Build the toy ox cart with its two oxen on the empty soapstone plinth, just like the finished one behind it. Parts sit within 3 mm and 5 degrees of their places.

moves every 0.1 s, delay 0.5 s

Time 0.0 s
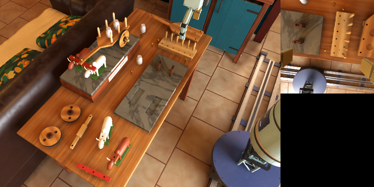C557 R568702485500600500550500586176e629535427

hold
B500504500
B500515500
B500530500
B500543500
B500551501
B500553501
B500550500
B500542500
B500531500
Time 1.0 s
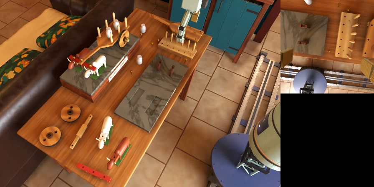C557 R562702476500600499550501586176e624535417

B500517500
hold
hold
hold
hold
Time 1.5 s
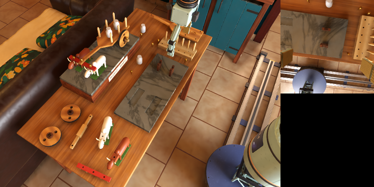C557 R550702454500600500550499586176e611535395

hold
R495499492500501500460
R490498482500502500460
R483500470500505500460
R478504461500509500460
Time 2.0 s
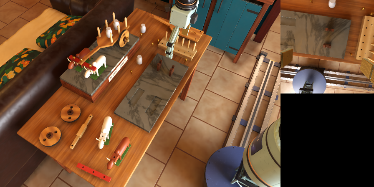C557 R549702453500600500550500586176e610535395

R472507453500515500460
R469508448499520500460
R468510445499522501460
R468511445499523501460
R469510445498524501460
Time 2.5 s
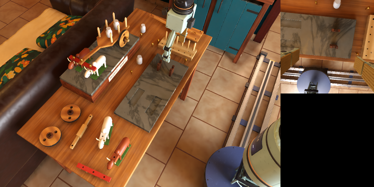C557 R542702441500600500557499582136e607534388

R468511446498524501460
R468511446498524501467
R468511445498523502500
R468511446498523502500
R468511446498524502500
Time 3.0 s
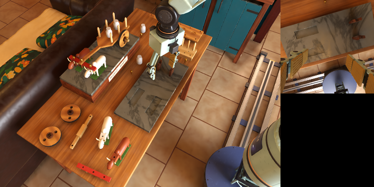C557 R525707412501600502586498551094e595535374

R468512445498524501500
R468512445498523501500
R468512446498523502500
R468512446498524502500
R469513446498522502500
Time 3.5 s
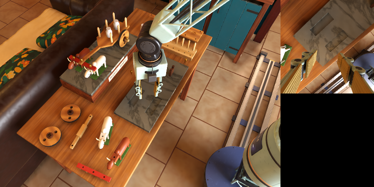C557 R508713382501600502600499508062e582540360

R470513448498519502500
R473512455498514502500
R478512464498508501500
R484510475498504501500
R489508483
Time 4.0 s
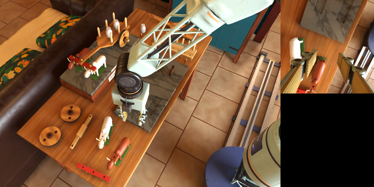C557 R491720352501600501593499464062e569548344

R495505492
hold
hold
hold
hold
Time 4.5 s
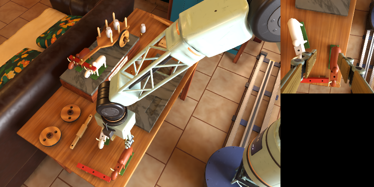C557 R481726334501600501587499450062e560555334

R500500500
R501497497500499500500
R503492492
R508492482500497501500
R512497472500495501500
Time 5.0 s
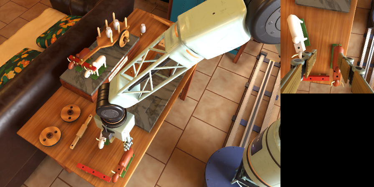C557 R480726333500600500587500451062e560555334

R512503472500496500500
R508508480500498499500
R504508490500499499500
hold
R500501500
hold
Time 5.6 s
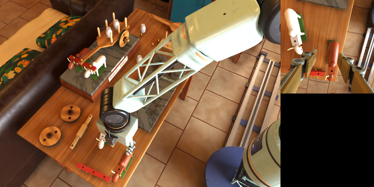C557 R484724324499600500589501455062e564552328

hold
hold
R500507500
R501516500
R500522500
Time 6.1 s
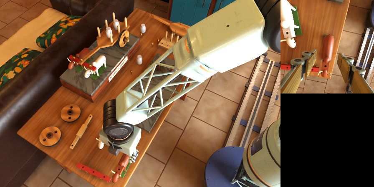C557 R486727320500600500590500457062e563553326

R500524500
R501526500
R500526500
R501523500
R500520500
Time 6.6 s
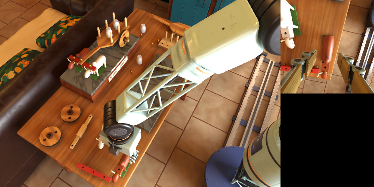C557 R486731320500600500590500456062e560556326

R500514500
R500509500499499501460
R500504500499499500460
R500501501500500500460
R500500500500500500460
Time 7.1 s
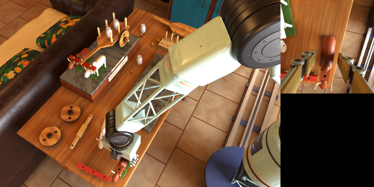C557 R486745320500600500590500456062e552564325

R501499500500500500460
R500499500500500500490
R500498500500500500490
R499494500500500500490
R500489502
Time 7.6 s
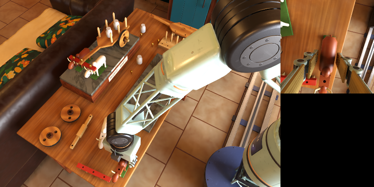C557 R486748321500600500590500457039e551565326

R502487510
R503489521
R505491534500501501500
R507492545501502501500
R508492553502502501500
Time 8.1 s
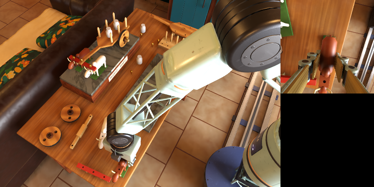C557 R486746321500600500590500457037e552564326

R508494557503502501500
R508494559504502501500
R509494559504502501500
R509494559504502501500
R509495559504502501500
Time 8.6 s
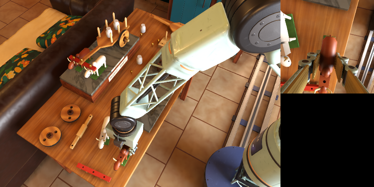C557 R489741338498600500590501456037e557558339

R509496559504502501500
R508496558504502501500
R508496557504502502500
R508497555
R507499548503501501500
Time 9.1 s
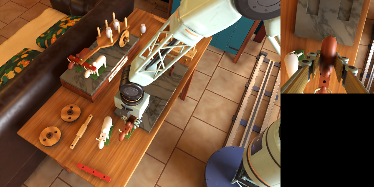C557 R493738370496600503588505453037e562555357

R505501539
R503503527
R502504518
R501503509
hold
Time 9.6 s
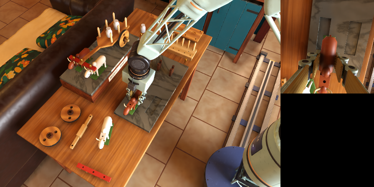C557 R498736401493600507586509450037e567555374

hold
hold
R500505500
R499510500
R499510500501500501500
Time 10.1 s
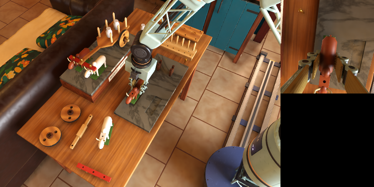C557 R499738412493599508586510450037e567557379

R500506499
R501505499
R500507500
R501504498
R501501497499500500500
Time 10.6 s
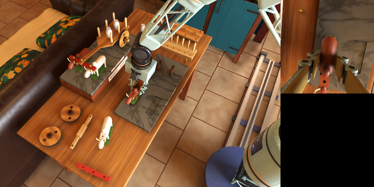C557 R499741412493599509586510450037e566559379

R500501499497501498500
R498503503495500496500
R497504505494500495500
R497504504495500497500
R498502502497500499500
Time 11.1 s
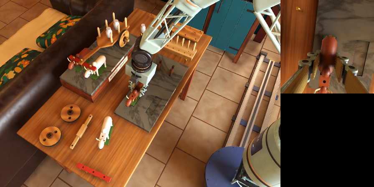C557 R499743411492599509586511450037e564560379

hold
hold
R500499500500500500500
hold
hold
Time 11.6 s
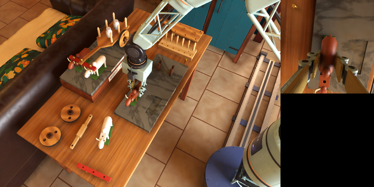C557 R498745412500600501586501450037e562565384

hold
R500500500500500500516
hold
hold
hold
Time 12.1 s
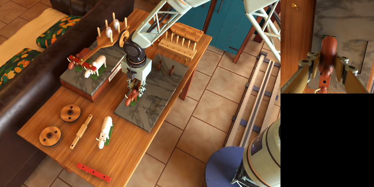C557 R498745413500600500586500449037e562565384

hold
hold
hold
R500495500500500501500
R500488501501500501508
R500479500
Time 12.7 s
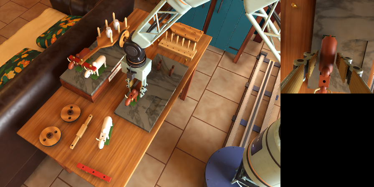C557 R498745413500600500586500449054e561565384

R499474499500499500500
R497464496500498500500
R495454493500496499500
R490448486500494499500
R486448479499494499500
R480453470499493499500
R475460465500493499500
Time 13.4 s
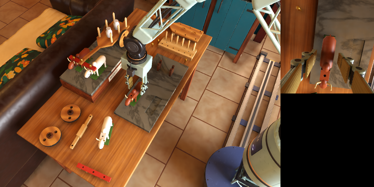C557 R498735412499600501587501450062e568557381

R471469459500493499500
R468476454499493499500
R466485452499493500500
R465493451499493500500
R466504452499493500500
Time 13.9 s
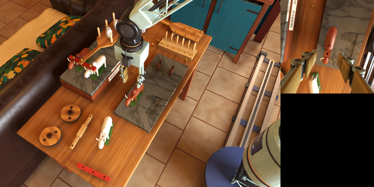C557 R490708401499600501592501460062e576546368

R467517454499493501500
R473533461498493501500
R480544471498494501500
R487548483499496501500
R494543491499497502500
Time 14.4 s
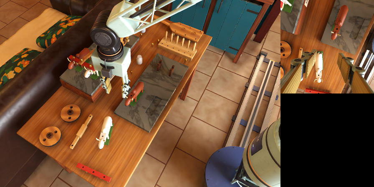C557 R473698376500600501596500472062e568550354

R498533496
R499526499
R500515499
R500505500
hold
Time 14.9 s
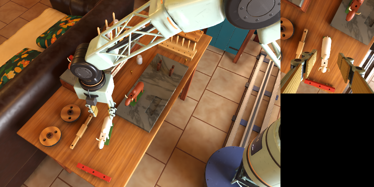C557 R462717360502600501598499482062e554563348

hold
R500508500
R500516500
R499523500
R500525500500500499500
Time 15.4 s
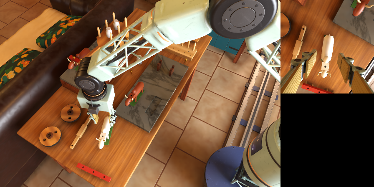C557 R461726359500600500599500483062e551566349

R500526500
R499527500
R500525500
R500521500
R500515500
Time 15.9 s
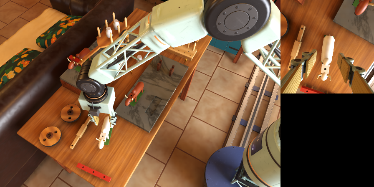C557 R461734360500600500599500483062e547571349

R500509500499500501460
R500504500499500501460
R500501500500500500460
hold
R500499500500500500460
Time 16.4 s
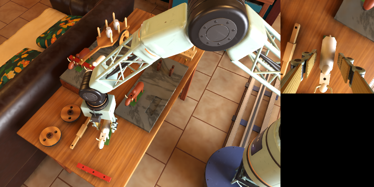C557 R461747360501600500599499483062e542578350

R500500500500500500461
R500499500
R500494500
R500487500
R500479500
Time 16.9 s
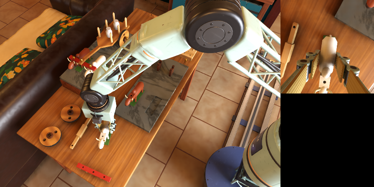C557 R461749359501600499599499483038e541578350

R501473501500501500500
R506463503501502500500
R510454506501504501500
R519450511501506501500
R528454517501506500500
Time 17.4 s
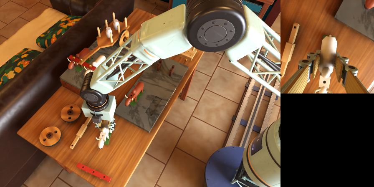C557 R461745360500600499599500483037e544575350

R537463523501506500500
R544472528502507500500
R548484530502507499500
R550492531502507499500
R551500532502507499500
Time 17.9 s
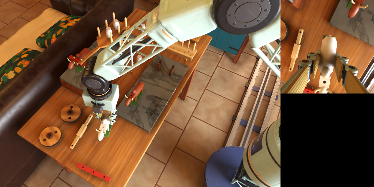C557 R467723363497600501597503476037e559557351

R551505532502507499500
R550512531502507499500
R548519529502507500500
R543528526502507500500
R536536522502506500500
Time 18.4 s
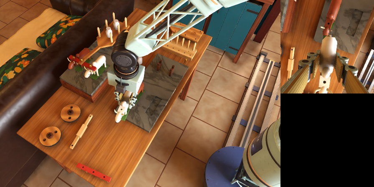C557 R492712379494600504593507464037e579542357

R525539515501504499500
R515536509501503499500
R507529504
R502522501
R501511500
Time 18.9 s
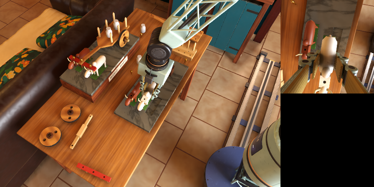C557 R517722394492599507588511453037e584540367

hold
hold
hold
R499505500
R499509499499500501500
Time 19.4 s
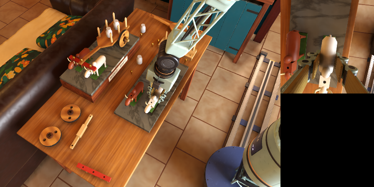C557 R523738398493599508586510450037e576547372

R499510499
R501507500
R500506500
R500506500
R501503498
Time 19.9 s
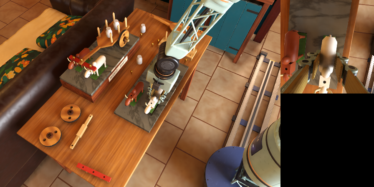C557 R523739398493599508586511450037e575549373

R501501497
R500501499498500498500
R498502502495500496500
R496504504494500495500
R497504504494500497500
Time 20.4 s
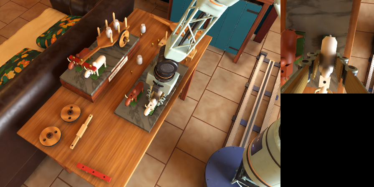C557 R523744398492599508586511450037e572551374

R498503503
hold
hold
hold
R500500500500500499517
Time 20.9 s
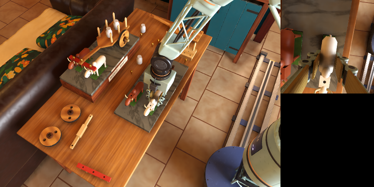C557 R522745398499600501586502449037e570554378

hold
hold
R500500500
hold
hold
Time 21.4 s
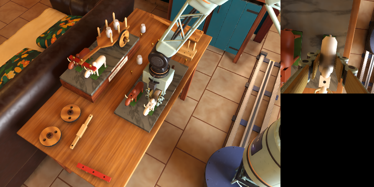C557 R522745399499600499586501449037e570555379

R500496500
R500490500
R500481500
R500473500500499500500
R500463499500497500500
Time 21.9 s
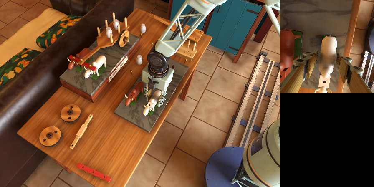C557 R522745399499600499586500449055e570555379

R500451499500493500500
R499442499500489500488
R499438499500485499500
R497437497500482499500
R496437496500481499500
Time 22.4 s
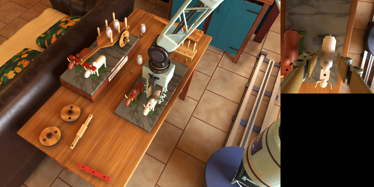C557 R521733399499600499587501451055e578547375

R493438492500480499500
R489443487500480499500
R481463477500480499500
R470496464499480499500
R463522456499481498500
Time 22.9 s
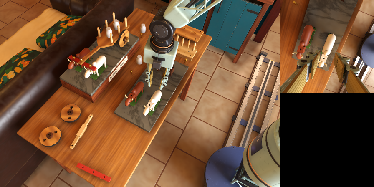C557 R520699397498600500598502478043e599531365

R462531454500481499500
R463530454500480501500
R463530454499480501500
R463530454499480501500
R463531454499480502500
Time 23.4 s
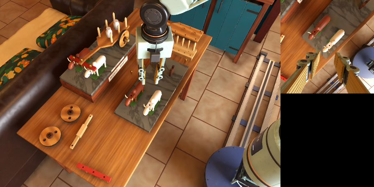C557 R508687382500600500599500515043e598530356

R463531454498480502500
R463531455498480502500
R464531455499480502500
R464532454499481502500
R464534455499481502500
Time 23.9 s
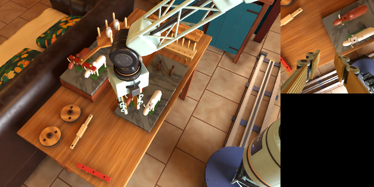C557 R489703357501600501586498550043e577541346

R465535456499480501500
R466536457498482502500
R466538458498485502500
R470538464499488502500
R476537470499492503500
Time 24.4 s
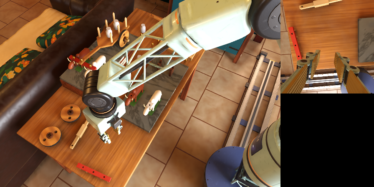C557 R469719333501600501562498578043e558558333

R484533479499496503500
R491527488
R495519494
hold
hold
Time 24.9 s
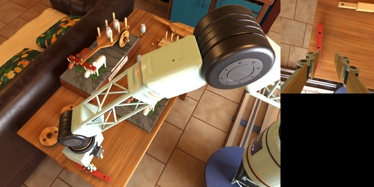C557 R453738312502600501540498592043e542578321

R500500500499500501500
R500501500
hold
hold
R500505500
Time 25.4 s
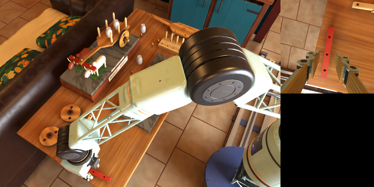C557 R451746309500600501539499592043e538583319

R499511500
R499515500
R499516500500500499500
R500515500
R500515500
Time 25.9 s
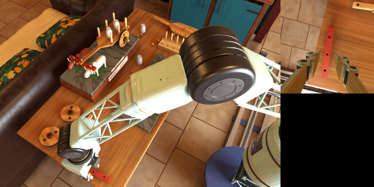C557 R451747309500600500539500592043e538583319

R500511500
R499506500500500501460
R500502500500500501460
R501500500500500500460
R500500500500500500463
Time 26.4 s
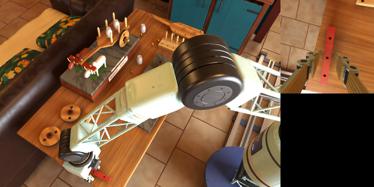C557 R450755309501600500539500592043e534589319

hold
hold
R500499500
R500494500
R501489502
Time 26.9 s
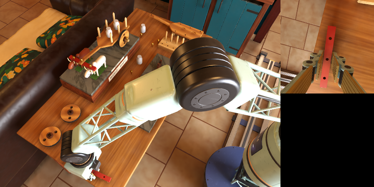C557 R450757309501600500539500592019e534590319

R505484508
R511482517
R518478529
R523475538500501499500
R528473544500502499500
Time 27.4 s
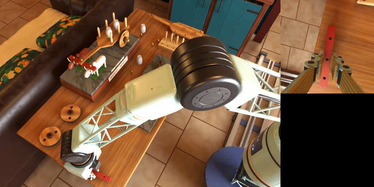C557 R450754309500600500539500592018e535588319

R530472547500503498500
R530472549
R530473549501502498500
R531473548501502498500
R531473548501502498500
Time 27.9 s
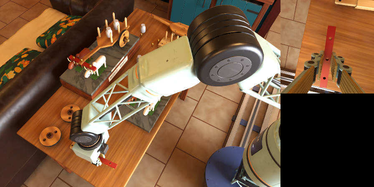C557 R461742326499600499540501592018e544573329

R530474549501502497500
R530474549501502497500
R530473549501503498500
R531474549
R530473549502502498500
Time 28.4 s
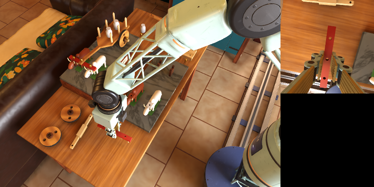C557 R477727352498600499544502590018e559557346

R529478548502502498500
R526499542501502498500
R521522534501502498500
R512538521
R506539509502501499500
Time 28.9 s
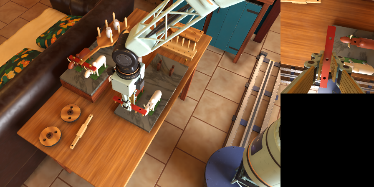C557 R494713379499600499548502588018e576544359

R501533502
R500523500
R500512499
hold
hold
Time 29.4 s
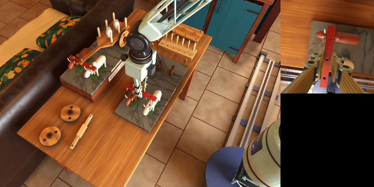C557 R503723394501600499550501586018e574548370

hold
hold
R500502501
R499504501
R499506500
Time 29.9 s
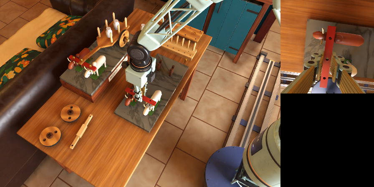C557 R503729394500600500550500586018e571551370

R500505500
R500505500
R500505500
R500506500
R500505500
R500505500
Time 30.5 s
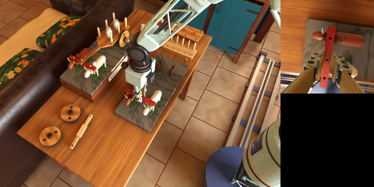C557 R503731395501600500550500586018e569552371

R500505500
R500505500
R500505500
R500505500
R500505500
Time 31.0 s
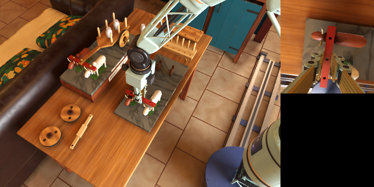C557 R503734395500600500550500586018e568554372

hold
hold
R500501500500500500514
hold
hold
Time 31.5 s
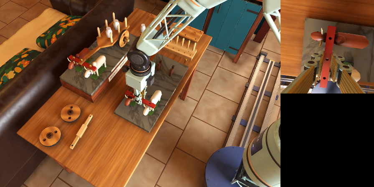C557 R503737395500600500550500586018e566556372

hold
R500499500
R500493500
R499486500500500500512
R497478498500502500500
R492474496500505500500
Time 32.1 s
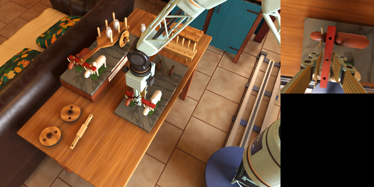C557 R503737395501600500550500586032e566556372

R479473491500513500500
R464477485500520500500
R452488479500526499500
R446498476500529500500
R443508476500530500500
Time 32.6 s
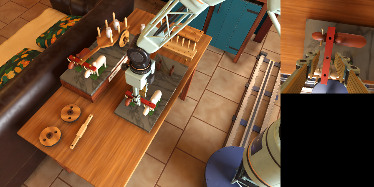C557 R502730394500600500552500585044e570551370

R444511476500531501500
R444515475500531502500
R445518475500530503500
R446520476500530503500
R446522477500530503500
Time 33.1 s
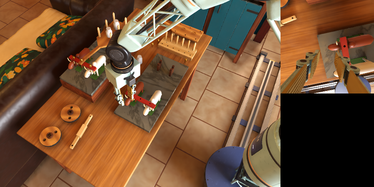C557 R479723384502600500584499555044e560559362

R448525478500530503500
R453528479500528503500
R462530483500520503500
R472529488500512503500
R482525493500506503500
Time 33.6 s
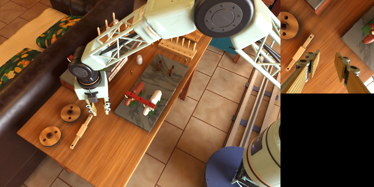C557 R450731371502600500600498500044e541580355

R491520497
R497511500
R499504500
hold
R500500500500501501500
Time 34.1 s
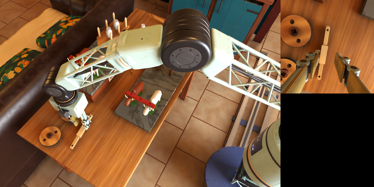C557 R430745362503600500593498462044e528601350

hold
hold
R500505500
R500510500
R500514500499499500500
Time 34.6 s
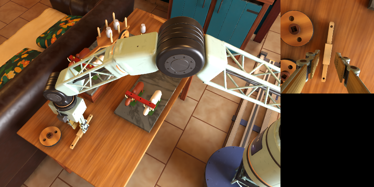C557 R428749361500600500592500462044e527602350

R501514500
R501513500
R500513500
R500511500
R500507500500500500460
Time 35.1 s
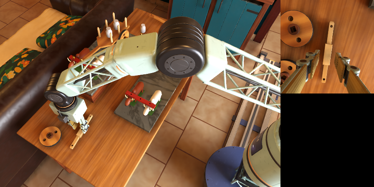C557 R428752361500600500592500461044e527604351

R500502500500500500460
R500500500500500501460
R500500500500500501469
hold
hold
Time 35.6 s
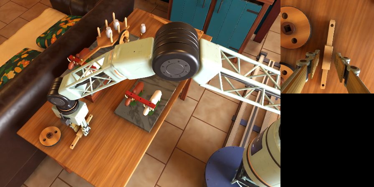C557 R428759361500600499592499462044e525608351

R500498500
R500494500
R500488500
R501480501
R503472503500499499500
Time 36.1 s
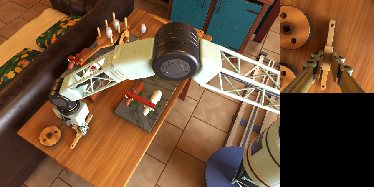C557 R428759361500600499592500462021e525607351

R508461507500496499500
R515454513500492499500
R525454521500488500500
R534459528500485500500
R540468535501483499500
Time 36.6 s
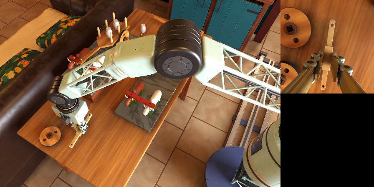C557 R429753361499600499592501462021e528601351

R544475538501482498500
R546483540501482498500
R547488540501482498500
R548494541501482498500
R549497542502482498500
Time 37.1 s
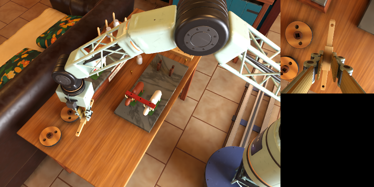C557 R441730372497600500598503482021e543578357

R548499542502482499500
R548500542502482498500
R548501542502482498500
R548502541502482498500
R549502541502482499500
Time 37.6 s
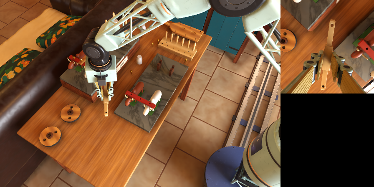C557 R466722394496600500599504517021e559562369

R548502542502483499500
R548502542502483499500
R548504541502482498500
R547506541503482498500
R547508541503483498500
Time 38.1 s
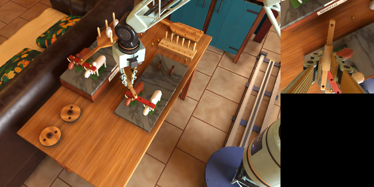C557 R493722417495600501587504550021e574553382

R547511541502485499500
R545513539502487499500
R538516533502491499500
R529518525502495498500
R518520516
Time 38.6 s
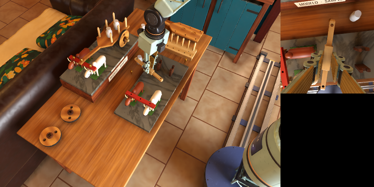C557 R519724439494600502565503576021e587549396

R509517508
R503510503
hold
hold
hold
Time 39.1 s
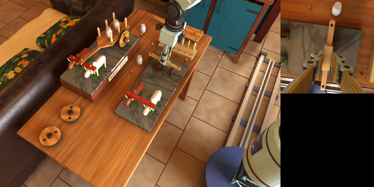C557 R539733457493600502550501587021e594552410

R499501500
R499503500
R499505500499500500500
R499505500
R499505500
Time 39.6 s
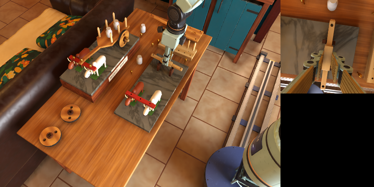C557 R541736458494600504550500586021e593553411

R501504499
R502502499
R502501499499500499500
R500501500498500496500
R498503501497500495500
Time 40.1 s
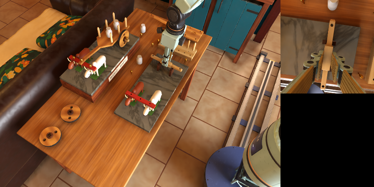C557 R540738458495600502550501586021e591555412

R498504501498500496500
R499504501499500498500
R500504500
R500505500
R500506500
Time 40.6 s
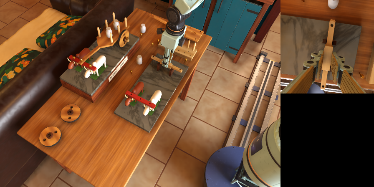C557 R540739458498600501550501586021e590557413

R500506500
R500505500
R500503500
hold
hold
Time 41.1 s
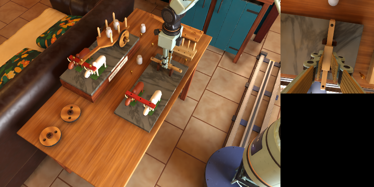C557 R540742458501600499551501586021e588559415

R500501500500500500513
hold
hold
hold
R500499500
R500493500
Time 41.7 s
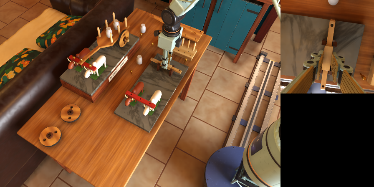C557 R540743458501600499551500586021e587560415

R499485499500500500540
R496478497500500500540
R490475495500501499540
R477472488501502498540
R464474480501504496540
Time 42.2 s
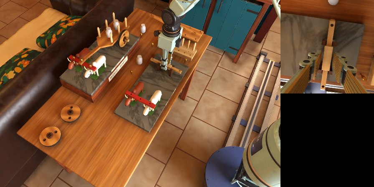C557 R540743458501600499551500586034e587560415

R455480474502506494540
R449487472504507493535
R447492470507509493500
R446496469508510493500
R446499470510510495500
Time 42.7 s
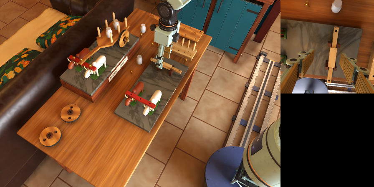C557 R531729453503600500554498584090e587554405

R446501470512510496500
R446502469513510497500
R446504470515511499500
R447505471517511501500
R446504470518511502500
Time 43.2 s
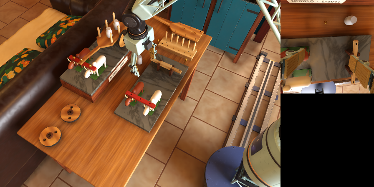C557 R502724437517598511566480573125e566562388

R445505470519512504500
R446505470520512506500
R447505471521511508500
R446507470521511511500
R446509470522511513500
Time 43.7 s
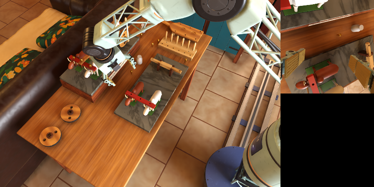C557 R473725420525591533578461548125e545578368

R447510471522511515500
R449512473521510516500
R453513475520509517500
R458516478517507515500
R463518481514504513500
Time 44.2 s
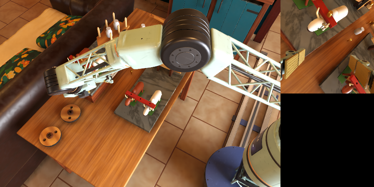C557 R444727404524578558592463512125e527603347

R467520483512503512500
R471524485509502510500
R476528488507500506500
R485526494505499504500
R492522498503499502500
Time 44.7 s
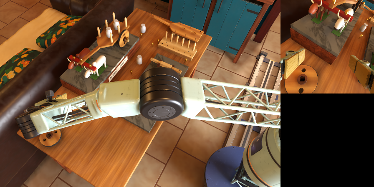C557 R420734391518563575598488486125e515636330

R497512500
R498506500
hold
hold
hold
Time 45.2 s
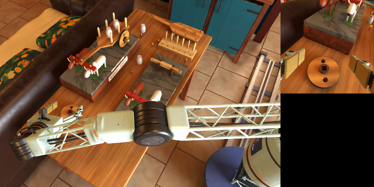C557 R410746385515558580598500482125e511666324

hold
R501506501495500501500
R501511501490500502500
R501514502488499502500
R500517501488499502500
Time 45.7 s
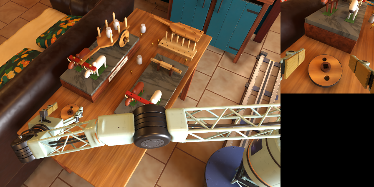C557 R410747385514557581599500483125e511666324

R500518501491500502500
R499515500
R500512500
R500507500499500500460
R500503500500500500460
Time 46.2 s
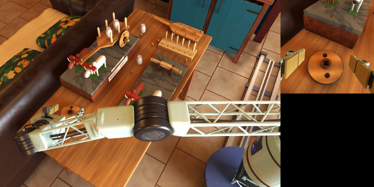C557 R410754385512568572599500484125e512657328

R499501500500500500460
R499500500500500500460
R500500500500500500490
R500500500500499500490
R500499500500499500490
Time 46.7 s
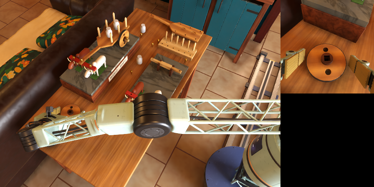C557 R410759386512571570599500483113e511659330

R500494500
R501487500
R501479500498501500500
R503472500496501499500
R508463501492502496500
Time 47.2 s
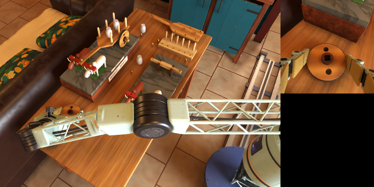C557 R410759386511571570599500484103e511658330

R514453503487504494500
R523451505478506492500
R532454506471508491500
R539459507468509492500
R543466508467511493500
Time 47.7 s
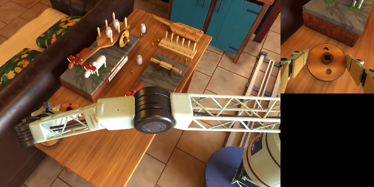C557 R412746385513574566599497484103e513646332

R546472509467512496500
R547476510467513499500
R547479510469514502500
R546483511471515504500
R547486512473516505500
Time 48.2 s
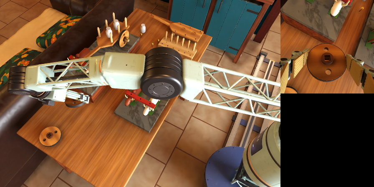C557 R429723388528593524595476478103e520622354

R547488515475517507500
R547490517477518509500
R547492519480520509500
R547494521482521510500
R548496524484523510500
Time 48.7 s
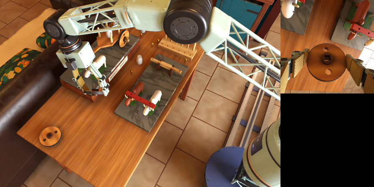C557 R455714394522592468590468470103e540593383

R548498529486526510500
R546499535489528510500
R544501539492529509500
R541502543495529507500
R536504547497530505500
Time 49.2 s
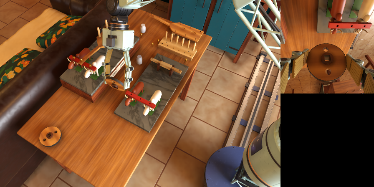C557 R480710404485575436580471448103e568571407

R529506550499531503500
R523509552500531500500
R518513551501531498500
R514516550502530496500
R511519547503529494500
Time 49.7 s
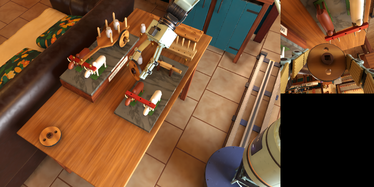C557 R503711426437559449545473415103e596560423

R508522543503528492500
R506529540503526491500
R505537538502524491500
R503542532501519492500
R501542520501513495500
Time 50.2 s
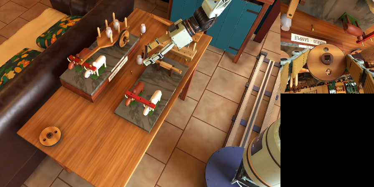C557 R513718454421560490492473404103e605558428

R499535510502507497500
R498526505502503498500
R497517502
R498508500
R499502499500501500500
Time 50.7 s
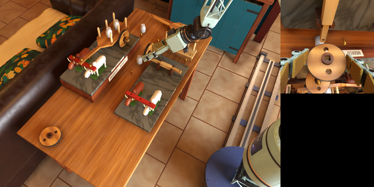C557 R516738472431570518455477414103e596566431

R499499499
hold
R501500499
R505500496
R510500493500499500500
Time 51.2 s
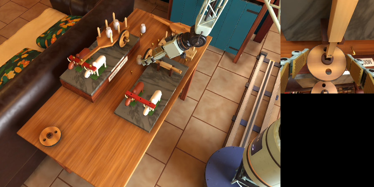C557 R516747473432570521452479415103e591572433

R516500490
R520500488
R520500488
R518501489500501500500
R517503489499501499500
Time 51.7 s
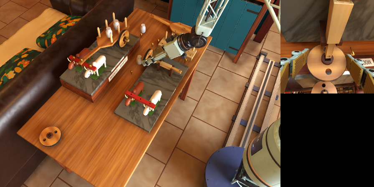C557 R518746471432570521452480415103e592572433

R514500490
R510501492499500500500
hold
R504501494
hold
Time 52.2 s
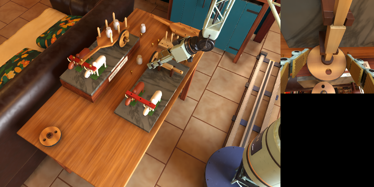C557 R527747467432569523451480415103e594571434

hold
R502501495499500499500
R500501496499503498500
R499502496499504498500
R500502496
R500502496498499499500
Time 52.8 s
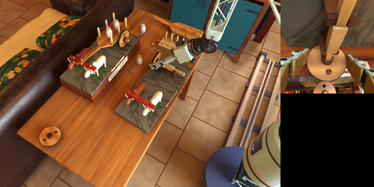C557 R528747466431569523451479416103e595571435

R500501495
R501500495
R501499495
R502499496
R502500497
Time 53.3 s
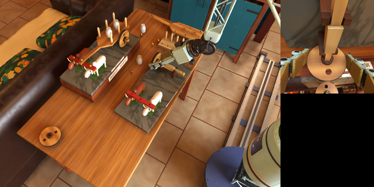C557 R528747466433570525447479418103e594570433

hold
R502501496
R501501495
R501501494
R501500494
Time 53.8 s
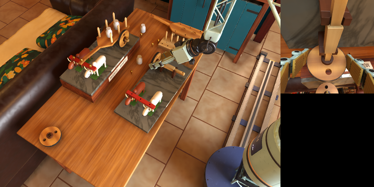C557 R528747466434570526446479418103e593570433

R501499495
R502499496
R502500497
hold
R502501496
R501501495
hold
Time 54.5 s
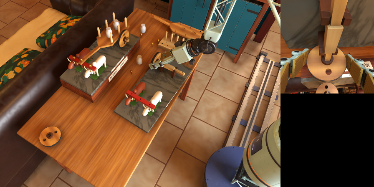C557 R528747466434570526446479418103e593570433

R501500494
R501499495
R502499496
R502500497
hold
R502501496
R501501495
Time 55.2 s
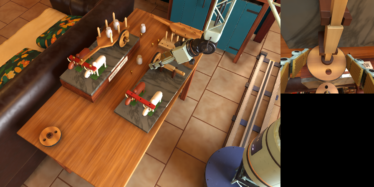C557 R528747466434570526446479418103e593570433

R501501494
R501500494
R502499495
R502499496
R502500497
hold
R502501496
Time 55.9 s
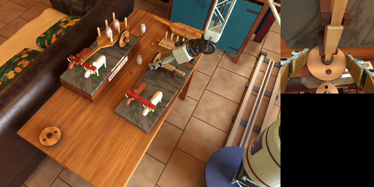C557 R528747466434570526446479418103e593570433

hold
hold
R502500495
hold
hold
R502500496
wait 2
R502501496
hold
R501500495
R501499495
R502498496
R503498497
R503499498
R503501497
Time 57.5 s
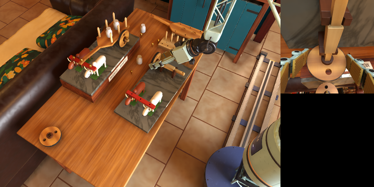C557 R528747466434570526446479418103e593570433

R502502496
hold
R501501495
R501500495
R502499496
R502499497
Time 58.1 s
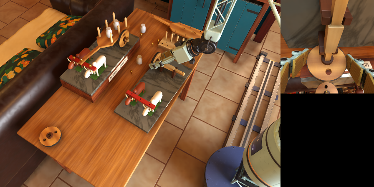C557 R528747466434570525447479418103e594570433

R503499498
R503500498
R502501497
R501501496
R501500495
hold
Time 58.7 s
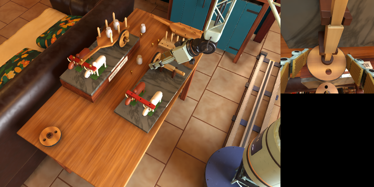C557 R528747466434570526447479418103e594570433

R502499496
R503498497
R503499498
R503501498
R502502497
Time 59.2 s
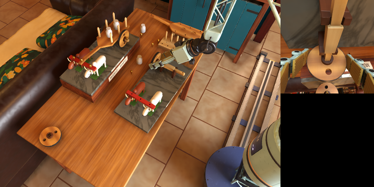C557 R528747466434570526446479418103e593570433

R501501496
R501500495
hold
R502498496
R503498497
R503499498
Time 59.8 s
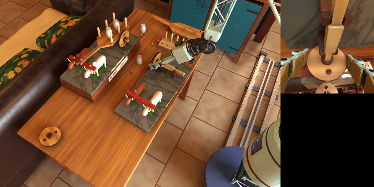C557 R528747466434570526446479418103e594570433

R502501498
R502502497
R501502496
R501501495
R501500495
R502500496
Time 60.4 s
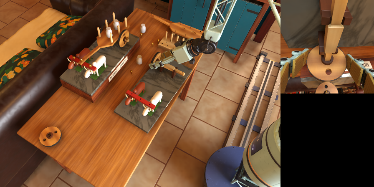C557 R528747466434570525447479418103e594570433

R502500497
hold
hold
hold
R502500497500499499500
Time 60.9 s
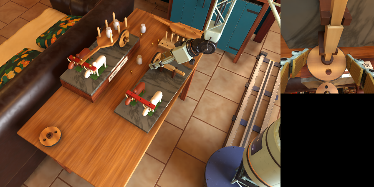C557 R528747466434570526446479418103e594570433

hold
R503501497
R502501497
R502500496
R501499496
R502498497
hold
R503499498
R503501498
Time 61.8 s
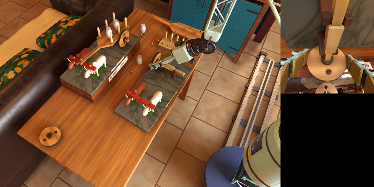C557 R528747466434570526447480418103e594570433

R502502498
R502501497
R501500496
R501499496
R502498497
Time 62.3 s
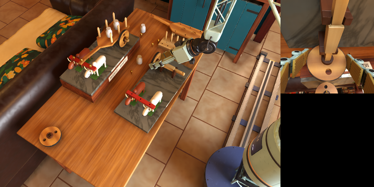C557 R528747466434570525447480418103e594570433

hold
R503499499
R503501499
R502502498
R501501496
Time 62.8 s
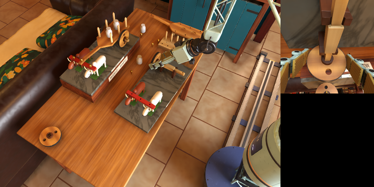C557 R528747466434570526447480418103e594570433

R501500496
R501499496
R502498497
R502498498
R503499499
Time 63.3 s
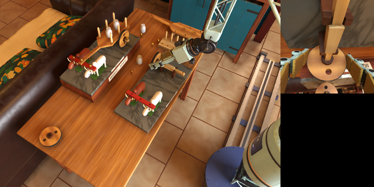C557 R528747466434571526447480418103e594570433

R502501499
R502502498
R501501497
R501500496
R501499496
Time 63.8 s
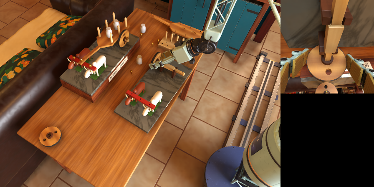C557 R528747466434570525447480418103e594570433

R502498497
R502498498
R503499499
R503501498
R502502497
hold
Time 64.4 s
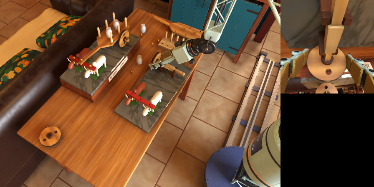C557 R528747466434571526447480418103e594570433

R501500496
R502499496
hold
R503499497
hold
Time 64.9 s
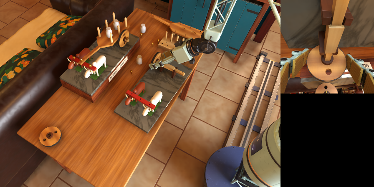C557 R528747466434571525447480418103e594570433

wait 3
R503500498499500499500
hold
R503500497
R502499496
hold
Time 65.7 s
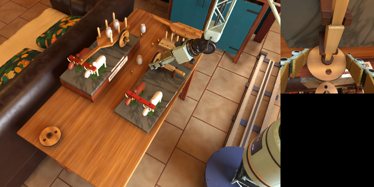C557 R528747466434570526447480418103e594570433

R502498497
R503498498
R504499499
R503501499
R502501498
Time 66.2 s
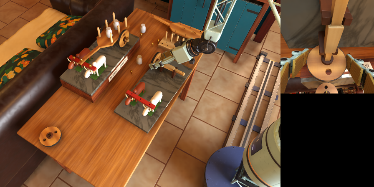C557 R528747466434571526447480418103e594570433

R501500497
R501500496
R502499496
R502498498
hold
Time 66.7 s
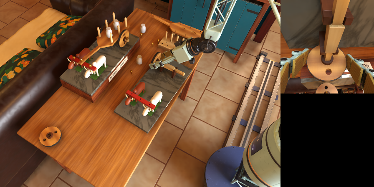C557 R528747466434571525447480418103e594570433

R503499499
R503500499
R502501498
R501501497
R501500497
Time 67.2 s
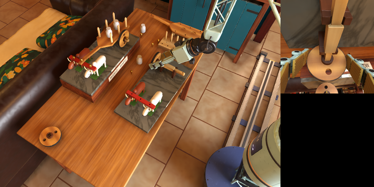C557 R528747466434571525447480418103e594570433

R501499497
R502498498
R502498499500500500500
R503499499
R503501499
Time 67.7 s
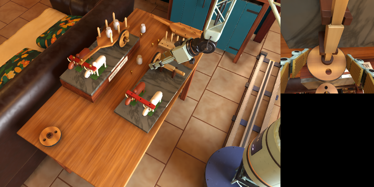C557 R528747466434571525446480418103e594570433

R502501498
R501501497
R501500497
R502499497
R502498498
R503498498
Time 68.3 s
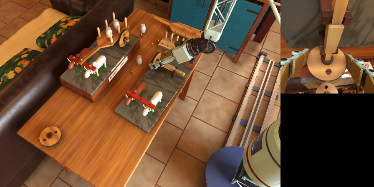C557 R528747466434571525447480418103e594570433

R503499499
R503501499
R503501498
R502501497
R502500496
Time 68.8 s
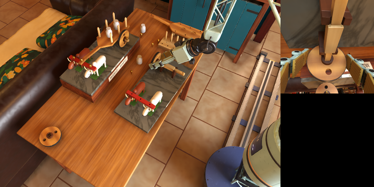C557 R528747466434570526447480418103e594570433

R502499496
R502499497
R503499498
hold
hold
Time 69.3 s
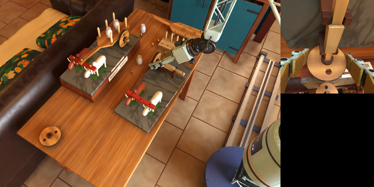C557 R528747466434571525447480418103e594570433

hold
hold
R502500498498500499500
hold
R503501498
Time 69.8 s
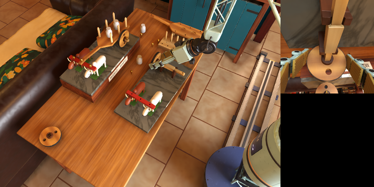C557 R528747466434570526447480418103e594570433

hold
R502500497
R502499497
R502498498
R503498499
R503499500
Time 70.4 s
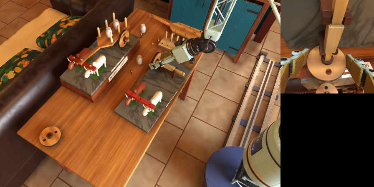C557 R528747466434571525447479418103e594570433

R503501499
hold
R502501497
R501500496
R502499496
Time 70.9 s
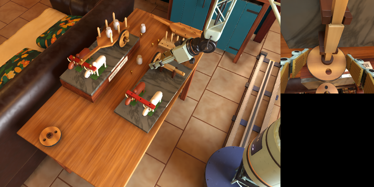C557 R528747466434571525447479418103e594569433

R503498498
R503498499
R503499500
R503501499
R502501498
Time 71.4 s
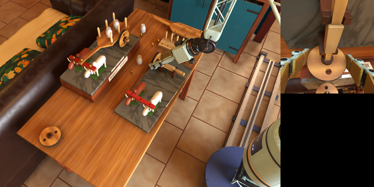C557 R528747466434571525446479418103e594570433

R502501497
R501500496
R502499497
R502498498
R503498499
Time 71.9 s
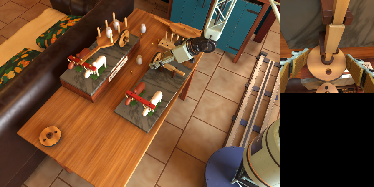C557 R528747466434571524447479418103e594569433

R503499500
R503501499
R502501498
R502501497
R501500497
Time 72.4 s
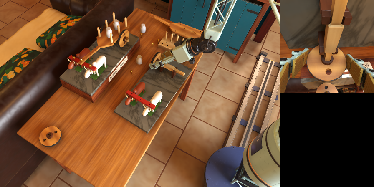C557 R528747466434571525447479418103e594569433

R502499497
R502498498
R503498499
R504499499
R503501499
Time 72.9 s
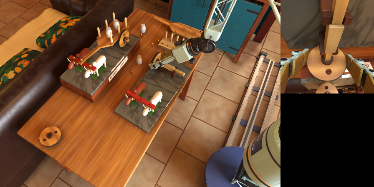C557 R528747466434571525446479418103e594570433

hold
R502500497
R502500496
R502499497
hold
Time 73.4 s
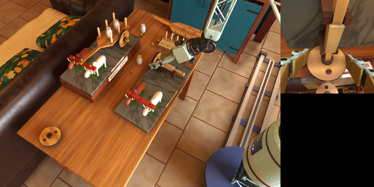C557 R529747466434571524447479418103e594569433

R503499498
hold
hold
hold
R503500499499501499500
R503500499499501498500
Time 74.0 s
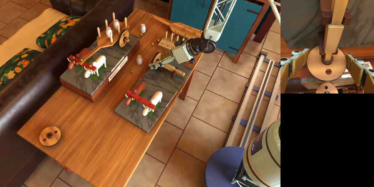C557 R528747466434571525447479418103e594570433

R502500498
hold
R502500497
R502499497
R503498498
R503498499
R504500500
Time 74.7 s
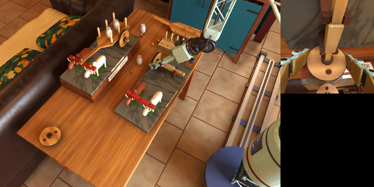C557 R528747466435572525446479419103e594569432

hold
R502501498500500500500
R502501497
R501500496
R502499497
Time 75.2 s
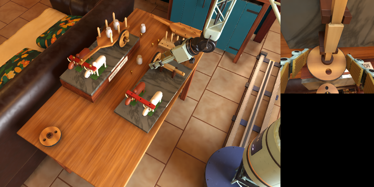C557 R529747466435572525446479419103e594569432

R503498498
R503498500
R503500500
hold
R502501498
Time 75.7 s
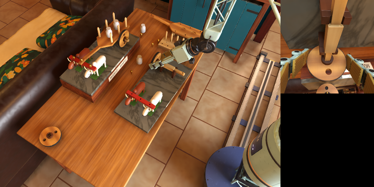C557 R528747466435572525446479419103e594569432

R502501497
R502500497
R502499497
R502498498
R503498499
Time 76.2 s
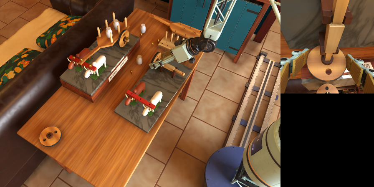C557 R529747466435572525446479419103e594569432

R504499500
R504501499
R503501498
R502501497
R501500496
R502499497
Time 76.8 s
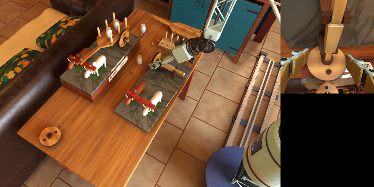C557 R529746466435572525446479419103e594569432

R503498498
R504498499
R504500499
R503501499
R503501498
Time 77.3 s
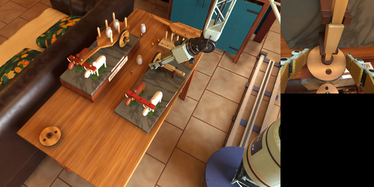C557 R528747466435572525446479419103e594569432

R502500497
R502500496
R502499497
R503499498
R503499499
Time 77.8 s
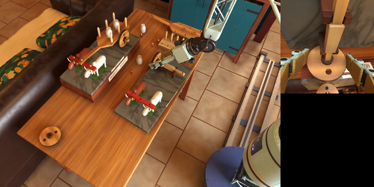C557 R529747466435572525446479418103e594569432

hold
hold
hold
R502500499
R500500500
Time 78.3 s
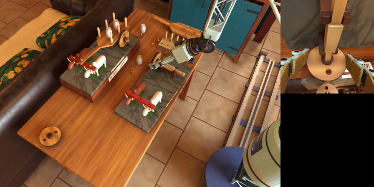C557 R528747466435572525446479419103e594569432

R499499501499500499500
R498498502499499498500
R498498502
R499499502499500499500
hold
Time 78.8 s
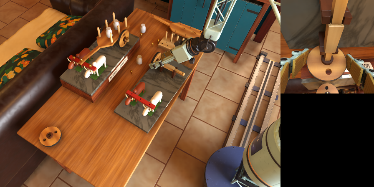C557 R529747466435572525446479419103e594569432

R499500501
hold
R497500503
R495499504
R500500500500500500500
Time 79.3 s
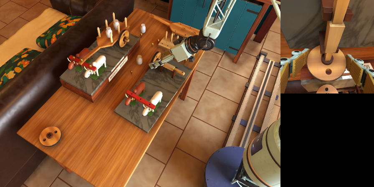C557 R528746467437574523446479419103e595568431

hold
hold
hold
hold
hold
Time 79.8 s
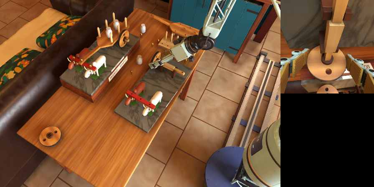C557 R528746467437574523446479419103e595567431

hold
R501500501
R502500502
R501500502501500501500
R501500501
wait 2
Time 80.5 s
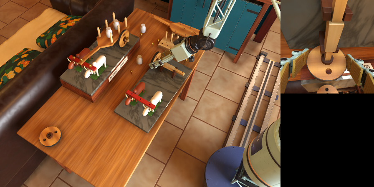C557 R528747467437574523446479419103e595568431

R500499500499500499500
R501499500498500498500
R502498499499500498500
R503499498
R505499497
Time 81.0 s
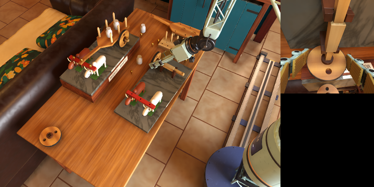C557 R528747467436573524446479418103e595568432

R505500497
R505500497
R505500497
R505500497
R505500497
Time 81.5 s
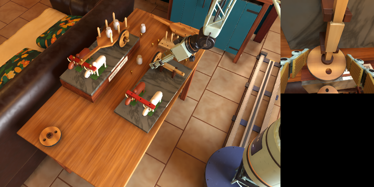C557 R530746466438575523445479419103e596567431

R505500497
R505500497
R505500496500501500500
R505500496
R504500497
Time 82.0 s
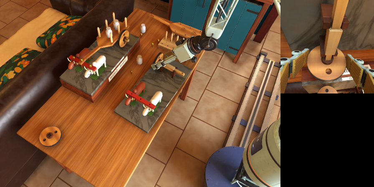C557 R532746464438575522446479419103e596566431

hold
hold
R500500500500500500500
hold
hold
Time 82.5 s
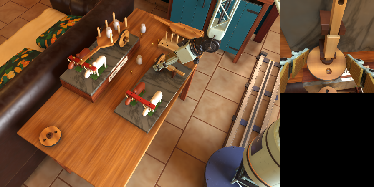C557 R534746463438575523445479419103e597566431

hold
R500499500500500500516
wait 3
R500499500
R502493501
R504485502
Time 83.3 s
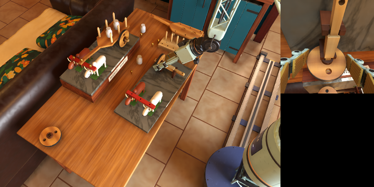C557 R534746463438575523445479419105e597566431

R504476503
R503471503500499500506
R500464501501497500500
R495458497503495500500
R485454488507488499500
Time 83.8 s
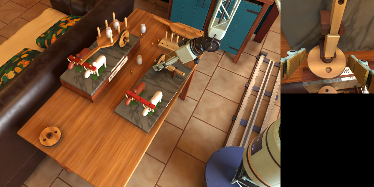C557 R535744463438575523445479419119e599563430

R475455480511481499500
R467464475515476499500
R464476474516473500500
R463486472517472501500
R463492472517472502500
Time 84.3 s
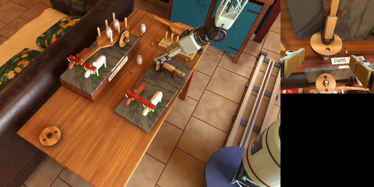C557 R534725463436574522450482415125e609547416

R462497471518472502500
R462501472518472502500
R462502471518472503500
R463504471518472503500
R463506472518472504500
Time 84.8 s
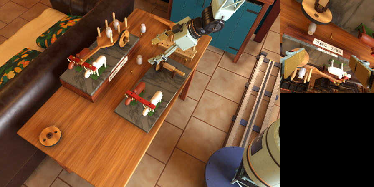C557 R516710449430570512495512401125e606542405

R463509472518473504500
R462510472518473505500
R463509471519473505500
R464510472519474505500
R463509472519474506500
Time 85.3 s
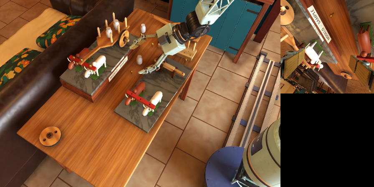C557 R496710433426567498542545422125e594547402

R463510473519474507500
R463510472519474507500
R463510471519474507500
R463510472519474508500
R463510472519475508500
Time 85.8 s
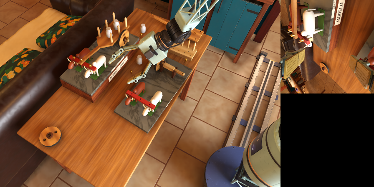C557 R475714418426565484566569472125e581555399

R464510473519475509500
R463509472519475509500
R463510473518475509500
R463510472519475510500
R463511472519476511500
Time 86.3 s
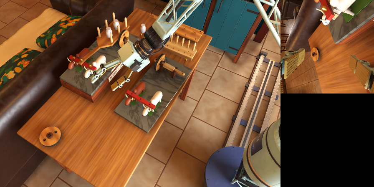C557 R455719402429564471556576532125e567565395

R463510472518476511500
R464511472518476511500
R464512473518476511500
R463512472518476512500
R462514472518476512500
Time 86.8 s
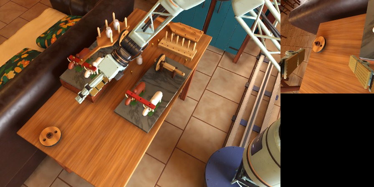C557 R435724387435566462517561577125e554576388

R462515471518476512500
R460519469516478511500
R458523469513482510500
R464525473508489508500
R473524479504495506500
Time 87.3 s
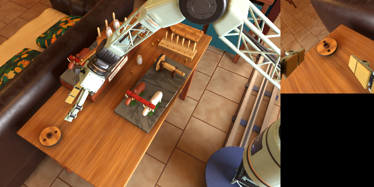C557 R415730372443569455466529589125e541590380

R482522488502498504500
R490519494
R497511498
hold
R501501500
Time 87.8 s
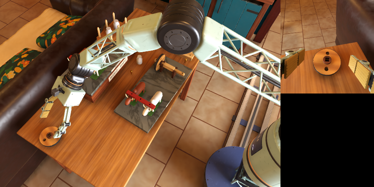C557 R395741356448572453434502575125e528610372

hold
R500501500
hold
R500503500
R500509500
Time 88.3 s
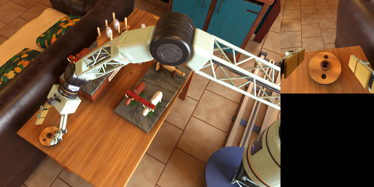C557 R391747354447571453433499574125e526614371

R500514500
R500517500499501499500
R500518500
R500517501
R500514501
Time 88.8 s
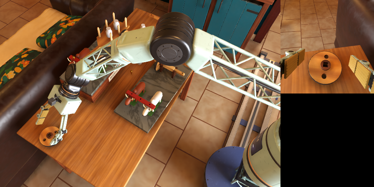C557 R391749353447571453433499575125e525615371

R500510500
R500506499500500500460
R500501500500500500460
R500500500500500500460
R500500500501500500460
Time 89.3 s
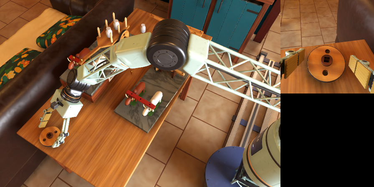C557 R391758354447571453434500575125e523622372

R500500500501500500460
R500500500500500500490
R500497500499500500490
R500491500500500500490
R501483500
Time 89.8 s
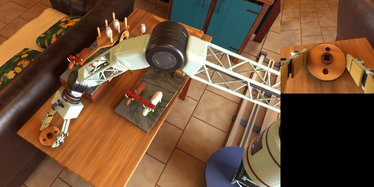C557 R391759354447571453434500575104e523623372

R502475501
R506466503499500498500
R514456506498501495500
R525452511497502492500
R536453516496502489500
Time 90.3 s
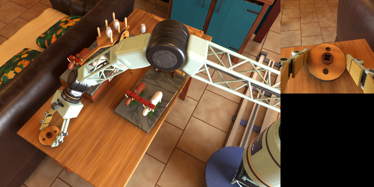C557 R391755354447571453434500575103e524620371

R544461521495503487500
R550468524494504484500
R554476526493504482500
R556483527494504481500
R558487527495504481500
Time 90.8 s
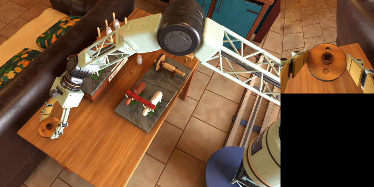C557 R401733358451574453438508578103e533599373

R559490528496505481500
R559494528496505480500
R559496528497505480500
R559497528498505480500
R559496528498506481500
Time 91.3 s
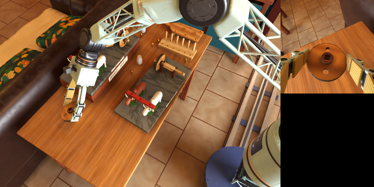C557 R430720372467580450453532582103e547582382

R559498529499506481500
R560498529499505480500
R559497528500506480500
R559498528501506480500
R560498528501505481500
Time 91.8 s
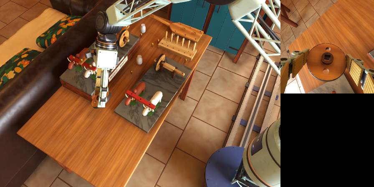C557 R462717387486584448477548585103e557573391

R559497529502505481500
R559497529503506480500
R559497529504506480500
R560498529504506481500
R560497528504505481500
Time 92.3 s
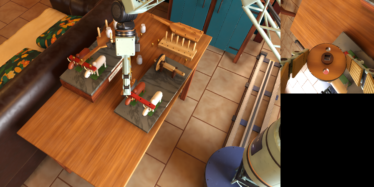C557 R494716403506585448505551586103e567568399

R559497529505505481500
R559497529506505481500
R559497529506505482500
R559497529507505482500
R556505527507505482500
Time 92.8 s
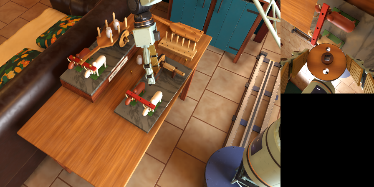C557 R526714418525583451532541586103e575565407

R549519524508504483500
R537538518507503484500
R522552511506502487500
R510557506505501491500
R505551503504500495500
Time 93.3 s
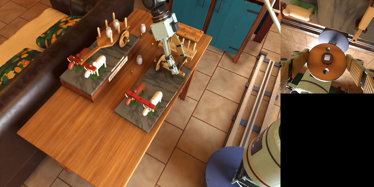C557 R557713433543578455552519583103e583564416

R503540501
R501529500
R500517500502500501500
hold
hold
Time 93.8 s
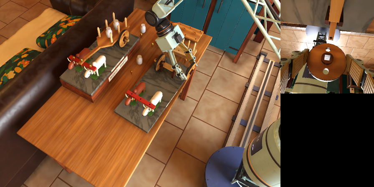C557 R568738439557571458558501581103e573584426

hold
R496500503500499501500
R491500505499497500500
R485500509
R481500512
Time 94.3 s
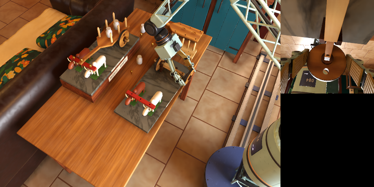C557 R569746439557572460558500581103e570588428

R480500514
R481500513500501500500
R486501511
R490501508500501499500
R494501504
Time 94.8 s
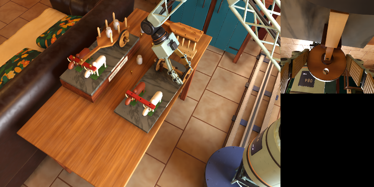C557 R563746443558572461556500583103e568592428

R497501502
hold
R500499500500500501500
hold
hold
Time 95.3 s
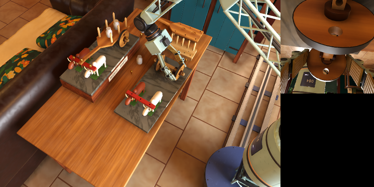C557 R555747448558571460557500582103e565598430

R500501501500500500516
hold
hold
hold
hold
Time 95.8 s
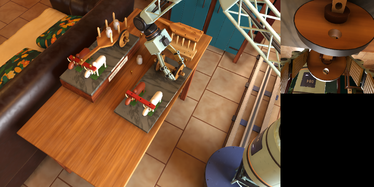C557 R555746448557571460557500582103e565597430

hold
R500498499
R500493499
R500486500
R498477501501501500500
R495470501503502502500
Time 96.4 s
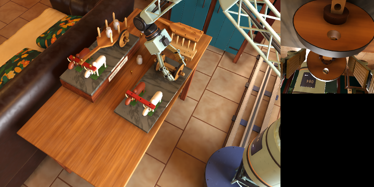C557 R555747448557571460557500582119e565598430

R484461502508504505500
R471458504512507508460
R455466506515509510460
R444479508516510511460
R438492509515511512460
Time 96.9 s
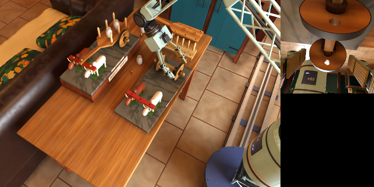C557 R554737448556573461558499581119e568590428

R436501510515511513460
R436509511515512514460
R436515510514512515468
R440523510514512516500
R445530509513511517500
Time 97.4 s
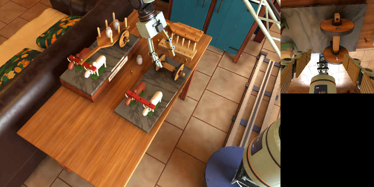C557 R529722452536590475572490569078e572574415

R459534506510508514500
R473536505507506511500
R486532503
R495524501502501504500
R498513500
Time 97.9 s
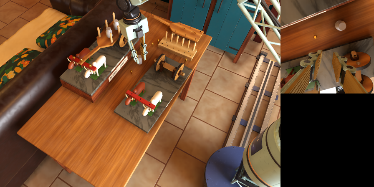C557 R496731457510599494587494549032e565576409

R500504500501500502500
R500500500
hold
hold
hold
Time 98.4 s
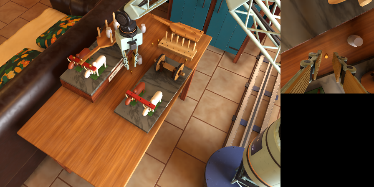C557 R488745458501600500590499544031e561582410

R500504500
R500509500
R500512500
R500513500
R500513500
R500512500
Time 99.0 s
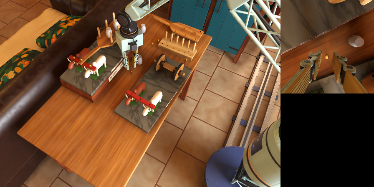C557 R488745458500600500590500544032e561582410

R500508500
R500505500500500500469
hold
hold
R500500500
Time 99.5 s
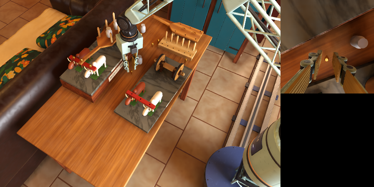C557 R488752458500600500590500544032e559586411

hold
hold
R500499500
R500494500
R501488500
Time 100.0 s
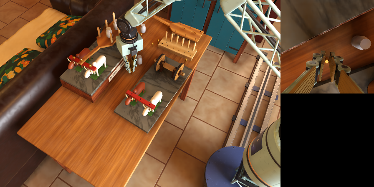C557 R488754458500600500590500544012e558587411

R508483502500497500500
R517480505500493500500
R530477509499487500500
R540473513499481499500
R548472514499478499500
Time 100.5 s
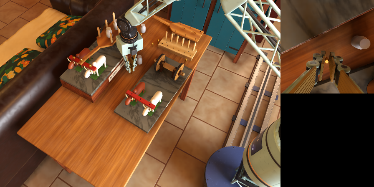C557 R489752458500600500590500544011e559585411

R550473514500478498500
R545478513500480498500
R537483511499485498500
R528492509499491497500
R519498506500496498500
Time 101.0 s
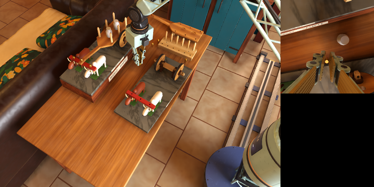C557 R506739463498600500574501567011e573570412

R509501503
hold
R500500500500500499500
hold
hold
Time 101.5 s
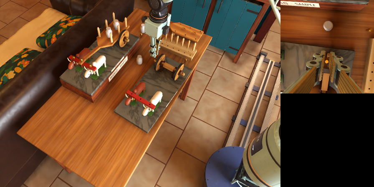C557 R524731469499600500556501583011e585561414

R499502500
R499505500500500499500
R499506500
R499506500501500499500
R499505500
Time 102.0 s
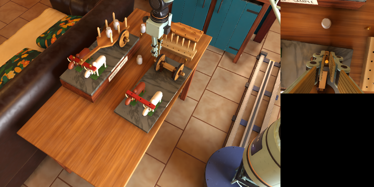C557 R525731469500600500556500583011e585561414

R499506500
R500506500
R500505500
R500505500
R500505500
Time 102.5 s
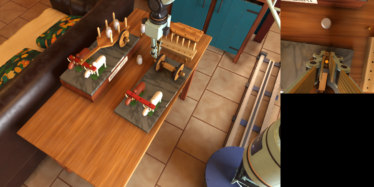C557 R524734469501600501556499583011e583563415

R500506500
R500505500
R500505500
R500505500
hold
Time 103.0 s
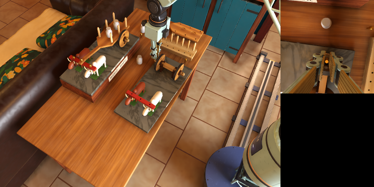C557 R524737469501600501556499583011e582565416

hold
hold
hold
hold
hold
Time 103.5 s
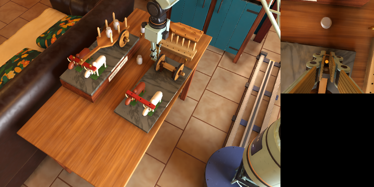C557 R524740469501600501556499583011e581566417

R500501500500500500511
hold
hold
hold
R500496500
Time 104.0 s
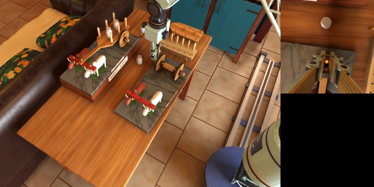C557 R524739469501600501556499583011e581566417

R500490500
R501482500500501500509
R501476500500503500500
R503468500500508500500
R507460501499515500500
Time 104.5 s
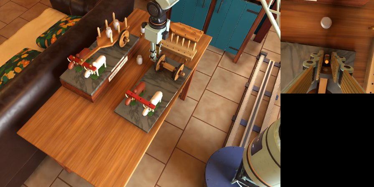C557 R524739469501600501556499583022e581566417

R518459503499521500500
R533468506500524500500
R545488507500526500500
R549511508499526500500
R547528509499526500500
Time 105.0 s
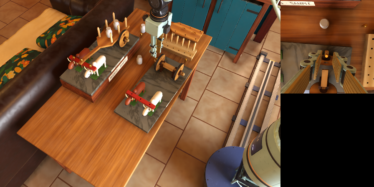C557 R526724469501600501566499575032e588557412

R545535508499526499500
R544535506500525499500
R541536507500524499500
R536533505500520499500
R530529505501514499500
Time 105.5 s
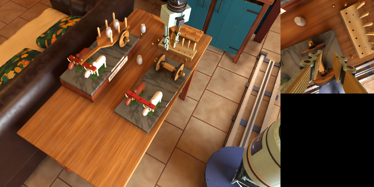C557 R548722473499600500593501536032e602549414

R523523503501508499500
R515517502
R509512501
hold
R500500500
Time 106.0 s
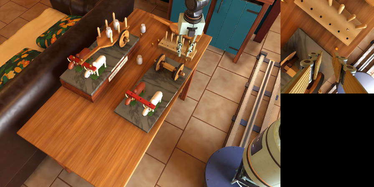C557 R569740477499600500600501496032e607555426

R499500500500500499500
hold
R500500500
R500502500
R500506500
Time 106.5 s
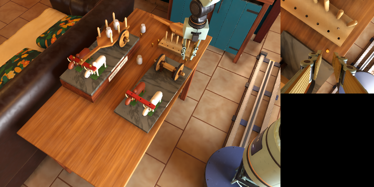C557 R574745477499600500600501493032e607558430

R500510500
R500512500
R500513500
R500513500
R500510500
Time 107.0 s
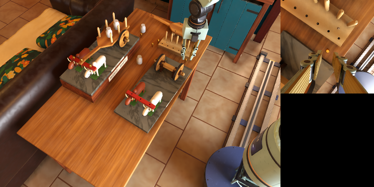C557 R574747477500600500600500493032e607559430

R500507500
R500504500500500500469
hold
hold
hold
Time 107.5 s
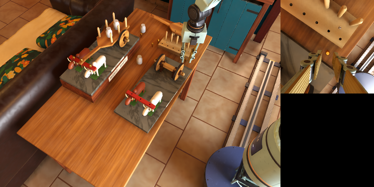C557 R574753477500600500600500493032e604563434

hold
hold
R500497500
R500491500
R500484498500499500500
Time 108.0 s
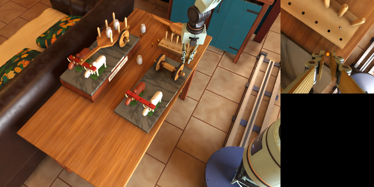C557 R574754477500600500600500493012e604564434

R499479495500496500500
R497473489500490500500
R496466480500482500500
R494460472499475499500
R492458467499471499500
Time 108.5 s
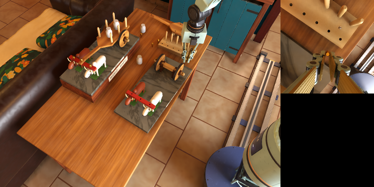C557 R574751477500600500600500494011e605561432

R491459464499469499500
R490461461498469499500
R490471459498470499500
R490488458498470499500
R491508465498474500500
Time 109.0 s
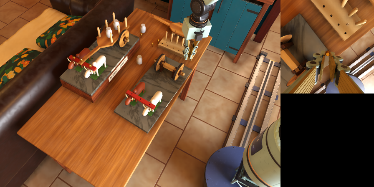C557 R571731465500600502595500531011e610546415

R494525479498481500500
R497530491498489500500
R499525497498495501500
R500515499
hold
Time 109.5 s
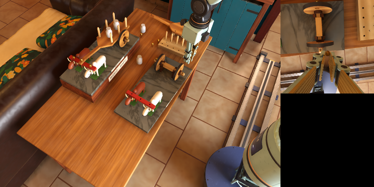C557 R566721444500600502565498576011e610536398

R500501499500500500500
hold
hold
R500501501
R499503501
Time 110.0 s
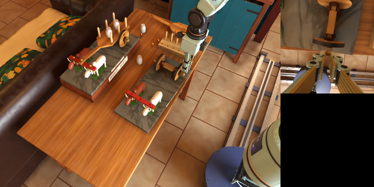C557 R565731441500600500556500583011e604542403

R499505501
R499506500500500499500
R499506500
R499505500
R500505500
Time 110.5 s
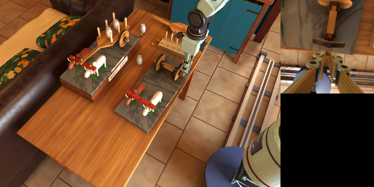C557 R565732442500600500556500583011e604542404

R500505500
R500505500
R501505500
R500506500
R500506500
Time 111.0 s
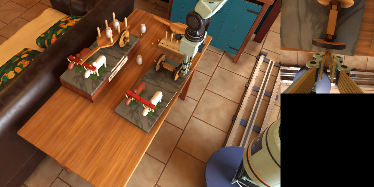C557 R565735442501600500556500583011e601545405

R500505500
R500505500
R500504500
hold
hold
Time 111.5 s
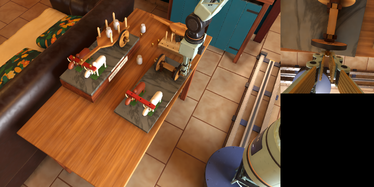C557 R565738442501600500556500583011e600546407

hold
hold
hold
R500501500500500500510
hold
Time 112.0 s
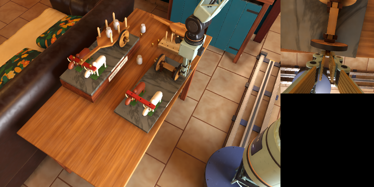C557 R565740442501600500556500583011e599547408

hold
hold
R500498500
R500493500
R500486500500500500540
R500478501500500500540
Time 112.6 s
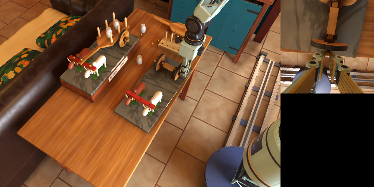C557 R565740442501600500556500583022e599548408

R500471503500499500540
R501463512500499500540
R502460523500500500540
R502475541499500500540
R503494556499499499538
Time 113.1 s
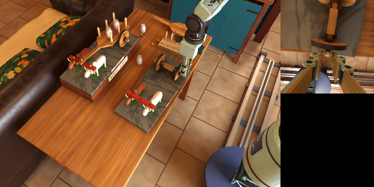C557 R565735442501600500556500583038e602544405

R503507564
R504508563501499500500
R504509564
R504509564502499500500
R504509563502499500500
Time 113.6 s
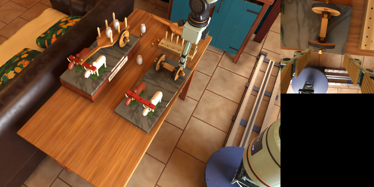C557 R565719455500600500555500584109e611540406

R504510563
R504511564503499500500
R504511564
R504512563503499501500
R503515563503499501500
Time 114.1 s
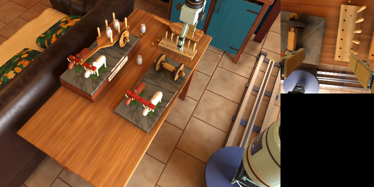C557 R567723489501600498553502585126e612553427

R503519561
R503521558503499500500
R504523549
R502525537
R501524523503500501500
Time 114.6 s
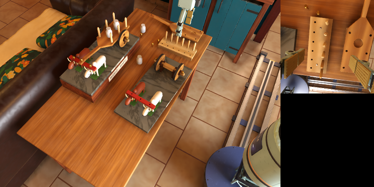C557 R569728523500600498552502586126e613571447

R501520512
R501512505
hold
hold
hold
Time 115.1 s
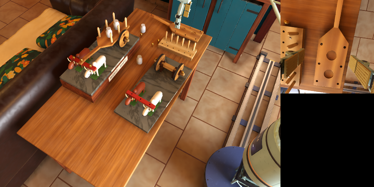C557 R570739549501600498551502586126e613591462

R499506500
R499512499
R499517499501500500500
R499517500
R499517500
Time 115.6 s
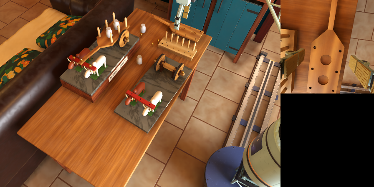C557 R571743551500600500550500586126e613592462

R500516500
R500512500
R500508500500500500460
R500504500500500500460
R500501500500500500460
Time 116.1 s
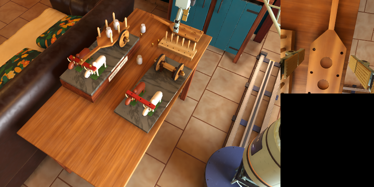C557 R570750550500600501550499586126e611596464

R500499500
R500499500501500500460
R500500500501500500490
R500499500500500500490
R500494500499500500490
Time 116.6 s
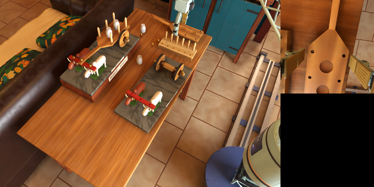C557 R570755550500600500550499586121e611599465

R500487500
R500479499500499500500
R499474495500498500500
R496467486500494500500
R492460477500489500500
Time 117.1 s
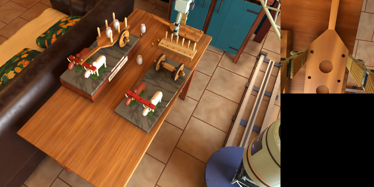C557 R570755550500600501551499586107e611598465

R488461465500484499500
R486466456499480499500
R484473450498477499500
R483477448498477499500
R482483445498478500500
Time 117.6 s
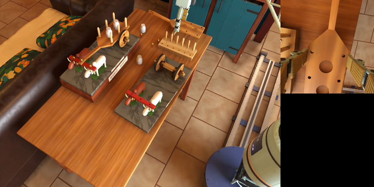C557 R569741546499600502544499590107e612585457

R482485445498478500500
R482488444498477499500
R481490443498477499500
R481493443499477500500
R482494443499478500500
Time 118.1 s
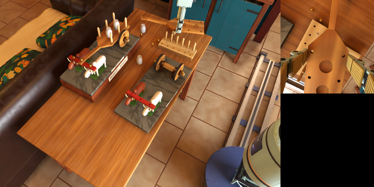C557 R561725521498600504506496600107e609564438

R482494444499478500500
R482495443499477499500
R481497443499477499500
R481500443499478499500
R482502445498480500500
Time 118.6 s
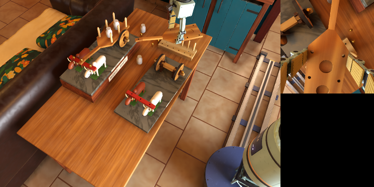C557 R551720490497600505463495593107e605551419

R483505448498482500500
R486510456499487500500
R489514466499493500500
R493516479498497500500
R496515490
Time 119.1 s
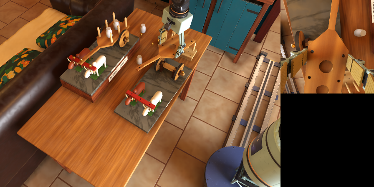C557 R541718459496600505428494569107e600543402

R498510496
hold
hold
hold
hold
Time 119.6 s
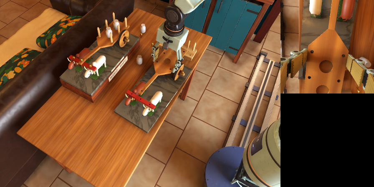C557 R535725441496600504417494556107e593545396

R500501500
R499504500501500501500
R499505501
R500505501
R500505500
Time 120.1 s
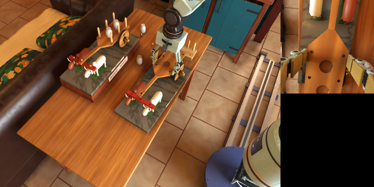C557 R535726440495600503417494556107e593545397

R500505500
R500504500
R500504500
R500505500
R500505500
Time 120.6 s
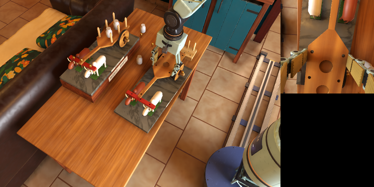C557 R535729440494600504417493556107e591547398

R500505500
R500505500
R500505500
R500504500
R501502499
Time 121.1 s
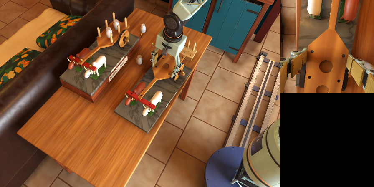C557 R535732440494600504417493556107e590548399

R502501499
R501500499499500498500
R500501500498500496500
R498502501498500496500
R499504501499500498500
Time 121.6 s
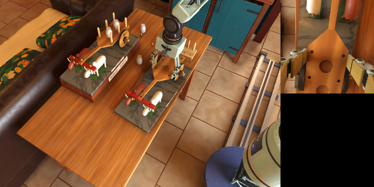C557 R535735440494600504417493556107e588550400

R500504500
R500505500
R500504500
R500503500
hold
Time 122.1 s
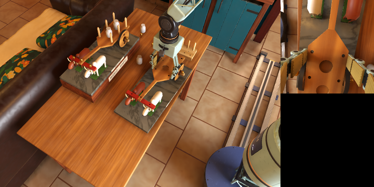C557 R535736440500600500417500556107e586552401

hold
R500501500500500500512
hold
hold
hold
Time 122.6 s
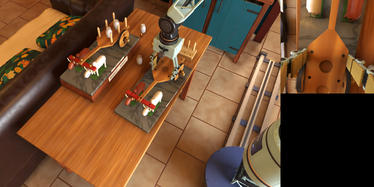C557 R535738440500600501417499556107e585553402

R499496500
R499490500
R500482503500501500500
R499477509
R497476523500504500500
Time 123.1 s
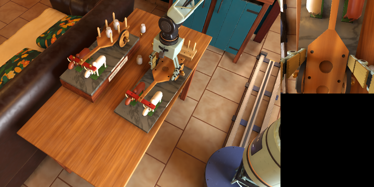C557 R535738440500600500417499556120e585553402

R494479539499508500500
R493486553499510500500
R491494561500512500500
R490499564501513500500
R491503564501513500500
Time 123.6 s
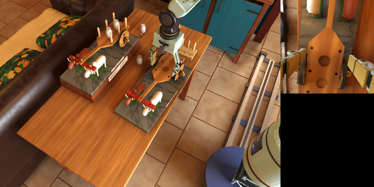C557 R534728445499600501419499558120e590549401

R491506564501512500460
R491510564502512500460
R491517562503513501460
R491524558503513501460
R493530549503511501460
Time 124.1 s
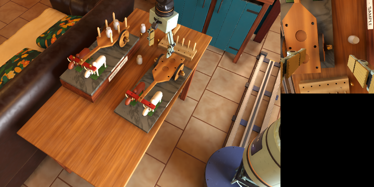C557 R529724477500600498434501575120e590559417

R495535536503507501460
R498533521503504501460
R498527510503502501460
R499518503503501501460
R500508500502500501468
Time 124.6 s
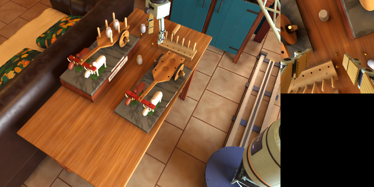C557 R524734508501600498452502588080e586581437

R500501500
hold
hold
hold
hold
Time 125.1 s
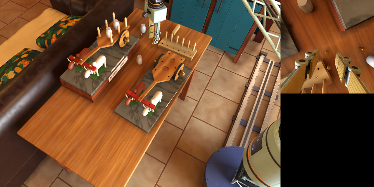C557 R524746514500600499456501590034e584590442

R499504499
R499509499
R500512499
R500513500
R500513500
R500512500
R500508500
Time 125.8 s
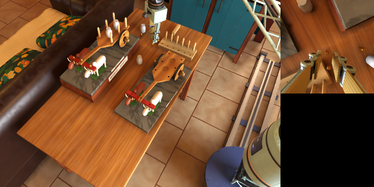C557 R523747514500600500456500590031e583590442

R500505500501501500469
R500503500
R500501500500500500500
R500500500
hold
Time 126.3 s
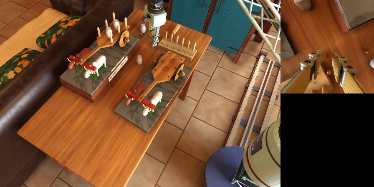C557 R523753514500600500456500590031e582594444

hold
R500499500
R500494500
R500489498
R498486490
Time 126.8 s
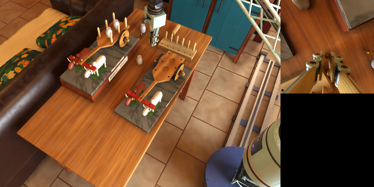C557 R523754514500600500456500590012e582594444

R494486480500499499500
R490485468500497499500
R488483458499495499500
R486482450499493499500
R485482446499492499500
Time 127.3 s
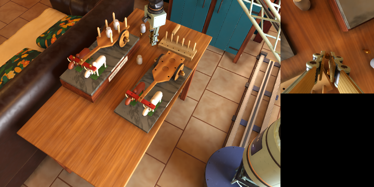C557 R523751513500600500456499590011e582591442

R485482444499491499500
R485482444498491500500
R484483444497491500500
R484484444497491499500
R484484444498491499500
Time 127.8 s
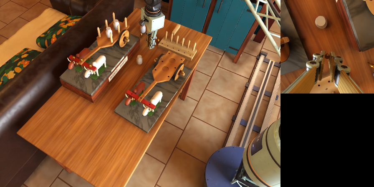C557 R517742492500600502449499586011e579577426

R485484444498491500500
R484484444498492500500
R484485444498492500500
R484486444498491499500
R484487444498491499500
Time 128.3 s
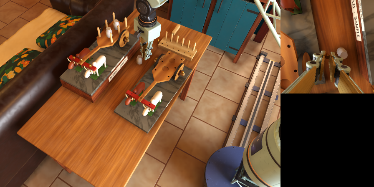C557 R509733461500600502435499576011e575564407

R483488445498492500500
R484490446498493500500
R487494453498494500500
R489499462
R492504474
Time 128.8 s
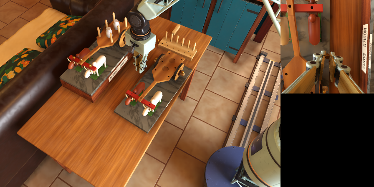C557 R501725430500600502423499564011e573555387

R494508484
R497507493
hold
R500499501499499501500
hold
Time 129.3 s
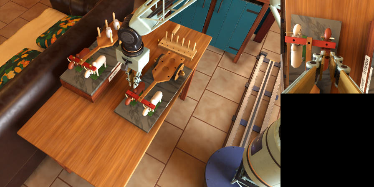C557 R494721405500600502417499556011e570553373

hold
R500501500
R499503500
R499504500501501500500
R499505500
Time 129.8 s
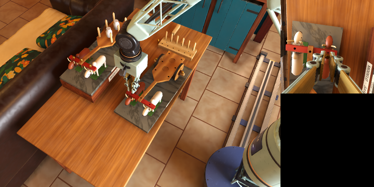C557 R493723402500600500417500556011e569553374

R500505500
R500506501
R500506500
R500505500
R500506500
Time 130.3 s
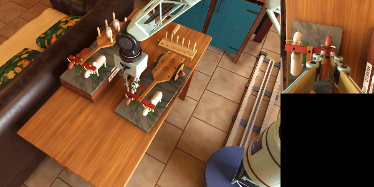C557 R492725402500600501417500556011e568554373

R500506500
R500506500
R500505500
R500505500
R500505500
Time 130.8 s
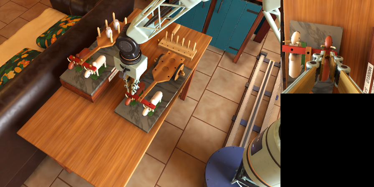C557 R492728402500600501417499556011e567556374

R500505500
hold
R500500500
hold
hold
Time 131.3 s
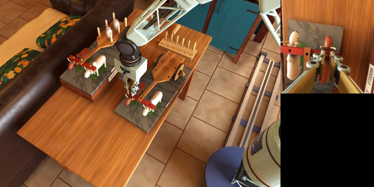C557 R492731402500600501417499556011e565558375

hold
hold
hold
R500500500500500500510
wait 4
R501495500
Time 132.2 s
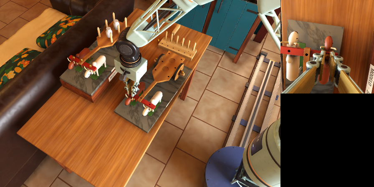C557 R492732402500600501417499556011e565558375

R501489501
R501486509
R502490522
R504494538499501500500
R504494550499502500509
R505495559500503500500
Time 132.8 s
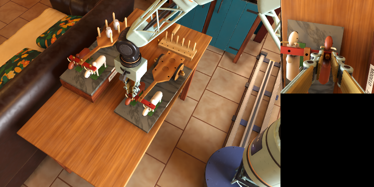C557 R492730402500600501417499556022e566556374

R505496562501503500500
R506497564501504500500
R506498564501504500500
R506499564501504500500
R506498564502504501500
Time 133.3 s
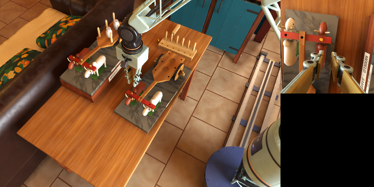C557 R494725421500600500418500558023e570558387

R506498565502504501500
R506498564502504500500
R506500564502504500500
R506501564502504500500
R506503564502504501500
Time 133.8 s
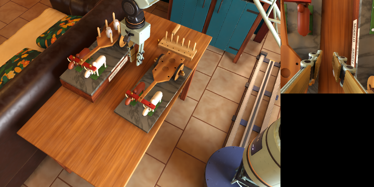C557 R497723456500600498423501563031e573566406

R505505564502504501500
R505508564502503500500
R505513564502503500500
R505521560503504501500
R504527556503504501500
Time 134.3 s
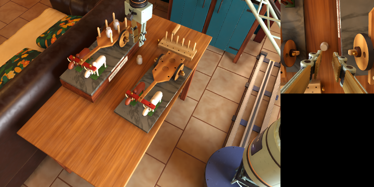C557 R500723491500600498428502569031e576580426

R503533545
R501538531502501501500
R500532517503501501500
R499524508
R499514501
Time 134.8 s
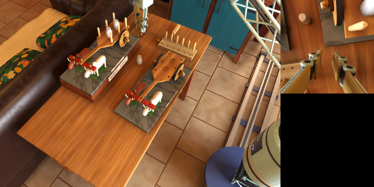C557 R504729524500600498433502574031e576605446

hold
R499501499
hold
hold
hold
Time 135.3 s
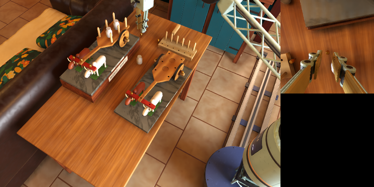C557 R505745537500600499434501575031e575619453

R499503500
R500508500
R500512499500501500500
R500512499
R500512500
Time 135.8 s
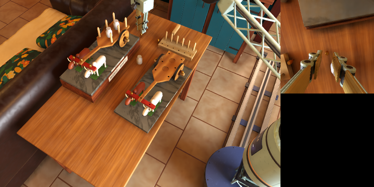C557 R504746537500600500434500575031e575618452

R500511500
R500508500
R500505500500500500469
hold
hold
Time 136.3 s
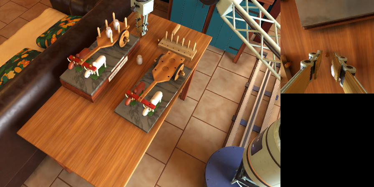C557 R504752536500600500435500576031e574621453

hold
hold
hold
R500499500
R500495500
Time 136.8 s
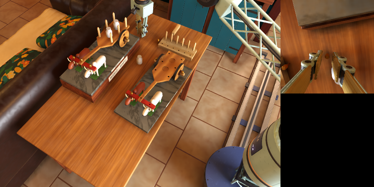C557 R504754537500600500435500576016e574623454

R500488499
R500480497
R501475492
R502471480500499499500
R502466467500498499500
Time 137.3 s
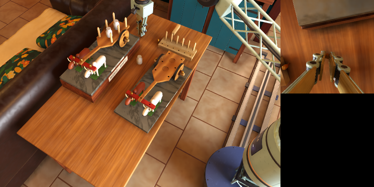C557 R504753537500600500435500576011e574622453

R503467454500498499500
R504473447499497499500
R504479443498497499500
R504482442497497498500
R504484441497496498500
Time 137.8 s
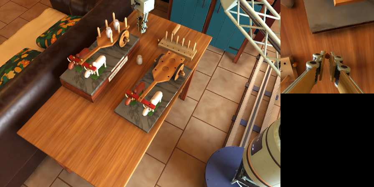C557 R505739528499600501433499575011e576605446

R505487441498496498500
R505488440498497499500
R504489439497497499500
R504491440497496498500
R504492440497496498500
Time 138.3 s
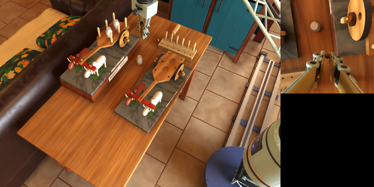C557 R507728498499600502429498571011e579578427

R504492440498497499500
R504491440498497499500
R504491439498496499500
R504492439497496499500
R504493439497497499500
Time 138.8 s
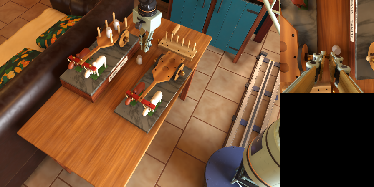C557 R510722464499600502425498566011e581560408

R503494440497497499500
R504496440498496499500
R504498440498497499500
R503500440498497499500
R503503443
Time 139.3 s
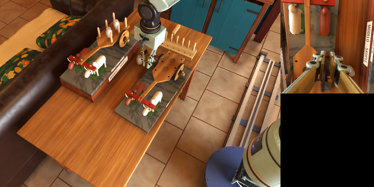C557 R512717431499600502421498561011e584547388

R503508452498498499500
R502513463
R501516477
R499515488
R499509496
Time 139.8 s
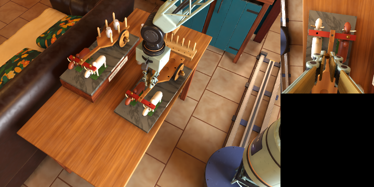C557 R515716399499600502418498557011e585540370

R500504499
R500501500
hold
hold
hold
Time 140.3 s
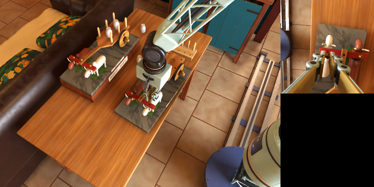C557 R516723387500600501417500556011e580542365

R500501500
R499503500
R498505500500500501500
R498506500
R499506500
R500505500
R500505500
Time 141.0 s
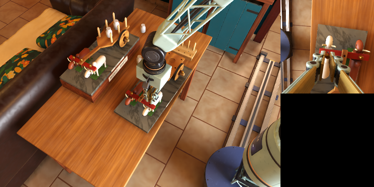C557 R516724387500600500417500556011e580543365

R500505500
R500506500
R500505500
R500505500
R500505500
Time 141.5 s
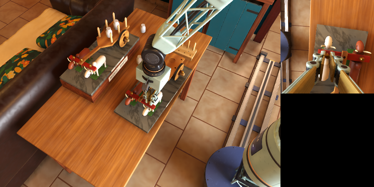C557 R515727387499600500417499556011e578544366

R500506500
R500506500
R500504500
R500500500
hold
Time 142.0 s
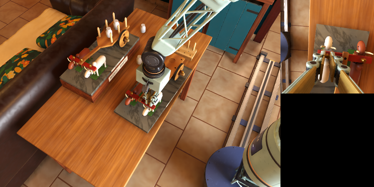C557 R515730387499600500417499556011e576546367

hold
hold
hold
hold
R500500500500500500510
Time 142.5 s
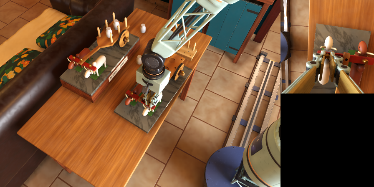C557 R515731387499600500417499556011e575547367

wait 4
R500496500
R500489500500500500509
R501483504500501500500
R502480510
R503481524500504500500
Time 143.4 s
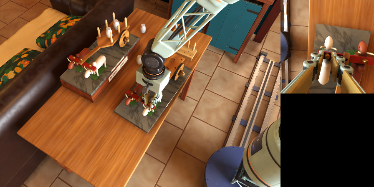C557 R515731387499600500417499556022e575547367

R505483540500507500500
R505489552499511500500
R506494557500515499500
R507498560501517499500
R507500560501518499500
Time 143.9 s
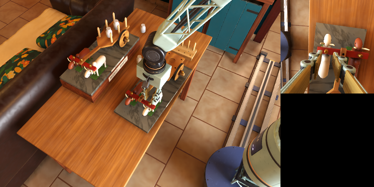C557 R516723392499600501419499558031e581542368

R507502560501518500500
R507503560502518500500
R507504561502518500500
R506505561502518500500
R507506560502518499500
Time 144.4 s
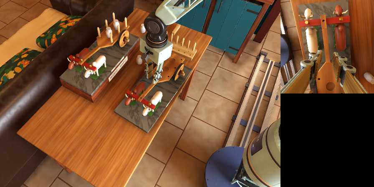C557 R519719423500600499438501578031e586545385

R507506560502518499500
R507507560502518500500
R507508560503518500500
R507509560503518500500
R506511559502518500500
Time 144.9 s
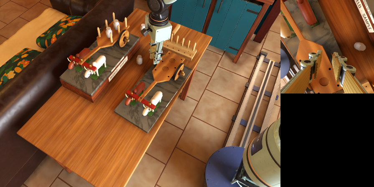C557 R523721456500600498468502595031e588553405

R506513559502518500500
R506516559503518500500
R506520557503516500500
R506525553503514500500
R504528544503511500500
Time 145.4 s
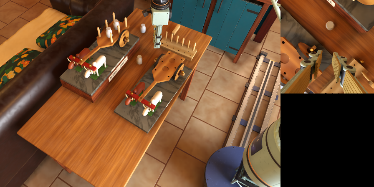C557 R526725488500600498502502600031e589565424

R503529532503507501500
R501527519503503501500
R500523510
R499514504
R500506500
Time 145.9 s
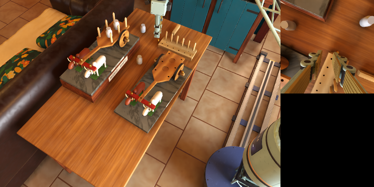C557 R530736517501600498530502595031e589584442

R500501499
hold
hold
R500503500
R499507500
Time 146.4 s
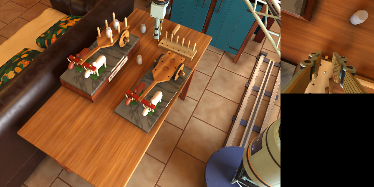C557 R530746523500600500532500595031e588592447

R499510500
R499512500
R499512500500501500500
R499512500
R500509500500500500500
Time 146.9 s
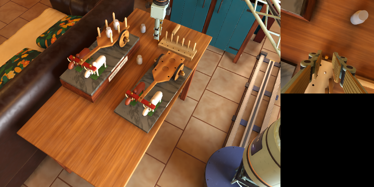C557 R530747523500600500532500595031e588592447

R500507500500500500469
R500504500
hold
hold
hold
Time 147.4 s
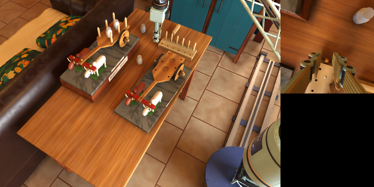C557 R530753523500600500533500594031e586596449

hold
hold
R500496500
R500491500
R500483500
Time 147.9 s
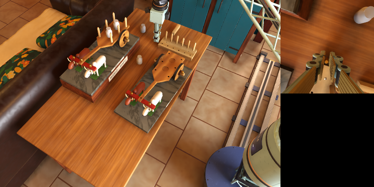C557 R530754523500600500533500594012e586597449

R500477500
R499466497
R498457492
R497450485
R495447477
R492451468
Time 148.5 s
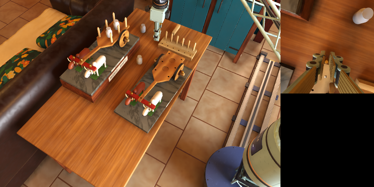C557 R530749523500600500533500594011e587593447

R491457460
R489465454
R488472448
R487479444
R487485443
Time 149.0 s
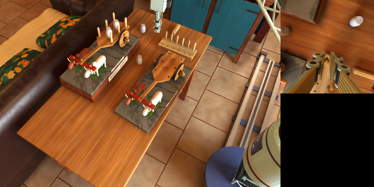C557 R528724515499600501533499594011e591574435

R486491442
R486495441
R486499440
R486500440
R486502440498499500500
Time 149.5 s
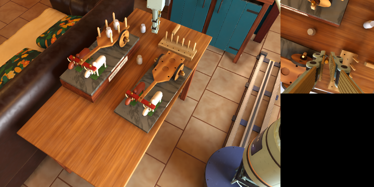C557 R522708488500600502533498594011e592557415

R487503440
R486504441
R486505441
R486507440
R486509440
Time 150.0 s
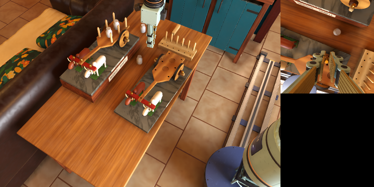C557 R515706456500600502533498594011e589548396

R487510442
R487512444
R489516451
R490519460
R494519473
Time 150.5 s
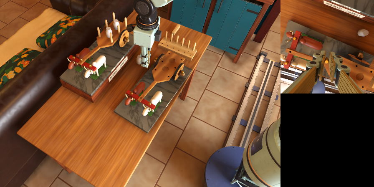C557 R507708424500600502533498595011e584544380

R496518485
R498513493
R499507498
hold
hold
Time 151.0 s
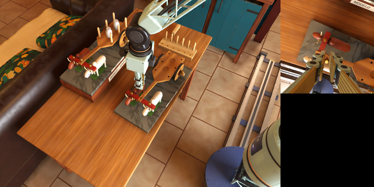C557 R502716398501600502533498595011e577546369

hold
R500501500
R499504500
R499505500
R500506500
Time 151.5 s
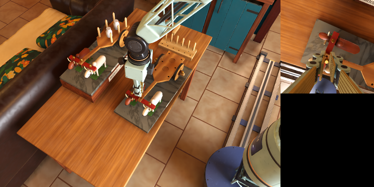C557 R501720395500600500532500595011e575547369

R500505500
R500506500
R500506500
R500506500
R500505500
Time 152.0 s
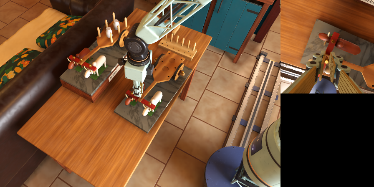C557 R501722395500600500532500595011e574548370

R500505500
R500505500
R500505500
R500505500
R500506500
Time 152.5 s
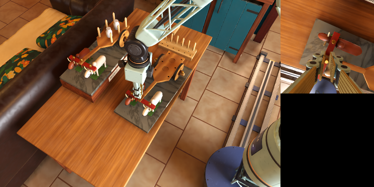C557 R501725395500600500532500595011e572550370

hold
R500502500
hold
hold
R500500500
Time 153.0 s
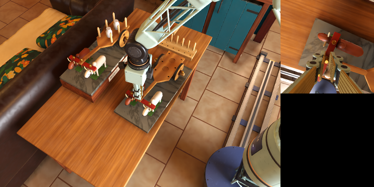C557 R501728395500600500532500595011e570552371

hold
hold
hold
R500500500500500500510
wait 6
R500495500
R500488500500500500534
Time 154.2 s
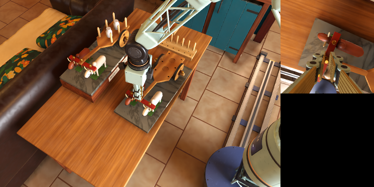C557 R501728395500600500532500595011e570552371

R501482505
R501480512
R500485527
R500492542
R500500553
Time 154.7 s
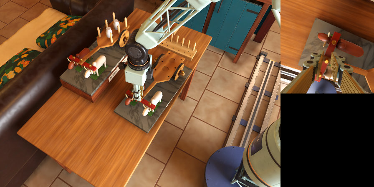C557 R501727395500600500532500595025e572550370

R501506556
R501511557
R501514558
R501516557
R501517556
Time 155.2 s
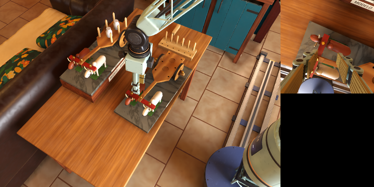C557 R501719409500600500532500595056e575550379

R500517556
R500517556
R501518554
R501518552
R500517544
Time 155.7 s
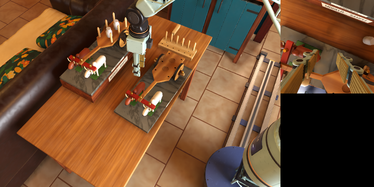C557 R501726440501600498532502595056e573561399

R500515535
R500513526
R500511517
R500507508
hold
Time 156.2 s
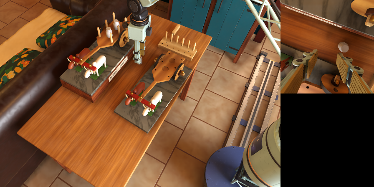C557 R502735469501600498532502595056e571575416

hold
hold
R500507500
R499515500
R499521500501500500500
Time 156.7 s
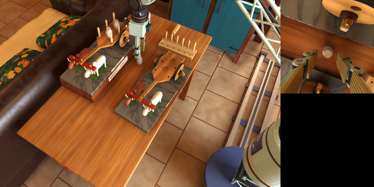C557 R502741480501600499532501595056e571581422

R499523500
R500522500
R500521500
R500515500
R500510500500500500460
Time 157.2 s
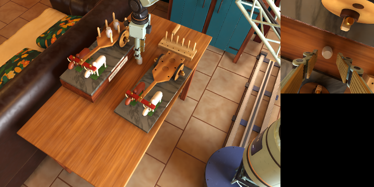C557 R501745480500600500532500595056e569583422

R500505500500500500460
R500500500500500501460
hold
R500500500500500500460
R500501500500500500465
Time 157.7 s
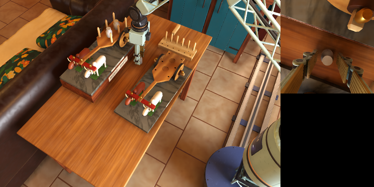C557 R501755479501600500532499595056e566589424

R500499500
R500495500
R500488500
R501479500
R502471498500500499500
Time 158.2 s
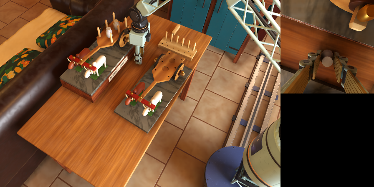C557 R501756479500600500532499595034e566589424

R507460493501500498500
R513452487502500498500
R522451479502500498500
R530456471501500497500
R536466465501500496500
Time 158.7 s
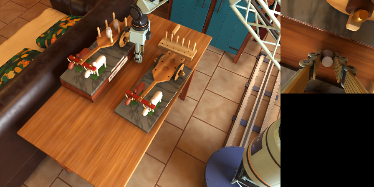C557 R502749479500600501532499595034e569583422

R541474460501500496500
R544483458501500496500
R544491458500500496500
R537503464500500496500
R529513472
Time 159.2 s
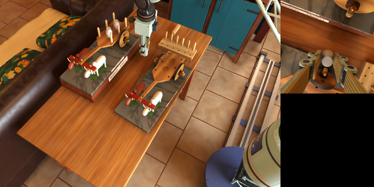C557 R513725469501600506532494594034e582559407

R517519484
R508519493
R502513498
hold
hold
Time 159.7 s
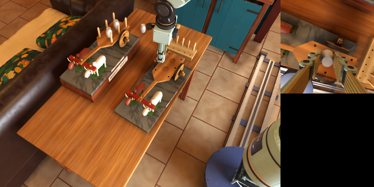C557 R534720448503599510532489594034e592545395

hold
R499504500501501500500
R499508500
R499509500
R500507500
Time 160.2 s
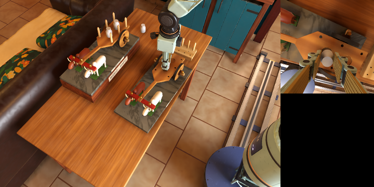C557 R538726445506599508532490594034e589547396

R499504499
R499502498
R500501499498500501500
R501501501495500503500
R502502503494500504500
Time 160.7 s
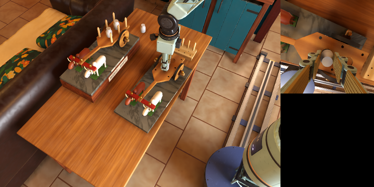C557 R537729445506599509533489594034e587549397

R502503503494500504500
R500502502496500503500
R500501501
hold
hold
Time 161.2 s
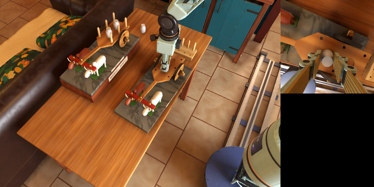C557 R537731445504600505533494594034e589549400

R500501500500500500514
hold
hold
hold
hold
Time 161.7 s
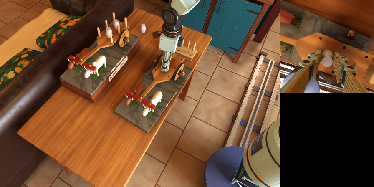C557 R538731445500600501533499594034e590550402

hold
R500496500
R500490500
R500482500500500500508
R500475500
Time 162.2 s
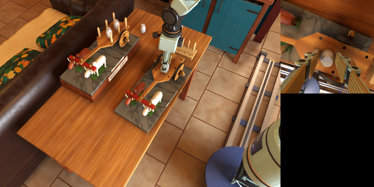C557 R538731445500600501533499594048e590550402

R502465502500501500500
R505454505500503500500
R512449511499504500500
R520451520499506499500
R526466533499507499500
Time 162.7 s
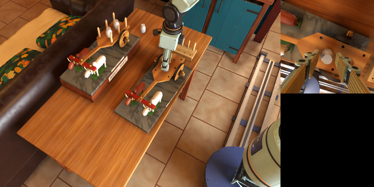C557 R538724445500600501533499594053e594546399

R528488544499507499500
R522509553500507499500
R511522556500508499500
R500528556501508499500
R491530555501507499500
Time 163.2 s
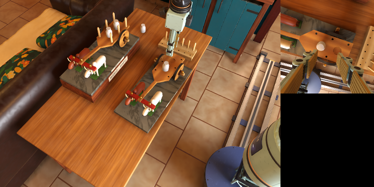C557 R546699454499600501541499591057e610535394

R484529554502507500500
R478528554502507500500
R475526553503507500500
R472525552503507501500
R469525551503507501500
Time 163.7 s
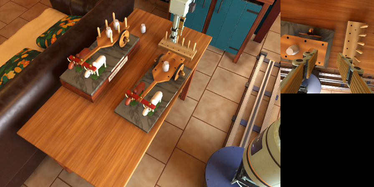C557 R550709483500600498553501585057e607548416

R468524550503508501500
R466523550502508501500
R466522550502507502500
R466522547503506502500
R469521543503505502500
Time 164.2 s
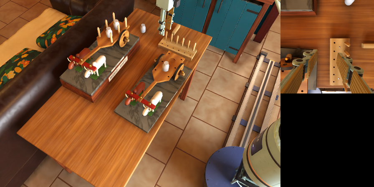C557 R536722512501600498564501577057e595572436

R471520540503505502500
R474519536
R477517531503502502500
R482515523
R488513515
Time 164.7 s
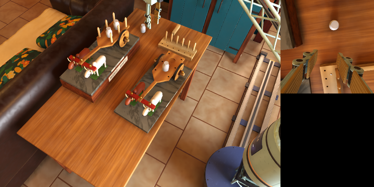C557 R518732537502600498573500568057e584604452

R494507508
R498503503
hold
hold
hold
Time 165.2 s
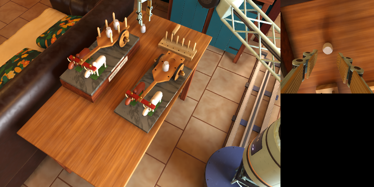C557 R508740551501600499576500566057e578632460

hold
R499500501
hold
hold
hold
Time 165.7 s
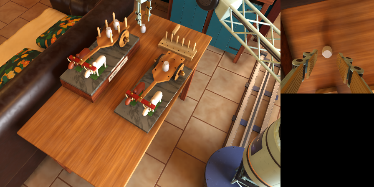C557 R507740552500600500576500566057e578632460

R500507500
R500515500
R500522500499500499500
R500523500
R500524500
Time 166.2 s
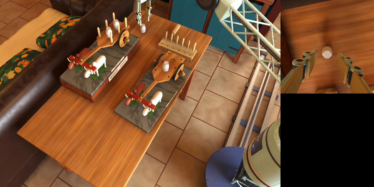C557 R507740552500600500576500566057e578632460

R500520500
R500515500
R500511500500500500460
R500504500501500501460
R500501500501500501460
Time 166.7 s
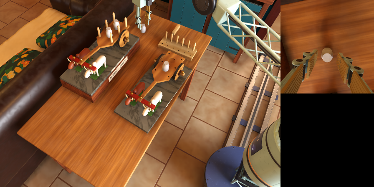C557 R507751552501600499576500566057e577640461

R500499500500500500460
R500500500500500500490
R500501500500500500490
R500498500500500500490
R500496500
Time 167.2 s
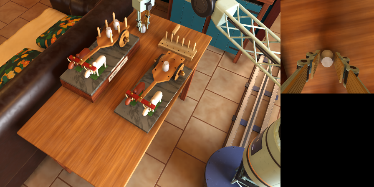C557 R507756552500600500576500566035e576641461

R501488498
R503484492
R507485484499501500500
R512483474499503500500
R516482467499504500500
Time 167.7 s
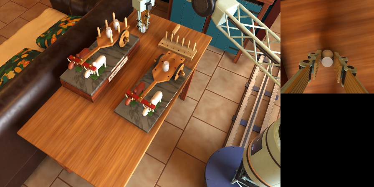C557 R507755552500600500576500566034e576641461

R518480461498506500500
R519479457497508500500
R521478453496509500500
R523478450496509499500
R524478449496510499500
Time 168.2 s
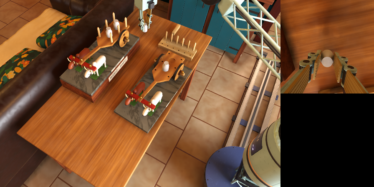C557 R512747541499600500578501563034e580616455

R523479449495510499500
R524479449495509499500
R524480449495509499500
R524480448495510499500
R523482447495510499500
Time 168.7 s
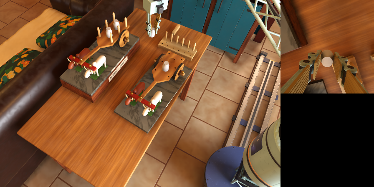C557 R524736515496600499587504548034e588583441

R523485447495510499500
R523488449495509499500
R521493453495507499500
R518501461496505499500
R513508472
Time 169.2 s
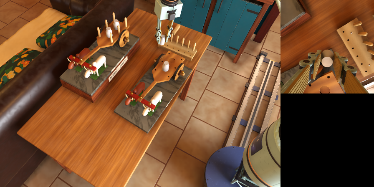C557 R537725487494600496595507531034e598560424

R507513484
R502512493498500499500
R500507498
hold
hold
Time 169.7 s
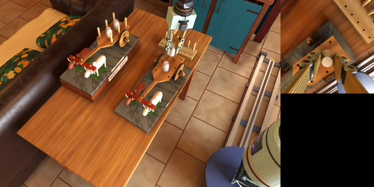C557 R548723463493600493598508519034e604548413

R499505501
R499509501
R499510501
R500506500
R500503501500500500500
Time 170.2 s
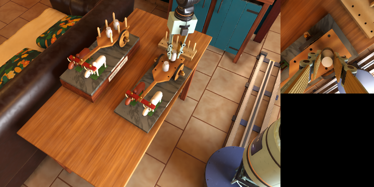C557 R549726462494599491598508519034e603549414

R501502501
R500501501502500498500
R499502499505500497500
R498502497506500496500
R499502498506500496500
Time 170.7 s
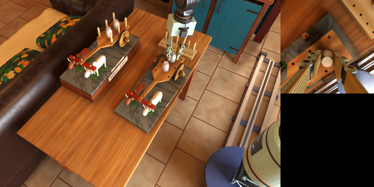C557 R549730462494599491598508519034e601552416

R499500499504500497500
hold
R500500500
hold
hold
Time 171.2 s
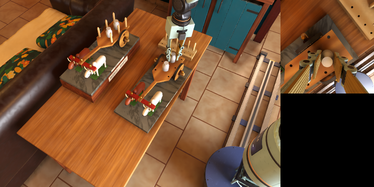C557 R549731461499600499598501519034e598551413

hold
hold
R500500499
hold
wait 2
R501500500500500500514
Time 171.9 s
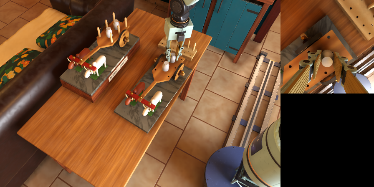C557 R548731461500600500598500519034e597551412

hold
hold
hold
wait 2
R500497500
R500490500
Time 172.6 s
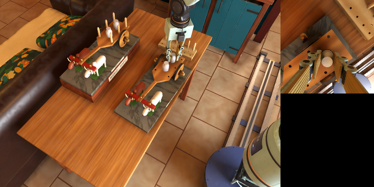C557 R549731461500600500598500519041e597551412

R500482500500499500500
R500477501500498500500
R504471505499494500500
R511463511499489500500
R521464520500485500481
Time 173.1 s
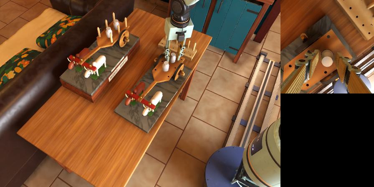C557 R549729461500600500598500519048e598550411

R530475529500482500500
R537490537500480499500
R540502540500480499500
R539512539500481499500
R539518538501481499500
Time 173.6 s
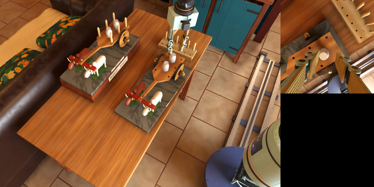C557 R553712466499600500594500534048e608541406

R538522536501481499500
R535526534501482499500
R529529529502485499500
R522530521502489499500
R513526512502494499500
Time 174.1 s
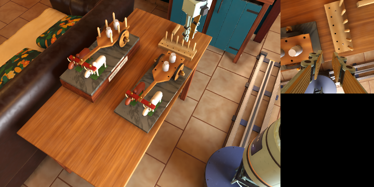C557 R574714487499600499575502566029e619544419

R506522507
R503515502
hold
hold
hold
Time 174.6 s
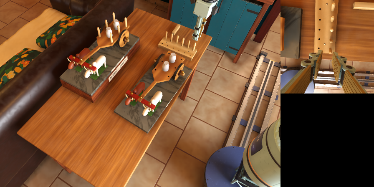C557 R588728500499600499556502583029e623553433

R499507500
R499514500
R499519500501499499500
R500519500
R499518500
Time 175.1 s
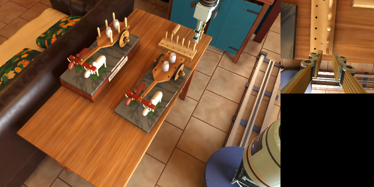C557 R589732501500600500556500583030e622555435

R500517501
R500514500
R500508500500500500482
R500503500
R500501500
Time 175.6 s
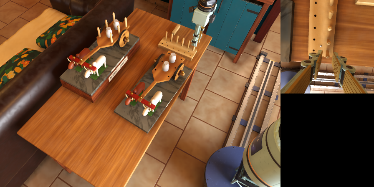C557 R588741501501600501555499583029e619560439

hold
R500499500
R500491500
R499481499
R494474494
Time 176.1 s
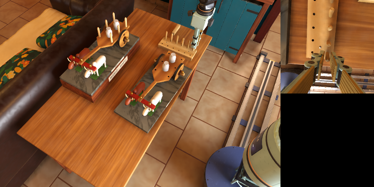C557 R588745501501600500555499583012e618563442

R487471489
R477469480500498500500
R469466473500496500500
R464466467499496500500
R463467466499496500500
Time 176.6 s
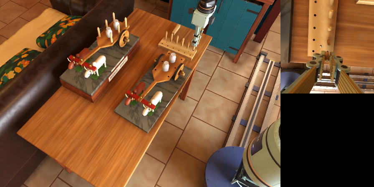C557 R587738500501600501555499583012e619558437

R462468465499495500500
R460469465498495500500
R460471465498495501500
R460472464498495501500
R459474463498495501500
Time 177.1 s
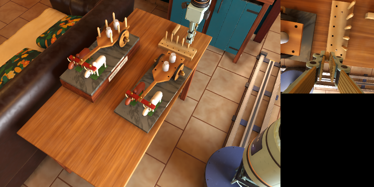C557 R571720485501600502550498586012e615546419

R457477463498495501500
R456485461498495501500
R456494461498496501500
R459513465498496501500
R466529471498496501500
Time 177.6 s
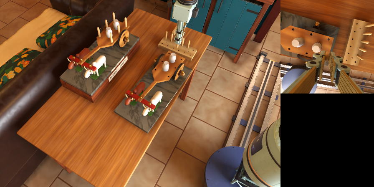C557 R549704466501600502542498591012e609539402

R478538481498497501500
R489538490499498502500
R496531497499499502500
R498523499
R500512500
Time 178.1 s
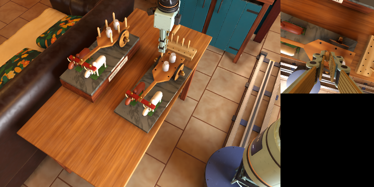C557 R527705446501600501534498594012e596541393

hold
hold
hold
R499504500
R499507500499500501500
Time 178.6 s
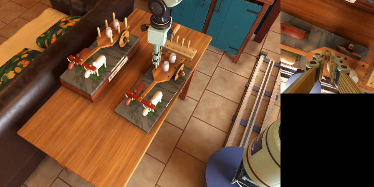C557 R524719444501600500532500595012e588548396

R499509500
R500509500
R500508500
R500508501
R500505500
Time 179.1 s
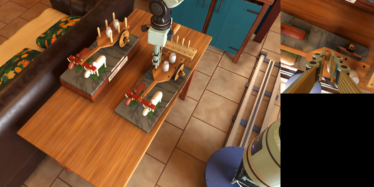C557 R524721443500600500533500595012e588549397

R500504500
hold
hold
hold
R500500500500500500510
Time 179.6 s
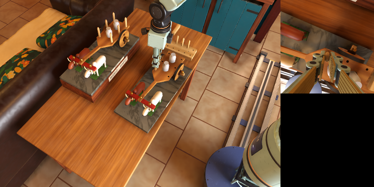C557 R524725444500600499532501595012e586551399

hold
hold
hold
R500499500
R500493500
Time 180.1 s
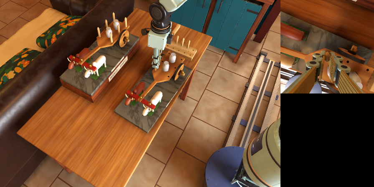C557 R524725444499600499532501595013e586551399

R500486500500500500508
R501478501
R502472502
R505462505500501499500
R508453509500502499500
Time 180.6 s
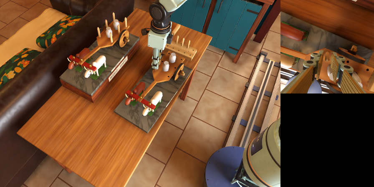C557 R524724444499600499532501595022e587550398

R514449516499503500500
R520451523499503500500
R527456529500504499500
R530461534500504499500
R534469538500503499500
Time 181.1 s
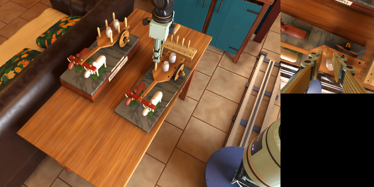C557 R526706446499600500534500594030e596542393

R537475541500503499500
R538480542500504498500
R539485543500504498500
R539493545501504498500
R541501545501504499500
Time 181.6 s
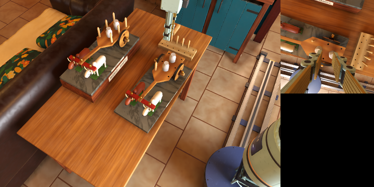C557 R540683462498600500540501592030e613533394

R538513543501504499500
R536526539501503499500
R529539534502503498500
R524548528502504498500
R518554520502504499500
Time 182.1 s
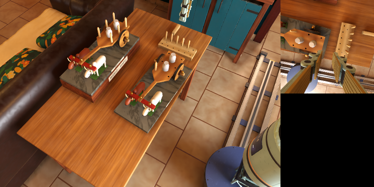C557 R562676486499600499546502589030e623534404

R513558514502504499500
R509558509502503499500
R505558507502502500500
R504551504502502500500
R502542501
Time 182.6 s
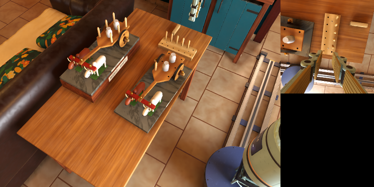C557 R577697503499600498552502585030e624543421

R500532500
R500523500
R500512500
hold
hold
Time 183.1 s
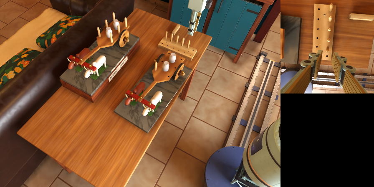C557 R580725506500600499556501583030e619556435

hold
R500507500
R500514500
R499519501
R499519500501500499500
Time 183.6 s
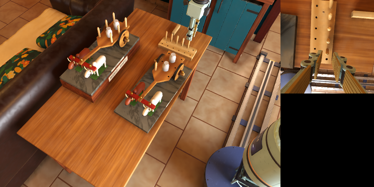C557 R580731506500600500556500583030e618559437

R500519500
R500518500
R500514501
R500508500500500501481
hold
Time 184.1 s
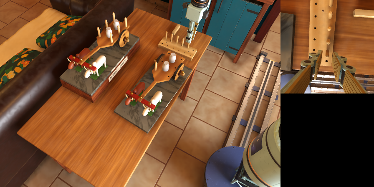C557 R580739506500600500556500583030e615563440

R500501500
hold
hold
hold
R500499500
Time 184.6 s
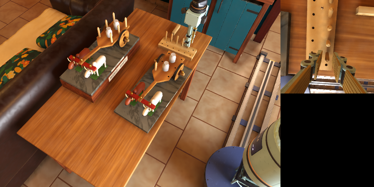C557 R580745506500600500556500583026e614567443

R500491500
R500481499
R499472497
R496468493500501500500
R491464483500503499500
R486461473500504499500
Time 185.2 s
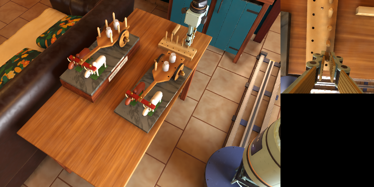C557 R580744506500600500556500583012e614566443

R482462464499504500500
R479466458499504500500
R477472455499504500500
R475476453498505500500
R475479452498505500500
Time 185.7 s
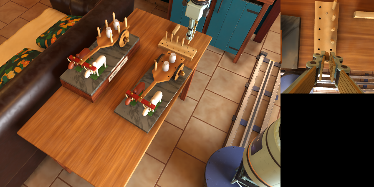C557 R576726499500600501559499581012e616553430

R475481451498504500500
R474483450498504500500
R473486450498505500500
R473491448497505500500
R474497448497505501500
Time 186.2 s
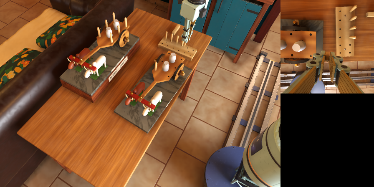C557 R564710474500600502566498575012e614540409

R475508452498504501500
R478519457498504501500
R483528469
R491531482497502501500
R496528492498501501500
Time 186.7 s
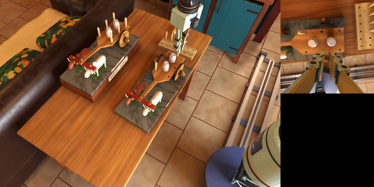C557 R549704447500600502572498569012e610533391

R499521497
R499511499
hold
hold
hold
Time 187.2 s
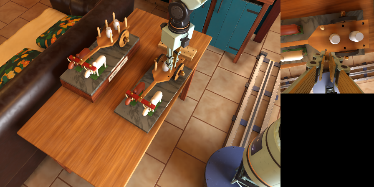C557 R542717432501600501576499566012e599538389

R500504500
R499507501
R498509501
R499508500
R500507500
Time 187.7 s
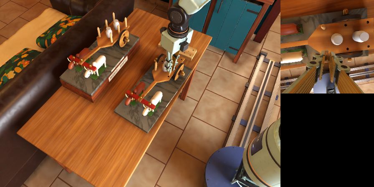C557 R542719432500600500575500566012e598539390

R500507500
R500506500
R500504500
hold
hold
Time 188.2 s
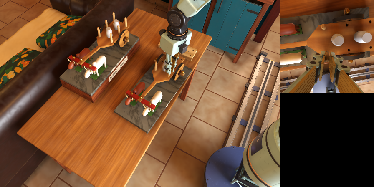C557 R541724432500600500575500566012e595542392

hold
R500500500500500500510
hold
hold
hold
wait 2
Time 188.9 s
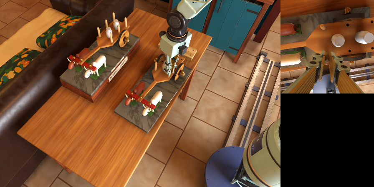C557 R541725432500600500575500566012e594542393

R500497500
R500490500
R501482501500500500508
R502476504
R505475515
R511476529
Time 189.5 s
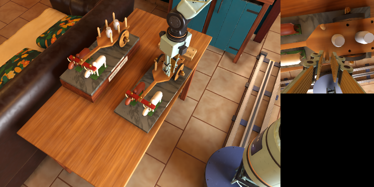C557 R541725432500600500575500566022e595542393

R516484543
R520494551
R521505555
R521511555
R521514555
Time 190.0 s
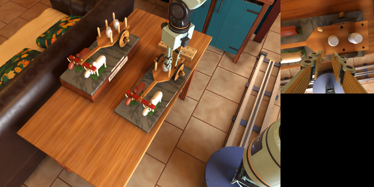C557 R544713439500600501575500566030e603537391

R521517555
R521518554
R520519553
R520520552
R520520551
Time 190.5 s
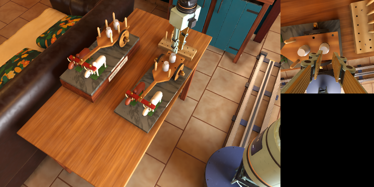C557 R555714468499600499575502566030e608543409

R518519547
R515517539
R511515529
R508513521
R504510512
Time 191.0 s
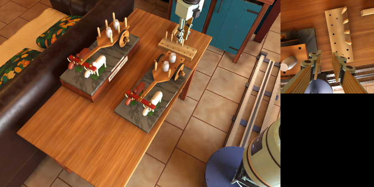C557 R566724496499600498575502566030e611555429

hold
hold
hold
hold
R500507500
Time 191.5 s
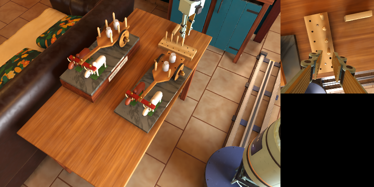C557 R571731511499600499575501566030e613563439

R500513500500500499500
R500518501
R500519501
R500519500
R500519499
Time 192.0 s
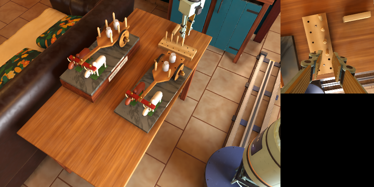C557 R571732511500600500575500566030e613564439

R500513500
R500508500500500500481
R500504500
hold
hold
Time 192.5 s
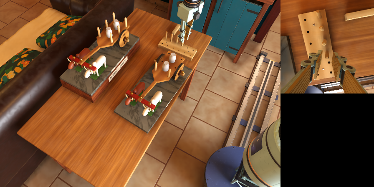C557 R571743511501600500575500566030e610570444

R500498500
R500490500
R499481498
R494476490500502500500
R486474480500504500500
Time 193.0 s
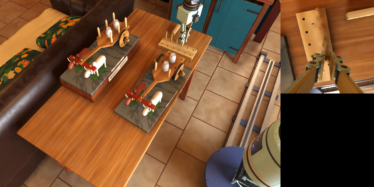C557 R571745511501600500575500566012e609571445

R477471468500508500500
R472468461500512500500
R469467456499514500500
R468468455499514500500
R468469454498514500500
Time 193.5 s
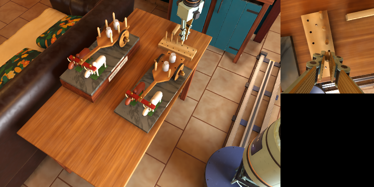C557 R568735507500600500577500563012e610564438

R467470454498515500500
R466476452498515500500
R466485452498514500500
R471501461498511501500
R479517471498507501500
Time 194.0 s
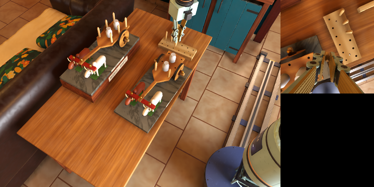C557 R552718483500600502591499542012e605550417

R488523484498504501500
R495521493
R499512499
hold
hold
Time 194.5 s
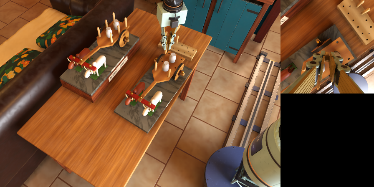C557 R536714461501600502598499520012e597546403

hold
hold
hold
R500503501
R499507501500500499500
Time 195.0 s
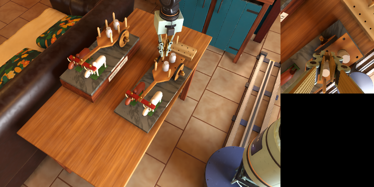C557 R535719459500600500598500519012e595548405

R499509501
R500509500
R501507500
R500507500500500500500
R499506500
R499504500
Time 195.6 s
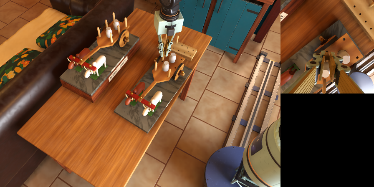C557 R534721459501600500598499519012e593550406

hold
hold
hold
R501500500500500500510
hold
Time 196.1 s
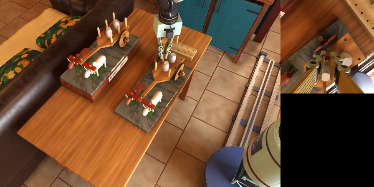C557 R534725459501600500598499519012e592552408

R500500500
hold
hold
hold
R500497500
R500490500
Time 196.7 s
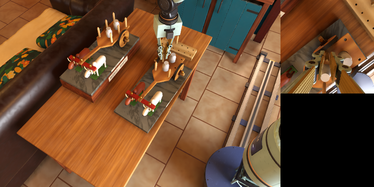C557 R535725459501600500598499519022e592552408

R501481501500498500508
R501474503500496500500
R507474514500490500500
R516481531499481500500
R523493546499475500500
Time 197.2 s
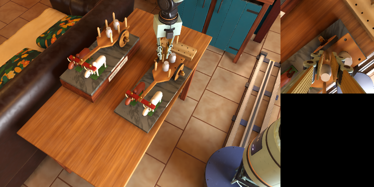C557 R535724459501600500598499519022e592551407

R526506554499471500500
R528514556500470500500
R529517557501470500500
R529517556502470500500
R527519555502471500500
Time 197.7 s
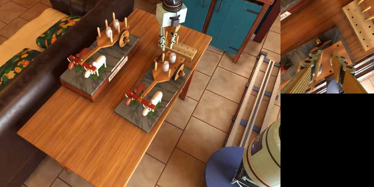C557 R541713472500600500590500545030e600548410

R525521550502475500500
R521522541502481500500
R515522529502488500500
R509520518503494500500
R504514509
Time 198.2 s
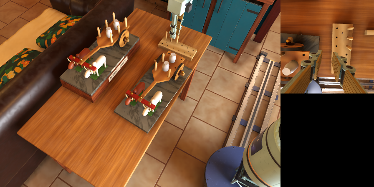C557 R555721502500600498551502586030e606559430

R501507502
R500502500
hold
hold
R499507500
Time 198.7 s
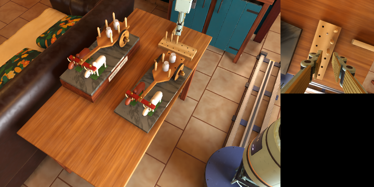C557 R563731516500600499532501595030e609568442

R499513500
R500518500
R500518499500500499500
R500519500
R500518500
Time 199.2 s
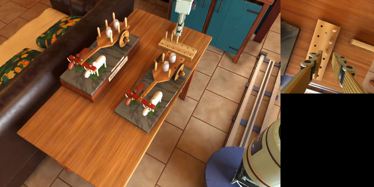C557 R563733516500600500532500595030e608568442

R501513500
R500508500500500501481
hold
R500501500
hold
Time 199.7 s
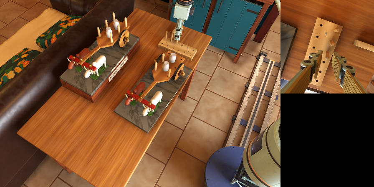C557 R562743516501600500532500595030e605574445

hold
hold
R500499500
R500491500
R500481499
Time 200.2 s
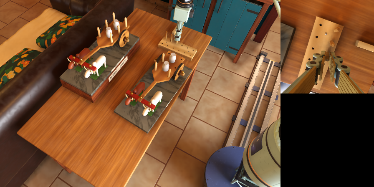C557 R562745516500600500532500595012e605575446

R500471494500499500500
R498466487500497499500
R496462473500494499500
R493460460500490500500
R492461450499488500500
R492465447499488499500
R491470445498488499500
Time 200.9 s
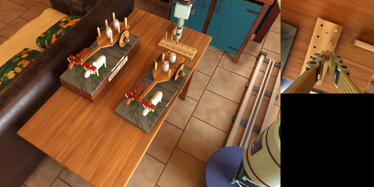C557 R562735514500600500531500595012e607568440

R491471442498487499500
R491475441498487499500
R491480439497488499500
R491492439497488499500
R491505442497488500500
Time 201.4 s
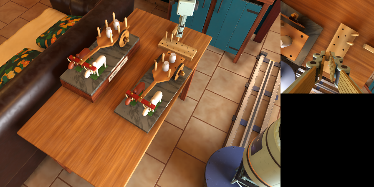C557 R559715490500600502512498599012e610547418

R492521457497491500500
R495531474497494500500
R497531488
R500524495498499500500
R500512499
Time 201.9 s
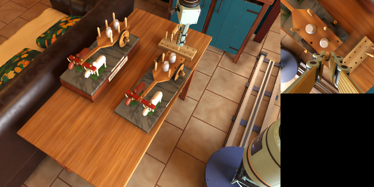C557 R554706458500600503489497599012e611535397

R500504499
hold
R500500500
hold
hold
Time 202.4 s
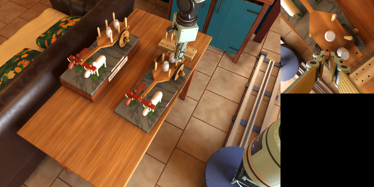C557 R552719448500600501481500598012e604540399

R499504500
R498507500500499500500
R498509500
R500508500
R501507500
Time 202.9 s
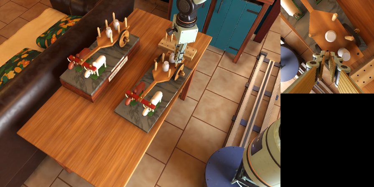C557 R552719447500600500481500598012e604540399

R500507500
R500506500
R500504500
R500502500
R500501500
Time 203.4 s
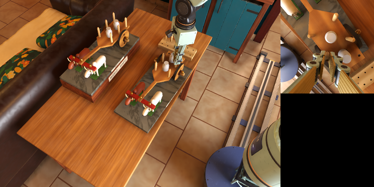C557 R552723448500600500480500598012e602542401

hold
hold
R500500500500500500510
hold
hold
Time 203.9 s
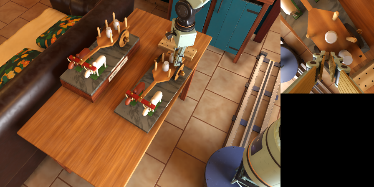C557 R552725448500600500480500598012e601543402

hold
hold
hold
R500497500
R500490500
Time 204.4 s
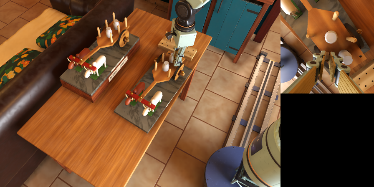C557 R552725448500600500480500598021e601543402

R500482500500501500508
R500476501
R500470506499503500500
R500463514499506500500
R501472527500508500500
R502492543500510500500
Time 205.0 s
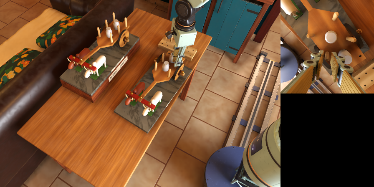C557 R552722448500600500481500598022e603541400

R501511554499511500500
R502519557500512499500
R503520555501512499500
R502521556502512500500
R502521556502511500500
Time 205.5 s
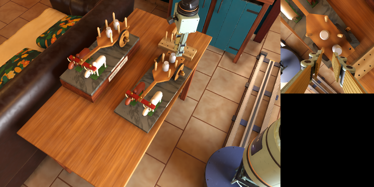C557 R552707456499600500490500600030e610538400

R502521555502511500500
R502521554503511501500
R503521554503511501500
R502520547503509500500
R501519540503506500500
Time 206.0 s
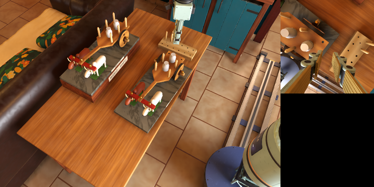C557 R553716486500600498513502599030e606553422

R501516530
R502513521503501501500
R501511512
R500505505
hold
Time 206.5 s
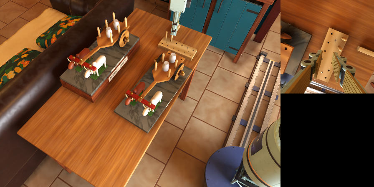C557 R554727513501600498531502595030e604569440

hold
hold
R499504500500505500500
R499508500500510500500
R499511501500512500500
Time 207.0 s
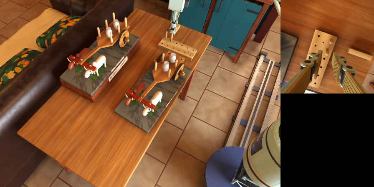C557 R554732521500600499532501595030e604573444

R500512500500512499500
R500513500500511499500
R500514500500510500500
R500513500501506500500
R500513500
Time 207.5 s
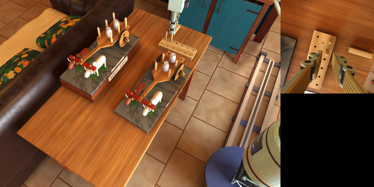C557 R554734521500600500541500591030e603575444

R500512500
R501509500500500500500
R500506500
R500504500500500501481
hold
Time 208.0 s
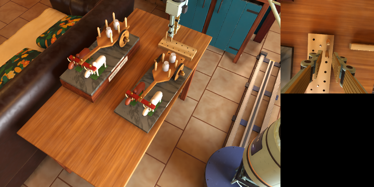C557 R554741521501600500556499583030e601579447

R500500500500500500500
hold
hold
hold
R500499500
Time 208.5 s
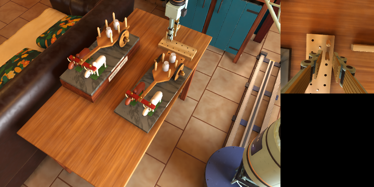C557 R554745521500600500556500583030e601581448

R500490500
R500481498
R498477490500501500500
R496478480500503500500
R494475467500506500500
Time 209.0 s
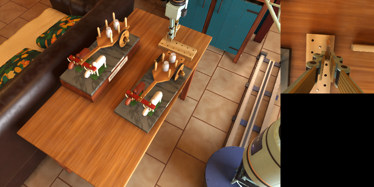C557 R554745521501600500556500583012e601581448

R493472458500508500500
R491472453499508500500
R490473450498509499500
R491475450498509499500
R491478452498508500500
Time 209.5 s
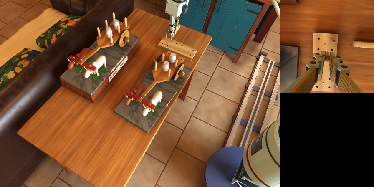C557 R552733513500600501560499580012e602570439

R492485458498507500500
R493493465498505499500
R495503476
R497508486
R499507495
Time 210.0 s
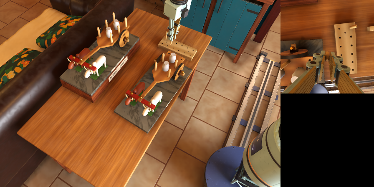C557 R547719486499600502572499569012e603553419

hold
hold
hold
hold
hold
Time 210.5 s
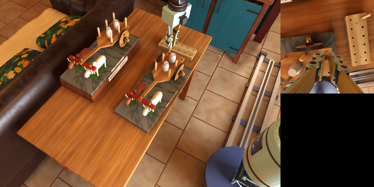C557 R545719475501600501575499566012e601550413

R499504501499501501500
R499508501
R499509501
R499508499
R500507500
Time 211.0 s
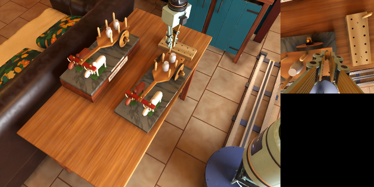C557 R545719475500600500575499566012e601550414

R500508500
R501506500
R500504500
hold
hold
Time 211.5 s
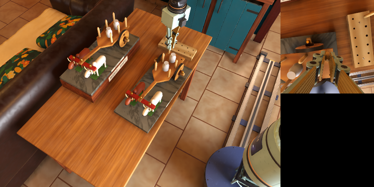C557 R545723475500600500576501565012e599552416

R500500500500500500510
hold
hold
hold
hold
hold
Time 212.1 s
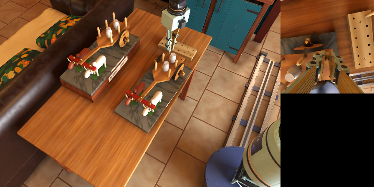C557 R545725475500600500576501565012e599553417

R500499500
R500494500
R500486500500500500508
R500477501
R500469504500501500500
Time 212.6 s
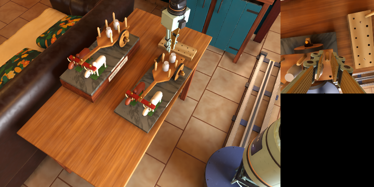C557 R545725475500600499576501565022e599553417

R500460513500503500500
R501454523499505500500
R501460538499506500500
R501471551500506499500
R500487561500506499500
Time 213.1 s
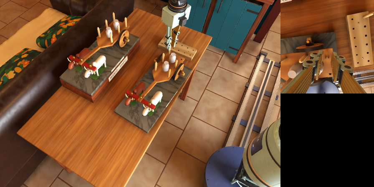C557 R545718475499600500576501565030e602549413

R500499563500506500500
R501516561501506500500
R501531555502507500500
R500546543502507500500
R501554531502506500500
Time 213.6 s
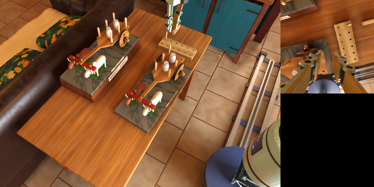C557 R545697494500600499582501558030e607550420

R500553518503504500500
R500547509503503501500
R500536504
R500527502
R500514500
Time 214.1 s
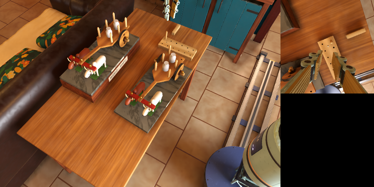C557 R545711522500600497588501547030e602571441

hold
hold
hold
R500507500
R499514500
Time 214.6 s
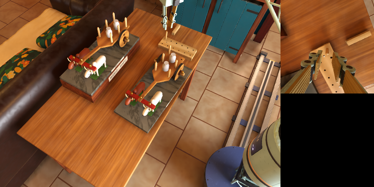C557 R545731526500600499590500544030e599580446

R499519500500500499500
R500520499
R500519500501500500500
R500518500
R500513500
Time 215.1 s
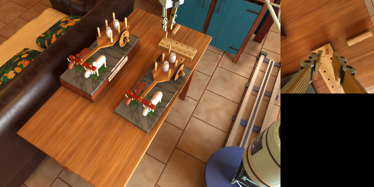C557 R545733526500600500590500544030e599581447

R500508500500500500482
R500504500
hold
hold
R500498500
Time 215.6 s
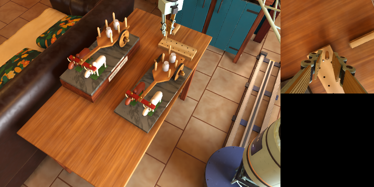C557 R545744526501600500590499544030e596586449

R500491500
R501482498
R503478488500501500500
R506478476500502500500
R510478463500504500500
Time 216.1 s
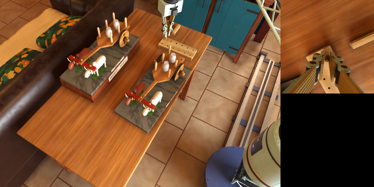C557 R545745526501600500590499544012e596587450

R513476454500506500500
R514476448499507500500
R514477446498507499500
R515478445498507499500
R515478444498507499500
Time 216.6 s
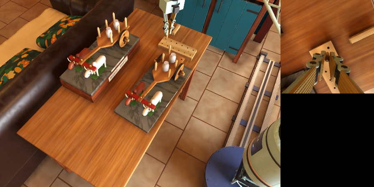C557 R547736519500600501591500542012e600574441

R515480446497508499500
R514484448497507499500
R513490454497505499500
R511495462497504499500
R506504474
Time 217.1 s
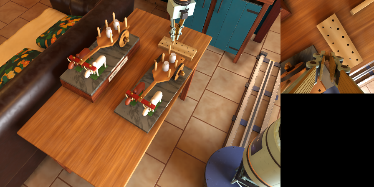C557 R555723490499600503596500529012e607552421

R503509485
R502507494
hold
R500500500
hold
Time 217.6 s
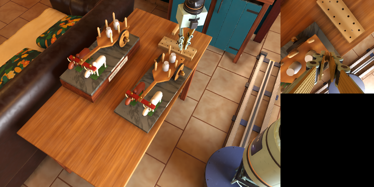C557 R562717466499600502598501519012e611541407

hold
hold
R499503500
R499507500
R499509501
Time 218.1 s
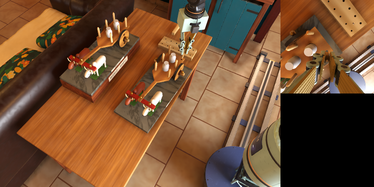C557 R563719463500600500598500519012e610541408

R500508500
R500507500
R500507500
R500505500
R500503500
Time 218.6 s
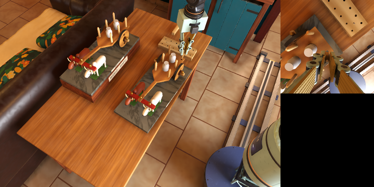C557 R562721463500600500598500519012e609543410

hold
R500501500
hold
hold
R500500500500500499510
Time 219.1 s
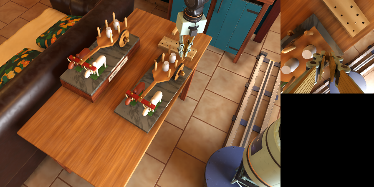C557 R562725463500600500598500519012e608544411

hold
hold
hold
hold
hold
R500499500
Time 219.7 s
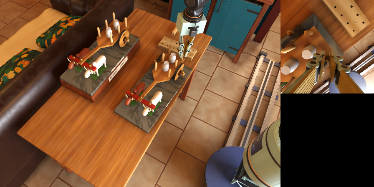C557 R562725463500600500598500519012e607545411

R500493500
R500486500
R499479499
R496473497500500500540
R491465492500500500540
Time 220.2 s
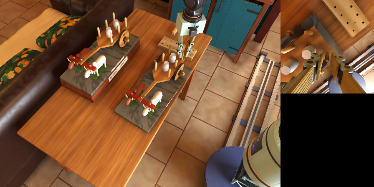C557 R562725463501600500598500519022e607545411

R486457486500500500540
R480454480500500500540
R476455476499500500540
R473458473499500500540
R472462473499500500535
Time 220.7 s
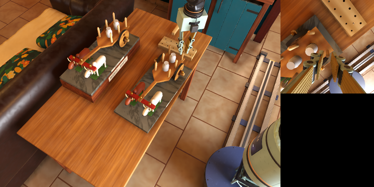C557 R561714462500600500598500519023e612538403

R474470475
R477480479
R484495484498500500500
R490505490
R495507496
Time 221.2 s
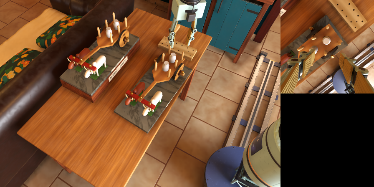C557 R549690450500600501598500519085e616529386

hold
hold
hold
hold
hold
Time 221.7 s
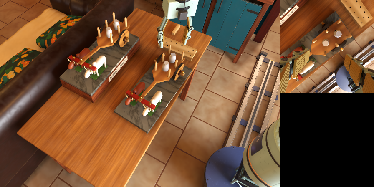C557 R540684441501600501598499519100e613529382

hold
hold
hold
hold
hold
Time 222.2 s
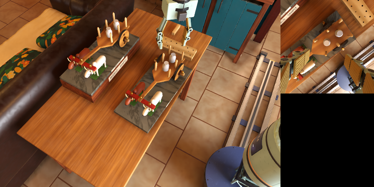C557 R540685441500600500598500519100e613529382

hold
hold
hold
hold
hold
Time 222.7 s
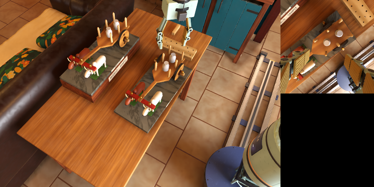C557 R540685441500600500598500519100e613529382

hold
hold
hold
hold
hold
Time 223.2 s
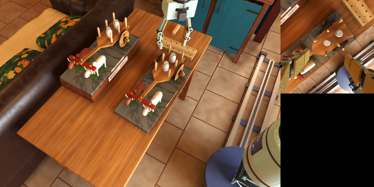C557 R540685441500600500598500519100e613529382

done
